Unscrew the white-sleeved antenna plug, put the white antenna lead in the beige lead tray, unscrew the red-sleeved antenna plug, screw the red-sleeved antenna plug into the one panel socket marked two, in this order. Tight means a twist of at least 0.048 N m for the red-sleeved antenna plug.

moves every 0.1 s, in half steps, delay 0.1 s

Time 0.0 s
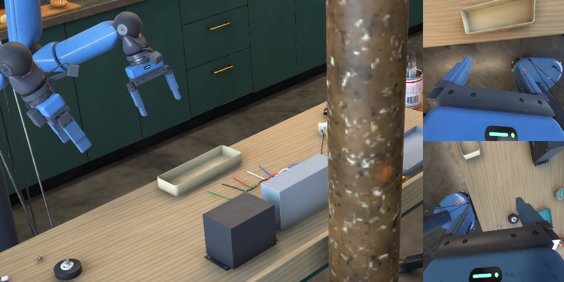C526 R413661600539591513556488418094e323637626 L451679689528595490412521457094e360645713

hold
B502504497
B507513491
B515526483
B522537476
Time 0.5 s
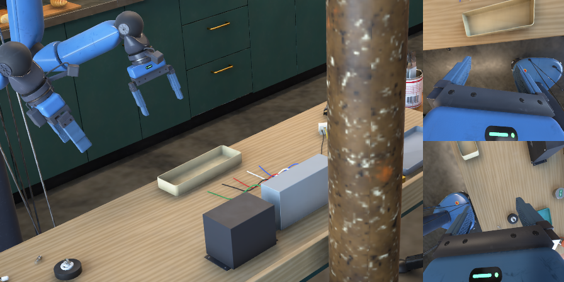C526 R414660599540591512554487417094e325637626 L454678687529595489412522458094e363645713

B526545470
B529550466
B530551466
B528547468
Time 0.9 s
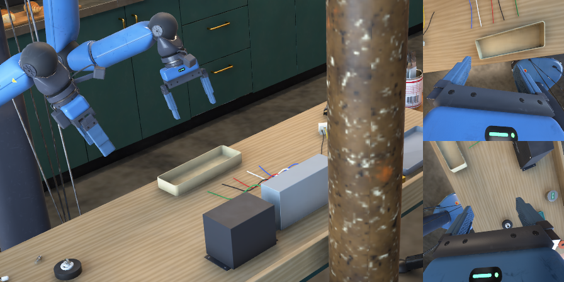C526 R430661593540591508546488412094e341637628 L478679677527595486408521467094e386645711

B524540471
B518531478
B511520486
hold
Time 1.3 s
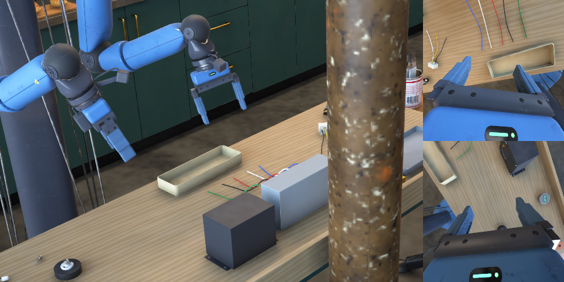C526 R441661587540591505540488409094e356637629 L495679666525596485406521474094e408645708

hold
hold
hold
hold
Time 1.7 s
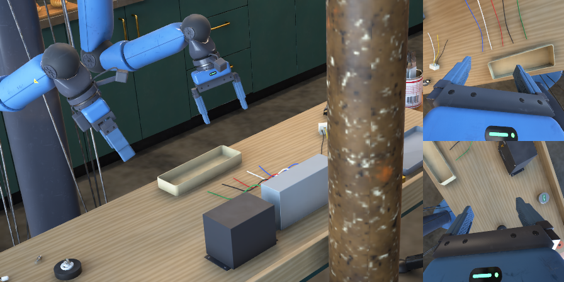C526 R440660587541591505539487409094e358637629 L494679666526595484406521474094e410645707

hold
hold
hold
hold
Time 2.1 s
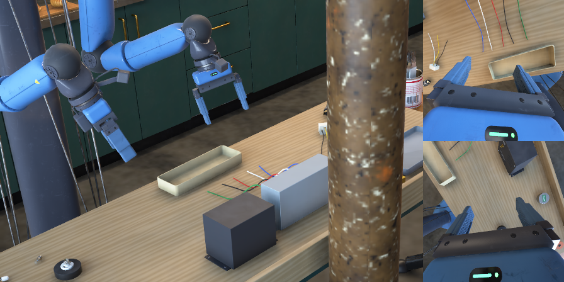C526 R441661586541591505539488409094e358637629 L496679666525595484406521474094e410645707

hold
L499500492496502500460
L504504482491504499460
L508508469485508499460
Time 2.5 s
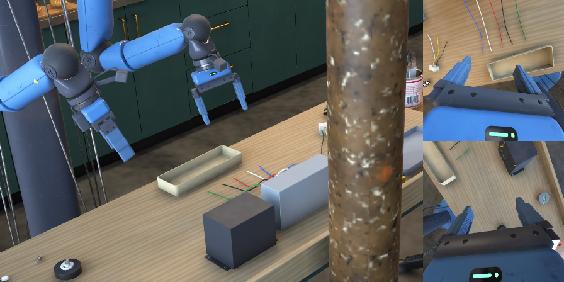C526 R440661587541591505539487409094e358637629 L495679665526595482405521475094e410645707

L507510457478512500500
L508510446473514497460
L508508441468514495460
R498498501 L509506439464514496460
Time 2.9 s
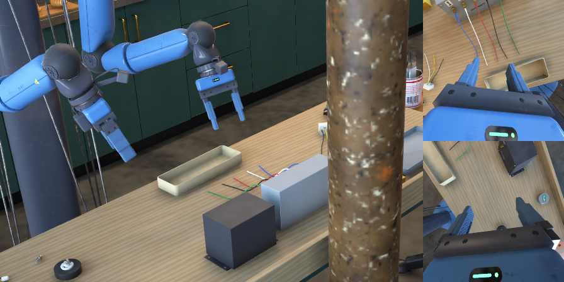C526 R440661587541591505539488409094e358637629 L497682654524590464404518480054e411645707

L510504441464512494464
L513502444463506492500
L516500447464504494500
L520498452463500492500
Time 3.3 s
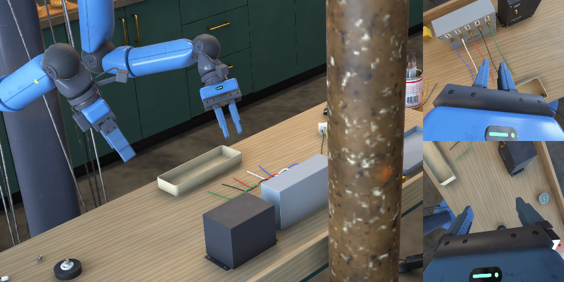C526 R440661587541591505539488409094e358637629 L499683641524576440403517482018e411645706

L523498457463496492500
L525498463463494492500
L531498469463492492500
L536502476465486492500
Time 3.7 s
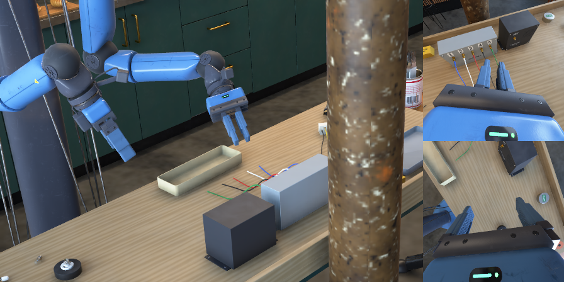C526 R440661587541591505539488409094e358637629 L505682632530555422405516475018e412645706

L540506481467482493500
L544512488468480495500
L547518495471478496500
L549526505473474497500
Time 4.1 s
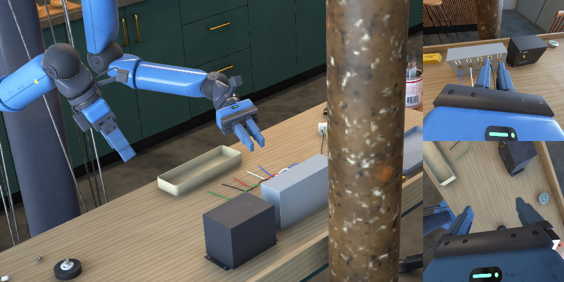C526 R440661587541591505539488409094e358637629 L514684629543533416410512459018e415646704

L549534512477472500500
L546540515481472501500
L540540515484476502500
L528532513488482502500
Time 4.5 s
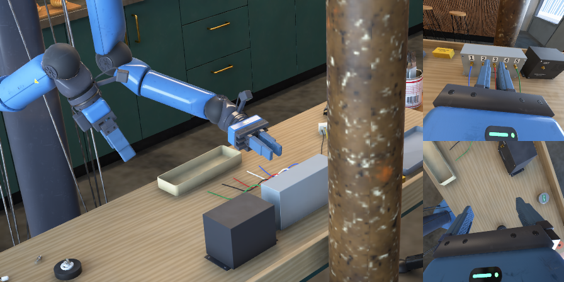C526 R440661587541591505539488409094e358637629 L525692631559520422420504440018e421646702

L519520512494486502500
L509510507
hold
hold
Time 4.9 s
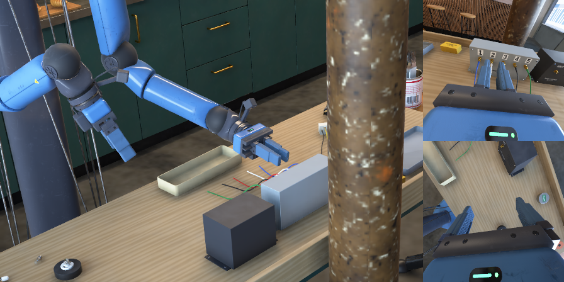C526 R440661587541591505539488409094e358637629 L528696633565517426425500434018e425646701

hold
hold
L504506494497500497500
L508512488494500496500
L516520481491500493500
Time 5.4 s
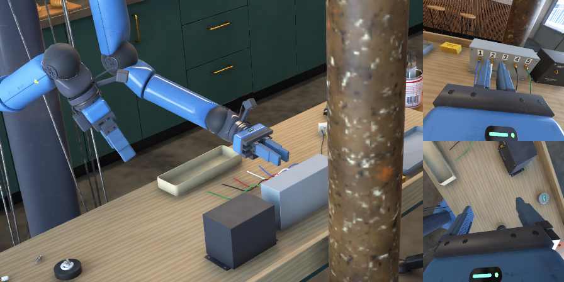C526 R440661587541591505539488409094e358637629 L529697633565516426425500434018e426646700

L523524476488500490500
L525520476491500493500
L522514479494500496500
L514508486
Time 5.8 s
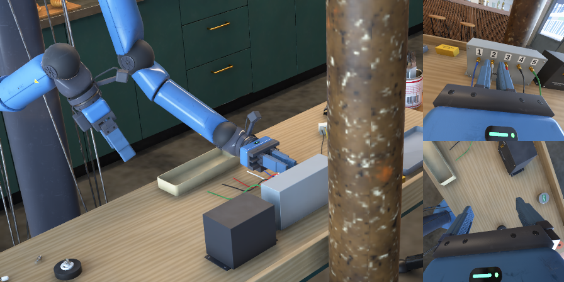C526 R440661587541591505539488409094e358637629 L533701628566507425425500434018e439644695

L505502492504500494500
L502498495530502465500
L501498497557504436500
L501500497569506423500
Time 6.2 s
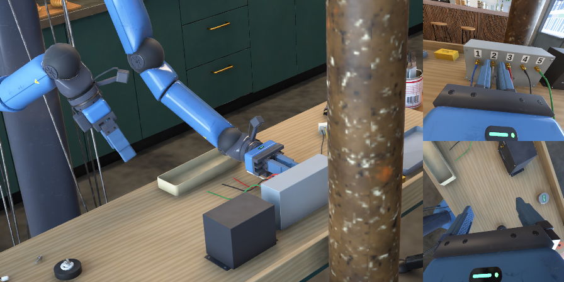C526 R440661587541591505539488409094e358637629 L535702626566505425426514435018e444643692

L503502497571506422500
L505500496571506420500
L503500497571506420500
L501498497571506420500
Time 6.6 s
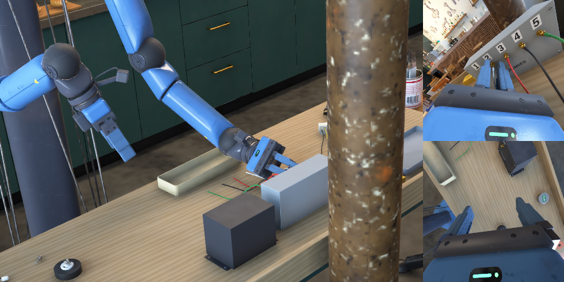C526 R440661587541591505539488409094e358637629 L536702625566505425453580464018e446643692

L501498497571506420500
L503500497571504420500
L503500497564504427500
L502500499541504455500
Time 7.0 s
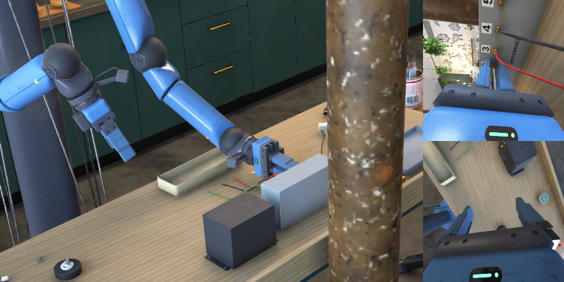C526 R440661587541591505539488409094e358637629 L536702624566505425510598515018e446642691

L500500500515502484500
hold
hold
hold
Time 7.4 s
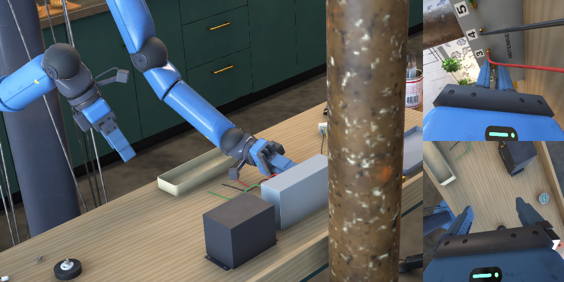C526 R440661587541591505539488409094e358637629 L537702624566505425530590533018e447642691

L501498502498500501482
L501498502499498503500
L500498500497498503500
L500500500494500507500
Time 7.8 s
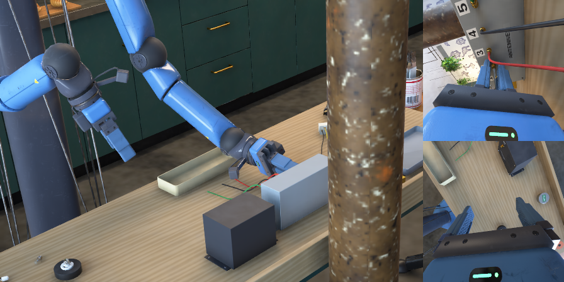C526 R440661587541591505539488409094e358637629 L537702624566506425529590532018e446642691

L501500502477498524500
L500498500459496545500
L500498500443496564500
L500498500433496576500
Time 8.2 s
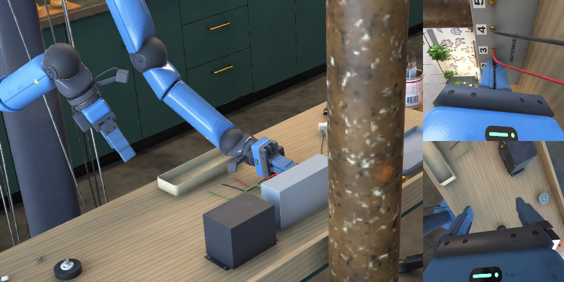C526 R440661587541591505539488409094e358637629 L537702624566505425505599511007e446642691

L501498502429494580500
L500500500429494580500
L500500500428494580500
L500500500428494582500
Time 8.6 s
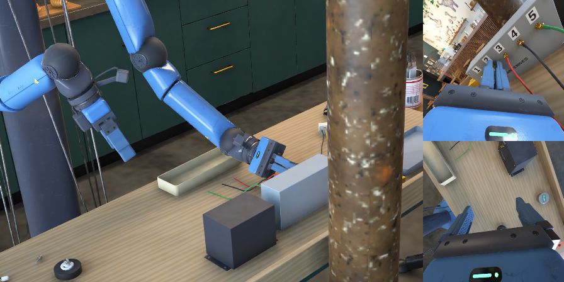C526 R440661587541591505539488409094e358637629 L537702624566505425449576460007e446642691

L501500502428494582500
L499500503428494580500
L497500503428494580500
L497502503430494582500
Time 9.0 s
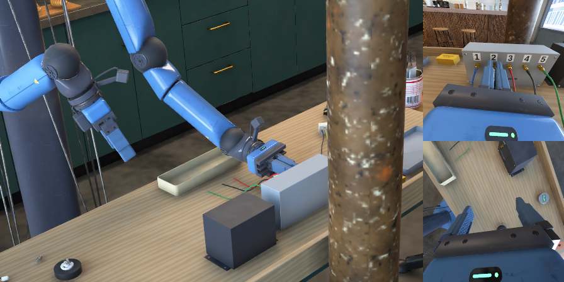C526 R440661587541591505539488409094e358637629 L537702624566505425425505434007e446642691

L495502504428494582500
L495502504428494582500
L495500504428494582500
L494500502429494580500
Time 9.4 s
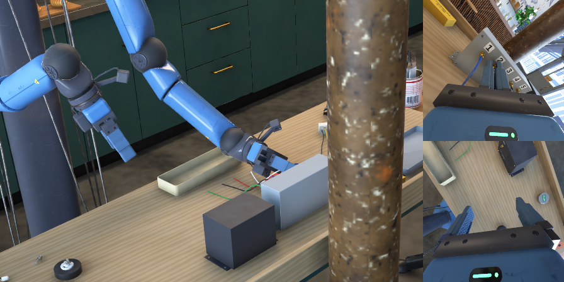C526 R440661586541591505539488409094e358637629 L537702624566505425449430450007e446642691

L494500502429494580500
L494500502434496576500
L494500502458498548500
hold
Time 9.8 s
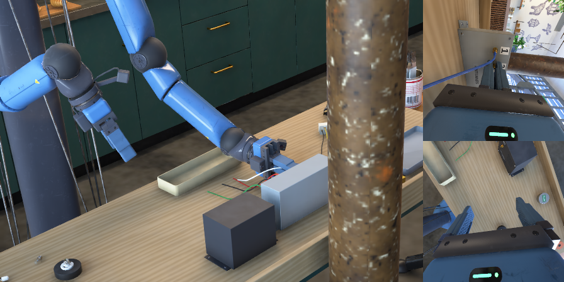C526 R441661587541591505539488409094e358637629 L537702625566505425501400494007e446642691

L494500502499500503500
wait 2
L494500502502500499510
L496500500501500497507
L497500499503500497500
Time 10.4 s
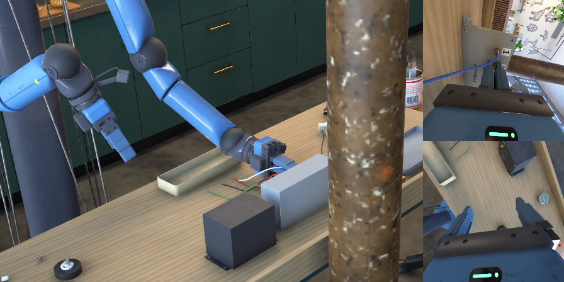C526 R441661587541591505539488409094e358637629 L537702625566505425504400497007e446642691

L497500499508502493500
L499500498519502478500
L501498497536502459500
L501498497553504442500
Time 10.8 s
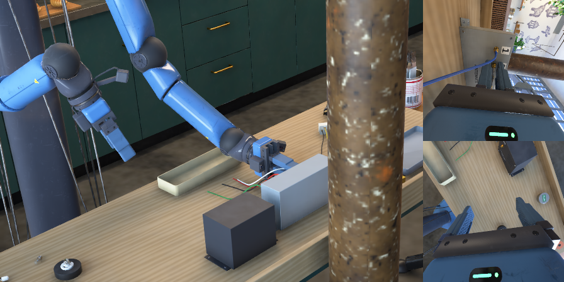C526 R440661587541591505539488409094e358637629 L537702624566505425496401490014e447642691

L500500500566506426500
L499500503571506420500
L499498503571506420500
L500498500572506420500
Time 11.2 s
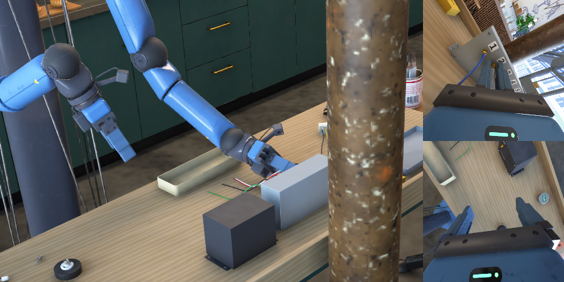C526 R440661587541591505539488409094e358637629 L537702624566505425449430450014e446642691

L500500500572506418500
L500500500572506418500
L500500500572504418500
L499498498572506420500
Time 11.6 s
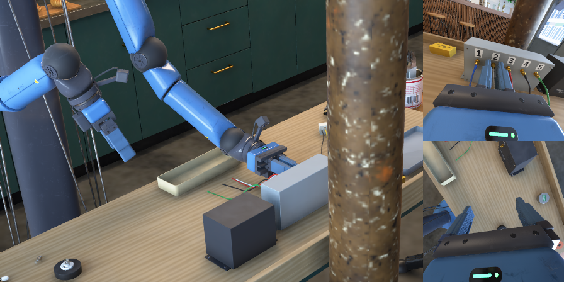C526 R440661587541591505539488409094e358637629 L537702624566505425425505434014e447642691

L500498500571506420500
L501500502571506420500
L500500500572506420500
L500498500572506418500
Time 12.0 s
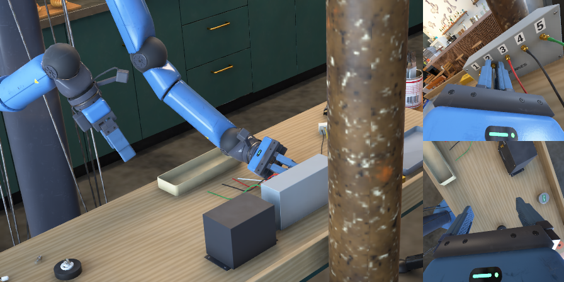C526 R440661587541591505539488409094e358637629 L537702624566505425449577461014e447642691

L498500501566506424500
L500500500540502453500
L500500500515500484500
hold
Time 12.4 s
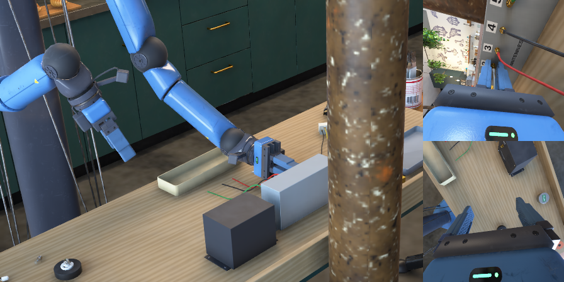C526 R440661587541591505539488409094e358637629 L537702624566505425495600502014e447642691

hold
hold
L500500500498500501486
hold
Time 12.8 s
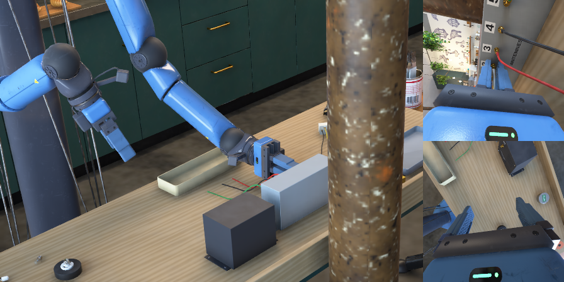C526 R440661587541591505539488409094e358637629 L537702624566505425496600504014e446642691

L500498500497500503500
L500498500494500507500
L498498501482498522500
L498498501466498540500
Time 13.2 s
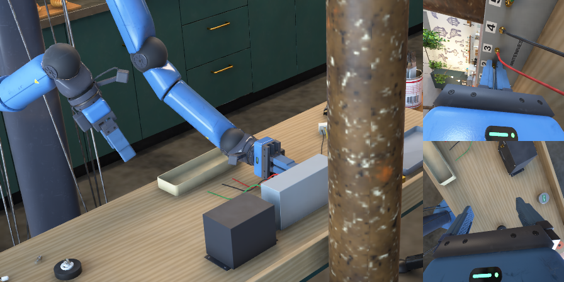C526 R440661587541591505539488409094e358637629 L537702624566505425494600501008e447642691

L498500501447496558500
L498500501434494574500
L498500501429494580500
L498500501429494580500
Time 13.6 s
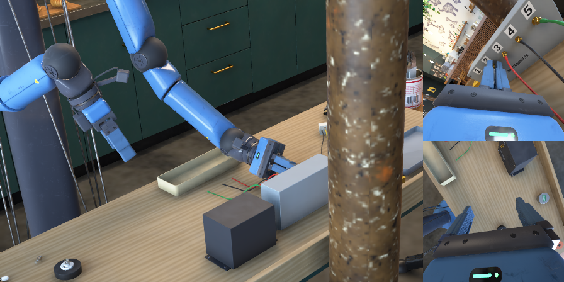C526 R440661587541591505539488409094e358637629 L537702624566505425455582465007e446642691

L499500503428494580500
L499500503428494580500
L497500503428494582500
L497500503428494582500
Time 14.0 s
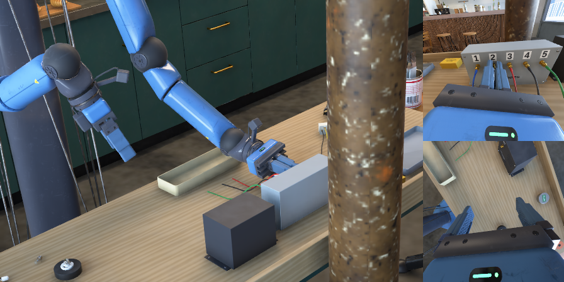C526 R440661587541591505539488409094e358637629 L537702624566505425426515435007e447642691

L495500504428494580500
L493500505428494580500
L493500505428494580500
L493500505428494582500
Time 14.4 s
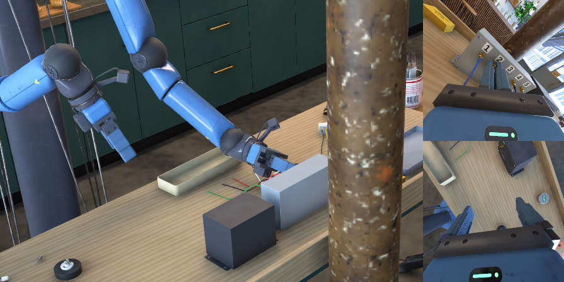C526 R441661586541591505539488409094e358637629 L537702624566505425444437446007e446642691

L493500505430496582500
L493500505434496574500
L493500505458496548500
hold
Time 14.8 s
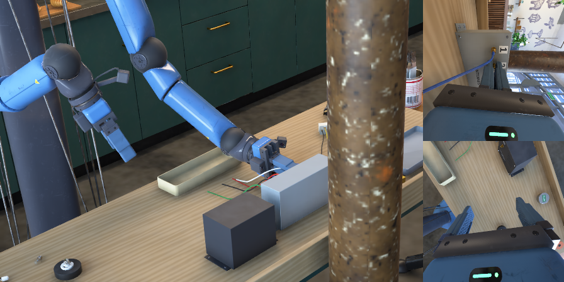C526 R441661586541591505539488409094e358637629 L537702624566505425496401490007e446642691

hold
hold
L495500504502500499510
L496500501501500497507
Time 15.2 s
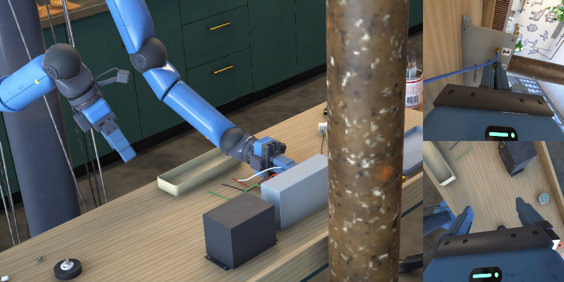C526 R441661586541591505539488409094e358637629 L537702624566505425504400497007e446643691

L498500501503500497500
L500498500506500493500
L502498499519502478500
L501500497537504461500
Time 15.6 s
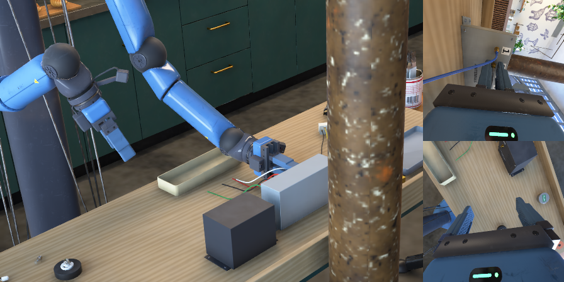C526 R440661587541591505539488409094e358637629 L536702625566505425502400495014e446642691

L502500499553504442500
L500500500566504426500
L498498501571506420500
L498498501572506418500
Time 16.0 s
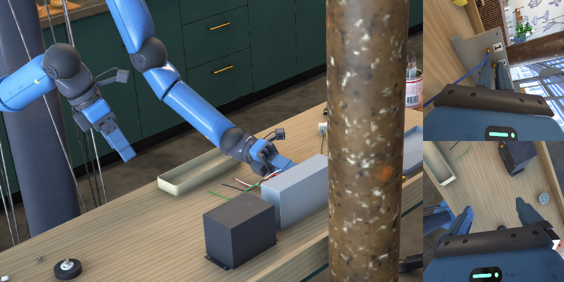C526 R440661587541591505539488409094e358637629 L537702624566506426462417459014e446642691

L500498500572506418500
L502498499572506420500
L500500500571506420500
L500500500571506420500
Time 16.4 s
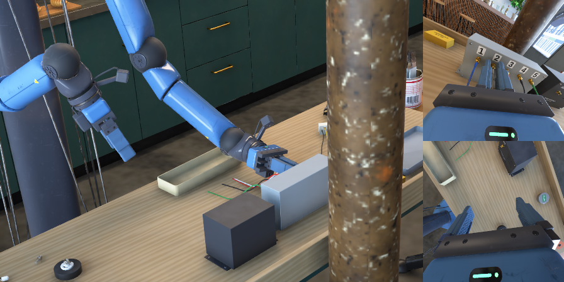C526 R440661587541591505539488409094e358637629 L537702624566505425427485434014e446642691

L500500500572506418500
L498500501572506418500
L498498501572506420500
L500498500572506420500
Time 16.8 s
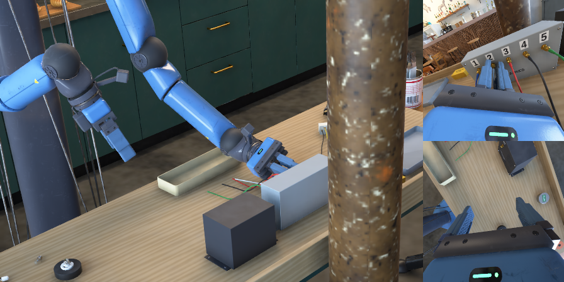C526 R440661587541591505539488409094e358637629 L537702624566505425439562450014e447642691

L500500500572506418500
L500500500566504424500
L500500500541502455500
L500500500515502484500
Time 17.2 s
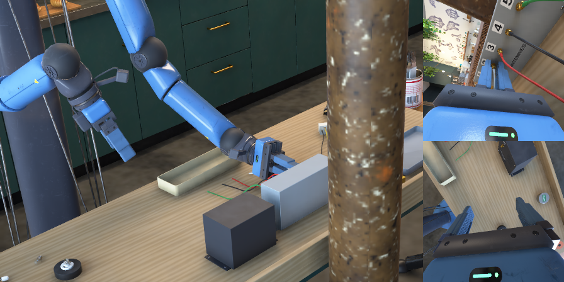C526 R440661587541591505539488409094e358637629 L537702624566505425489599497014e447642691

hold
hold
L500498500499500503486
L500498500497500503500
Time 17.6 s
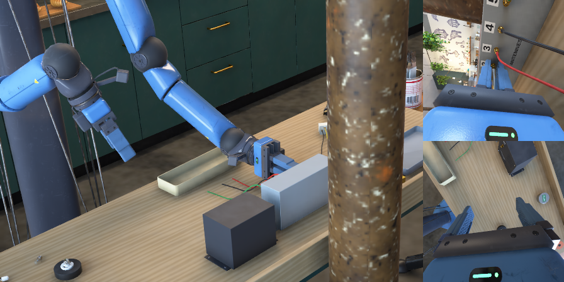C526 R440661587541591505539488409094e358637629 L537702624566505425497600504014e447642691

hold
L500500500494498507500
L500498500481498522500
L500498500465498539500
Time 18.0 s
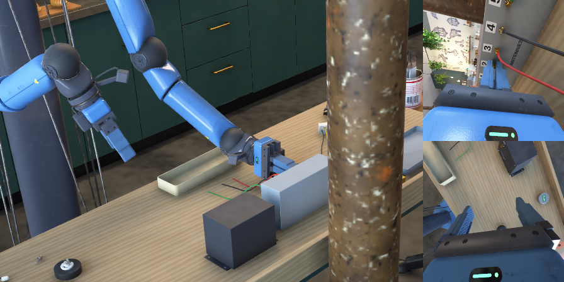C526 R440661587541591505539488409094e358637629 L537702624566505425493600501008e446642691

L500498500447496558500
L500498500436494573500
L500500500429494580500
L498500501428494580500
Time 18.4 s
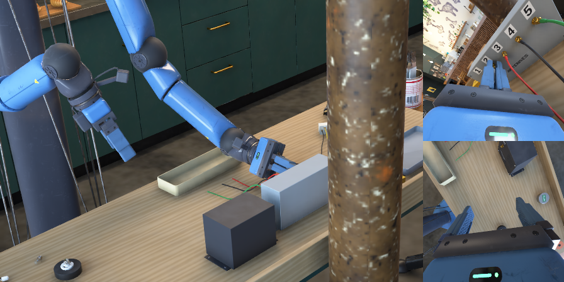C526 R440661587541591505539488409094e358637629 L537702624566505425455582466007e446642691

L498500501428494580500
L499500503429494580500
L497500503430494582500
L497500503428494582500
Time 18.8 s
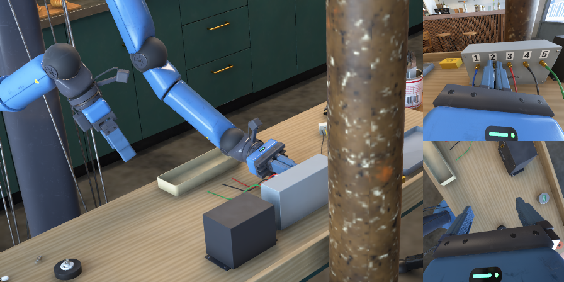C526 R440661587541591505539488409094e358637629 L537702624566505425426515435007e446642691

L495500504428494580500
L495500504428494580500
L495500504428494582500
L495500504428494582500
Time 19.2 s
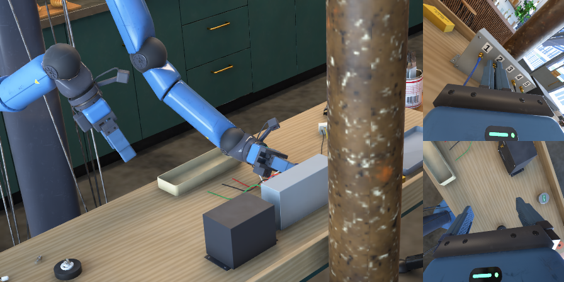C526 R441661586541591505539488409094e358637629 L537702624566505425444438446007e446642691

L495500504428494580500
L495500504434494576500
L495500504460496547500
L495498504485498516500
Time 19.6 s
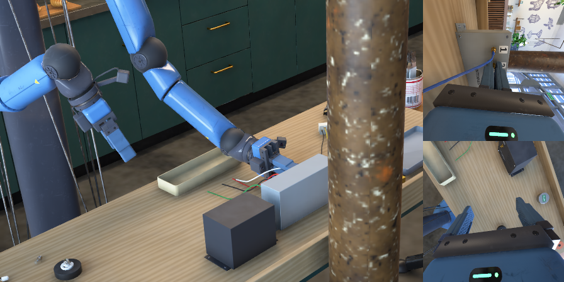C526 R441661586541591505539488409094e358637629 L537702624566505425497401490007e446643691

hold
hold
L495498504502500499510
L496498501503500497507
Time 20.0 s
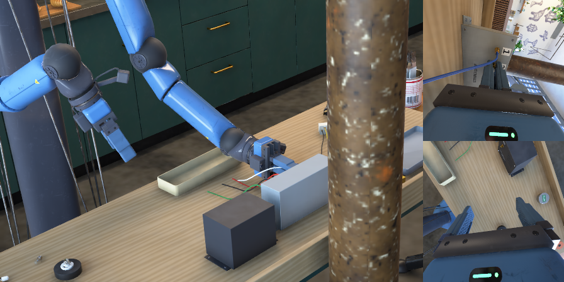C526 R441661586541591505539488409094e358637629 L537702624566505425504400497007e446643691

L498498501
L498498501506500493500
L500500500519502478500
L501500497536504459500
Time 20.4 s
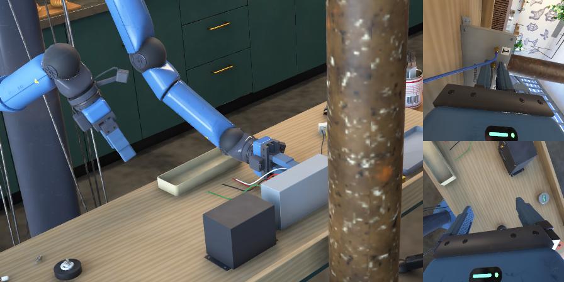C526 R440661587541591505539488409094e358637629 L536702625567505426502400495014e446643691

L502500499553504442500
L500500500566504426500
L500500500571506420500
L500498500572506420500
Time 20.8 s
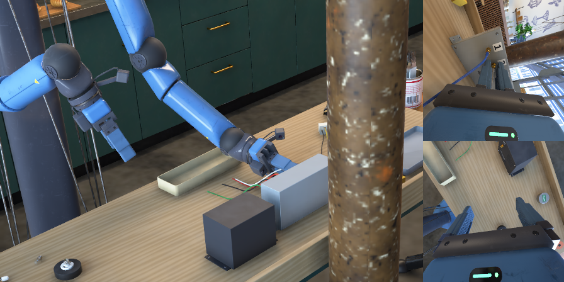C526 R440661587541591505539488409094e358637629 L537702624566505425461417459014e446642691

L500498500572506420500
L498500501572506418500
L500498500570506418500
L500500500571506420500
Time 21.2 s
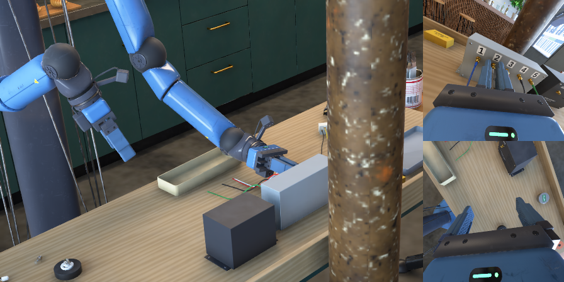C526 R440661587541591505539488409094e358637629 L537702624566505425427485434014e446642691

L500500500572506420500
L500500500572506418500
L500500500572506418500
L500498500572504420500
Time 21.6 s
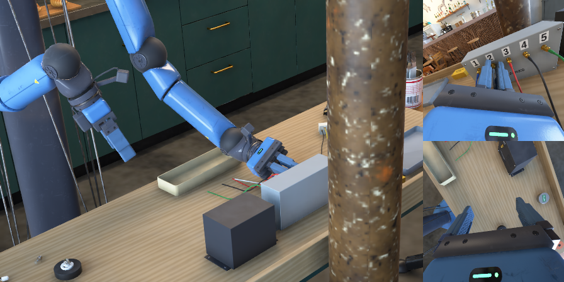C526 R440661587541591505539488409094e358637629 L537702624566505425439562450014e447642691

L498498501572504420500
L498500501566506424500
L501500502540504453500
L503500501515502484500
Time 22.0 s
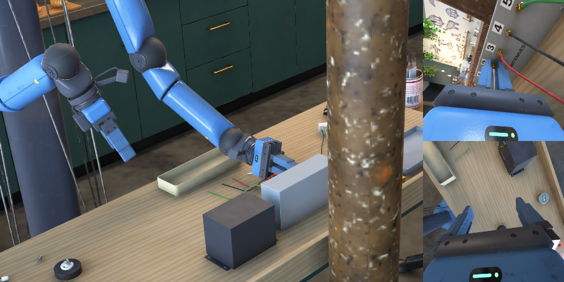C526 R440661587541591505539488409094e358637629 L536702624566505425489599497014e446642691

L500500500
hold
hold
hold
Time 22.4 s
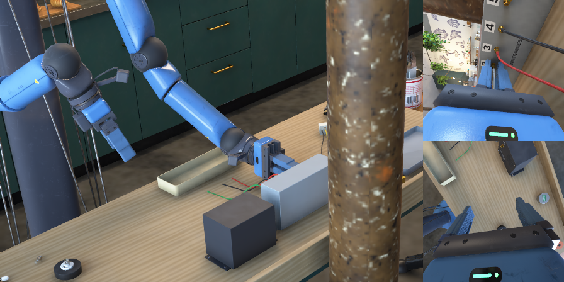C526 R440661587541591505539488409094e358637629 L537702624566505425496600504014e447642691

L500498500498500501486
hold
L500500500499498503500
L500498500494498507500
L498498501481498522500
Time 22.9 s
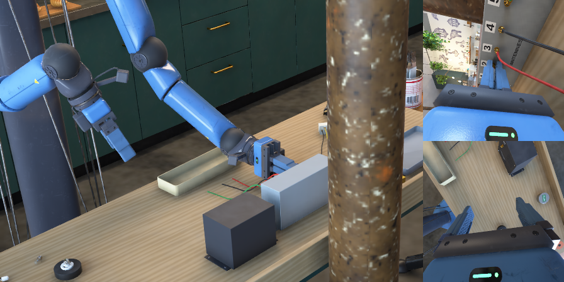C526 R440661587541591505539488409094e358637629 L537702624566505425495600503008e446642691

L498498501465498539500
L498498501447496558500
L498498501434494574500
L500498500429494580500
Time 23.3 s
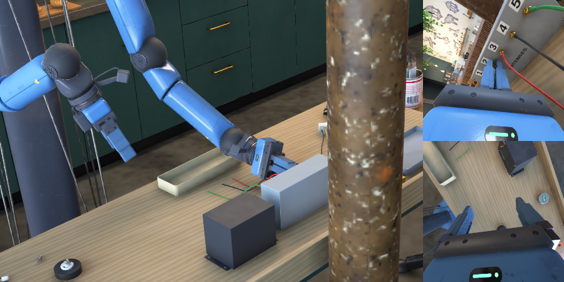C526 R440661587541591505539488409094e358637629 L537702624566505425468592478007e446642691

L498498501429496580500
L498498501428494580500
L498498501428494580500
L497498503428494580500
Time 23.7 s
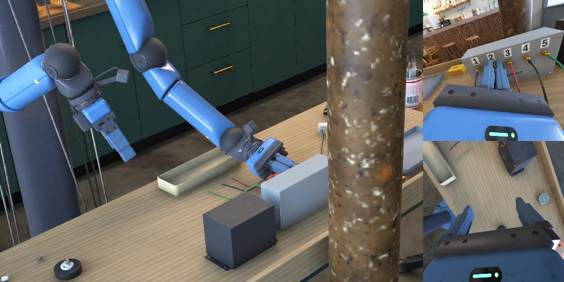C526 R440661587541591505539488409094e358637629 L537702624566505425429534439007e446642691

L497498503428494580500
L495498504428494580500
L495498504428494580500
L495498504428494580500
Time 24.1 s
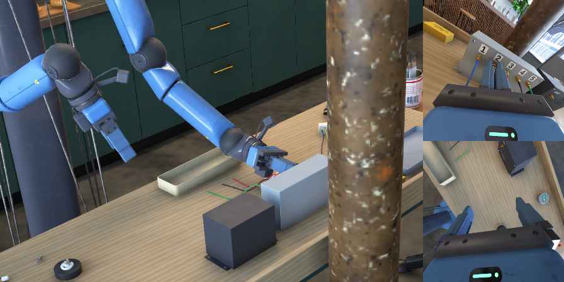C526 R440661586541591505539488409094e358637629 L537702624566505425435455439007e446643691

L495498504428494580500
L495498504428494582500
L495498504434496576500
L495498504459496545500
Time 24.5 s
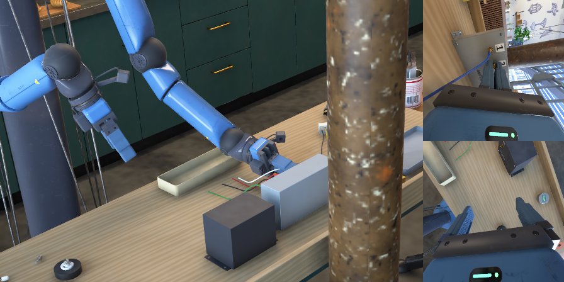C526 R441661586541591505539488409094e358637629 L537702624566505425483404478007e446643691

L495498504485498516500
hold
hold
L495498504501500497510
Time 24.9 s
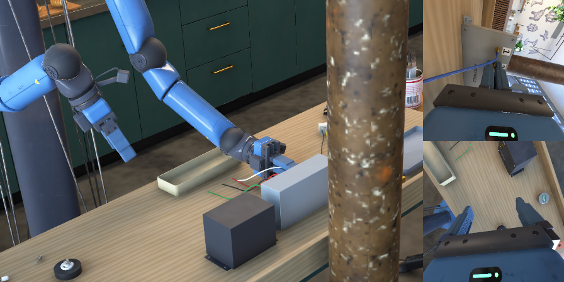C526 R441661586541591505539488409094e358637629 L537702624566505425504400497007e446643691

L497498503503500497507
L498498501503500497500
L500498500506500493500
L502500499519502478500
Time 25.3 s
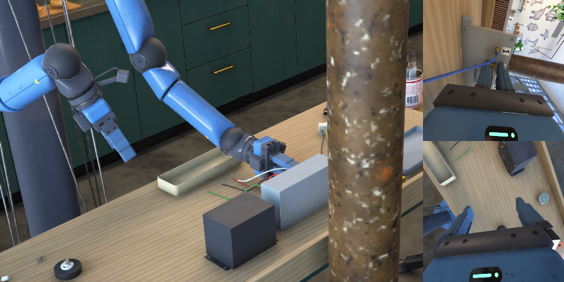C526 R440661587541591505539488409094e358637629 L536702625566505425503400496017e446643691

L502500499537502461500
L500500500553504442500
L497500499564506427500
L500500500571506420500
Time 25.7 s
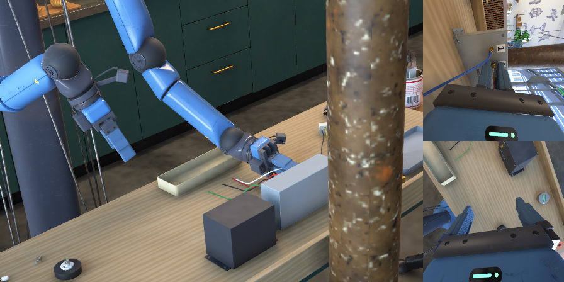C526 R440661587541591505539488409094e358637629 L537702624566506425475408471014e446643692

L500498500572504418500
L500498500572506418500
L500500500572506420500
L501500502571506420500
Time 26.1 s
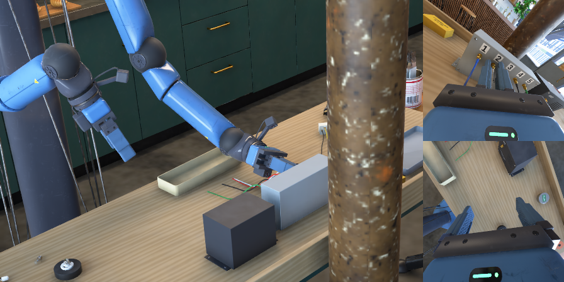C526 R440661587541591505539488409094e358637629 L536702624566505425431465436014e446642691

L500500500571506420500
L500500500572506418500
L498500501572506418500
L500498500572506420500
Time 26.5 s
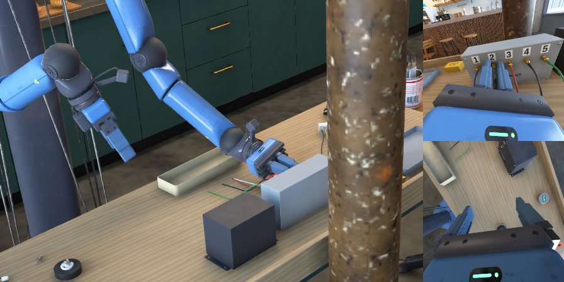C526 R440661587541591505539488409094e358637629 L537702624566505425431544442014e446642691

L500498500572506420500
L498500501572506418500
L500500500566504424500
L500500500541502455500
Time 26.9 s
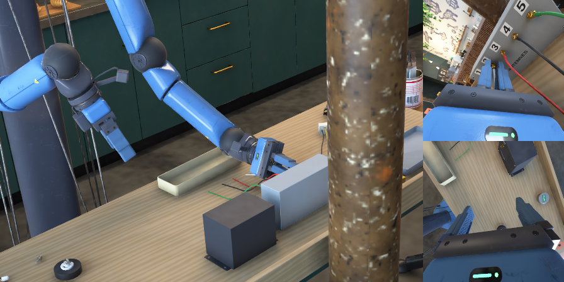C526 R440661587541591505539488409094e358637629 L536702624566505425476596485014e446642691

L500500500515502484500
hold
L500498500
hold
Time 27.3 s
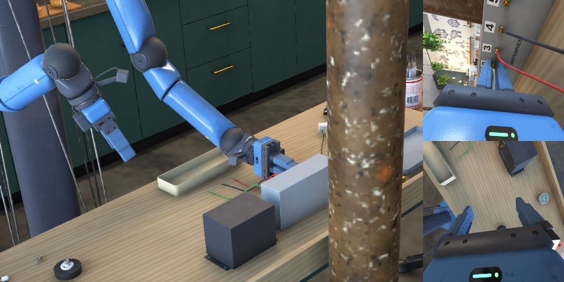C526 R440661587541591505539488409094e358637629 L537702624566505425497600504014e447642691

hold
hold
L500500500498500501486
hold
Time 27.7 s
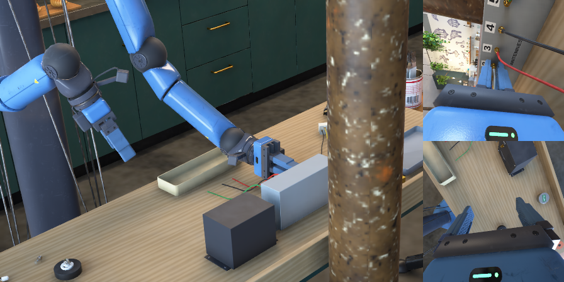C526 R440661587541591505539488409094e358637629 L537702624566505425496600503014e446642691

L500498500499498503500
L500498500494498507500
L498498501481498522500
L498498501465498539500
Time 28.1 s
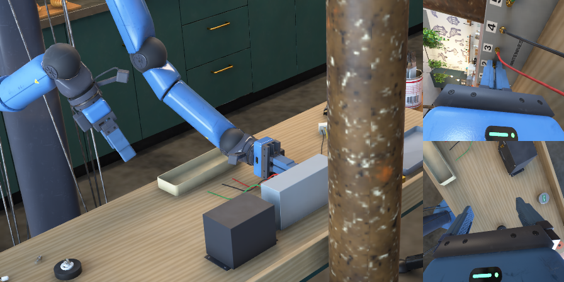C526 R440661587541591505539488409094e358637629 L537702624567505426492600499007e446642691

L498498501447496558500
L498498501434496574500
L498498501429494580500
L498498501428494580500
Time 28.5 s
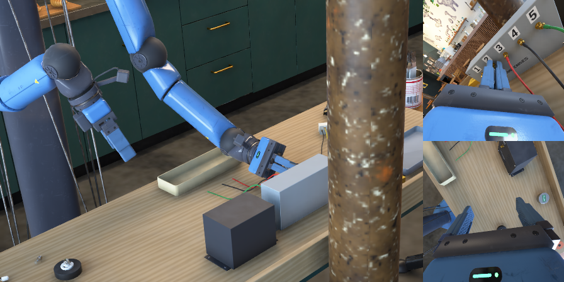C526 R440661587541591505539488409094e358637629 L537702624566505425449576460007e446642691

L498498501428494580500
L497498503428494580500
L497498503428494580500
L495498504428494580500
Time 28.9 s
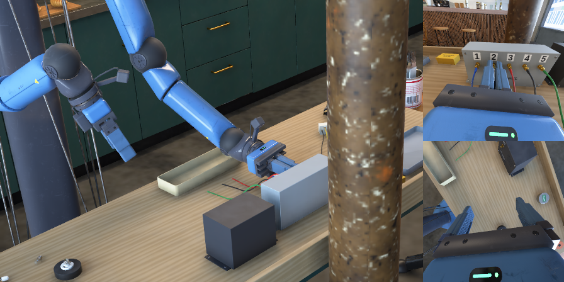C526 R440661586541591505539488409094e358637629 L537702624566505425425504434007e446643691

L495498504428494580500
L493498505428494580500
L493498505428494580500
L493498505428494580500
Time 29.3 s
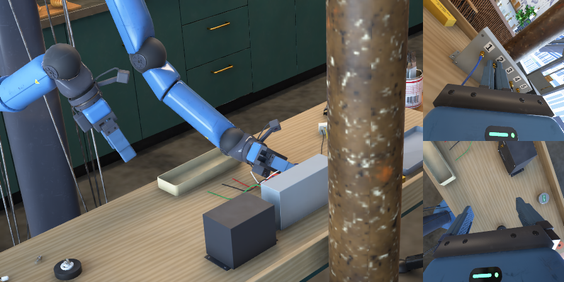C526 R441661586541591505539488409094e358637629 L537702624566505425449430450007e446643691

L493498505428496580500
L493498505434496576500
L493498505460496547500
L493498505485498516500
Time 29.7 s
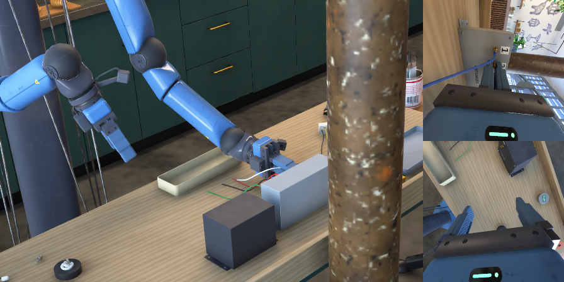C526 R441661586541591505539488409094e358637629 L537702624566506425501400493007e446643692

hold
hold
L495498504501500497510
L497498503503500497507
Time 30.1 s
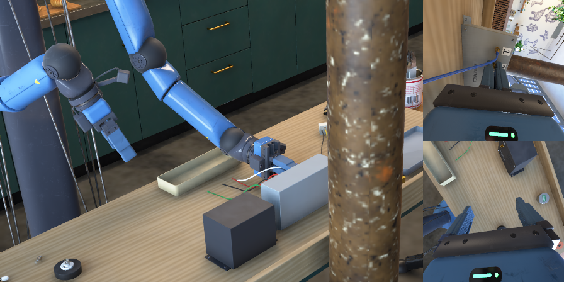C526 R441661586541591505539488409094e358637629 L537702624566505425504400497007e446643692

L498498501503500497500
L498498501506500493500
L498498501519502478500
L498500501536502459500
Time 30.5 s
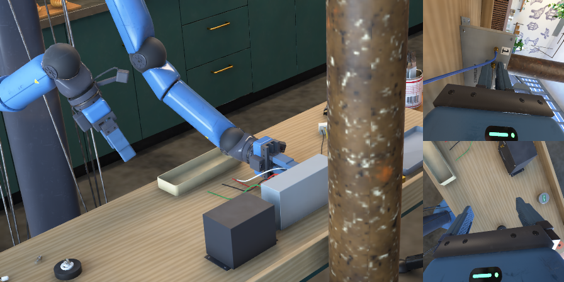C526 R440661587541591505539488409094e358637629 L536702625566505425499400492014e446642691

L502500499552504440500
L502500499566506426500
L500500500571506420500
L498500501571504420500
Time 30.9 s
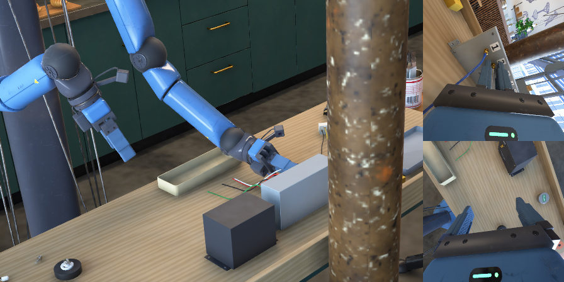C526 R440661587541591505539488409094e358637629 L537702624566505425455423455014e446642691

L500498500572504420500
L500498500572506420500
L500500500572506420500
L500500500572506418500
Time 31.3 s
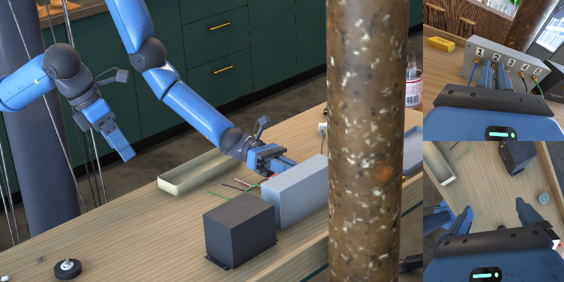C526 R440661587541591505539488409094e358637629 L537702624566506425426494433014e446643691

L500500500572506418500
L501498502572506420500
L498498501572506420500
L498500501572506420500
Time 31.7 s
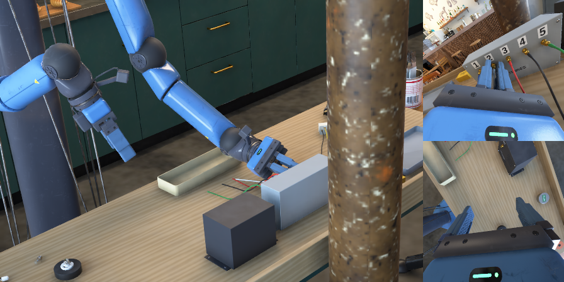C526 R440661587541591505539488409094e358637629 L537702624566506425444570455014e446643691

L500500500571506420500
L500500500566506424500
L500500500542504452500
hold
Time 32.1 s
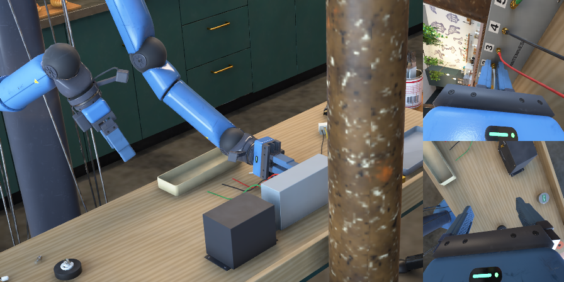C526 R440661587541591505539488409094e358637629 L536702624566505425493600501014e446642691

hold
L500498500500500500500
L500498500500500500486
hold
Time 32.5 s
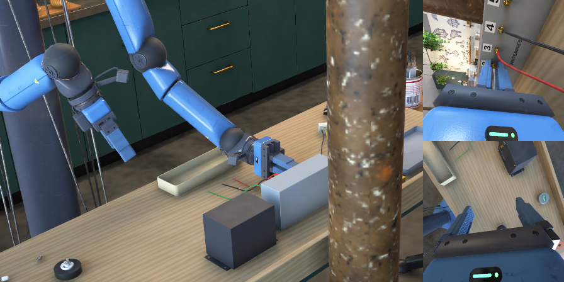C526 R440661587541591505539488409094e358637629 L537702624566505425496600504014e446642691

L500500500498500501500
L500500500497500503500
L500500500494498507500
L498498501482498522500
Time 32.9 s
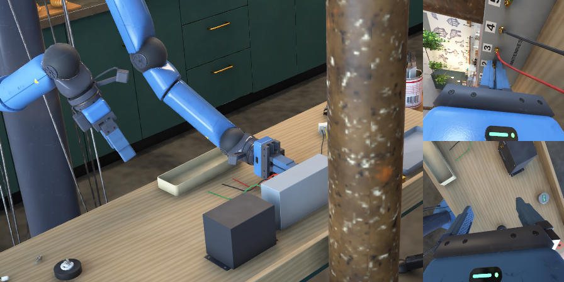C526 R440661587541591505539488409094e358637629 L537702624566505425494600502008e446642691

L498498501465498539500
L498498501447496558500
L498498501434494574500
L498498501429494580500
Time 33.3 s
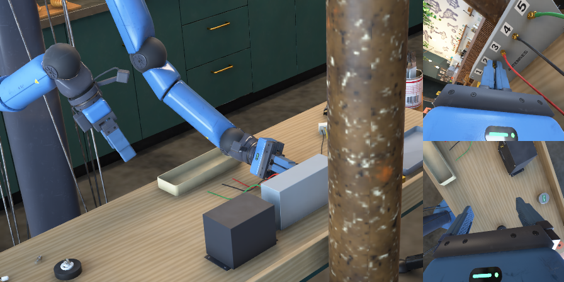C526 R440661587541591505539488409094e358637629 L537702624566505425461588472007e446642691

L498498501428494580500
L498498501428494580500
L499498503428494580500
L497498503429494580500
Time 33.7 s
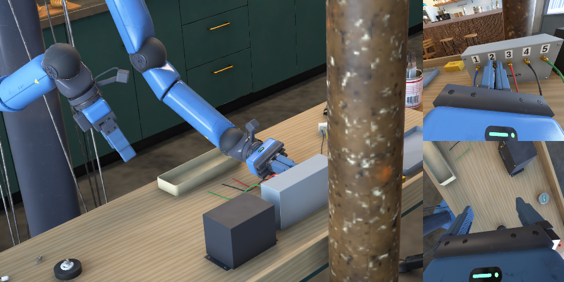C526 R440661587541591505539488409094e358637629 L537702624566505425427524436007e446643691

L497498503428494580500
L495498504428494580500
L495498504428494580500
L495498504428494580500
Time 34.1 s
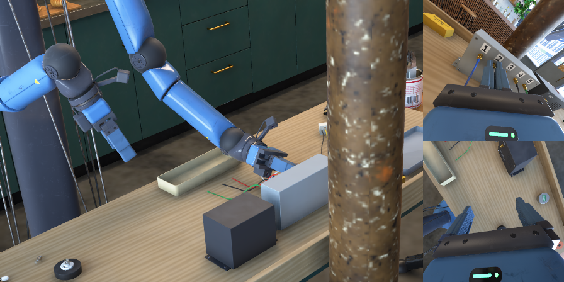C526 R441661586541591505539488409094e358637629 L537702624566505425439446442007e446643692

L495498504428494580500
L495498504428494580500
L495498504434494576500
L495498504460498547500
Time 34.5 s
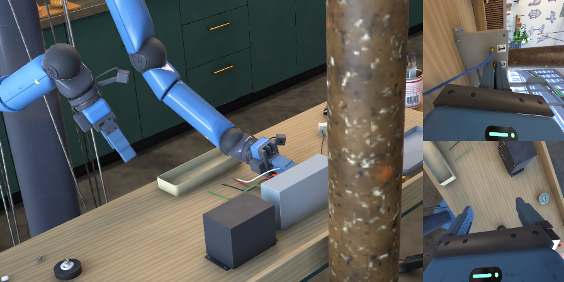C526 R441661586541591505539488409094e358637629 L537702625566505425490402484007e446643691

L495498504485500516500
hold
hold
L495498504501500497510
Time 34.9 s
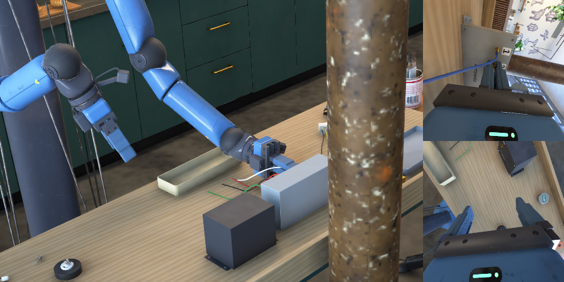C526 R441661586541591505539488409094e358637629 L537702625566505425504400497007e446643692

L496498501501500497507
L498498501503500497500
L498498501506500493500
L500500500519502478500
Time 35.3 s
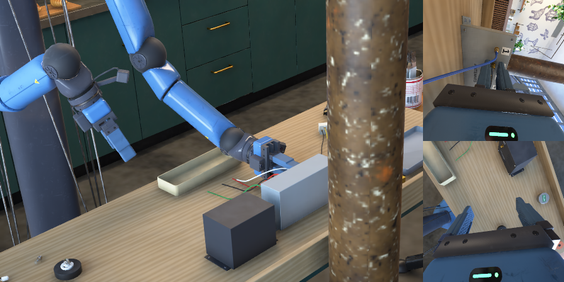C526 R440661587541591505539488409094e358637629 L536702625566505425502400495015e446643691

L501500497537502461500
L502500499552504440500
L500500500566506426500
L500498500571506420500
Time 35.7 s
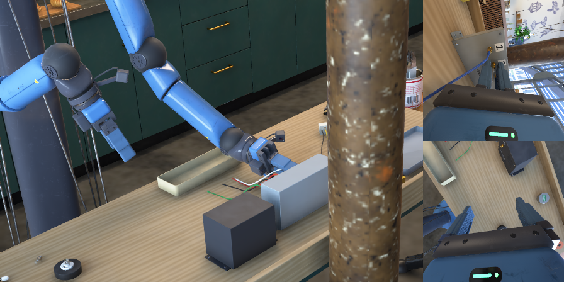C526 R440661587541591505539488409094e358637629 L537702625566505425468412465014e446642691

L498500501572506420500
L500498500572504418500
L500498500572506418500
L500500500571506420500
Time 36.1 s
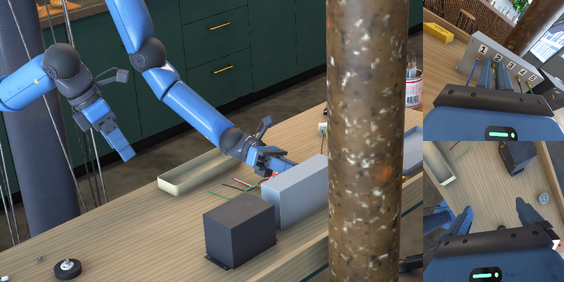C526 R440661587541591505539488409094e358637629 L536702624566505425429475435014e446643691

L500500500571506420500
L500500500572506420500
L500500500572506418500
L498498501572506418500
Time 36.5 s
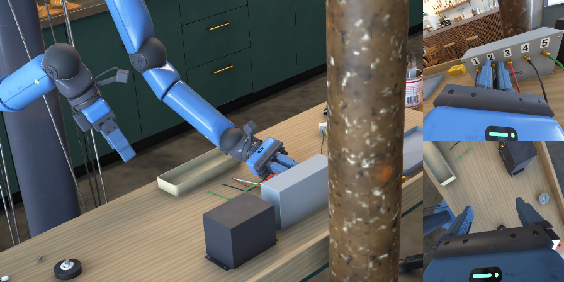C526 R440661587541591505539488409094e358637629 L537702624566506425435554446014e446643691

L500498500572504420500
L498500501572504420500
L500500500566506424500
L501500502540504453500
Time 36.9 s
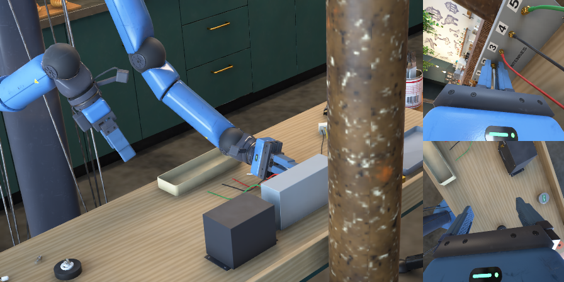C526 R440661587541591505539488409094e358637629 L536702624567505426483598491014e446643691

L501498502515502484500
hold
L500500500
hold
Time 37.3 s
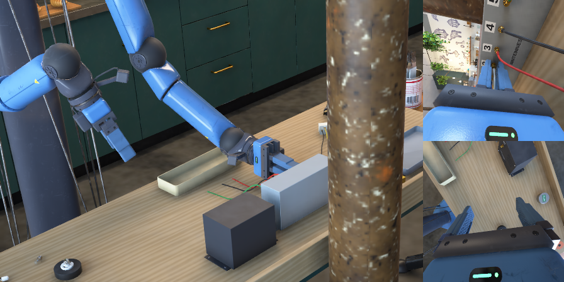C526 R440661587541591505539488409094e358637629 L536702625566505425497600504014e446643691

hold
L497500499498500501486
L498500501499500503500
L500500500497500503500
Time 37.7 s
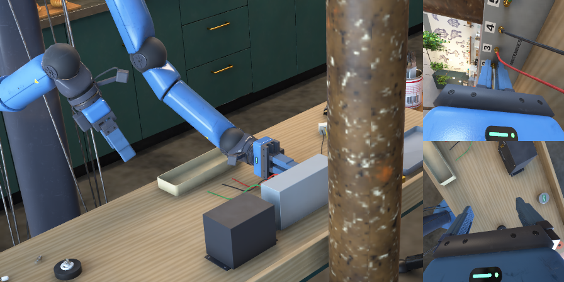C526 R440661587541591505539488409094e358637629 L536702624566505425496600503014e446642691

L500500500494498507500
L500498500482498522500
L500498500465498539500
L500498500447496558500
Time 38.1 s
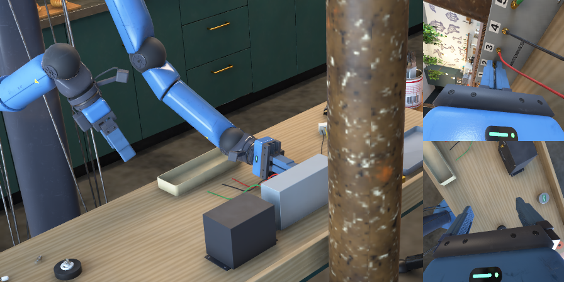C526 R440661587541591505539488409094e358637629 L536702625566505425484598493007e446643691

L500498500436494573500
L500500500429494580500
L500500500428494580500
L500500500428494580500
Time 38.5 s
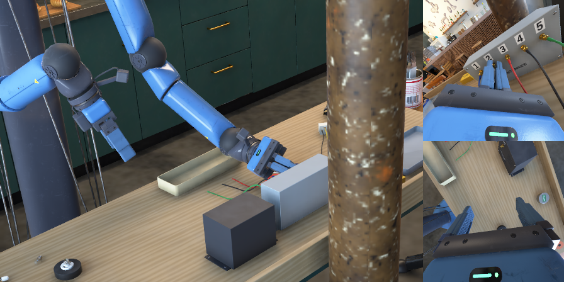C526 R440661587541591505539488409094e358637629 L536702625566505425439561450007e446643691

L498500501428494582500
L498500501428494582500
L497500503428494580500
L495500504429494580500
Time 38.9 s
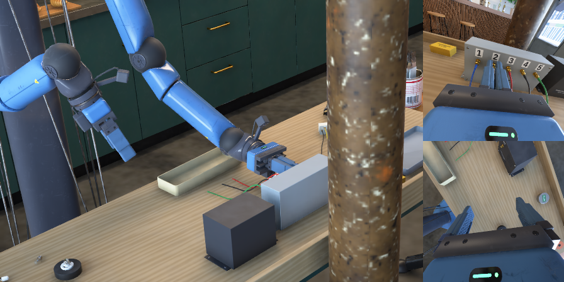C526 R440661587541591505539488409094e358637629 L536702625566505425427484434007e446643691

L495500504429494580500
L495500504428494582500
L495500504428494582500
L495500504428494580500
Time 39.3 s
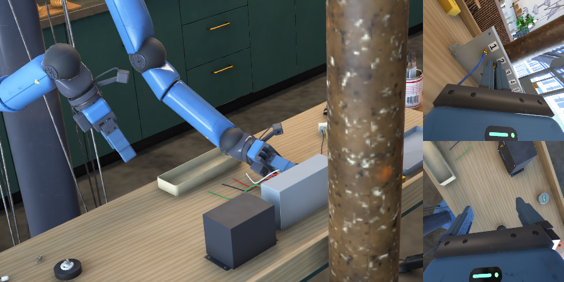C526 R440661586541591505539488409094e358637629 L536702625566505425462417460007e445643692

L495500504432494575500
L495500504460496547500
L495498504487500518500
hold
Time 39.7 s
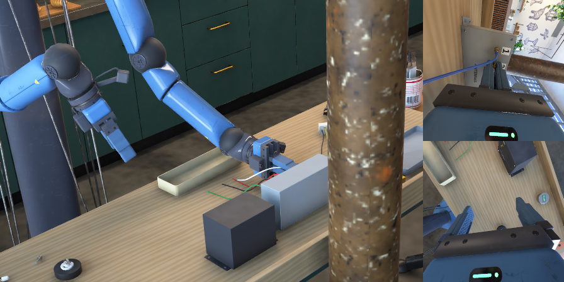C526 R440661586541591505539488409094e358637629 L536702625566505425504400496007e446643692

hold
hold
hold
hold
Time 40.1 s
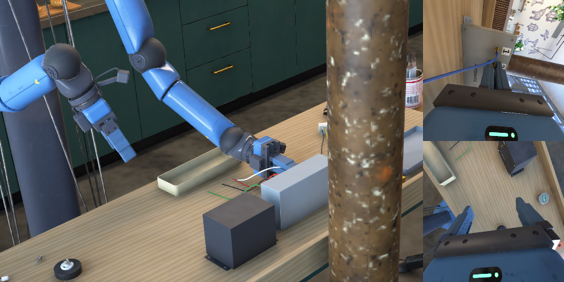C526 R441661586541591505539488409094e358637629 L536702625566506425504400496007e445643692

L496498501501500497510
L496498501501500497507
L498498501503500497500
L500498500506500493500
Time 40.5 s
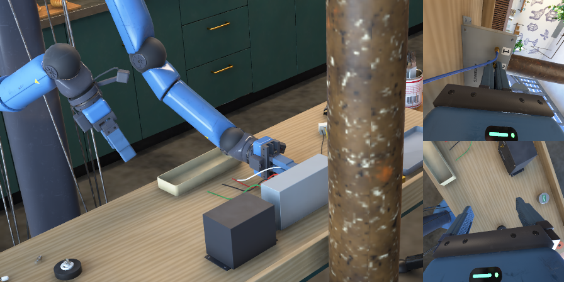C526 R440661587541591505539488409094e358637629 L536702625566505425504400496008e446643692

L500500500519500478500
L499500498536502459500
L499500498552504440500
L502500499564506427500
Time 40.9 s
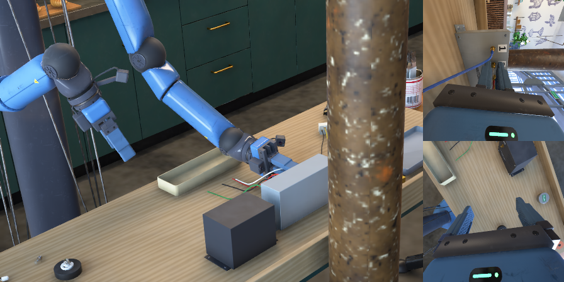C526 R440661587541591505539488409094e358637629 L536702625566505425481405476014e446643691

L501500502571506422500
L501498502572506420500
L498498501572506418500
L500498500572506418500
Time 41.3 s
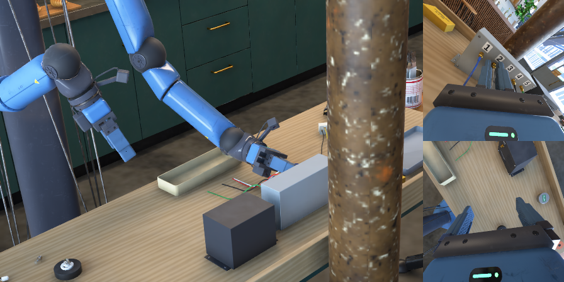C526 R440661587541591505539488409094e358637629 L537702625566506425435455439014e446643692

L500500500572504420500
L500500500571504420500
L500500500571506420500
L500498500572506420500
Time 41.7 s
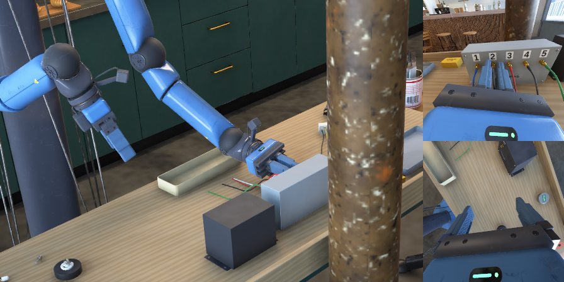C526 R440661587541591505539488409094e358637629 L536702625567505426429535439014e446643691

L500498500572506420500
L498500501572506418500
L500500500572506418500
L500500500568506425500
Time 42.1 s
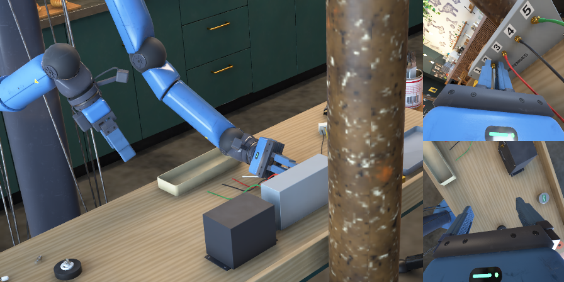C526 R440661587541591505539488409094e358637629 L536702625566505425469593478014e446643691

L500500500543504454500
hold
L500498500501500497500
hold
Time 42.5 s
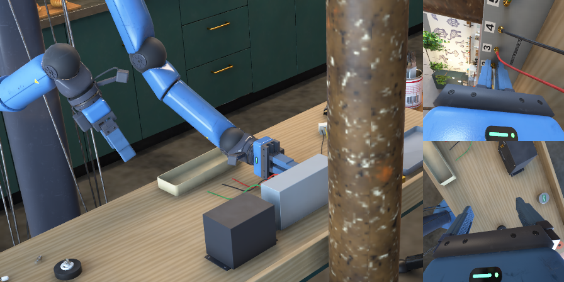C526 R440661587541591505539488409094e358637629 L536702625566505425496600504014e446643691

hold
hold
L500500500498500501486
hold
L500498500499500503500
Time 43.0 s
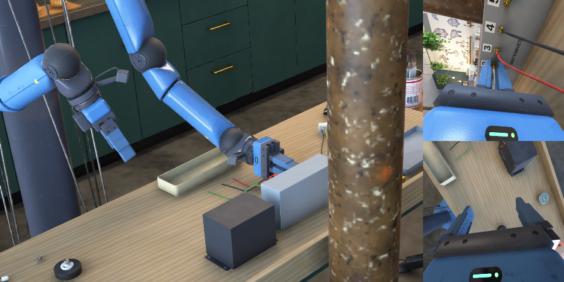C526 R440661587541591505539488409094e358637629 L536702625566505425496600503014e446642691

L500498500498500505500
L498500501493500509500
L498498501483498517500
L498498501460496543500
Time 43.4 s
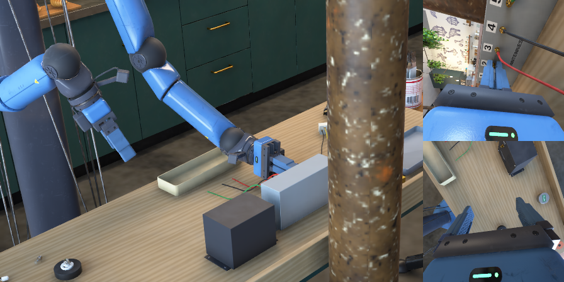C526 R440661587541591505539488409094e358637629 L537702624566505425492600500007e446643691

L498498501440496567500
L498498501431494579500
L498498501428494580500
L498498501428494580500
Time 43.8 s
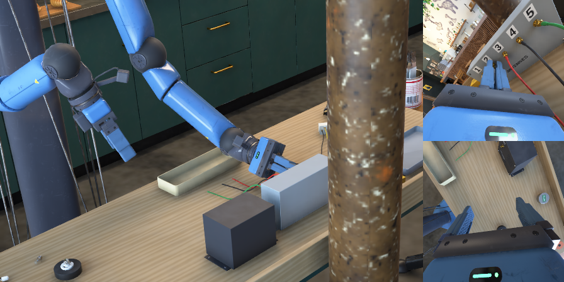C526 R440661587541591505539488409094e358637629 L537702624566506425452579463007e446643691

L498498501428494580500
L499500503428494580500
L497500503428494580500
L497500503429494580500
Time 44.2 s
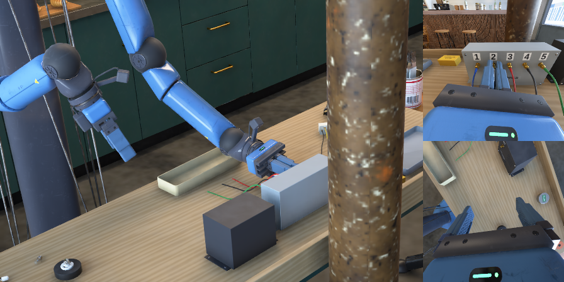C526 R440661587541591505539488409094e358637629 L537702625566505425425509434007e446642691

L495500504428494580500
L495500504428494582500
L493498505428494582500
L493500505428494580500
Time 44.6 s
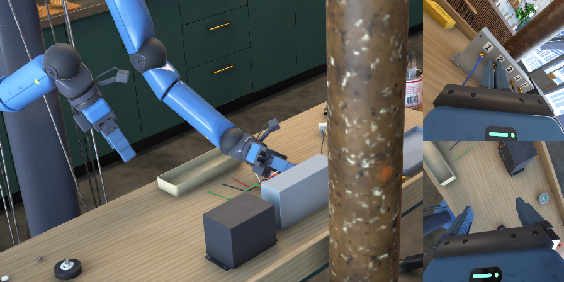C526 R441661586541591505539488409094e358637629 L536702625566505425447433448007e446643692

L493498505428494580500
L495498504429494580500
L499498503434496576500
L500500500458498548500
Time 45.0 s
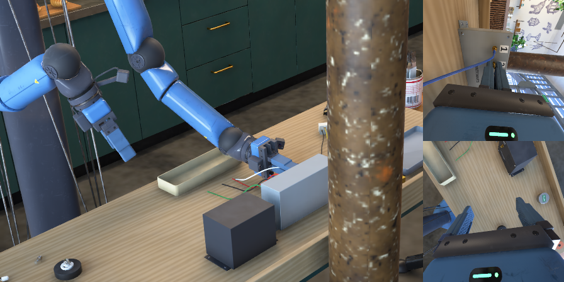C526 R440661587541591505539488409094e358637629 L536702625566505425502400495007e445643692

L502502499
hold
L500500500500500500500
hold
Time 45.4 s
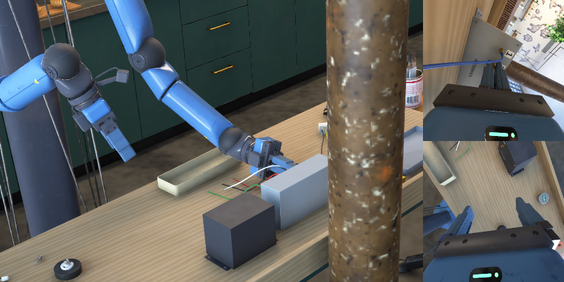C526 R440661587541591505539488409094e358637629 L536703625566505425523404513007e445643692

hold
hold
L495498504
L493498509504500494500
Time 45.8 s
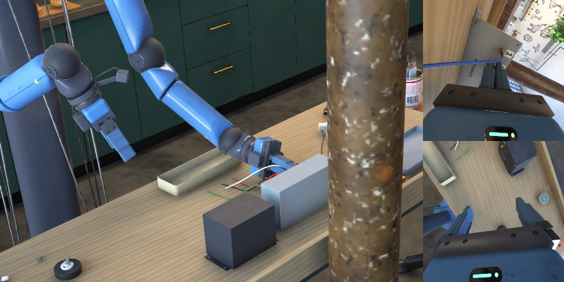C526 R440661587541591505539488409094e358637629 L536702625566505425523404513007e445643692

L494498507530502467500
L499496503557504436500
L500496500569506421500
L498494501566504424500
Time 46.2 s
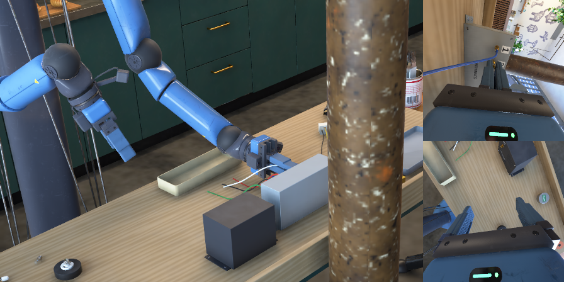C526 R440661587541591505539488409094e358637629 L535702626566506425498400491007e443644693

L496486506545498453500
L490478512521494482500
L482464522515486494500
L479452529516478498500
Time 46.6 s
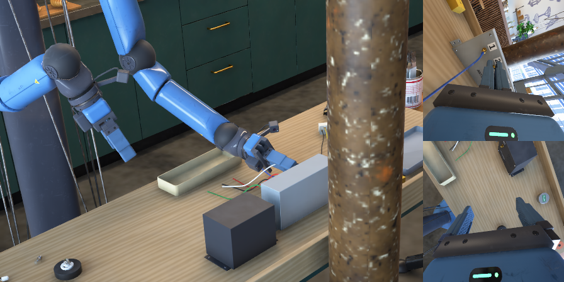C526 R440661587541591505539488409094e358637629 L534699628568507427464417458007e437645695

L478448532518476504500
L480452533520474508500
L483458534521472509500
L483468534520474514500
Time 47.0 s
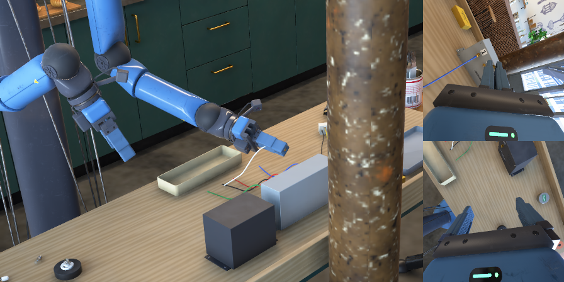C526 R440661587541591505539488409094e358637629 L529689634580518442475423441007e419646704

L478476538519474516500
L470482541520476518500
L467486542520476520500
L465492543520476520500
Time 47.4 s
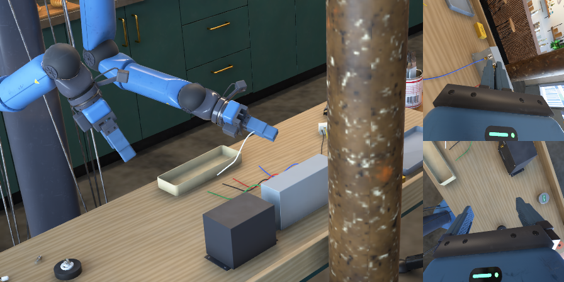C526 R440661587541591505539488409094e358637629 L524684642586536463496432427007e411645711

L461498544520476520500
L460500543518476521500
L460502543519478523500
L459504543519478523500
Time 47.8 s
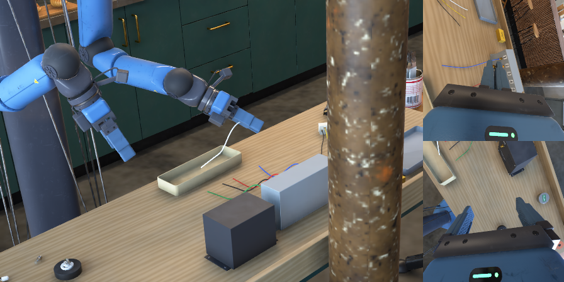C526 R440661587541591505539488409094e358637629 L515682652583553484520445419007e408644715

L456506542519478523500
L456508542520478525500
L455508540520478525500
L455508540519478523500
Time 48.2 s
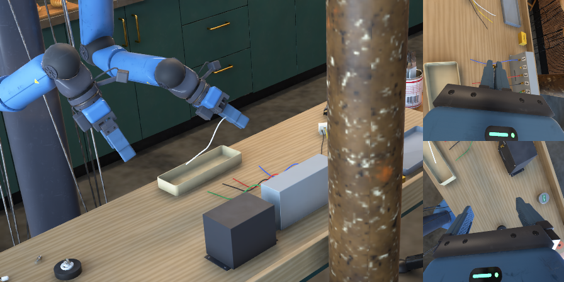C526 R440661587541591505539488409094e358637629 L505683661574568505541462417007e409644717

L455508538521478522500
L455506538522478524500
L458506535521478522500
L461506532518480521500
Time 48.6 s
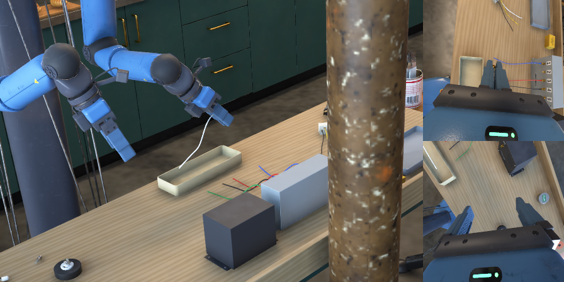C526 R440661587541591505539488409094e358637629 L495685670558577527559483421007e411644716

L470506522514484516500
L481504513510490509500
L492502507506494504500
hold
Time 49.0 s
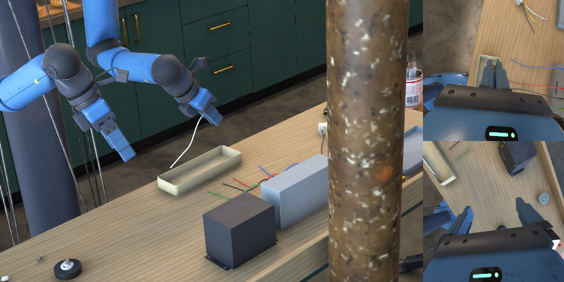C526 R440661587541591505539488409094e358637629 L488686675545579542569499427007e413645714

hold
hold
hold
hold
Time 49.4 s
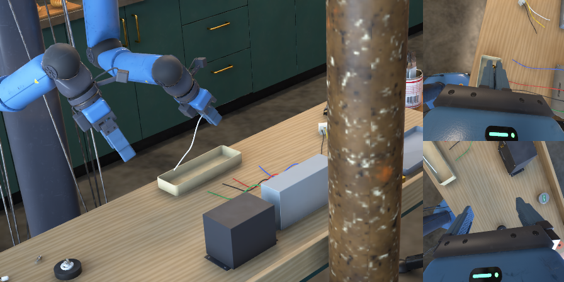C526 R440661587541591505539488409094e358637629 L488686675544579543570500428007e414645714

hold
hold
hold
hold
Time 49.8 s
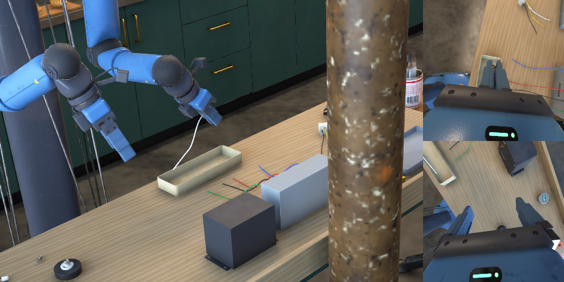C526 R440661587541591505539488409094e358637629 L488686675544579543570500428007e414645714

hold
hold
hold
hold
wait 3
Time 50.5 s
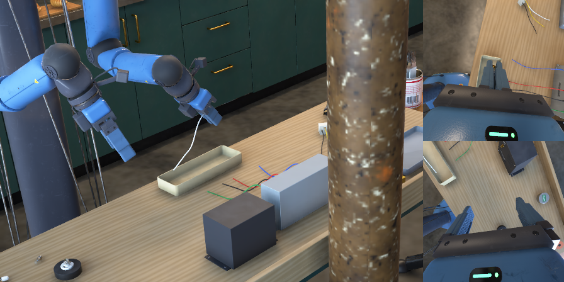C526 R440661587541591505539488409094e358637629 L488686675544579543570500428007e414645714

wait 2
L503504501498496501500
L504510500498492501500
L506524500498488501500
L509542501499488503500
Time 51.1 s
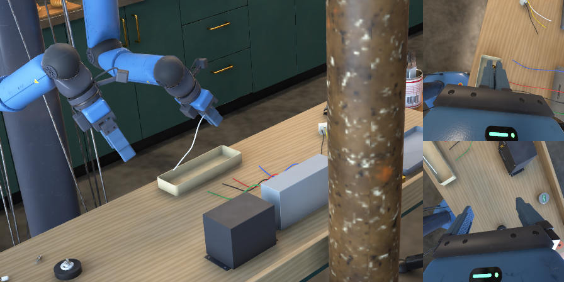C526 R440661587541591505539488409094e358637629 L488687675543579544572500430007e414645713

L510558505497492503500
L511570507495496504500
L510572509493500505500
L508568510493500505500
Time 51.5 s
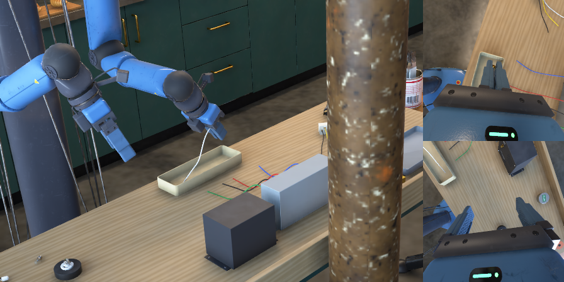C526 R440661587541591505539488409094e358637629 L491699676538581545576500435007e416645710

L505558509
L504546505496500501500
L503530503
L503518503
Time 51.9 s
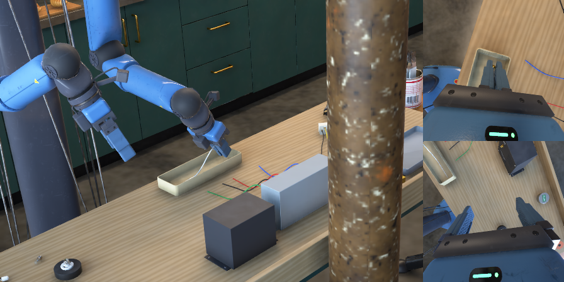C526 R440661587541591505539488409094e358637629 L492713678536583542576500435007e416646708

L501508502
L500502500498500501500
hold
hold
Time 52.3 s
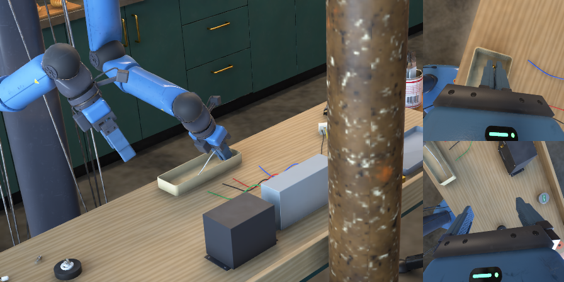C526 R440661587541591505539488409094e358637629 L492715678536584541576499435007e416646708

L500498500500500500510
hold
hold
hold
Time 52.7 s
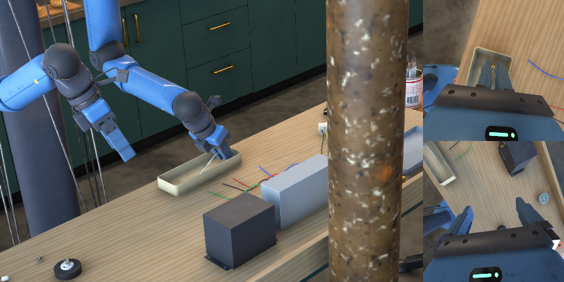C526 R440661587541591505539488409094e358637629 L492715678535584541576499435017e416646708

hold
hold
hold
hold
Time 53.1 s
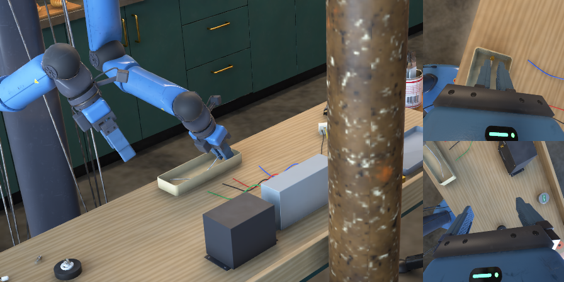C526 R440661587541591505539488409094e358637629 L492715678535584541576499435017e416646708

hold
hold
hold
hold
L504492499499504496500
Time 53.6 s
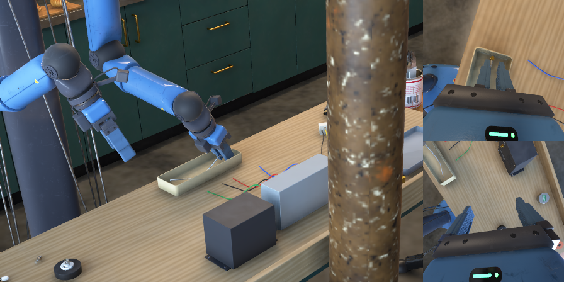C526 R440661587541591505539488409094e358637629 L492715678535584541576499435017e416646708

L507484495495508493500
L512472491491514488500
L520460486487520483500
L534454477486524480500
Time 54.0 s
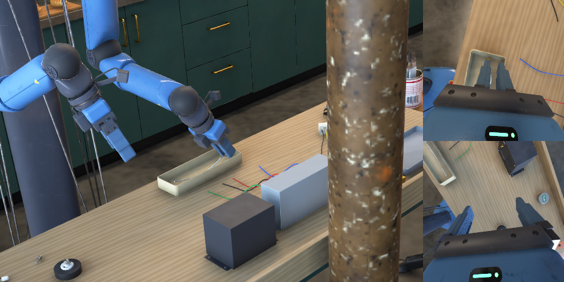C526 R440661587541591505539488409094e358637629 L495710677544583534570491430017e414645711

L544456469487526477500
L553460465488526474500
L561462462491526476500
L560466460493528477500
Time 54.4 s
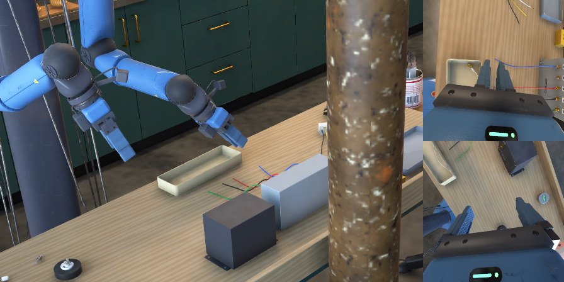C526 R440661587541591505539488409094e358637629 L505701670563576516553473419017e410644714

L556472460495530476500
L547480461500530477500
L541486461502530478500
L537490461502530478500
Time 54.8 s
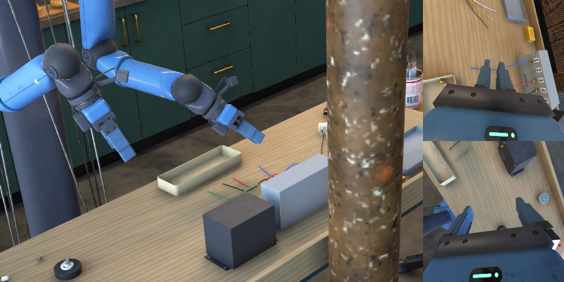C526 R440661587541591505539488409094e358637629 L517696661577564499528465411017e410645712

L535494461503530480500
L530498461505532479500
L528500460505532479500
L523502459508530480500
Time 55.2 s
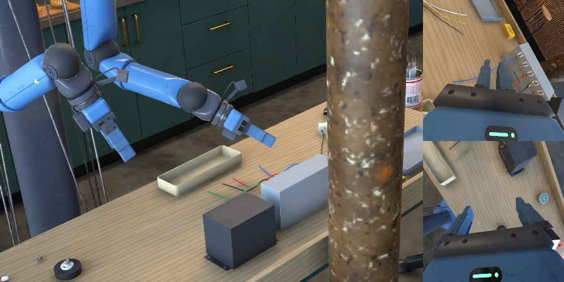C526 R440661587541591505539488409094e358637629 L524695652584552482501466406017e412645709

L519502461508530480500
L515504460507530478500
L509506462505530479500
L501504463506530481500
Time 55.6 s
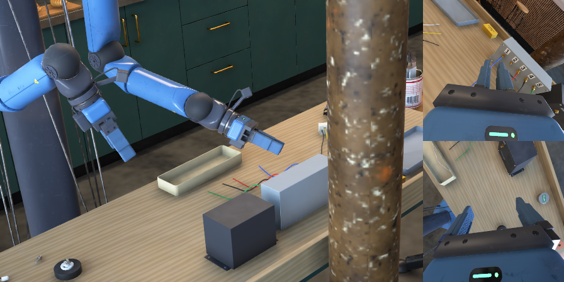C526 R440661587541591505539488409094e358637629 L528695643585540465474473407017e416646707

L494504466505530479500
L486506467505530479500
L479506467505530479500
L479504467504530477500
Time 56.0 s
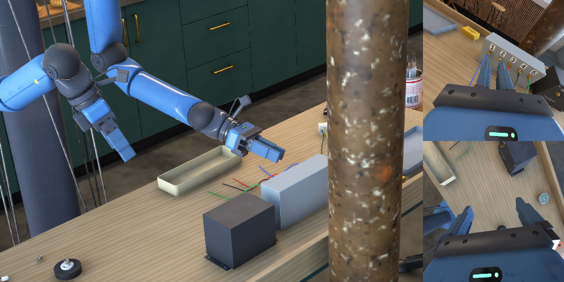C526 R440661587541591505539488409094e358637629 L526697636580529447450482415017e418646705

L484504468502530478500
L490506467502528478500
L498510467500526478500
L510516464497520480500
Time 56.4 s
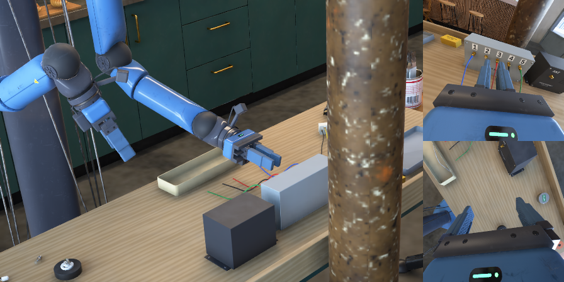C526 R440661587541591505539488409094e358637629 L524698629571517431431495428017e421646702

L517520466494512483500
L521518471494506489500
L519514478496502495500
L513508484
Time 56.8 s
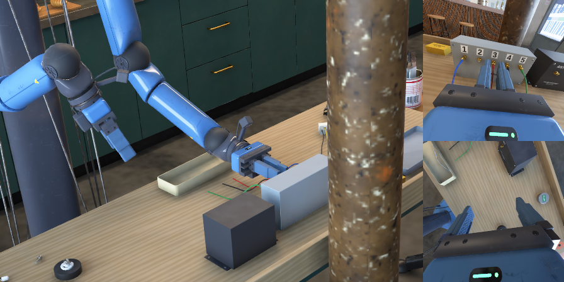C526 R440661587541591505539488409094e358637629 L527702622566506425425500434017e434645695

L507502491504500494500
L502498495530502465500
L501500497555504437500
L503500497567506424500
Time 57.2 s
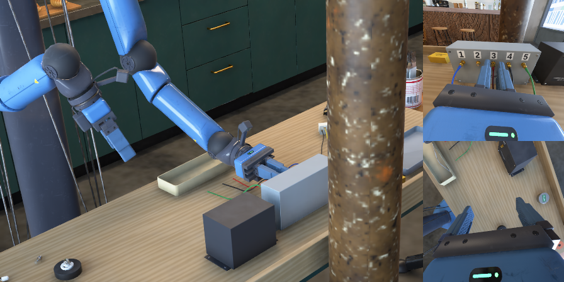C526 R440661587541591505539488409094e358637629 L529702620567505426427523436017e439644692

L503500497571506422500
L503500497571506420500
L503500497571506420500
L504498499571504420500
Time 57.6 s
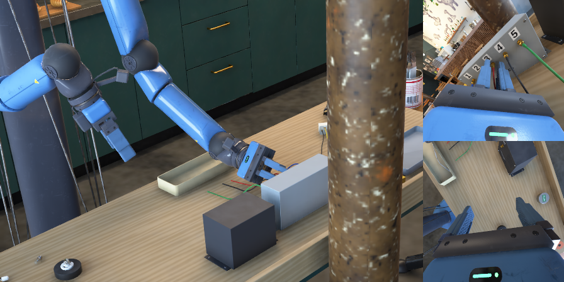C526 R440661587541591505539488409094e358637629 L530702619566505425459586469017e441644692

L501498497571504420500
L501500497571506420500
L503500497566506426500
L502500499543502454500
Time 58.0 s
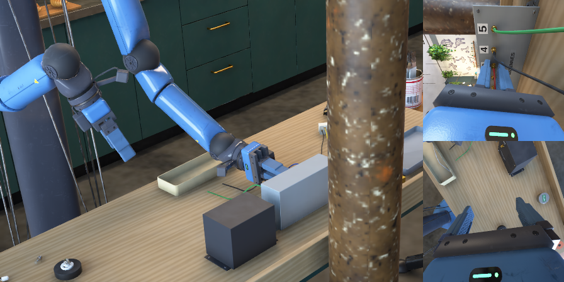C526 R440661587541591505539488409094e358637629 L530702618566505425517596521017e442643691

hold
hold
hold
L500500500498500501483
hold
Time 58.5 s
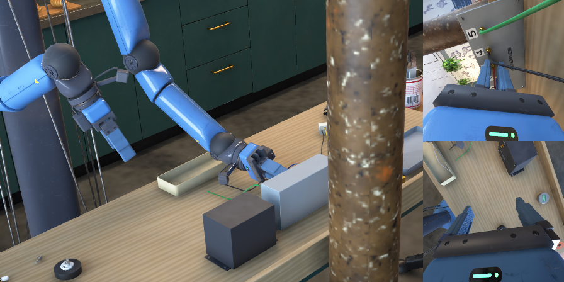C526 R440661587541591505539488409094e358637629 L530702618567505426529590533017e441644691

L500498500499500503500
L500498500494500507500
L500500500478500525500
L500500500459498545500
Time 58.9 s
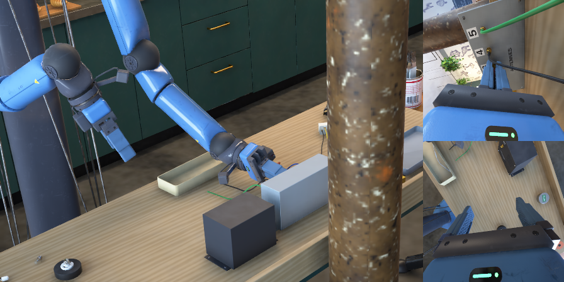C526 R440661587541591505539488409094e358637629 L530702618567505425527591530008e442643691

L500500500445496563500
L500498500434494576500
L500498500428494580500
L500498500428494580500
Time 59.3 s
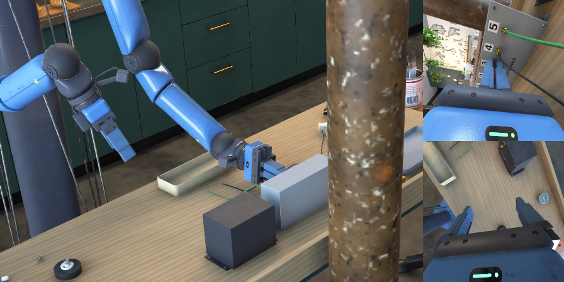C526 R440661587541591505539488409094e358637629 L530702618566506425483598492007e442643691

L500498500428494580500
L500498500428494580500
L498498501428494580500
L499498503428494580500
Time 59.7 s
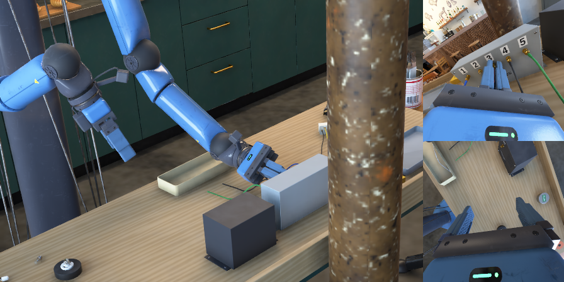C526 R440661587541591505539488409094e358637629 L530702618566505425435553446007e442643691

L497498503428494580500
L497498503428494580500
L495498504428494582500
L495498504428494582500
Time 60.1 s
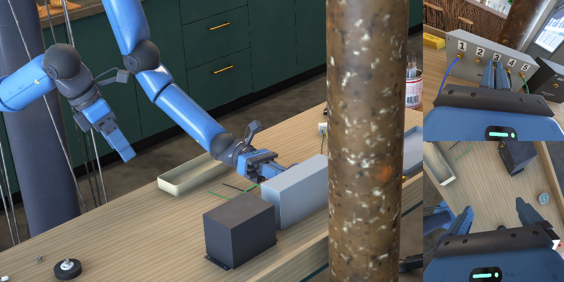C526 R440661586541591505539488409094e358637629 L530702618566505425429474435007e441644691

L495498504428494580500
L495498504428494580500
L495498504429494580500
L495498504434494576500
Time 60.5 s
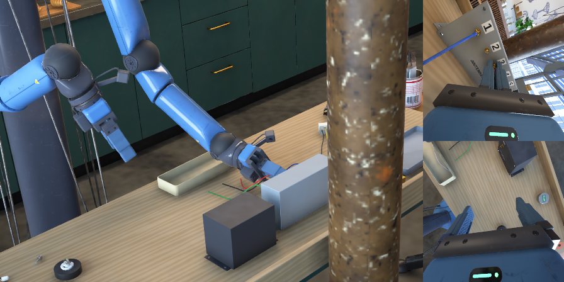C526 R441661586541591505539488409094e358637629 L530702618566505425468411466007e441644691

L495498504458496548500
hold
hold
hold
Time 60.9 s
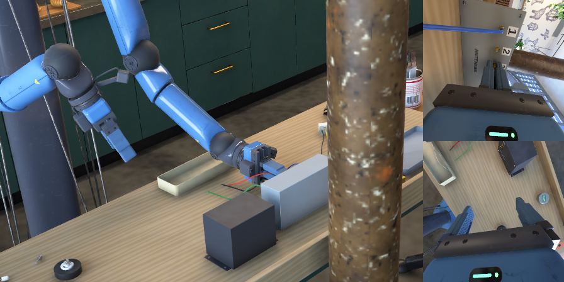C526 R441661586541591505539488409094e358637629 L530702618566505425504400496007e441644691

L497500503501500497510
L499500503501500497507
L498498501503500497500
L500498500506500493500
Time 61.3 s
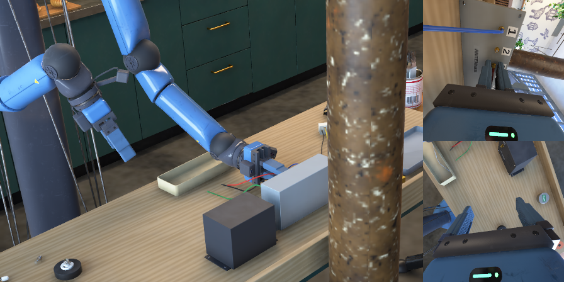C526 R440661587541591505539488409094e358637629 L530702619566505425503400496017e442643691

L502500499520502480500
L502500499535502461500
L500500500552504440500
L499500498566506426500
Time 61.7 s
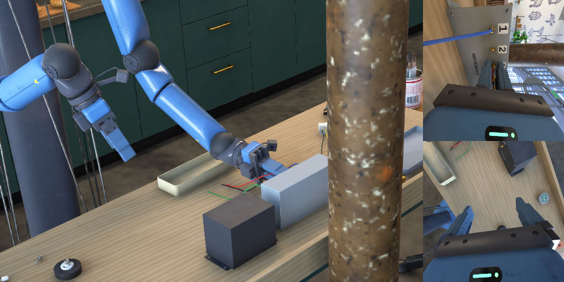C526 R440661587541591505539488409094e358637629 L530702618566505425481405477014e441644691

L500500500571506420500
L498500501571504420500
L500498500572504420500
L500498500572506420500
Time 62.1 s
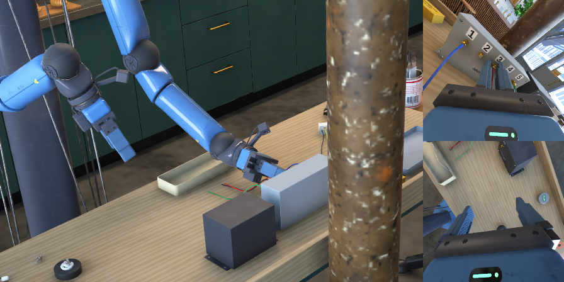C526 R440661587541591505539488409094e358637629 L530702618567506426435455439014e442643691

L500500500572506418500
L500500500572506418500
L500500500572506420500
L500500500571506420500
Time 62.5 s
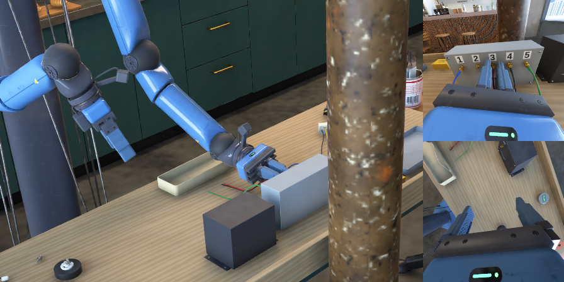C526 R440661587541591505539488409094e358637629 L530702618566505425429536439014e442643691

L500498500571506420500
L500498500572506420500
L498500501572506420500
L498500501566506424500
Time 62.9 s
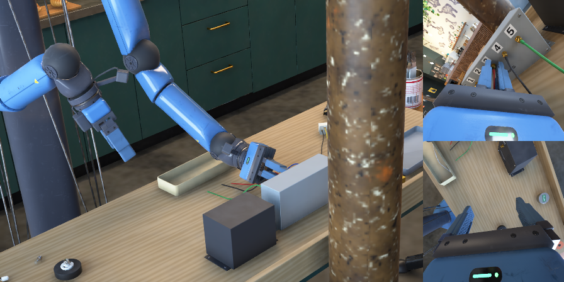C526 R440661587541591505539488409094e358637629 L530702618566505425468592479014e442643691

L500500500542504452500
L503498501515500484500
L500498500
L498500501
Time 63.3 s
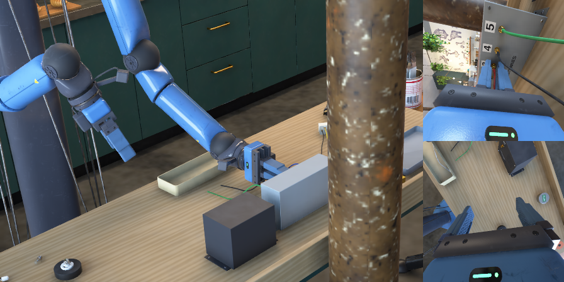C526 R440661587541591505539488409094e358637629 L530702618566505425496600504014e442643691

hold
L500500500500500500486
L500500500498500501500
hold
L500498500499500503500
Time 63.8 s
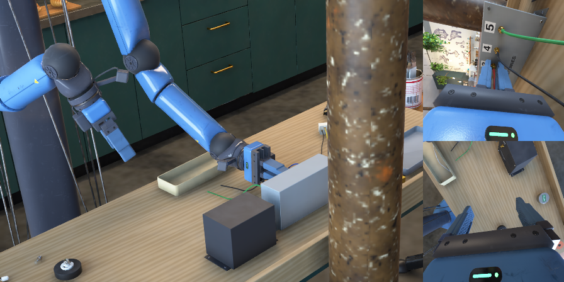C526 R440661587541591505539488409094e358637629 L530702618566505425496600503012e442643691

L500500500494500507500
L500500500481498522500
L500500500465498539500
L500500500447496558500
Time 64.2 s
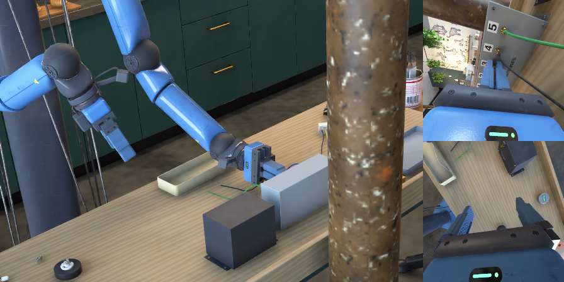C526 R440661587541591505539488409094e358637629 L530702618566505425488599496007e442643691

L500500500436494573500
L500500500430494582500
L500500500428494582500
L499500503428494580500
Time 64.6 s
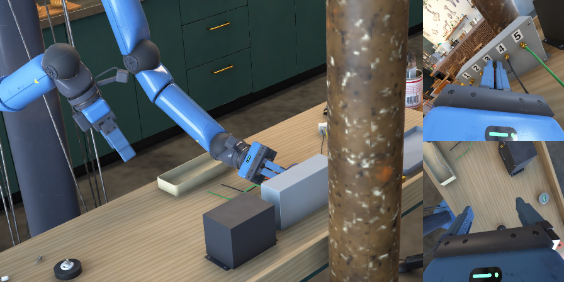C526 R440661587541591505539488409094e358637629 L530702618566505425444569455007e442643691

L499500503428494580500
L497500503428494580500
L497500503429494580500
L495500504430494582500
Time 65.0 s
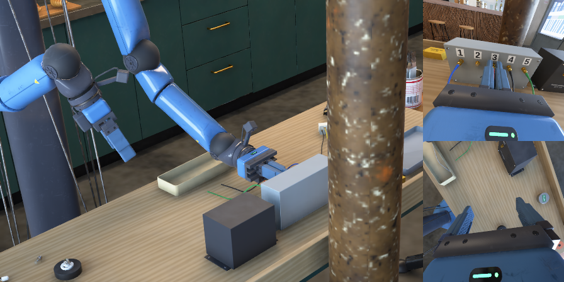C526 R440661586541591505539488409094e358637629 L530702618566505425426494433007e441644691

L495500504428494582500
L495500504428494580500
L495500504428494580500
L495500504428494582500
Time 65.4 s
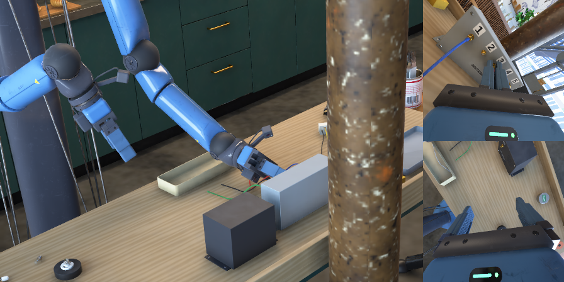C526 R441661586541591505539488409094e358637629 L530702618566505425455423455007e441644691

L495500504434494576500
L495500504460496547500
L495500504485500516500
hold
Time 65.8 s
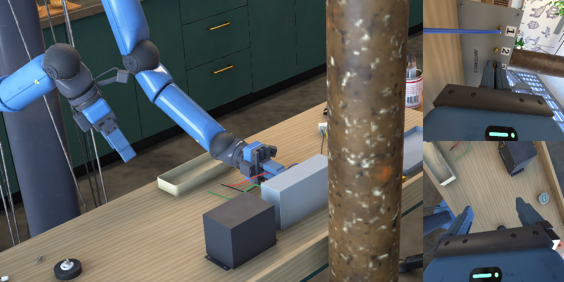C526 R440661586541591505539488409094e358637629 L530702619566506425503400495007e441644691

hold
L495500504502498499510
L496500501504500499507
L498500501503500497500
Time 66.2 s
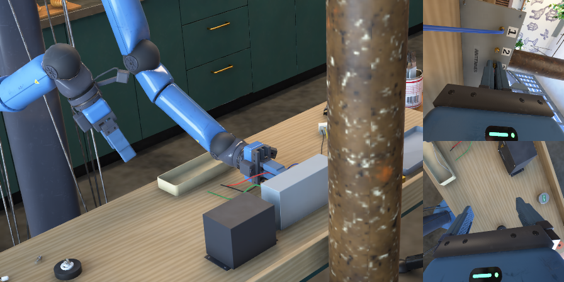C526 R440661586541591505539488409094e358637629 L530702619566505425504400497007e441644691

L500498500506500493500
L501498497519502478500
L502500499536502459500
L502500499552504440500
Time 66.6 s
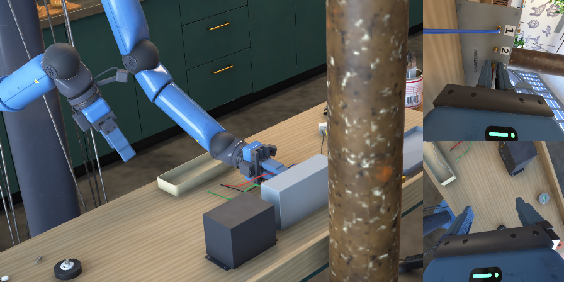C526 R440661587541591505539488409094e358637629 L530702619566505425496401489014e441644691

L500500500564506427500
L500498500571506420500
L500498500572504420500
L498498501572504420500
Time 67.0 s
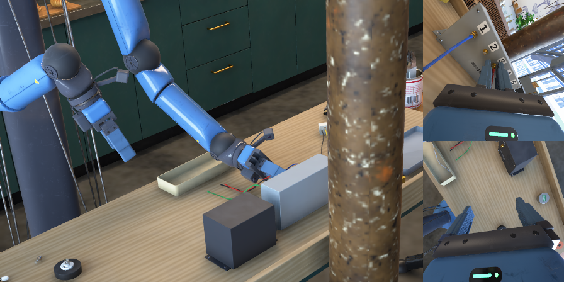C526 R440661587541591505539488409094e358637629 L530702618566505425449430450014e442643691

L498500501572506420500
L500500500572506420500
L500500500571506420500
L500500500571506420500
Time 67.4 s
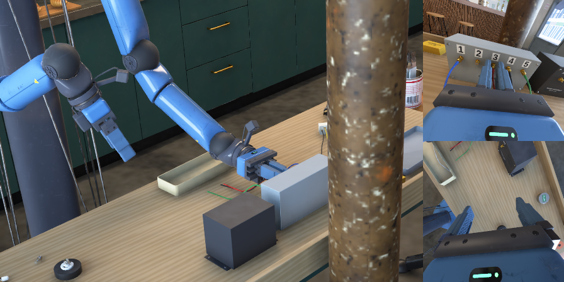C526 R440661587541591505539488409094e358637629 L530702618567506426425505434014e441644691

L500498500572506418500
L500498500572506418500
L500500500572506420500
L500500500572506420500
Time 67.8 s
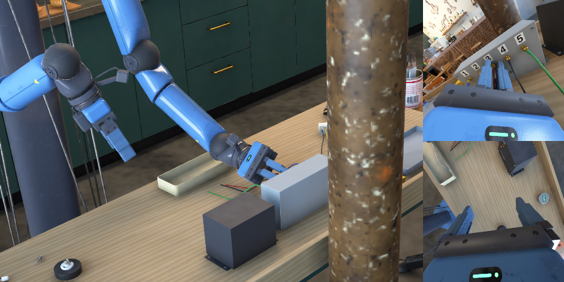C526 R440661587541591505539488409094e358637629 L530702618566505425450577460014e442643691

L500498500567506424500
L500498500540504453500
L500500500513500484500
hold
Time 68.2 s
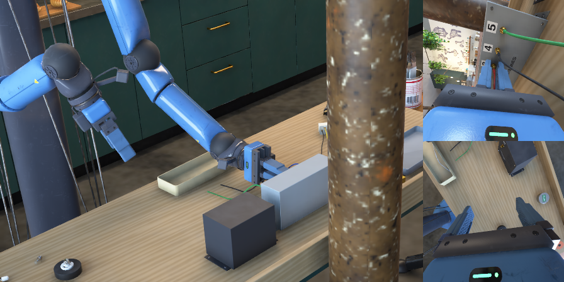C526 R440661587541591505539488409094e358637629 L530702618566505425496600502014e442643691

hold
hold
L498498501500500500486
L498498501499500503500
hold
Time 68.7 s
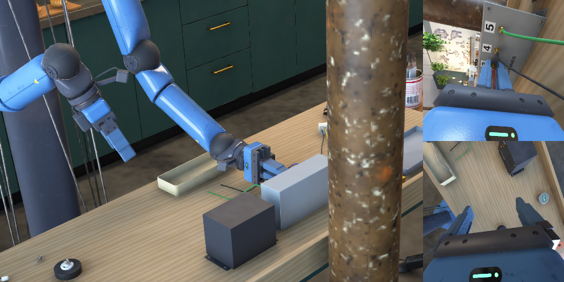C526 R440661587541591505539488409094e358637629 L530702618567505425497600503014e442643691

L501500502496500506500
L501500502481500522500
L501498502463498539500
L501500502447494558500
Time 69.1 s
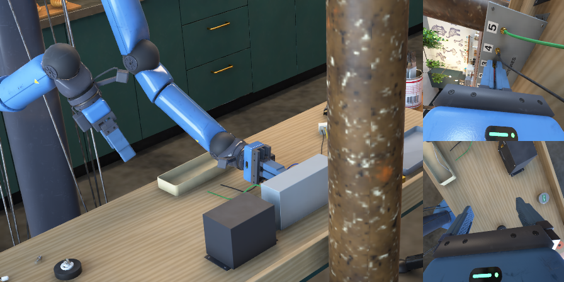C526 R440661587541591505539488409094e358637629 L530702618566505425488599497008e441644691

L500500500436494573500
L500500500429494580500
L501500502428494582500
L501500502428494582500
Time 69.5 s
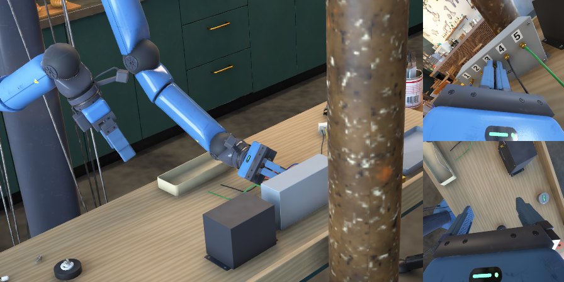C526 R440661587541591505539488409094e358637629 L530702618566505425444569455007e442643691

L499500503429494580500
L499500503428494580500
L497500503428494580500
L497500503428494582500
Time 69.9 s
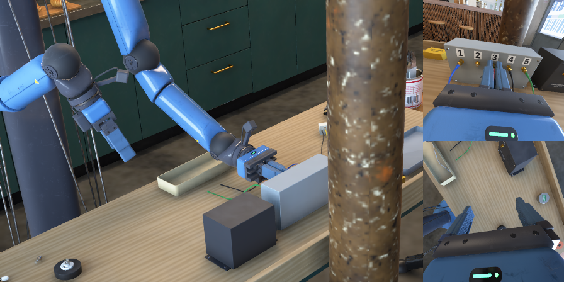C526 R440661586541591505539488409094e358637629 L530702619566505425425494434007e442644691

L495500504430494582500
L495500504429494580500
L495500504428494580500
L495500504428494582500
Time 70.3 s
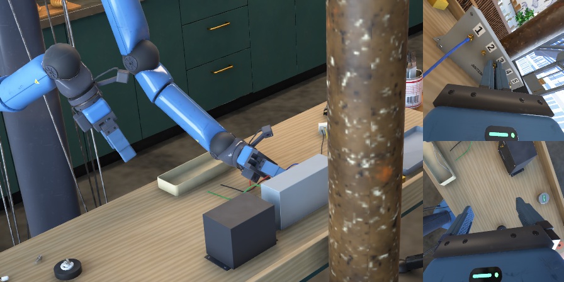C526 R440661586541591505539488409094e358637629 L530702619566505425455423455007e441644691

L495500504434494576500
L495500504460496547500
L495500504485500516500
L495500504497500503500
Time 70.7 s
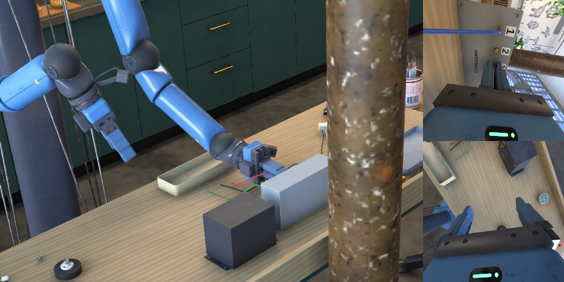C526 R440661586541591505539488409094e358637629 L530702619566505425502400495007e441644691

hold
hold
L496500501502500499510
L496498501503500497507
L498498501
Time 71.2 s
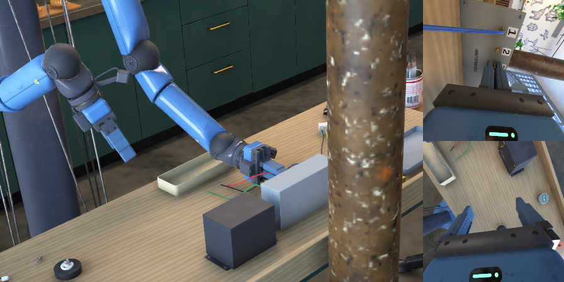C526 R440661586541591505539488409094e358637629 L530702619566505425504400497007e441644691

L499500498506500493500
L501500497519502478500
L502498499536504459500
L500498500552504440500
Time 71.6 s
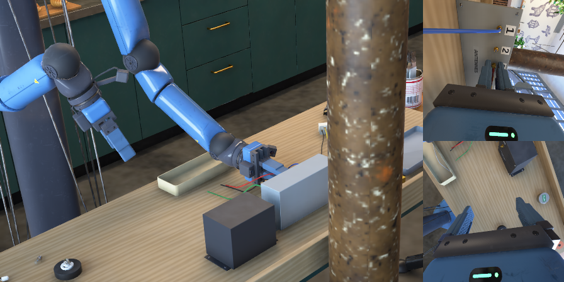C526 R440661587541591505539488409094e358637629 L530702619566505425496401489014e442643691

L500500500566504426500
L500500500571504420500
L500498500571506420500
L500498500572506420500
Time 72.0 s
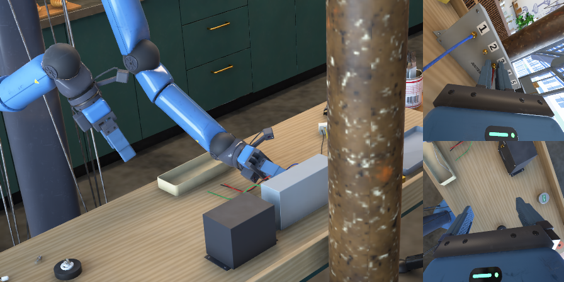C526 R440661587541591505539488409094e358637629 L530702618567505426449430450014e442643691

L500500500572506420500
L498500501572506420500
L500500500572506418500
L500500500572506418500
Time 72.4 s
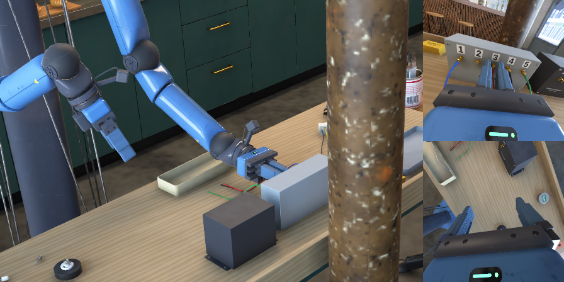C526 R440661587541591505539488409094e358637629 L530702618566506425425505434014e441644691

L500498500571506420500
L498498501572506420500
L500500500572506420500
L500500500572506418500
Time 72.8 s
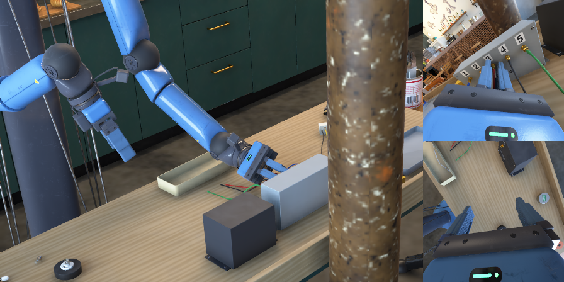C526 R440661587541591505539488409094e358637629 L530702618566505425449577461014e441644691

L500498500566506424500
L500500500540502453500
L500500500513500484500
hold
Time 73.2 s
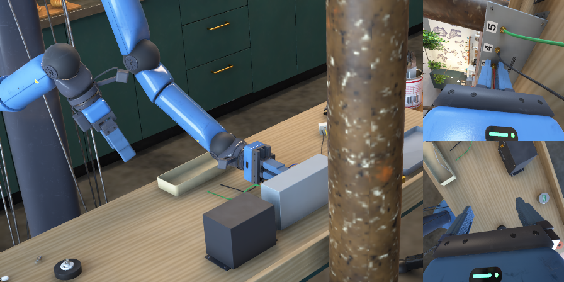C526 R440661587541591505539488409094e358637629 L530702618566505425496600503014e442643691

hold
L499500503500500500500
hold
L500498500
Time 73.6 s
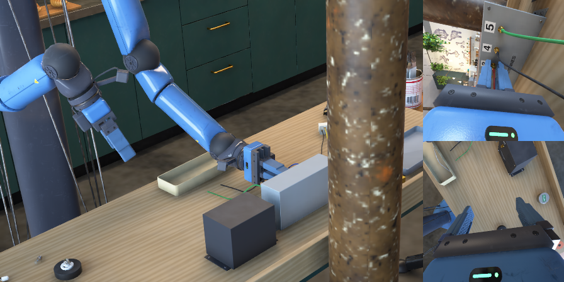C526 R440661587541591505539488409094e358637629 L530702619566505425496600504014e442643691

L500498500500500500486
hold
L500500500499500503500
L500500500497500503500
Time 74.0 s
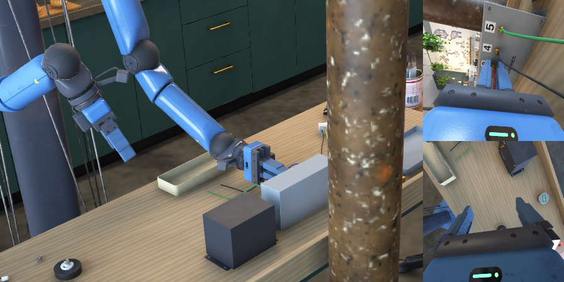C526 R440661587541591505539488409094e358637629 L530702619566505425496600504014e441644691

L500500500494500507500
L500498500481498522500
L500498500462498542500
L500498500446496561500
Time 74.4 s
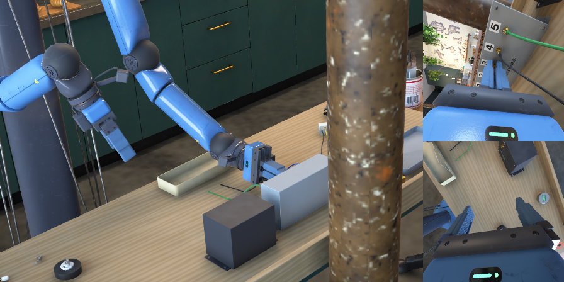C526 R440661587541591505539488409094e358637629 L530702619566505425483598492007e441644691

L500498500434494576500
L500498500429494580500
L498498501428494580500
L499498503428494580500
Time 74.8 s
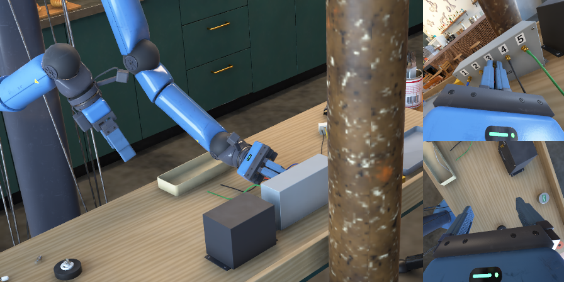C526 R440661587541591505539488409094e358637629 L530702619566505425438560449007e441644691

L499498503428494580500
L497498503428494580500
L497498503428494580500
L495498504428494580500
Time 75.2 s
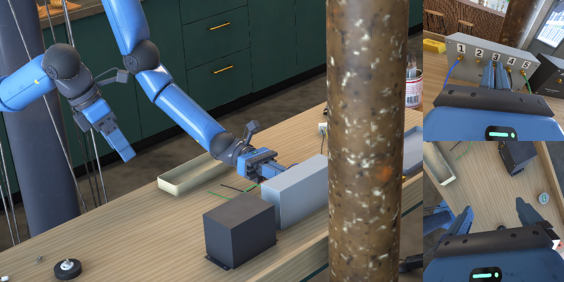C526 R440661586541591505539488409094e358637629 L530702619566505425427482434007e441644691

L496498506428494582500
L496498506429494580500
L496498506428492580500
L496498506428492582500
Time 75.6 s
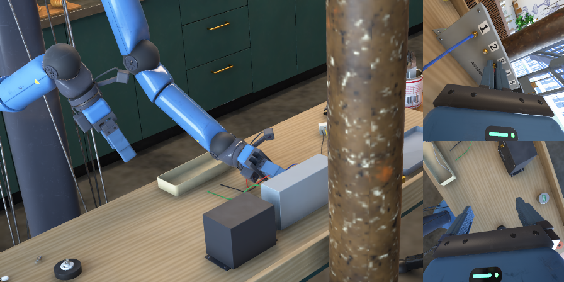C526 R440661586541591505539488409094e358637629 L530702619566505425462416461007e441644691

L496498506436494573500
L496498506460496543500
L496498506486498514500
hold
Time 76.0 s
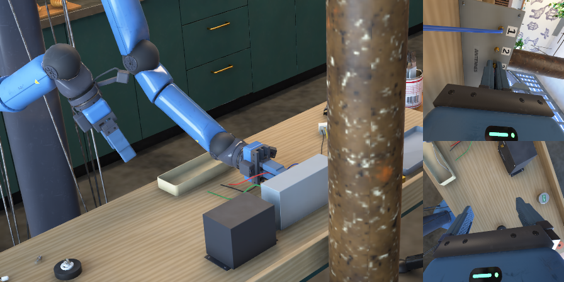C526 R441661586541591505539488409094e358637629 L530702619566505425503400496007e441644691

hold
L497498503502500499510
L497498503503500497507
L499500503
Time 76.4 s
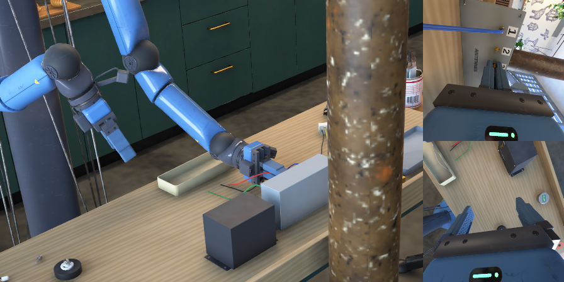C526 R440661586541591505539488409094e358637629 L530702619566505425504400496007e441644691

L500498500506500493500
L500498500519500478500
L500500500537502461500
L500500500553504442500
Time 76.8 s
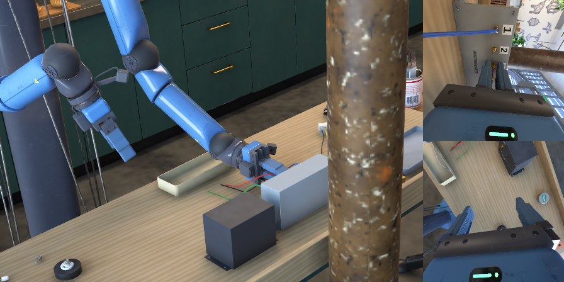C526 R440661587541591505539488409094e358637629 L530702619567505426491401486014e441644691

L500500500564506427500
L500500500571506420500
L500500500572506418500
L498500501572506418500
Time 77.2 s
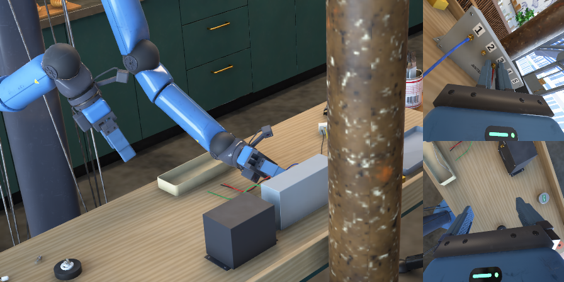C526 R440661587541591505539488409094e358637629 L530702619566505425443438445014e441644691

L500498500572506420500
L500498500572504420500
L500500500571506420500
L498500501572506420500
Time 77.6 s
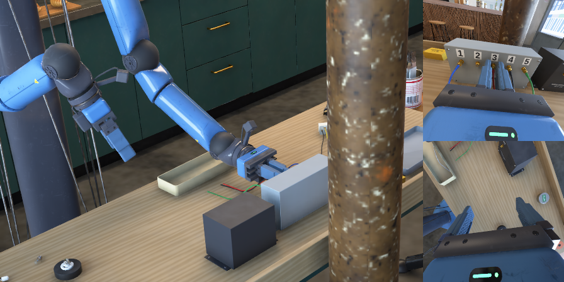C526 R440661587541591505539488409094e358637629 L530702618566505425426516435014e441644691

L500500500572506418500
L500500500572506418500
L501498502571506420500
L500500500571506420500
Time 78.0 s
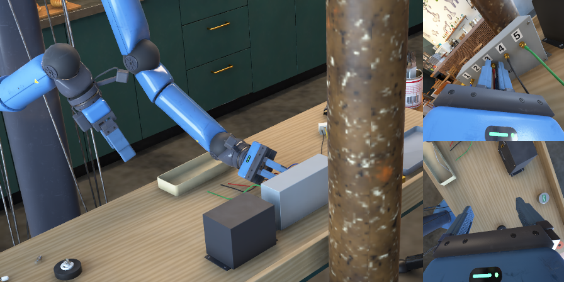C526 R440661587541591505539488409094e358637629 L530702619566505425456583466014e442643691

L500500500567504424500
L500498500542502452500
L498498501515502484500
hold
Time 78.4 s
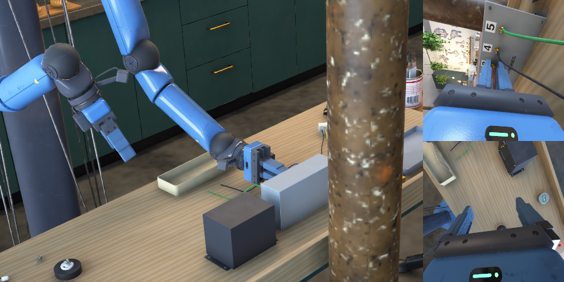C526 R440661587541591505539488409094e358637629 L530702619566505425496600504014e441644691

L500500500
hold
hold
L500500500498500501486
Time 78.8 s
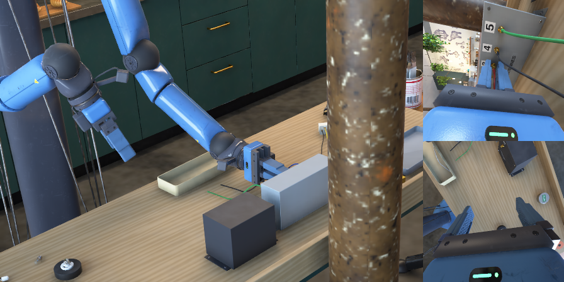C526 R440661587541591505539488409094e358637629 L530702619566505425497600504014e441644691

L500500500499500503500
L500500500497500503500
L498498501494498507500
L498500501482498522500
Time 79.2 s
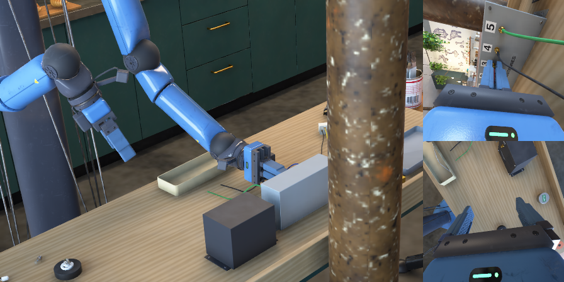C526 R440661587541591505539488409094e358637629 L530702618566505425495600502008e442643691

L498500501465498539500
L498500501447496558500
L498500501434494574500
L498500501429494580500
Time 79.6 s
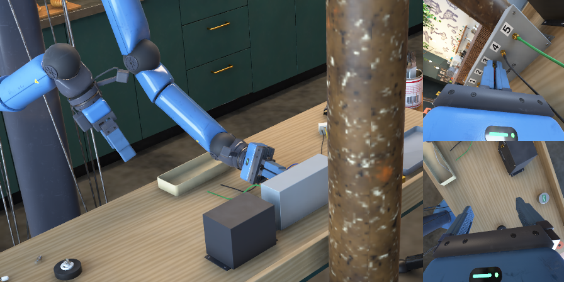C526 R440661587541591505539488409094e358637629 L530702618566505425462588472007e442643691

L498500501430496582500
L499500503430496582500
L499500503428494580500
L497500503428492580500
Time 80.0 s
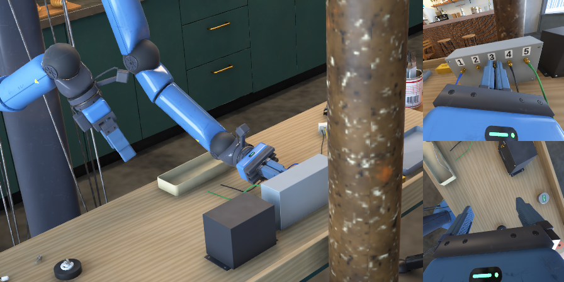C526 R440661587541591505539488409094e358637629 L530702619566505425426525437007e441644691

L497500503428494582500
L495500504428494582500
L496500506428494582500
L496500506429494580500
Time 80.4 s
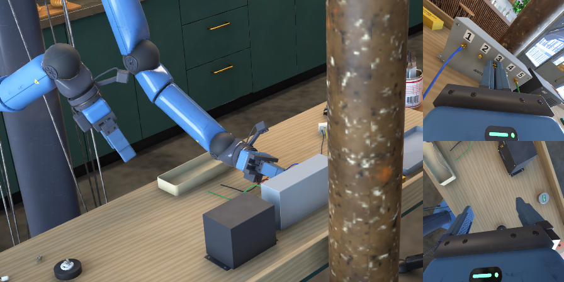C526 R440661586541591505539488409094e358637629 L530702619566505425439446442007e441644691

L496500506429494580500
L495500504428494582500
L496500506433494577500
L496500506458496548500
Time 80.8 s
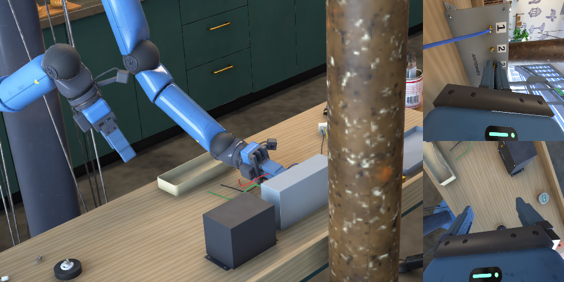C526 R440661586541591505539488409094e358637629 L530702619566505425490402484007e441644691

hold
hold
hold
L495500504502500499510
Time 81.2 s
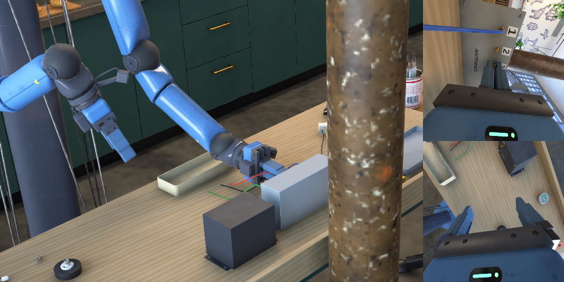C526 R440661586541591505539488409094e358637629 L530702619566505425504400497007e441644691

L497500503502500499507
L499500503503500497500
L500500500506500493500
L501498497519500478500
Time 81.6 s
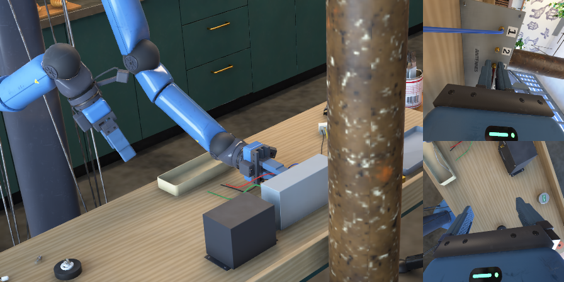C526 R440661587541591505539488409094e358637629 L530703619566505425502400495014e441644691

L501498497537502461500
L500498500553504442500
L501500502564506427500
L501500502571506420500
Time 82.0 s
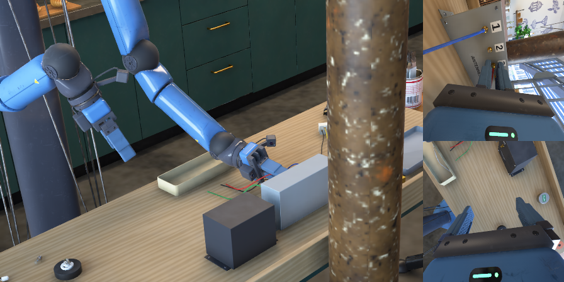C526 R440661587541591505539488409094e358637629 L530702619566506425468412465014e441644691

L500498500572506418500
L498498501572506418500
L500500500572506418500
L500500500572504420500
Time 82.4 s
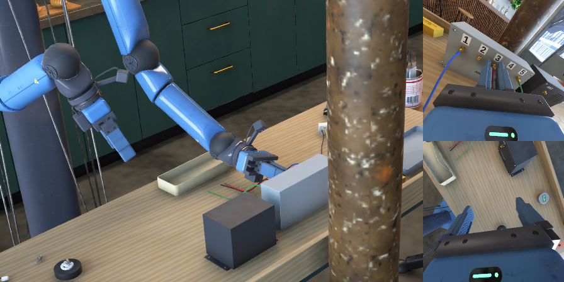C526 R440661587541591505539488409094e358637629 L530702619566505425428475435014e441644691

L500498500571504420500
L498500501572506420500
L500500500572506420500
L500500500572506420500
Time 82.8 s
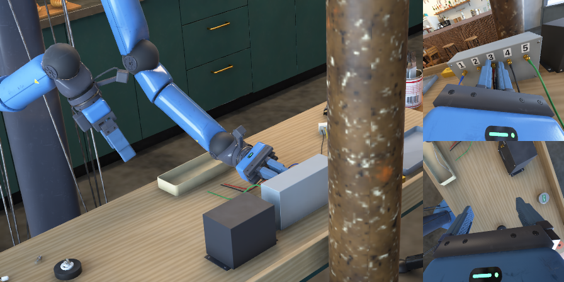C526 R440661587541591505539488409094e358637629 L530702619566506425435554446014e441644691

L500498500572506418500
L500498500570506418500
L500500500566506426500
L500500500543504454500
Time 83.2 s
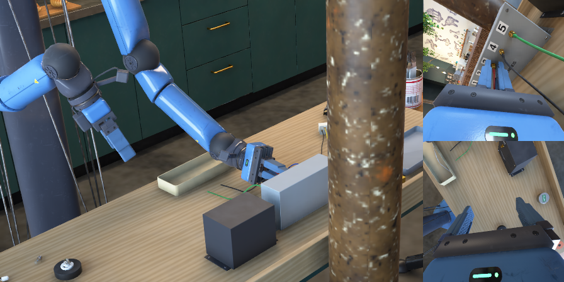C526 R440661587541591505539488409094e358637629 L530702619566505425483598491014e441644691

hold
L500500500501500497500
hold
hold
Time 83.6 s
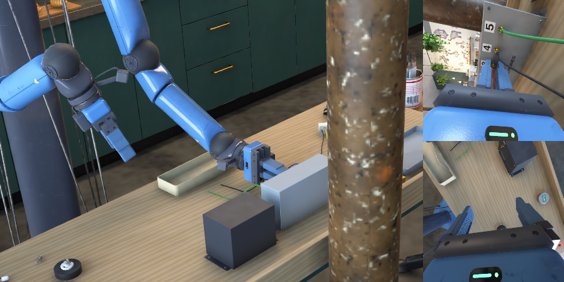C526 R440661587541591505539488409094e358637629 L530702619566505425496600504014e441644691

L498498501500500500486
L498498501499500503500
hold
L500500500496500506500
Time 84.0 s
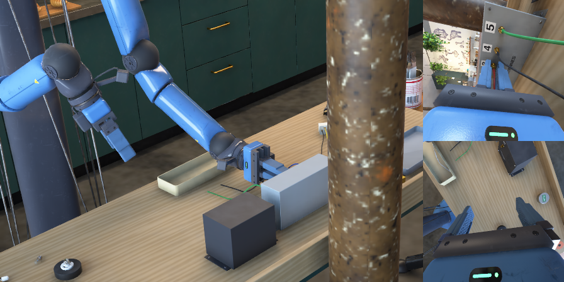C526 R440661587541591505539488409094e358637629 L530702619566505425495600503013e441644691

L500498500480498520500
L501500502463496539500
L500500500448496560500
L500500500436496573500
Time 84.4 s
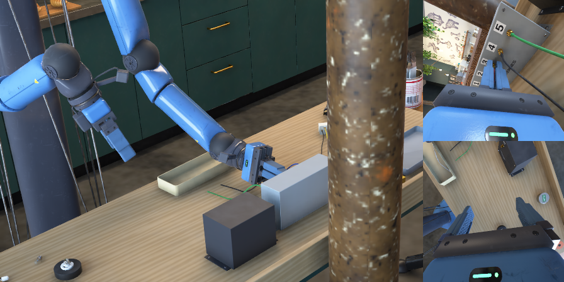C526 R440661587541591505539488409094e358637629 L530702619566505425474595483007e441644691

L501500502429494580500
L501500502428494582500
L501500502428494582500
L499500503429494580500
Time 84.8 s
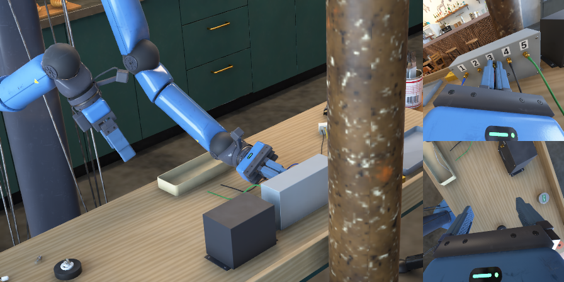C526 R440661587541591505539488409094e358637629 L530702619566505425431544442007e441644691

L499500503429494580500
L497500503428494582500
L495500504428494582500
L495500504430494582500
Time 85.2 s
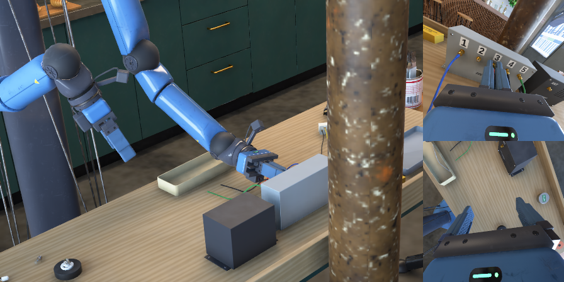C526 R440661586541591505539488409094e358637629 L530702619566505425431464437007e441644691

L495500504430494582500
L495500504428492580500
L495500504428492580500
L495500504433494576500
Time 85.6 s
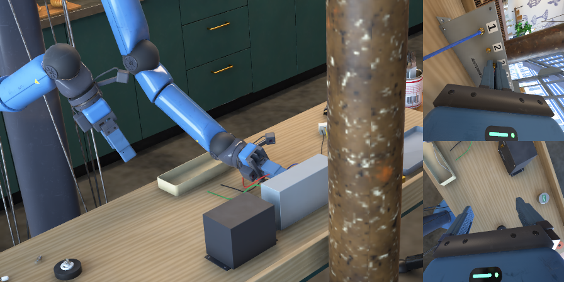C526 R440661586541591505539488409094e358637629 L530702619566505425475407472007e441644691

L495500504458498548500
hold
L495498504499500503500
hold
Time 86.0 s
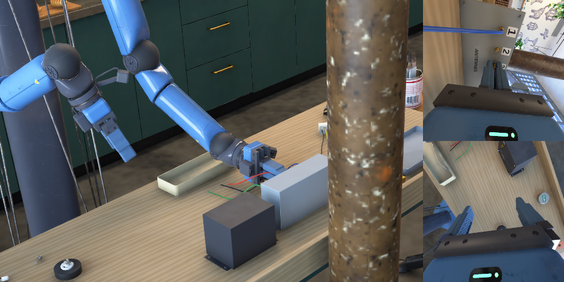C526 R440661586541591505539488409094e358637629 L530702619566505425503400497007e441644691

hold
L495498504501500497510
L496498501501500497507
L498498501503500497500
L500498500506500493500
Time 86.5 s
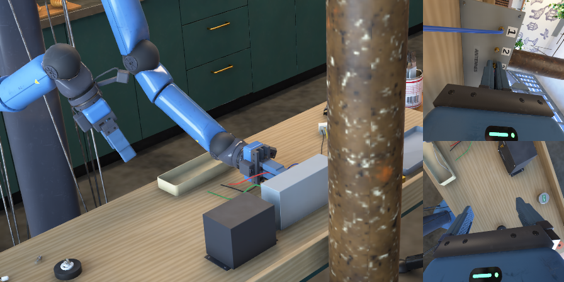C526 R440661586541591505539488409094e358637629 L530702619566505425503400496010e441644691

L501500497519502478500
L501500497537502461500
L500500500553504442500
L500500500564506427500
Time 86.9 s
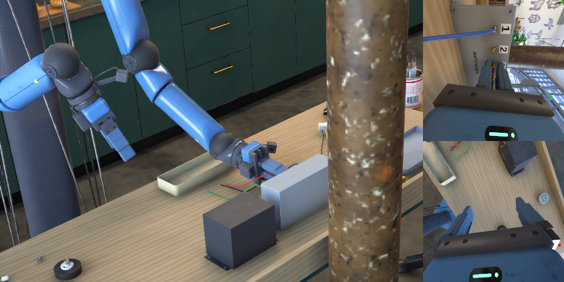C526 R440661587541591505539488409094e358637629 L530702619566505425487403481014e441644691

L500500500571506420500
L500498500572506418500
L498498501572506418500
L500498500572506420500
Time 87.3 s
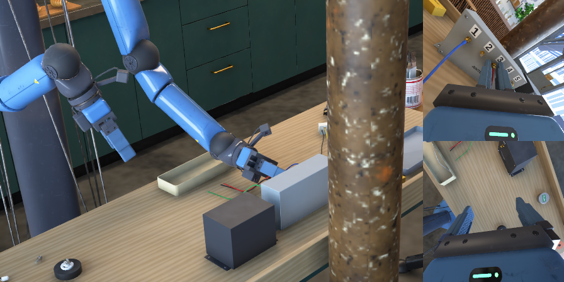C526 R440661587541591505539488409094e358637629 L530702619566505425438447442014e441644691

L500500500572504420500
L500500500570506418500
L500500500571506420500
L500498500572506420500
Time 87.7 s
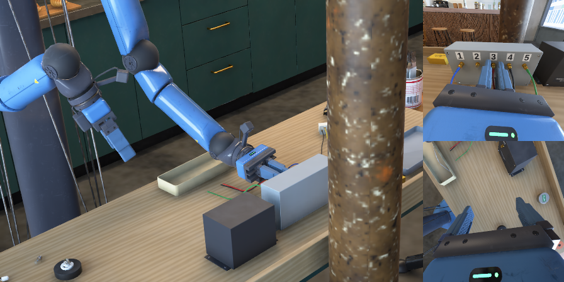C526 R440661587541591505539488409094e358637629 L530702619566505425427526437014e441644691

L498500501572506418500
L501500502572506418500
L500500500572506420500
L500498500566504426500
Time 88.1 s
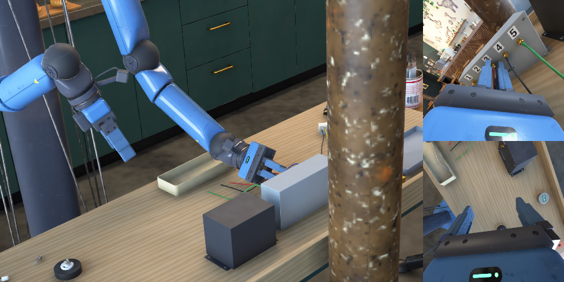C526 R440661587541591505539488409094e358637629 L530702619566505425462588472014e441644691

L500500500540502453500
L500500500515502484500
hold
L498498501500500500500
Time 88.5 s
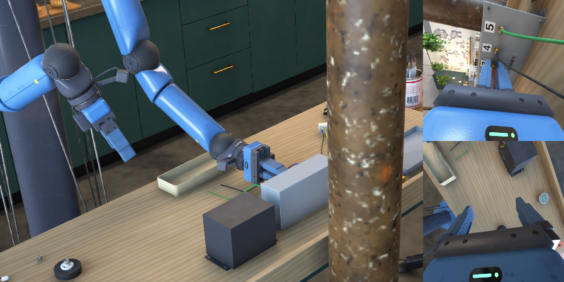C526 R440661587541591505539488409094e358637629 L530702619566505425496600504014e441644691

hold
L500500500
hold
hold
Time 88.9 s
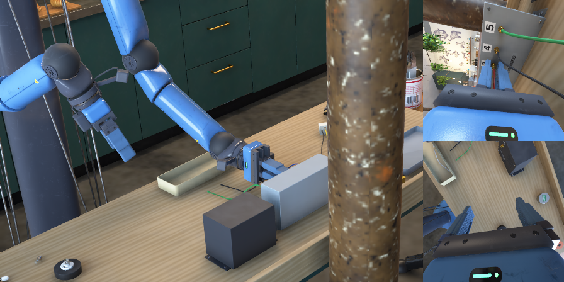C526 R440661587541591505539488409094e358637629 L530702619566505425496600504014e441644691

L500500500498500501486
hold
L500498500499500503500
L500498500494500507500
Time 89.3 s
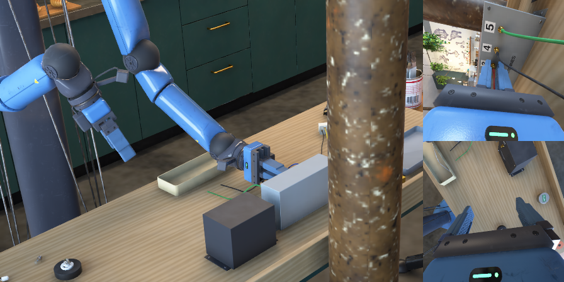C526 R440661587541591505539488409094e358637629 L530702619566505425496600503014e442644691

L498500501481498522500
L498498501465496539500
L498498501447496558500
L498498501434496574500
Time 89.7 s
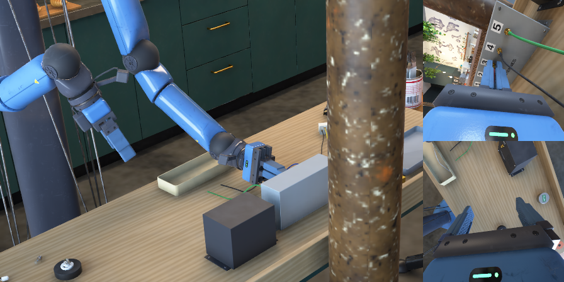C526 R440661587541591505539488409094e358637629 L530702619567505426480597489007e441644691

L499498503429494580500
L499500503429494580500
L499500503428494580500
L499498503428494582500
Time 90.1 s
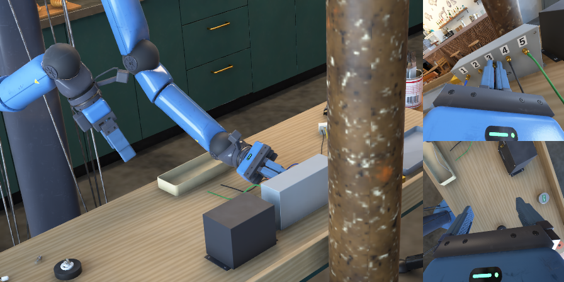C526 R440661587541591505539488409094e358637629 L530702619566505425435553446007e441644691

L497498503428494582500
L495498504428494580500
L495498504428494580500
L494498507428494580500
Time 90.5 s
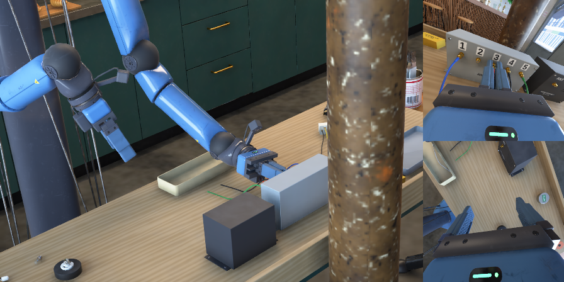C526 R441661586541591505539488409094e358637629 L530702619566505425429474435007e441644691

L494498507429494580500
L494498507428494580500
L496498506428494582500
L496498506433494577500
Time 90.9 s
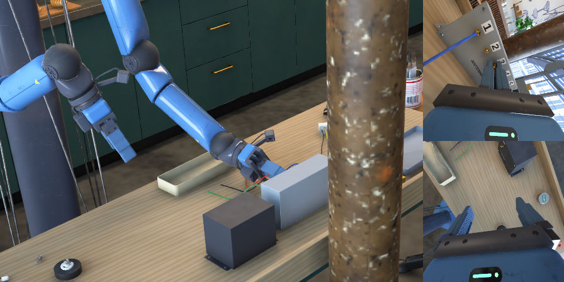C526 R441661586541591505539488409094e358637629 L530702619566505425468412466007e441644691

L496500506460496547500
L496498506485498516500
hold
hold
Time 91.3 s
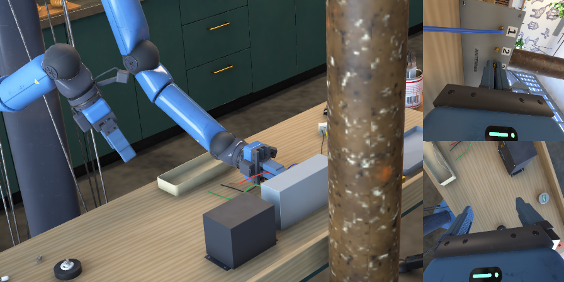C526 R440661586541591505539488409094e358637629 L530702619566505425504400496007e441644691

L495498504502498499510
L497498503503498497507
L499498503503500497500
L498500501506500493500
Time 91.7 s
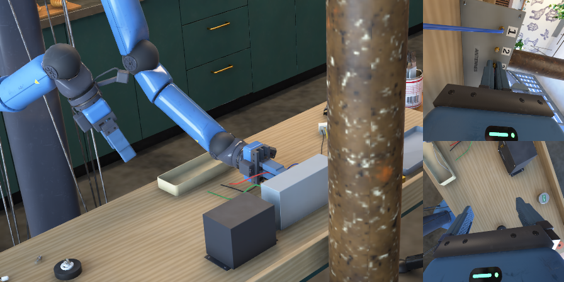C526 R440661586541591505539488409094e358637629 L530702619566505425503400496010e441644691

L499500498519502478500
L501500497536504459500
L502500499552504440500
L500500500564504427500
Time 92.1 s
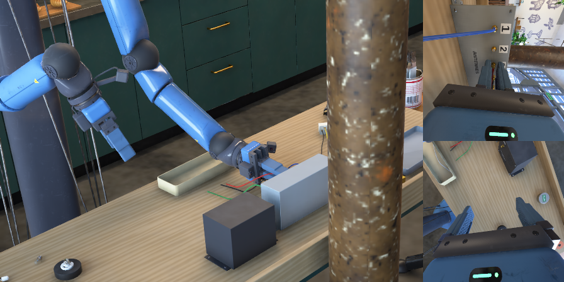C526 R440661587541591505539488409094e358637629 L530702619566505425486403481014e441644691

L500498500571504420500
L501498502572506420500
L498498501572506420500
L498500501572506420500
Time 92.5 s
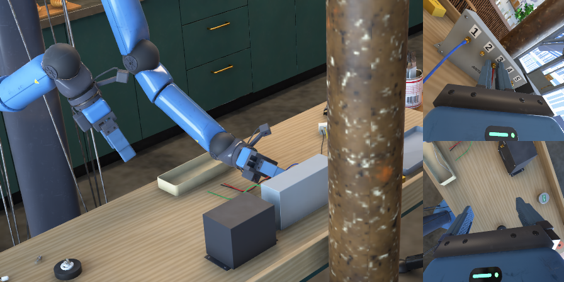C526 R440661587541591505539488409094e358637629 L530702619566505425439447442014e441644691

L500500500572506420500
L502500499571506420500
L500500500572506418500
L500498500572506418500
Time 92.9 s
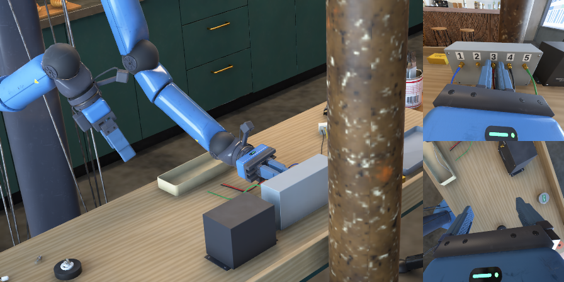C526 R440661587541591505539488409094e358637629 L530702619566506425427525437014e441644691

L500498500571506420500
L498500501571506420500
L498500501572506420500
L500500500567504424500
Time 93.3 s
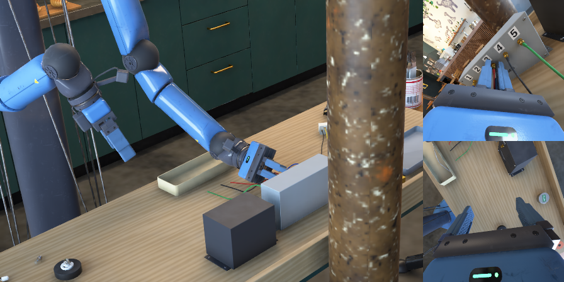C526 R440661587541591505539488409094e358637629 L530702619566505425462588472014e441644691

L500500500542502452500
hold
hold
L500498500500500500500
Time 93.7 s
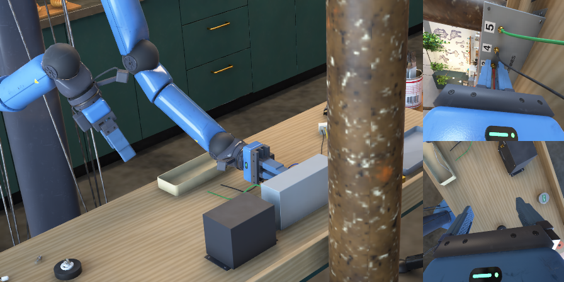C526 R440661587541591505539488409094e358637629 L530702619567505426496600504014e441644691

L500498500500500500486
hold
L500500500498502501500
L501500502497502503500
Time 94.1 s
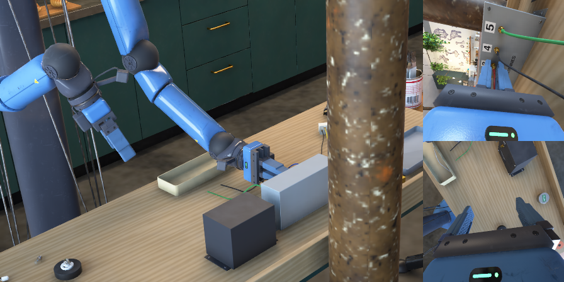C526 R440661587541591505539488409094e358637629 L530702619567505426496600504014e441644691

L501498502495500504500
L500498500493498509500
L499500498485498518500
L500498500462498542500
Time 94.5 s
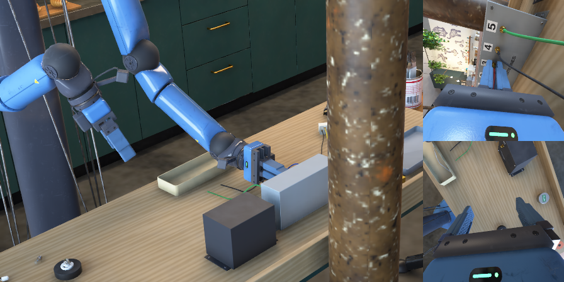C526 R440661587541591505539488409094e358637629 L530702619566505425492600500008e441644691

L500498500440496567500
L500498500429494578500
L500498500428494580500
L500498500428494580500
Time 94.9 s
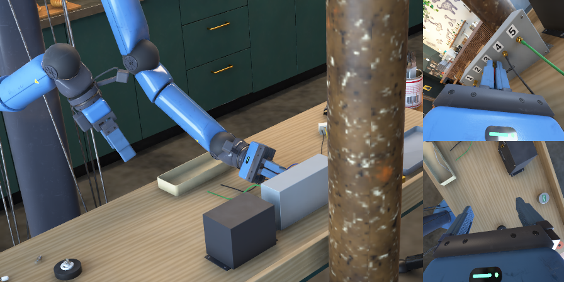C526 R440661587541591505539488409094e358637629 L530702619566505425452579463007e441644691

L500498500428494580500
L498498501428494580500
L499498503429494580500
L497498503428494580500
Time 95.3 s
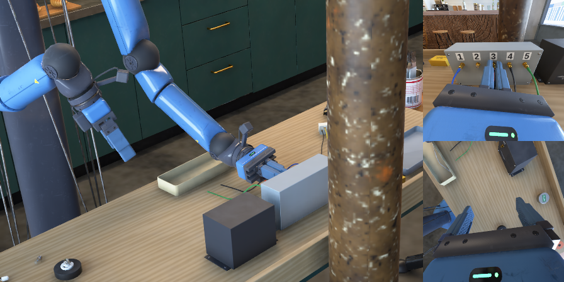C526 R440661587541591505539488409094e358637629 L530702619566505425425509434007e441644691

L497498503428494580500
L495498504428494582500
L496498506428494582500
L496498506428494580500
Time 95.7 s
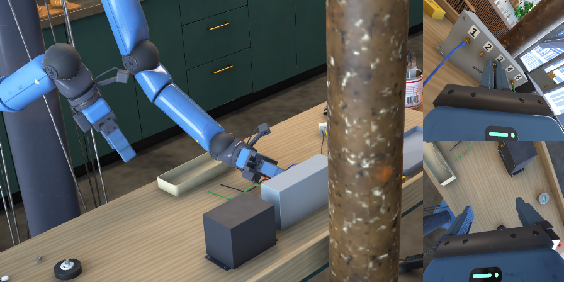C526 R440661586541591505539488409094e358637629 L530702619566505425447433448007e441644691

L496498506428492580500
L497498503428494580500
L498500501434496576500
L500500500460496547500
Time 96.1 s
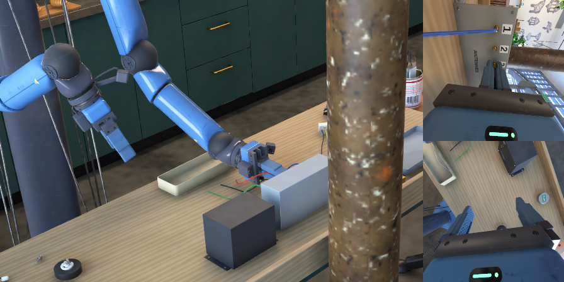C526 R440661587541591505539488409094e358637629 L529702619566505425502400495007e440644692

L500500500487498516500
hold
L500500500500500500500
L501500502
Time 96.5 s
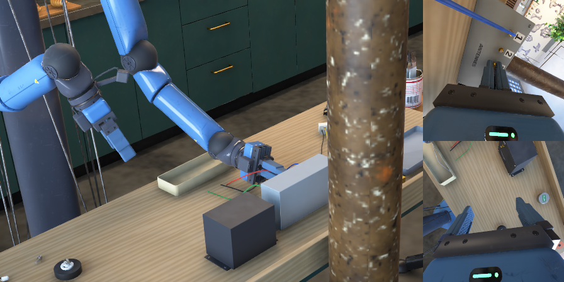C526 R440661587541591505539488409094e358637629 L529702619566505425523404513007e440644692

L498500505
L496498508
L503500514
L512500521
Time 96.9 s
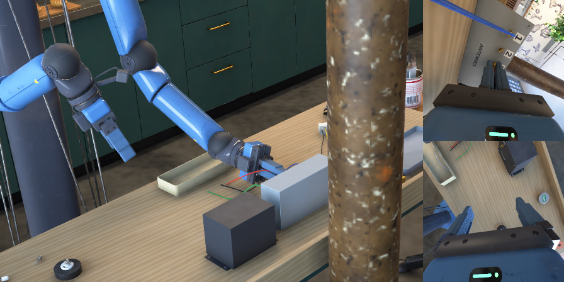C526 R440661587541591505539488409094e358637629 L529702620566505425523404513007e439644692

L522498526
L528498524
L525500514
L517500504
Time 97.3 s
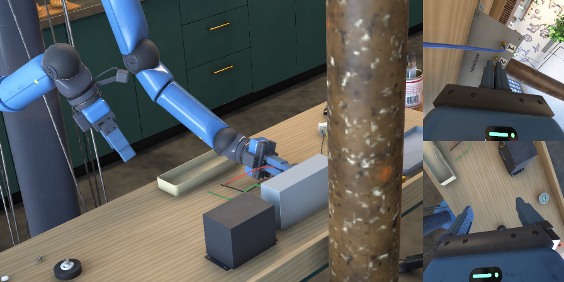C526 R440661587541591505539488409094e358637629 L533702625566505425523403513007e442644693

L512500498
L507498495
L504500494
L504500494
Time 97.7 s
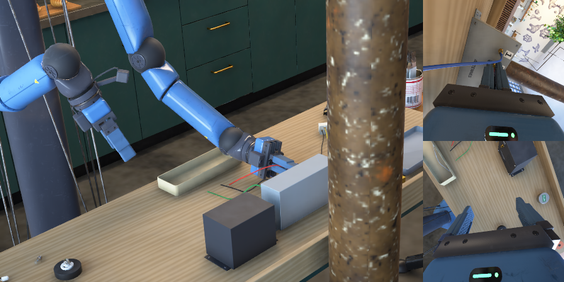C526 R440661587541591505539488409094e358637629 L536702625566505425523404513007e445643692

L505498496
L503498497
hold
hold
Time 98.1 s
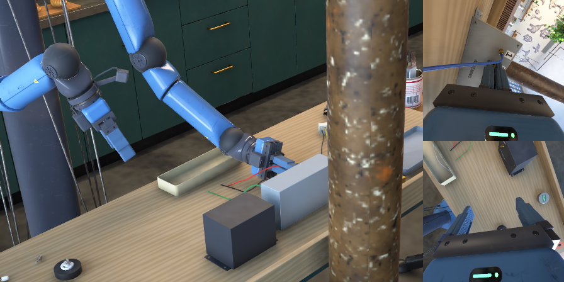C526 R440661587541591505539487409094e358637629 L536702625566505425523404513007e446642691

hold
L503498497507500491500
L503498497519502478500
L503498497541504455500
L503498497562504432500
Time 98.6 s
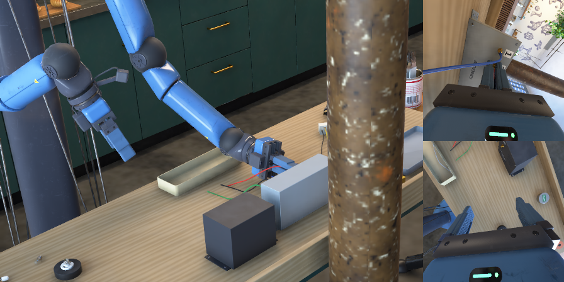C526 R440661587541591505539488409094e358637629 L536702625566505425515401507008e446642691

L503498497571506420500
L503498497574506417500
L503498497574506417500
L503500497572506418500
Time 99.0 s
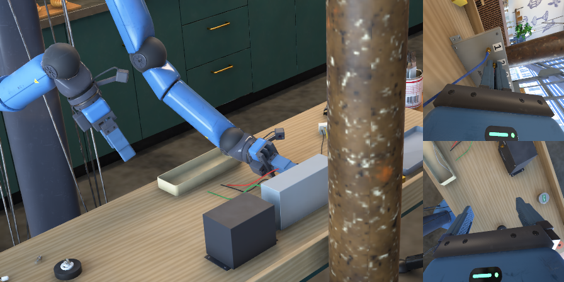C526 R440661587541591505539488409094e358637629 L536702625566505425461417460007e446642691

L503500497572506418500
L503500497574506419500
L503500497574506419500
L503500497572506420500
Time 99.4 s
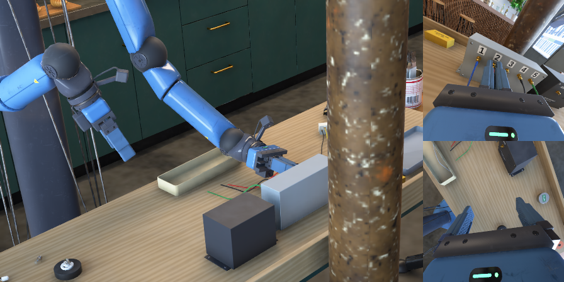C526 R440661587541591505539487409094e358637629 L536702625566505425427484434007e446642691

L501500497572506418500
L500500500574506417500
L500500500574506419500
L499500503572506420500
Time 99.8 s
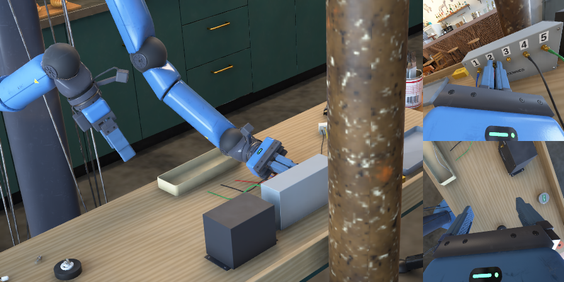C526 R440661587541591505539488409094e358637629 L536702625566505425439562450007e446642691

L497500503572506420500
L497500503566506426500
L495498504541504455500
L495498504515502484500
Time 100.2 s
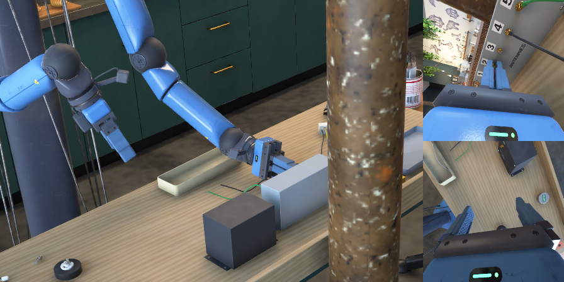C526 R440661586541591505539488409094e358637629 L536702625566505425489599497007e446643691

hold
hold
L497498503498500501510
L499498503499500503507
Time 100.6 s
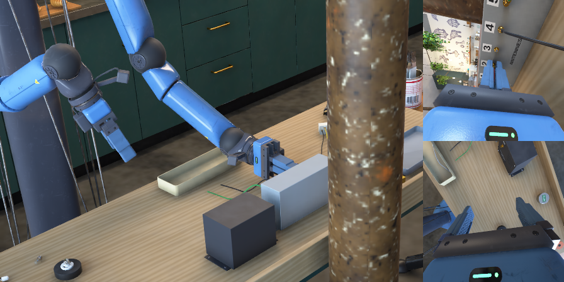C526 R441661586541591505539488409094e358637629 L536702625566505425497600504007e445643692

L499498503497500503500
L500500500494500507500
L501500497481498522500
L501500497463498539500
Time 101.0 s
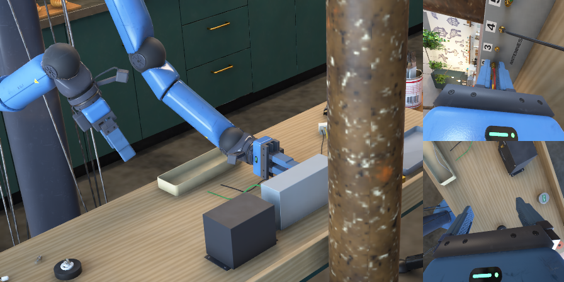C526 R440661587541591505539488409094e358637629 L536702625566505425494600502017e446643691

L500500500447496558500
L501498502436494573500
L498500501429494580500
L498500501428496580500
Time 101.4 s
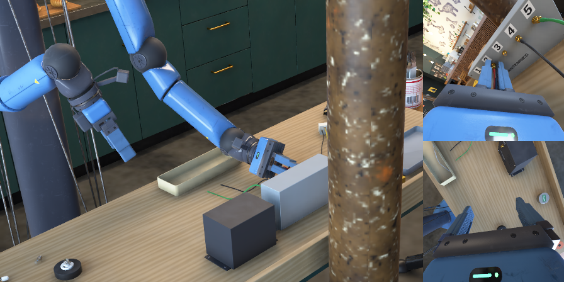C526 R440661587541591505539488409094e358637629 L537702625566505425455583466014e446643691

L500498500428496580500
L500498500428494582500
L500500500428494582500
L500500500428494580500
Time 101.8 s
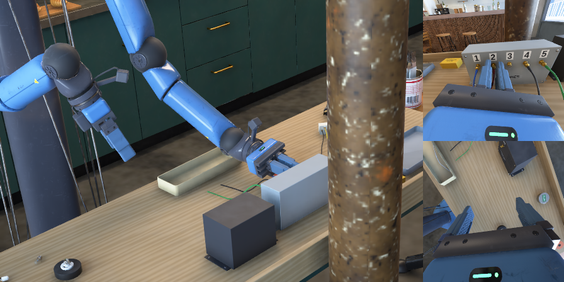C526 R440661587541591505539488409094e358637629 L537702625566505425425515435014e446643691

L500498500428494580500
L498500501429494580500
L500500500429494580500
L500500500428494580500
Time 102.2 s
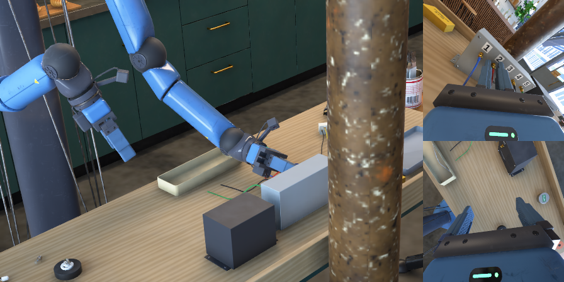C526 R440661587541591505539488409094e358637629 L536702625566505425444438446014e446643691

L500498500428494580500
L500500500433496576500
L500500500458498548500
hold
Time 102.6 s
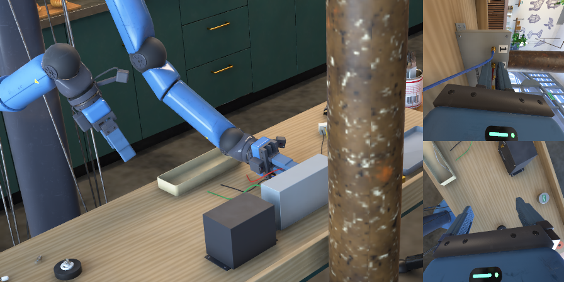C526 R440661587541591505539488409094e358637629 L536702624566505425496401490014e446642691

L498498501499500503500
hold
L500500500
hold
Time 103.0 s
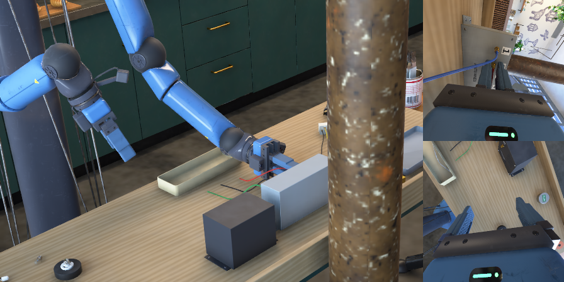C526 R440661587541591505539488409094e358637629 L536702625566505425504400496014e446643692

hold
L501500502501500497486
hold
L500498500501500497500
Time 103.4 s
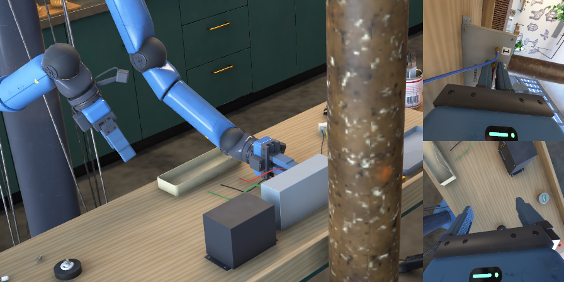C526 R440661587541591505539488409094e358637629 L537702625566505425503400496014e446642691

L497498499504500494500
L498500501520502480500
L500500500537502461500
L500498500552504440500
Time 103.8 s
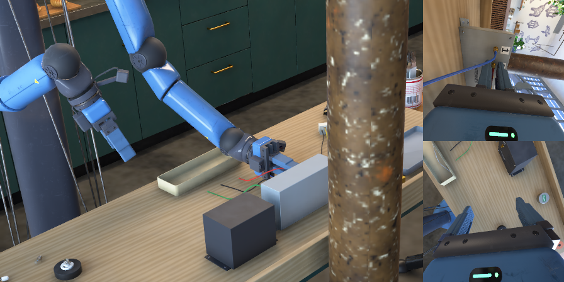C526 R440661587541591505539488409094e358637629 L536702625566505425495401489014e446643691

L500498500564506427500
L500500500569506421500
L500500500571504420500
L500500500572504420500
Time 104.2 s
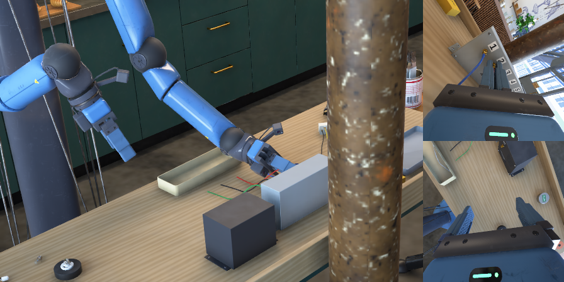C526 R440661587541591505539488409094e358637629 L536702625566505425448430450007e446642691

L500500500572506420500
L500500500572508420500
L500500500572506420500
L500500500572506418500
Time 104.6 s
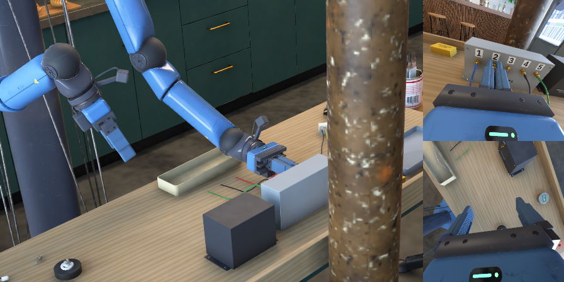C526 R440661587541591505539488409094e358637629 L537702625566505425425505434007e446642691

L500500500572506420500
L500500500572506420500
L500500500572506420500
L500500500572506420500
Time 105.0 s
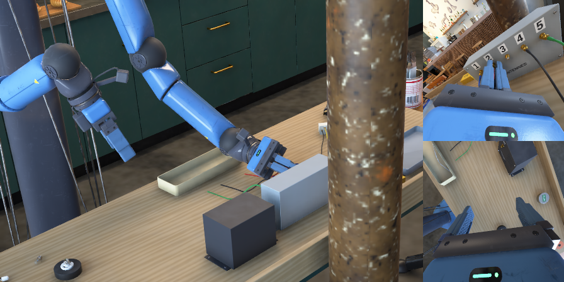C526 R440661587541591505539488409094e358637629 L537702625567505426450577460007e446642691

L500500500566506426500
L500500500543504454500
L500500500515502484500
hold
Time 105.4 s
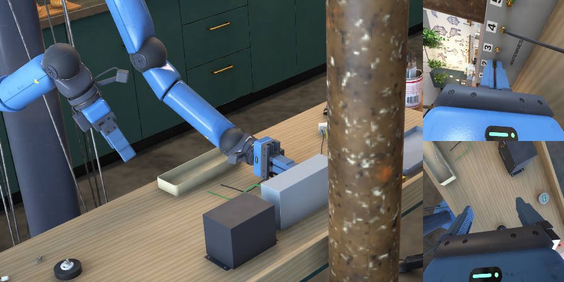C526 R440661587541591505539488409094e358637629 L537702625566505425495600503007e446642691

hold
L500500500501500502510
L500500500499500503507
hold
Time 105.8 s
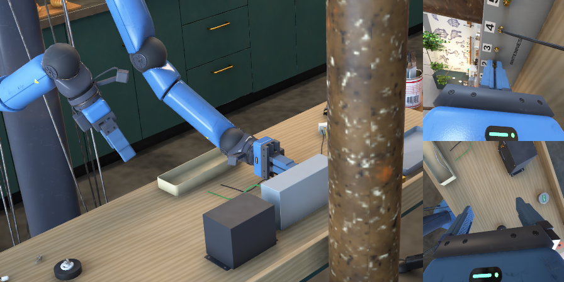C526 R440661587541591505539488409094e358637629 L537702625566505425496600504007e446642691

L500500500496500506500
L500498500481498522500
L500498500464498541500
L500500500447496558500
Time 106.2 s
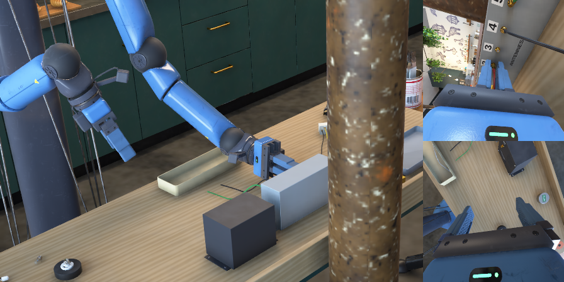C526 R440661587541591505539488409094e358637629 L537702625566505425488599497014e446642691

L500500500436494573500
L500500500429496580500
L500498500428494580500
L500498500428494580500
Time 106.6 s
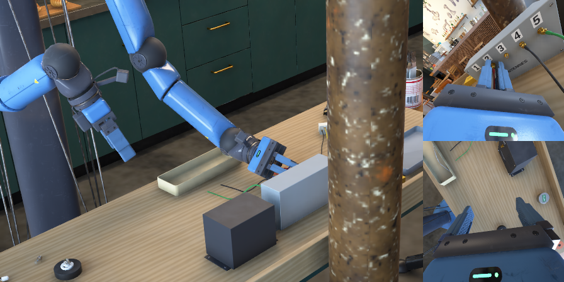C526 R440661587541591505539488409094e358637629 L537702624566505425444569455014e446642691

L498500501428494580500
L500500500428494580500
L498500501428494580500
L500498500428496580500
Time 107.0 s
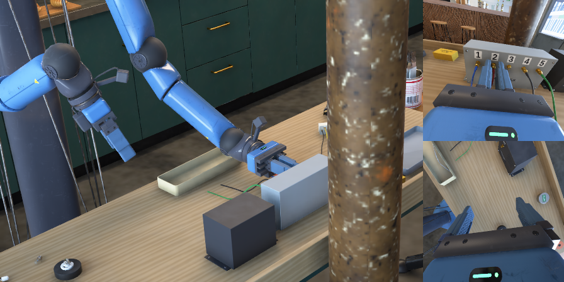C526 R440661587541591505539488409094e358637629 L537702624566505425426494433014e446642691

L500498500428496580500
L501498502430494582500
L498500501430494582500
L498500501428494580500
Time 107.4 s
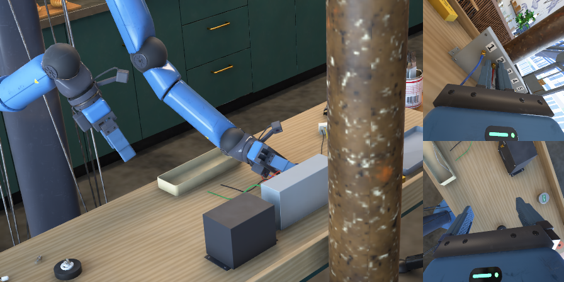C526 R440661587541591505539488409094e358637629 L537702625566505425455423455014e446642691

L500500500432494575500
L502500499458496548500
hold
hold
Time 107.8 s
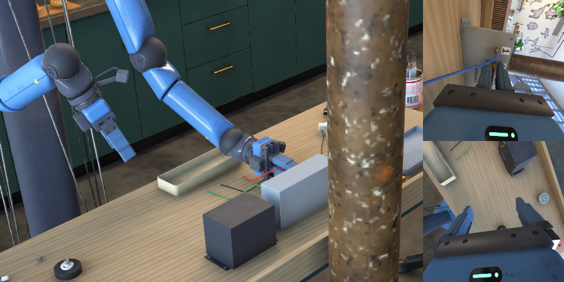C526 R440661587541591505539488409094e358637629 L537702624567505426503400496014e446642691

hold
hold
hold
L498498501500500500486
L498498501501502497500
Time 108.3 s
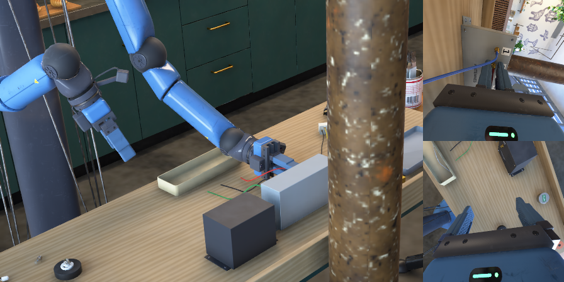C526 R440661587541591505539488409094e358637629 L537702624567505426503400496014e446642691

L500500500503502497500
L502498499506500493500
L502498499518500478500
L502498499535502461500
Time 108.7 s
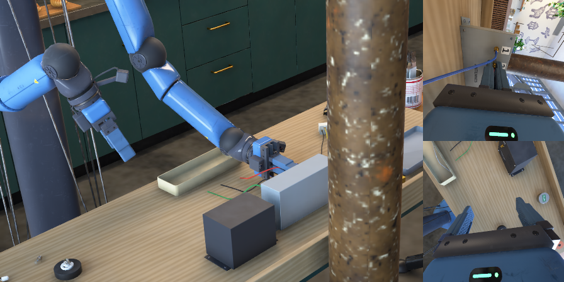C526 R440661587541591505539488409094e358637629 L536702625566505425499400492007e446642691

L502498499553504442500
L502498499566506426500
L502498499571506420500
L502498499572506418500
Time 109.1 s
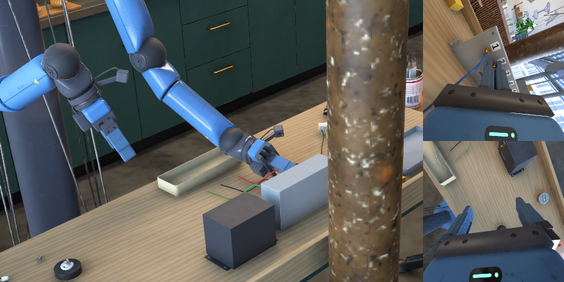C526 R440661587541591505539488409094e358637629 L536702625566506425455424454007e446643691

L502498499572506418500
L502498499572506420500
L500498500571506420500
L500498500570506418500
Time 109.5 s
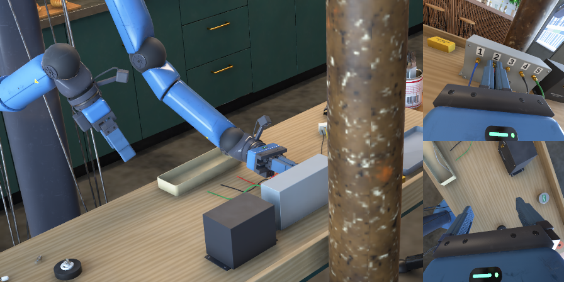C526 R440661587541591505539488409094e358637629 L536702625566506425426495433007e446643691

L500498500572506418500
L500498500572506420500
L500498500572506420500
L500498500572506420500
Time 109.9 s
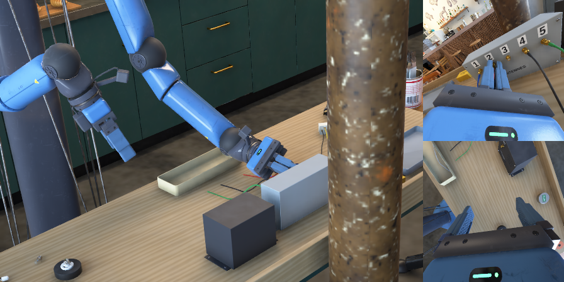C526 R440661587541591505539488409094e358637629 L537702625567506426444570455007e446643691

L500498500572508420500
L500498500566508424500
L500498500540504453500
L500498500515500484500
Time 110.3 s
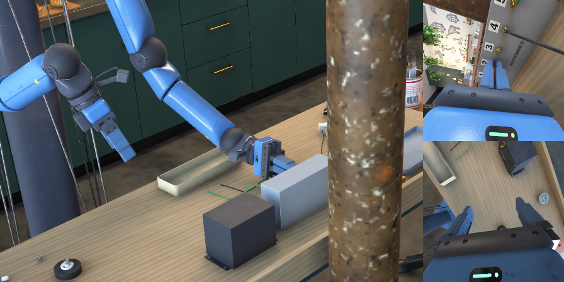C526 R440661587541591505539488409094e358637629 L537702625566505425494600501007e446642691

hold
hold
hold
hold
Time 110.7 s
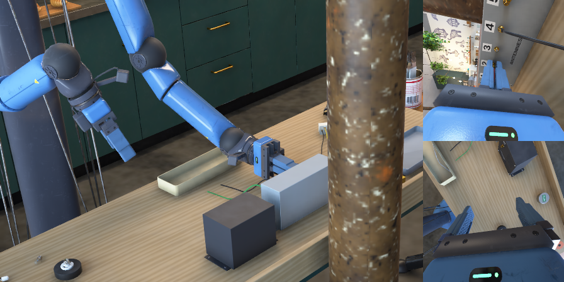C526 R440661587541591505539488409094e358637629 L537702625567505426496600504007e446643691

hold
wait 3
L500498500498500501510
L500498500498500501507
L500498500499500503500
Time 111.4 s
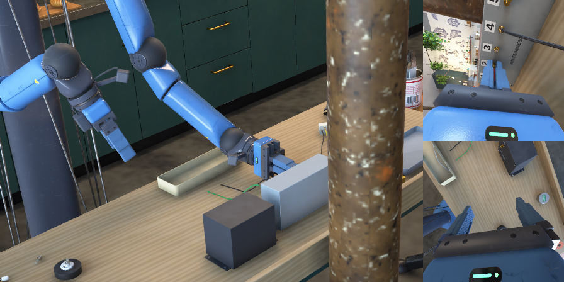C526 R440661587541591505539488409094e358637629 L537702625566505425496600503007e446642691

L500498500496500506500
L500500500481500522500
L500500500463498539500
L500500500447496558500
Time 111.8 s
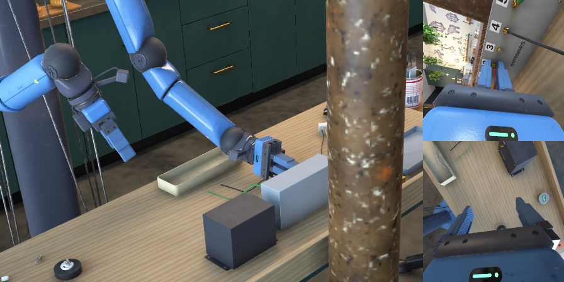C526 R440661587541591505539488409094e358637629 L537702625566505425484598493014e446642691

L498500501436494573500
L498500501429494580500
L498500501428494580500
L500498500428494580500
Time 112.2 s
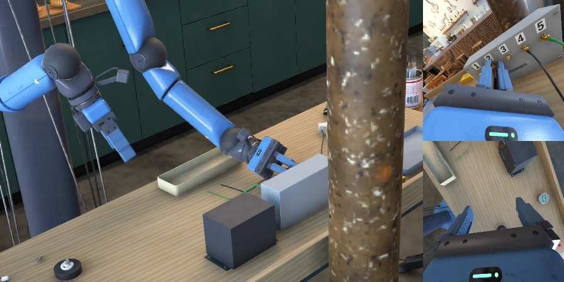C526 R440661587541591505539488409094e358637629 L537702625566505425439562450014e446642691

L500500500428496582500
L500500500429496580500
L500498500429494580500
L500500500428494580500
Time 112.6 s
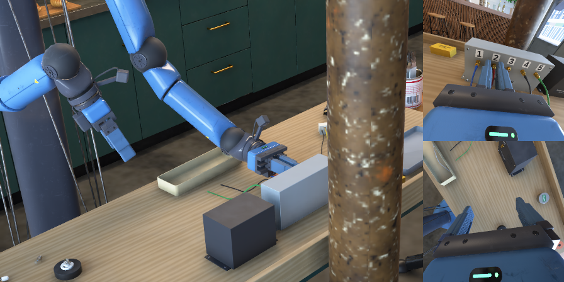C526 R440661587541591505539488409094e358637629 L537702624566505425426485434014e446642691

L498500501428494580500
L500498500428494582500
L498500501428494582500
L500500500428494580500
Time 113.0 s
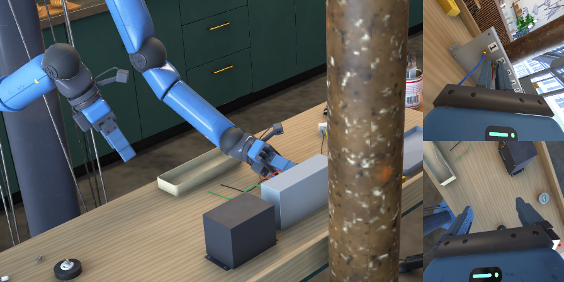C526 R440661587541591505539488409094e358637629 L537702624566505425461417460014e446643691

L500500500432496575500
L500498500459498545500
L500498500487498516500
L500500500
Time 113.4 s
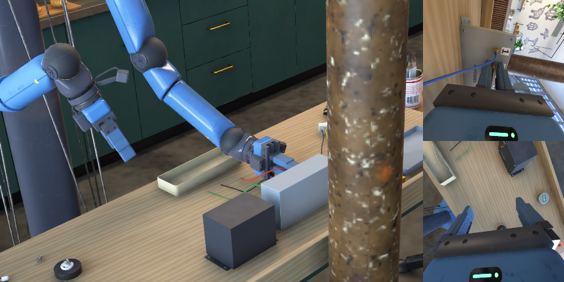C526 R440661587541591505539488409094e358637629 L537702624566505425503400496014e446642691

L500500500500500500500
hold
L501500502500500500486
hold
L498498501502500499500
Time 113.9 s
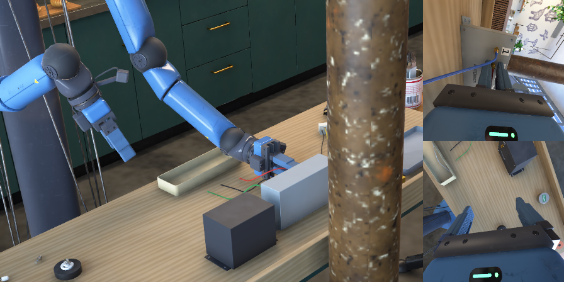C526 R440661587541591505539488409094e358637629 L537702625566505425503400496014e446642691

L497498499503500497500
L500500500506500493500
L500498500518502478500
L500498500535504461500
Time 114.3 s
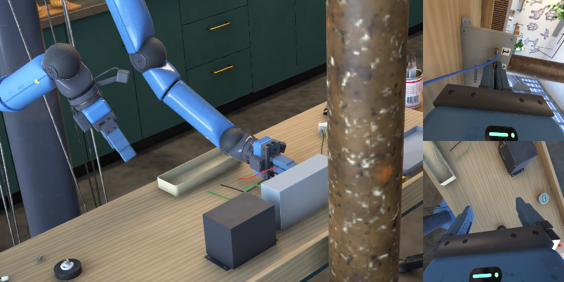C526 R440661587541591505539488409094e358637629 L537702625567505426501400494007e446643691

L500498500553504442500
L500498500566506426500
L499498498571506420500
L500498500572506418500
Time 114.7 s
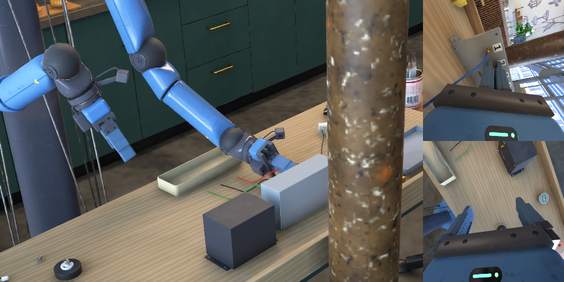C526 R440661587541591505539488409094e358637629 L537702625566506425461417459007e446643691

L500498500572506418500
L500500500572506420500
L500500500572506420500
L500500500572506420500
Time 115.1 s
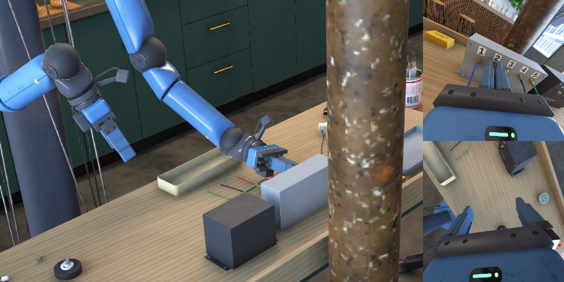C526 R440661587541591505539488409094e358637629 L537702624566505425427485434007e446643691

L500500500571506420500
L500500500572506420500
L503500501572506420500
L503498501572506420500
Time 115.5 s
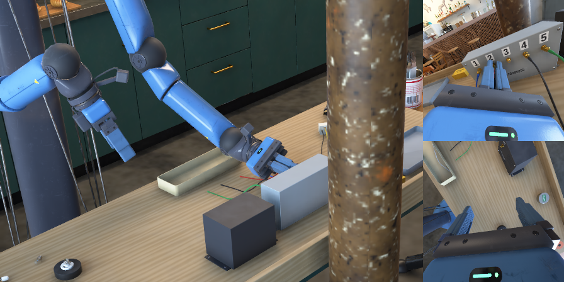C526 R440661587541591505539488409094e358637629 L537702624566505426439562450007e446643691

L503498501572506420500
L503498501566506424500
L503498501540504453500
L503498501515500484500
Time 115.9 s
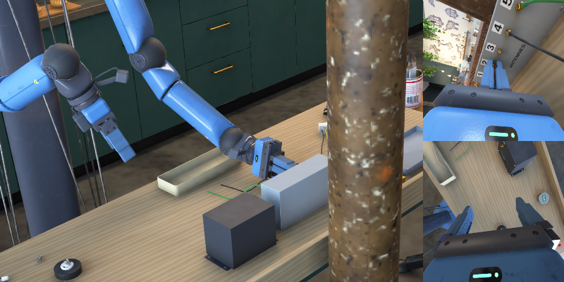C526 R440661586541591505539488409094e358637629 L536702624566505425489599497007e446642691

hold
L503498501500500500500
hold
hold
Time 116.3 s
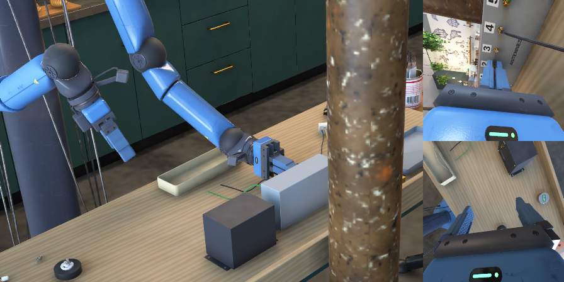C526 R440661587541591505539488409094e358637629 L536702624566506425497600505007e446642691

hold
L500500500500500500500
hold
hold
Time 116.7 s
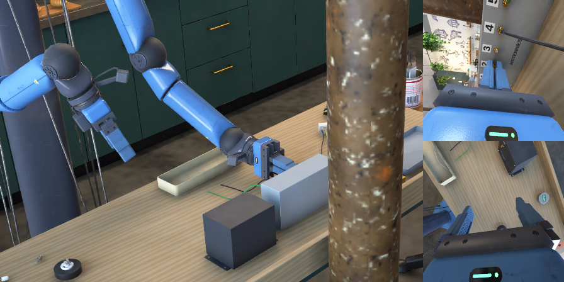C526 R440661587541591505539488409094e358637629 L536702624566505425497600505007e446642691

hold
L503498501499500503510
L503498503497500503507
L503498503497500503500
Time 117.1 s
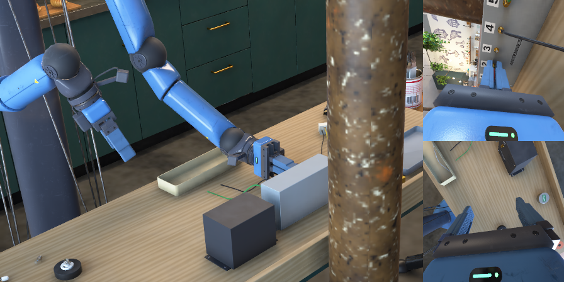C526 R440661587541591505539488409094e358637629 L536702624566505425496600504007e446642691

L503498501494498507500
L498500501482498522500
L497500499465498539500
L500500500447496558500
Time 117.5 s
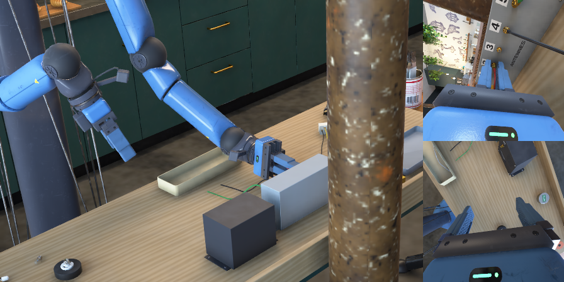C526 R440661587541591505539488409094e358637629 L537702625566506425484599493014e446642691

L500498500436494573500
L500500500429494580500
L500500500428494580500
L500498500428494580500
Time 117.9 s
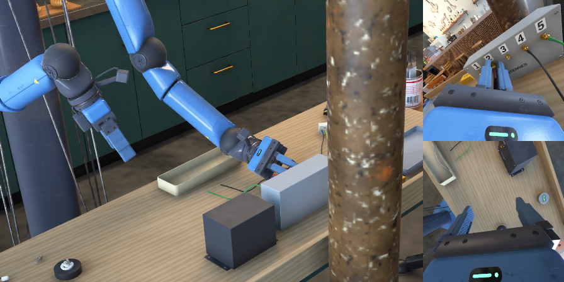C526 R440661587541591505539488409094e358637629 L537702624566505425439562450014e446642691

L498500501428496580500
L498500501428496580500
L500498500428494580500
L500498500428494582500
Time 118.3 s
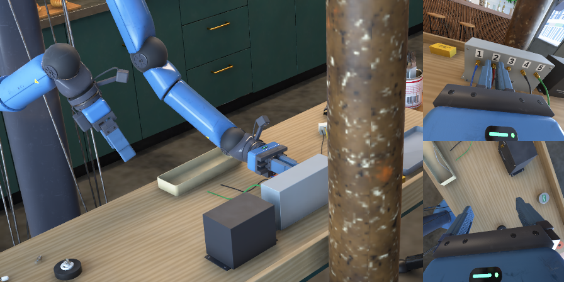C526 R440661587541591505539488409094e358637629 L537702624566505425426484434014e447642691

L500500500428494582500
L500500500429494580500
L500500500429494580500
L500500500428494580500
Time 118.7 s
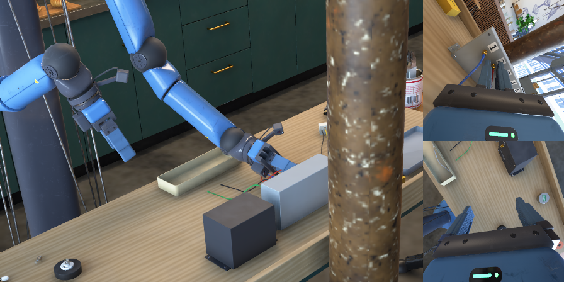C526 R440661587541591505539488409094e358637629 L537702624566505425461417460014e446642691

L500498500433496576500
L500498500458498548500
hold
hold
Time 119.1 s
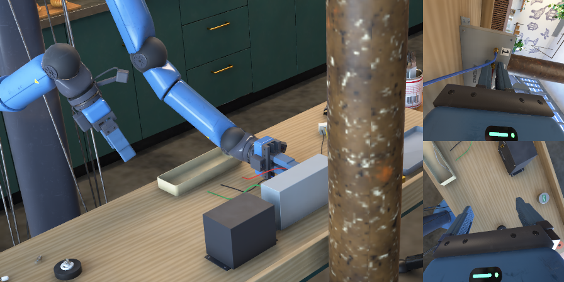C526 R440661587541591505539488409094e358637629 L537702624566505425503400496014e446642691

L498500501500500500500
hold
L500500500500500500486
hold
L500498500501500497500
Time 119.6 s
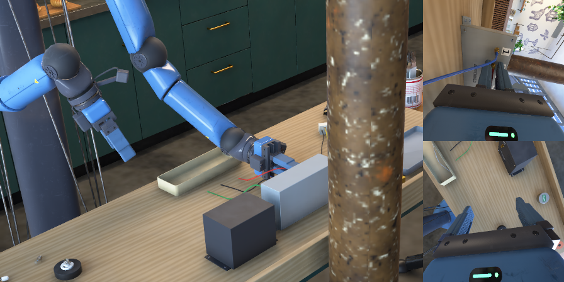C526 R440661587541591505539488409094e358637629 L537702624566505425504400496014e446642691

L498498501503500497500
L500498500506500493500
L500498500518502478500
L500498500534502460500
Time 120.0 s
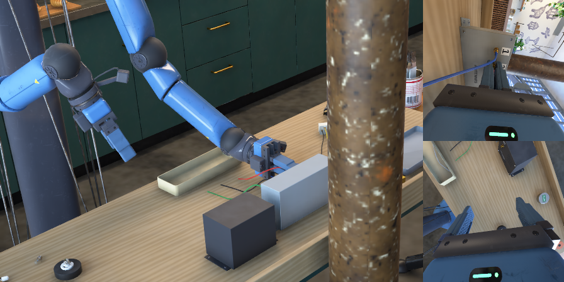C526 R440661587541591505539488409094e358637629 L537702624566505425499400492007e446642691

L500498500552504440500
L500498500564506427500
L500498500571506420500
L500498500572504420500
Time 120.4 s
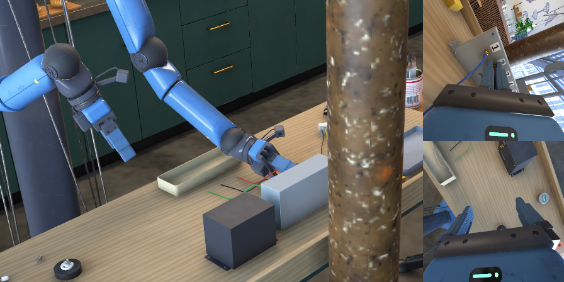C526 R440661587541591505539488409094e358637629 L537702624566505425454424455007e447642691

L500498500572504420500
L500500500572506420500
L500500500572506420500
L501500502572506420500
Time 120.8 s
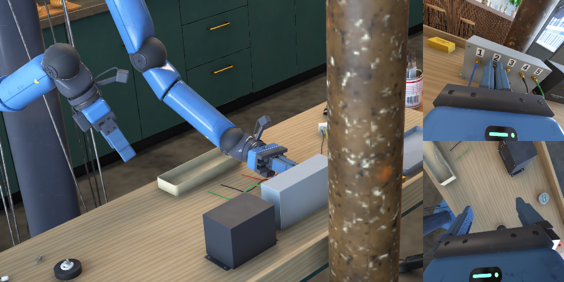C526 R440661587541591505539488409094e358637629 L537702624566505425426495433007e446642691

L501500502572506420500
L501500502572506420500
L501500502572506420500
L501498502572506420500
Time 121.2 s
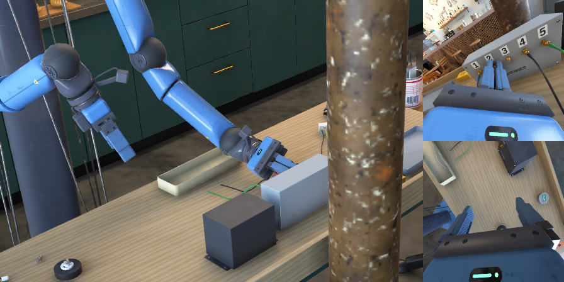C526 R440661586541591505539488409094e358637629 L537702624567505426444570455007e446642691

L501498502572506420500
L501498502566506424500
L501498502540504453500
L501498502515502484500
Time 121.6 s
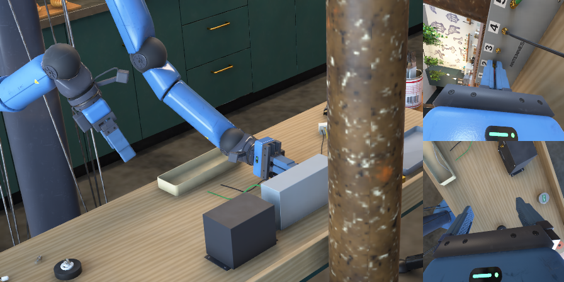C526 R440661586541591505539488409094e358637629 L537702624566505425494600501007e446642691

hold
hold
L501498502498500501510
L501498502497500503507
hold
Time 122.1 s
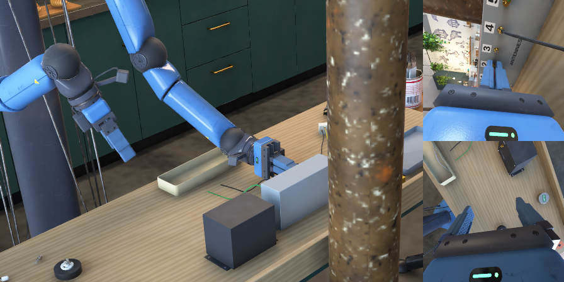C526 R440661586541591505539488409094e358637629 L537702624566505425497600504007e446642691

L501500502494498507500
L499500503481498522500
L500500500464498541500
L500500500448496560500
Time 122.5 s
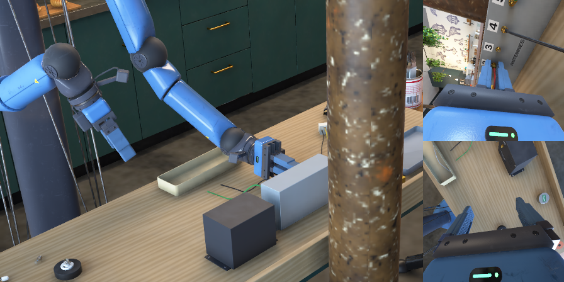C526 R440661587541591505539488409094e358637629 L537702625566505425488599497014e446642691

L499498498436494573500
L498500501429494580500
L500500500428494580500
L500498500428494580500
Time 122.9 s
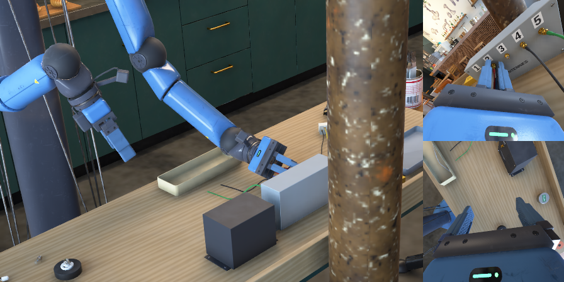C526 R440661587541591505539488409094e358637629 L537702624566506425443569455014e446642691

L500498500428494580500
L498500501429494580500
L500500500428494580500
L500500500428494580500
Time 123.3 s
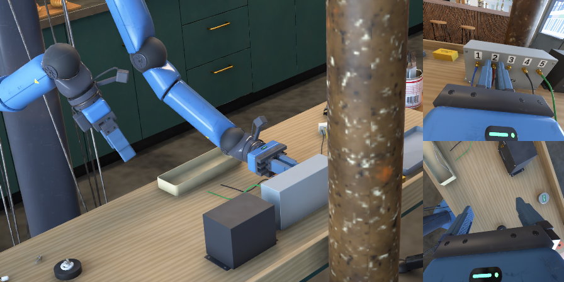C526 R440661587541591505539488409094e358637629 L537702624566505425426495433014e446642691

L500498500428494580500
L498500501428494580500
L500500500428494580500
L500498500428496580500
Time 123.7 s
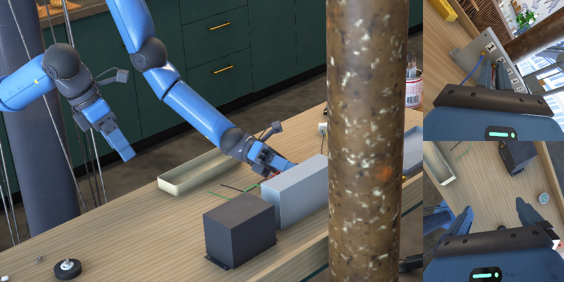C526 R440661587541591505539488409094e358637629 L537702624567505426455423455014e446642691

L500498500434496576500
L501500502460496547500
L498500501485498516500
hold
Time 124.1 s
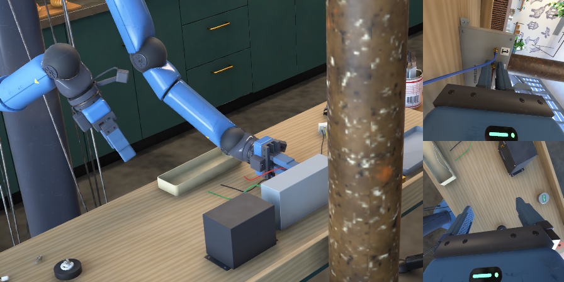C526 R440661587541591505539488409094e358637629 L537702624566505425502400495014e446642691

hold
L500500500502500499486
L500500500503500497500
hold
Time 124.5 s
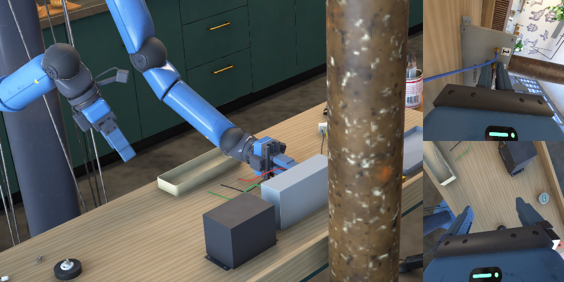C526 R440661587541591505539488409094e358637629 L537702624566505425503400496014e446642691

L501498502506502493500
L501498502519502478500
L500498500534502460500
L500498500553504442500
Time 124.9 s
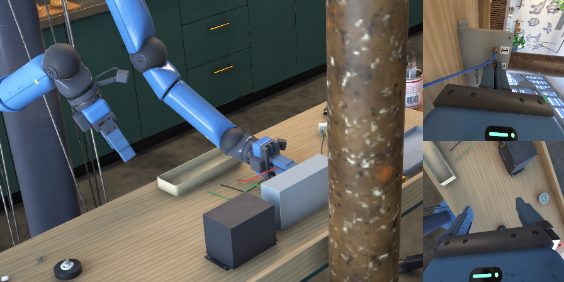C526 R440661586541591505539488409094e358637629 L537702624566505425491402485007e446642691

L500498500566506426500
L500498500571506420500
L500498500571506420500
L500498500572506418500
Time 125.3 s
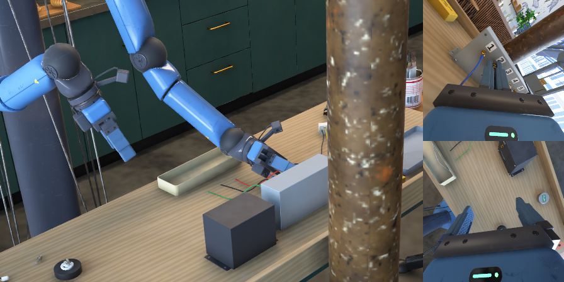C526 R440661587541591505539488409094e358637629 L537702624566506425443438445007e446642691

L501498502572506418500
L501498502571506420500
L500498500571506420500
L500498500572506418500
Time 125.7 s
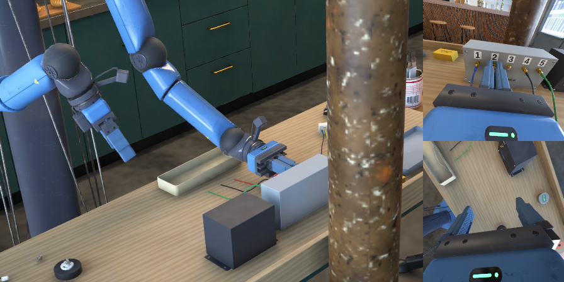C526 R440661586541591505539488409094e358637629 L537702624566506425425515435007e446642691

L500498500572506418500
L500498500572506420500
L500498500572506420500
L500498500572506418500
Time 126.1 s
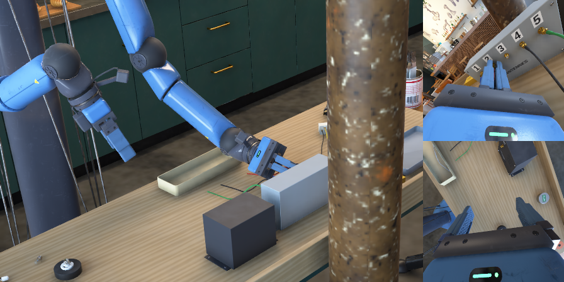C526 R440661587541591505539488409094e358637629 L537702624567506426456583467007e446642691

L501498502566506424500
L501498502541504455500
L501498502515502484500
hold
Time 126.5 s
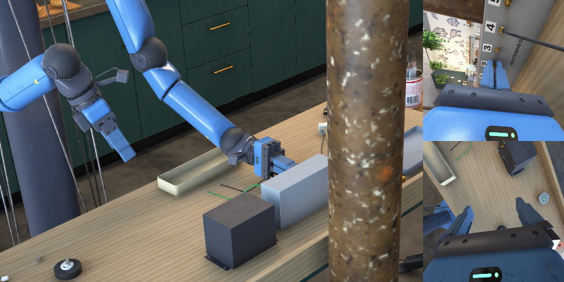C526 R440661586541591505539488409094e358637629 L537702624566505425496600504007e446642691

hold
hold
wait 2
L500498500498500501510
L500498500499500503507
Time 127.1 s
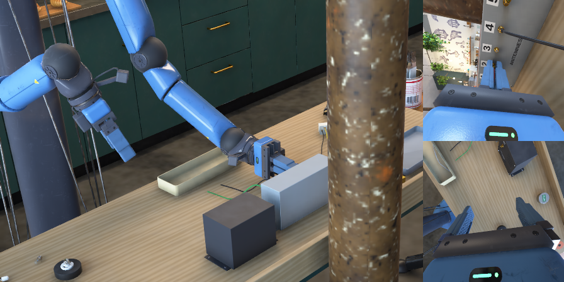C526 R440661586541591505539488409094e358637629 L537702624566505425497600504007e447642691

L501498502497500503500
L501500502494498507500
L500502500481498522500
L497500499466498540500
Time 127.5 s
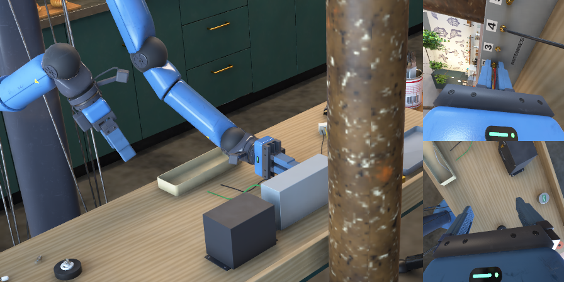C526 R440661587541591505539488409094e358637629 L537702625567505425494600502014e447642691

L498500501448496560500
L498500501434494574500
L500498500429494578500
L500500500428494580500
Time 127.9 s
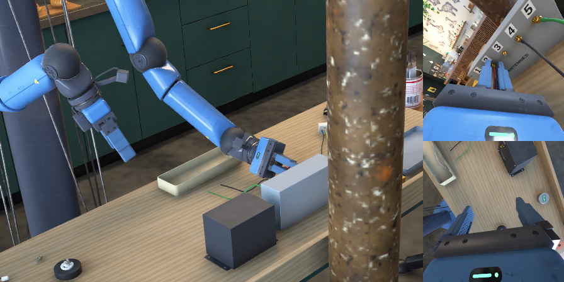C526 R440661587541591505539488409094e358637629 L537702624566505425455583466014e446642691

L500500500428494580500
L500500500428496580500
L500498500428496580500
L500498500428494582500
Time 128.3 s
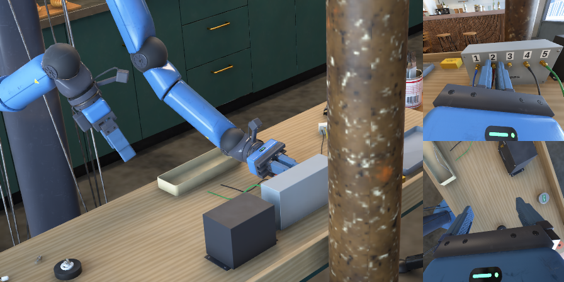C526 R440661587541591505539488409094e358637629 L537702624566505425425515435014e447642691

L498500501430494582500
L498500501429494580500
L500500500428494580500
L500498500428494580500
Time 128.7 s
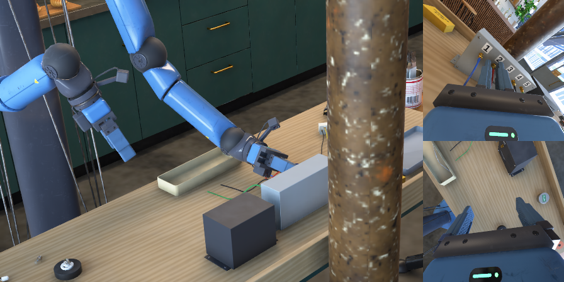C526 R440661587541591505539488409094e358637629 L537702624566505425444438445014e446642691

L500498500428494580500
L500500500433496576500
L500500500458498548500
hold
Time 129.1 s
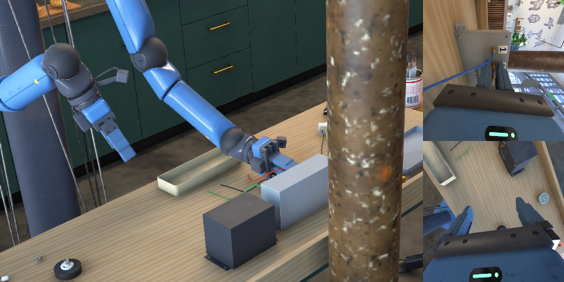C526 R440661587541591505539488409094e358637629 L537702624566505425496401490014e447642691

hold
hold
hold
hold
L498500501
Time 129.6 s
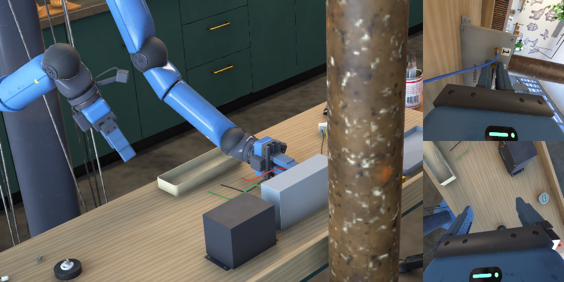C526 R440661587541591505539488409094e358637629 L537702624566505425503400496014e447642691

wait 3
L500500500500500500486
hold
L500498500501500497500
L500498500506500493500
L500498500519500478500
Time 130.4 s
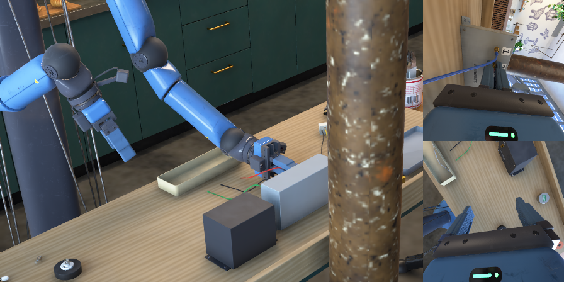C526 R440661587541591505539488409094e358637629 L537702624566505425502400495008e447642691

L500498500535502461500
L500498500553504442500
L500498500566506426500
L500498500571506420500
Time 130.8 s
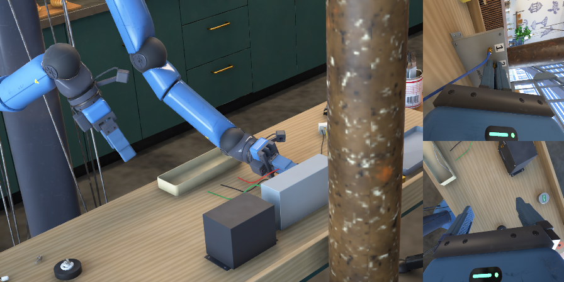C526 R440661587541591505539488409094e358637629 L537702624566506425468412465007e446642691

L500498500571506420500
L500498500571506420500
L500498500572506418500
L500498500572506418500
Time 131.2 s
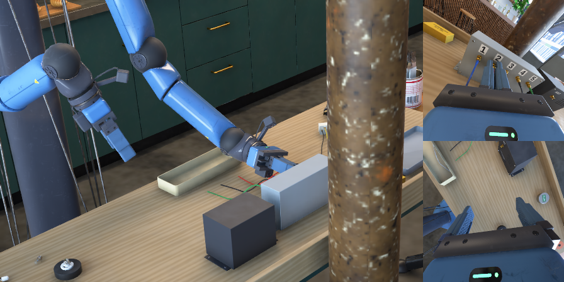C526 R440661587541591505539488409094e358637629 L537702624566506425429475435007e446642691

L500498500572506420500
L500498500572506420500
L500498500572506418500
L500498500572506418500
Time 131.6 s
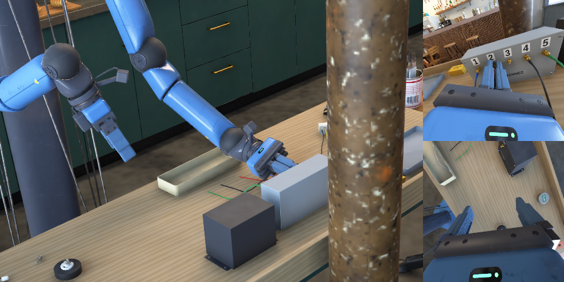C526 R440661587541591505539488409094e358637629 L537702624567506426435554446007e446642691

L500498500572506420500
L500500500572506420500
L500500500566506426500
L500500500541504455500
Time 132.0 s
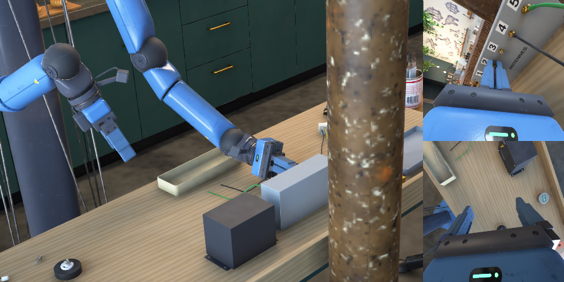C526 R440661587541591505539488409094e358637629 L537702624567505426483598491007e447642691

L500500500515502484500
hold
hold
hold
hold
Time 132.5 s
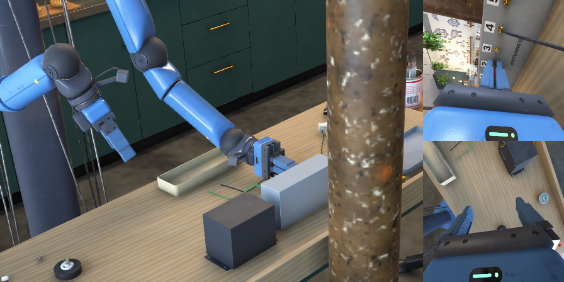C526 R440661587541591505539488409094e358637629 L537702624567505425497600504007e447642691

hold
L500500500501500502510
L500500500499500503507
hold
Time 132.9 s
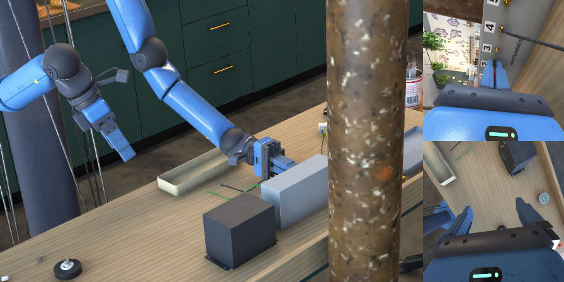C526 R440661587541591505539488409094e358637629 L537702624567505426496600504007e447642691

hold
L500500500499500503500
L498498501496500506500
L498498501482500520500
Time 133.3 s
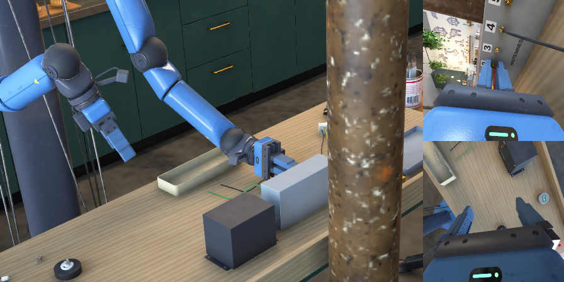C526 R440661587541591505539488409094e358637629 L537702624567505426494600502014e447642691

L500500500465498539500
L500500500448496560500
L500500500436494573500
L500500500429494580500
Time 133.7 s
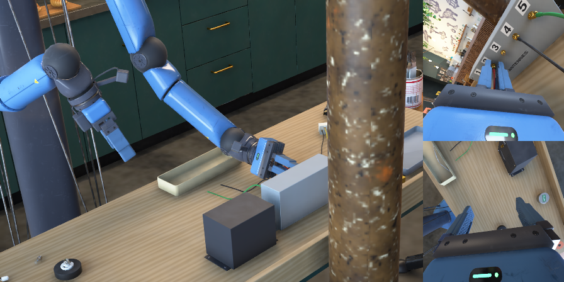C526 R440661587541591505539488409094e358637629 L537702624566505425461588472014e447642691

L500500500428494580500
L498500501428494580500
L498498501428494580500
L500498500428494580500
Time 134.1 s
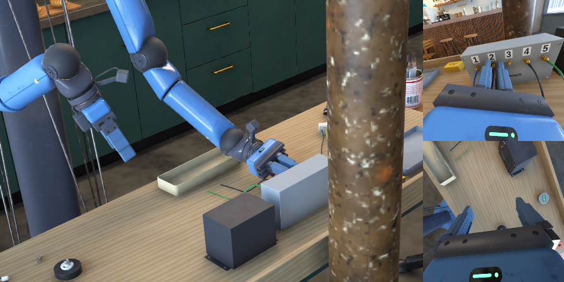C526 R440661587541591505539488409094e358637629 L537702624566505425427525437014e447642691

L500500500428494580500
L500500500428496580500
L500498500428496580500
L501498502429494580500
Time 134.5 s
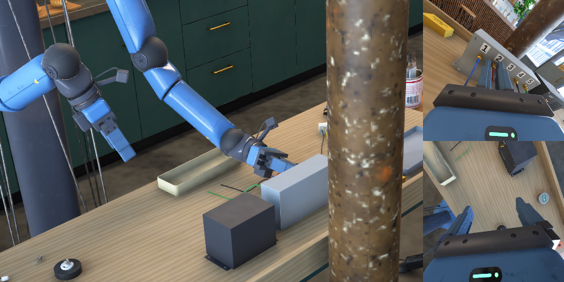C526 R440661587541591505539488409094e358637629 L537702624566505425439446442014e447642691

L500500500430494582500
L500500500428494582500
L498498501433494576500
L498498501457496546500
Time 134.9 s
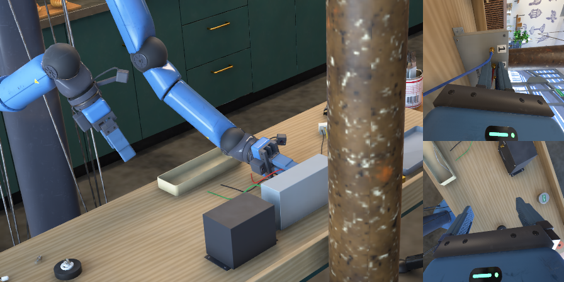C526 R440661587541591505539488409094e358637629 L537702624566505425490402484014e447642691

L500500500
L502500499499500503500
L500500500
hold
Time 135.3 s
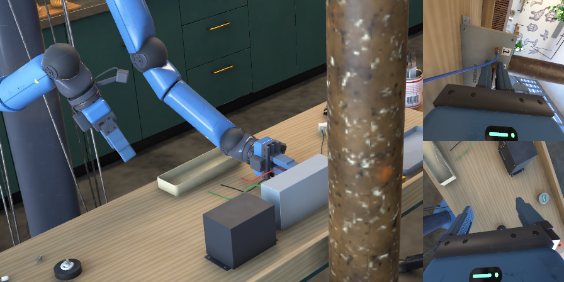C526 R440661587541591505539488409094e358637629 L537702624566505425504400496014e447642691

hold
L500498500500500500486
hold
hold
hold
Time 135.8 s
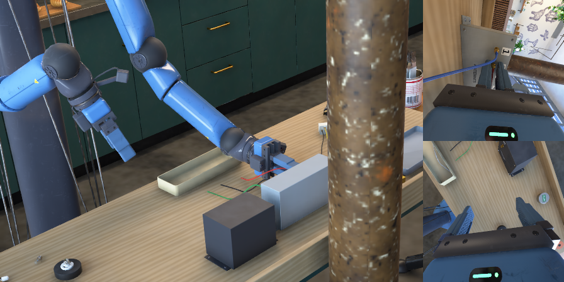C526 R440661587541591505539488409094e358637629 L537702624566505425504400496014e446642691

hold
hold
hold
hold
L500500500522502475500
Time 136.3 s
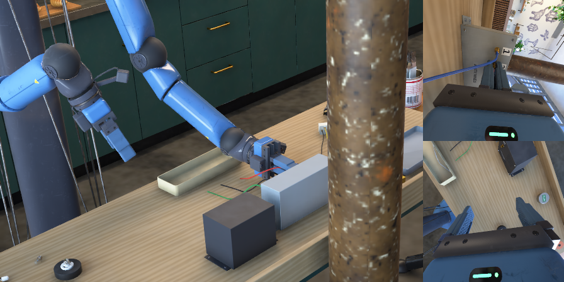C526 R440661587541591505539488409094e358637629 L537702624566506425504400496007e446642691

L498500501546504446500
L500500500560504431500
L500498500567506424500
L500498500571506422500
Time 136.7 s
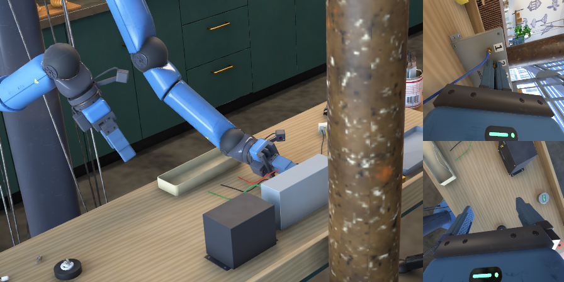C526 R440661587541591505539488409094e358637629 L537702624567505425464414463007e447642691

L498498501571506420500
L498498501572506420500
L498498501572506418500
L498498501572506418500
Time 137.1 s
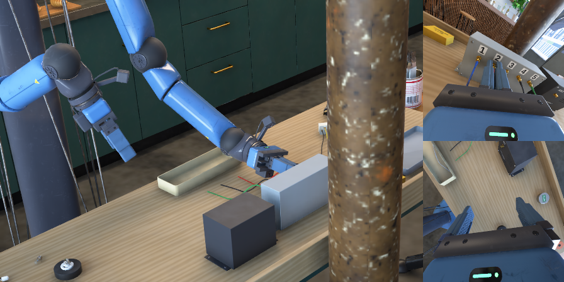C526 R440661587541591505539488409094e358637629 L537702624566506425428479434007e446642691

L498498501572506420500
L498498501572506420500
L498498501572508418500
L498498501572508418500
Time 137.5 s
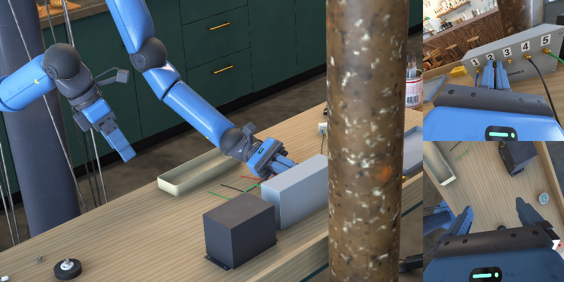C526 R440661587541591505539488409094e358637629 L537702624567506426437558448007e446642691

L498498501571506420500
L498498501565506429500
L498500501557506436500
L498500501548504446500
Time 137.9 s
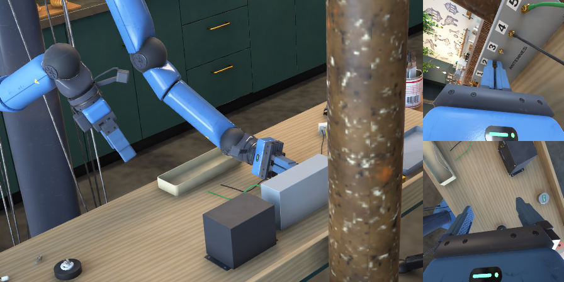C526 R440661587541591505539488409094e358637629 L537702624566506425482598492007e446642691

L498500501538502458500
L498500501523502476500
hold
L501500502501500497500
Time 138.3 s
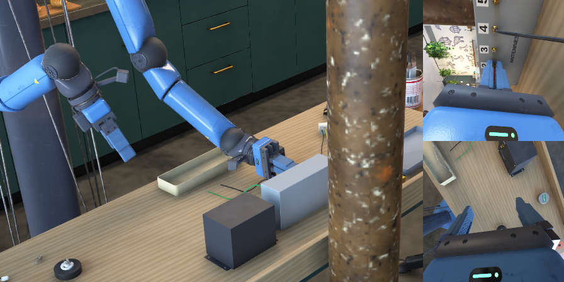C526 R440661587541591505539488409094e358637629 L537702624566506425508599514008e446642691

hold
hold
hold
L500500500500500500512
hold
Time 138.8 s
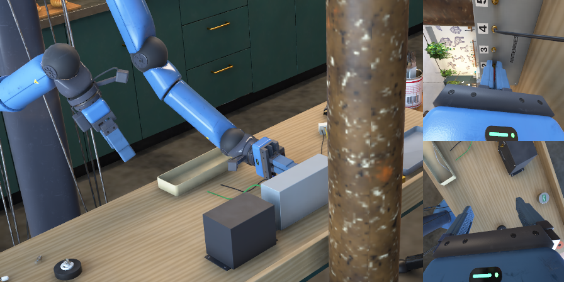C526 R440661586541591505539488409094e358637629 L537702624566505425508599514008e447642691

hold
hold
hold
L498498501
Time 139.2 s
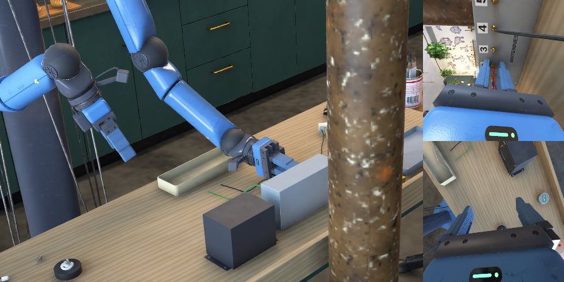C526 R440661587541591505539488409094e358637629 L537703624566505425508599514020e447642691

hold
hold
hold
L501500502474498529500
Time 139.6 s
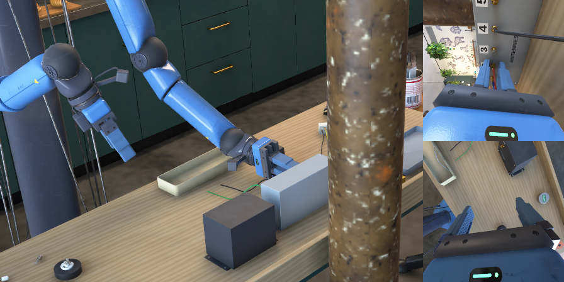C526 R440661587541591505539488409094e358637629 L537702624566505425508599514020e447642691

L499500503449496558500
L497498503440496567500
L497498503440496567500
L497500503440496567500
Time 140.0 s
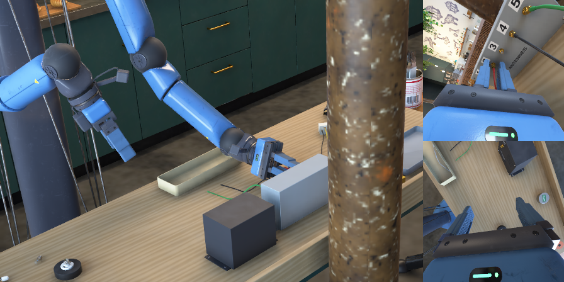C526 R440661587541591505539488409094e358637629 L537702625566505425469592478020e446642691

L496500501440496567500
L496500501440496567500
L497498503440496567500
L497498503440494567500
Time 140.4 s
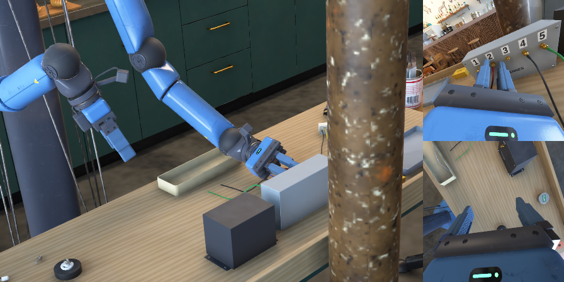C526 R440661587541591505539488409094e358637629 L536702625566505425432547443020e446643692

L497498503445496563500
L494494507468498540500
L490486512492498518500
L481476518506500511500
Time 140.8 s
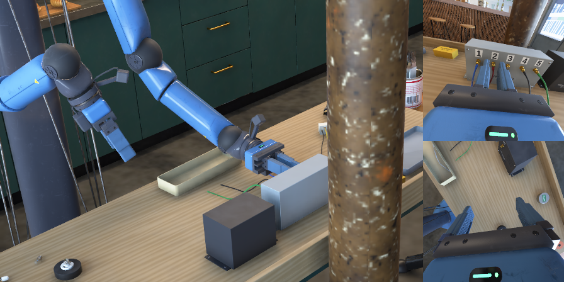C526 R440661587541591505539488409094e358637629 L535702626566507425425500434020e443643693

L477468524512502510500
L479470523516500513500
L484474519516500515500
L487476516516500515500
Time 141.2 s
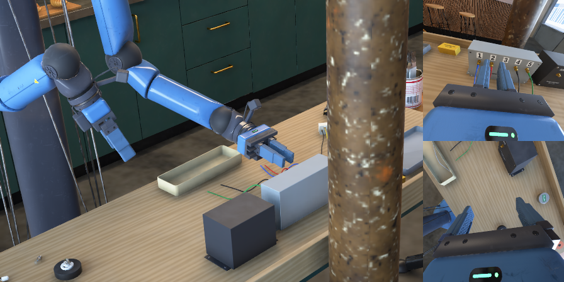C526 R440661587541591505539488409094e358637629 L530696631564520426425500434020e428646699

L490478514518500515500
L490480514518500515500
L489480515517498517500
L483476517520500520500
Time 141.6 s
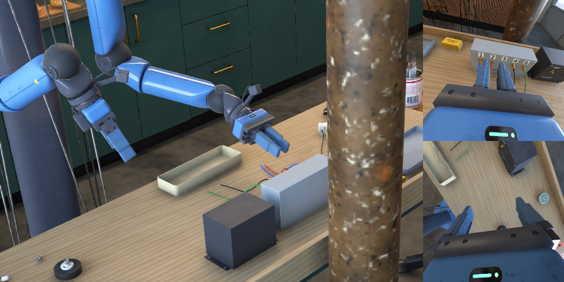C526 R440661587541591505539488409094e358637629 L528691634561537430425500434020e421646702

L480470520525500522500
L481470524529500526500
L481470524529500526500
L481470522528500524500
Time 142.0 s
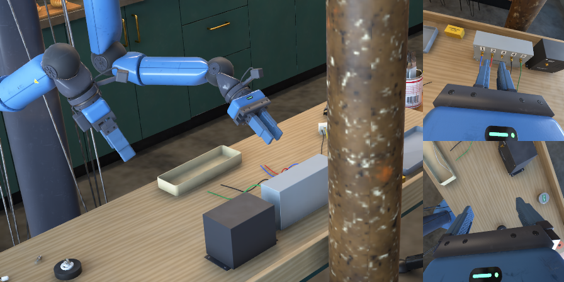C526 R440661587541591505539488409094e358637629 L524684639553559439425500434020e418646703

L480474520525500522500
L487480516519500516500
L491486510512500510500
L495494504507500506500
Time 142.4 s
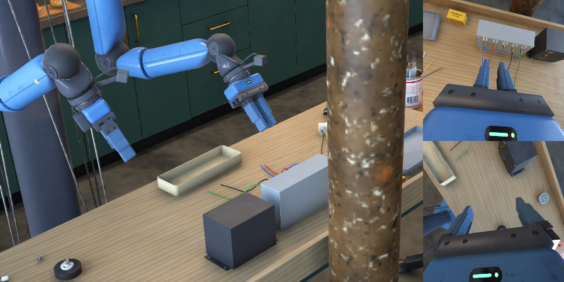C526 R440661587541591505539488409094e358637629 L520679643544575451425501434020e421646702

L498498501
hold
hold
hold
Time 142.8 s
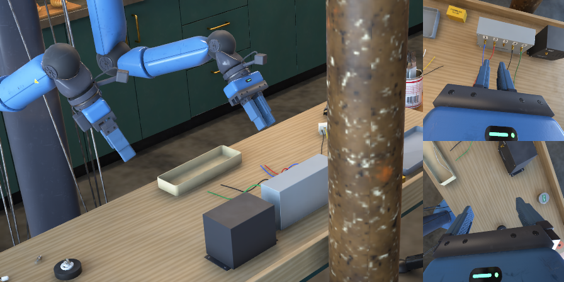C526 R440661587541591505539488409094e358637629 L520678643543577452425500433020e422646702

hold
hold
hold
hold
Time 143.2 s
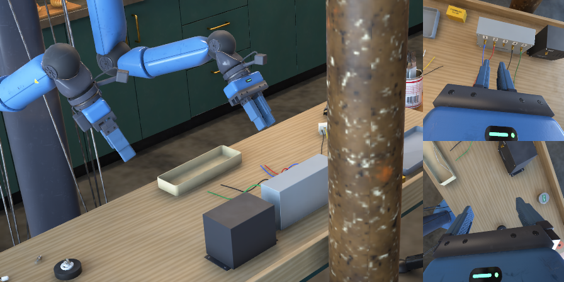C526 R440661587541591505539488409094e358637629 L520678643543577452425500434020e422646702

hold
hold
hold
hold
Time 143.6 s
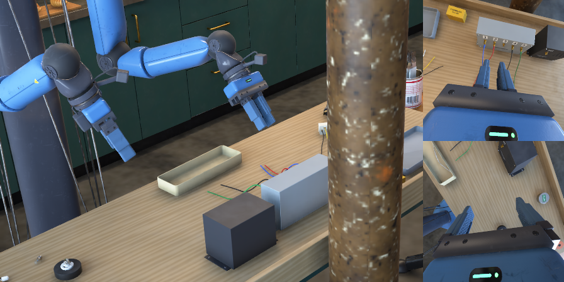C526 R440661587541591505539488409094e358637629 L520678643543577452425500434020e422646702

done
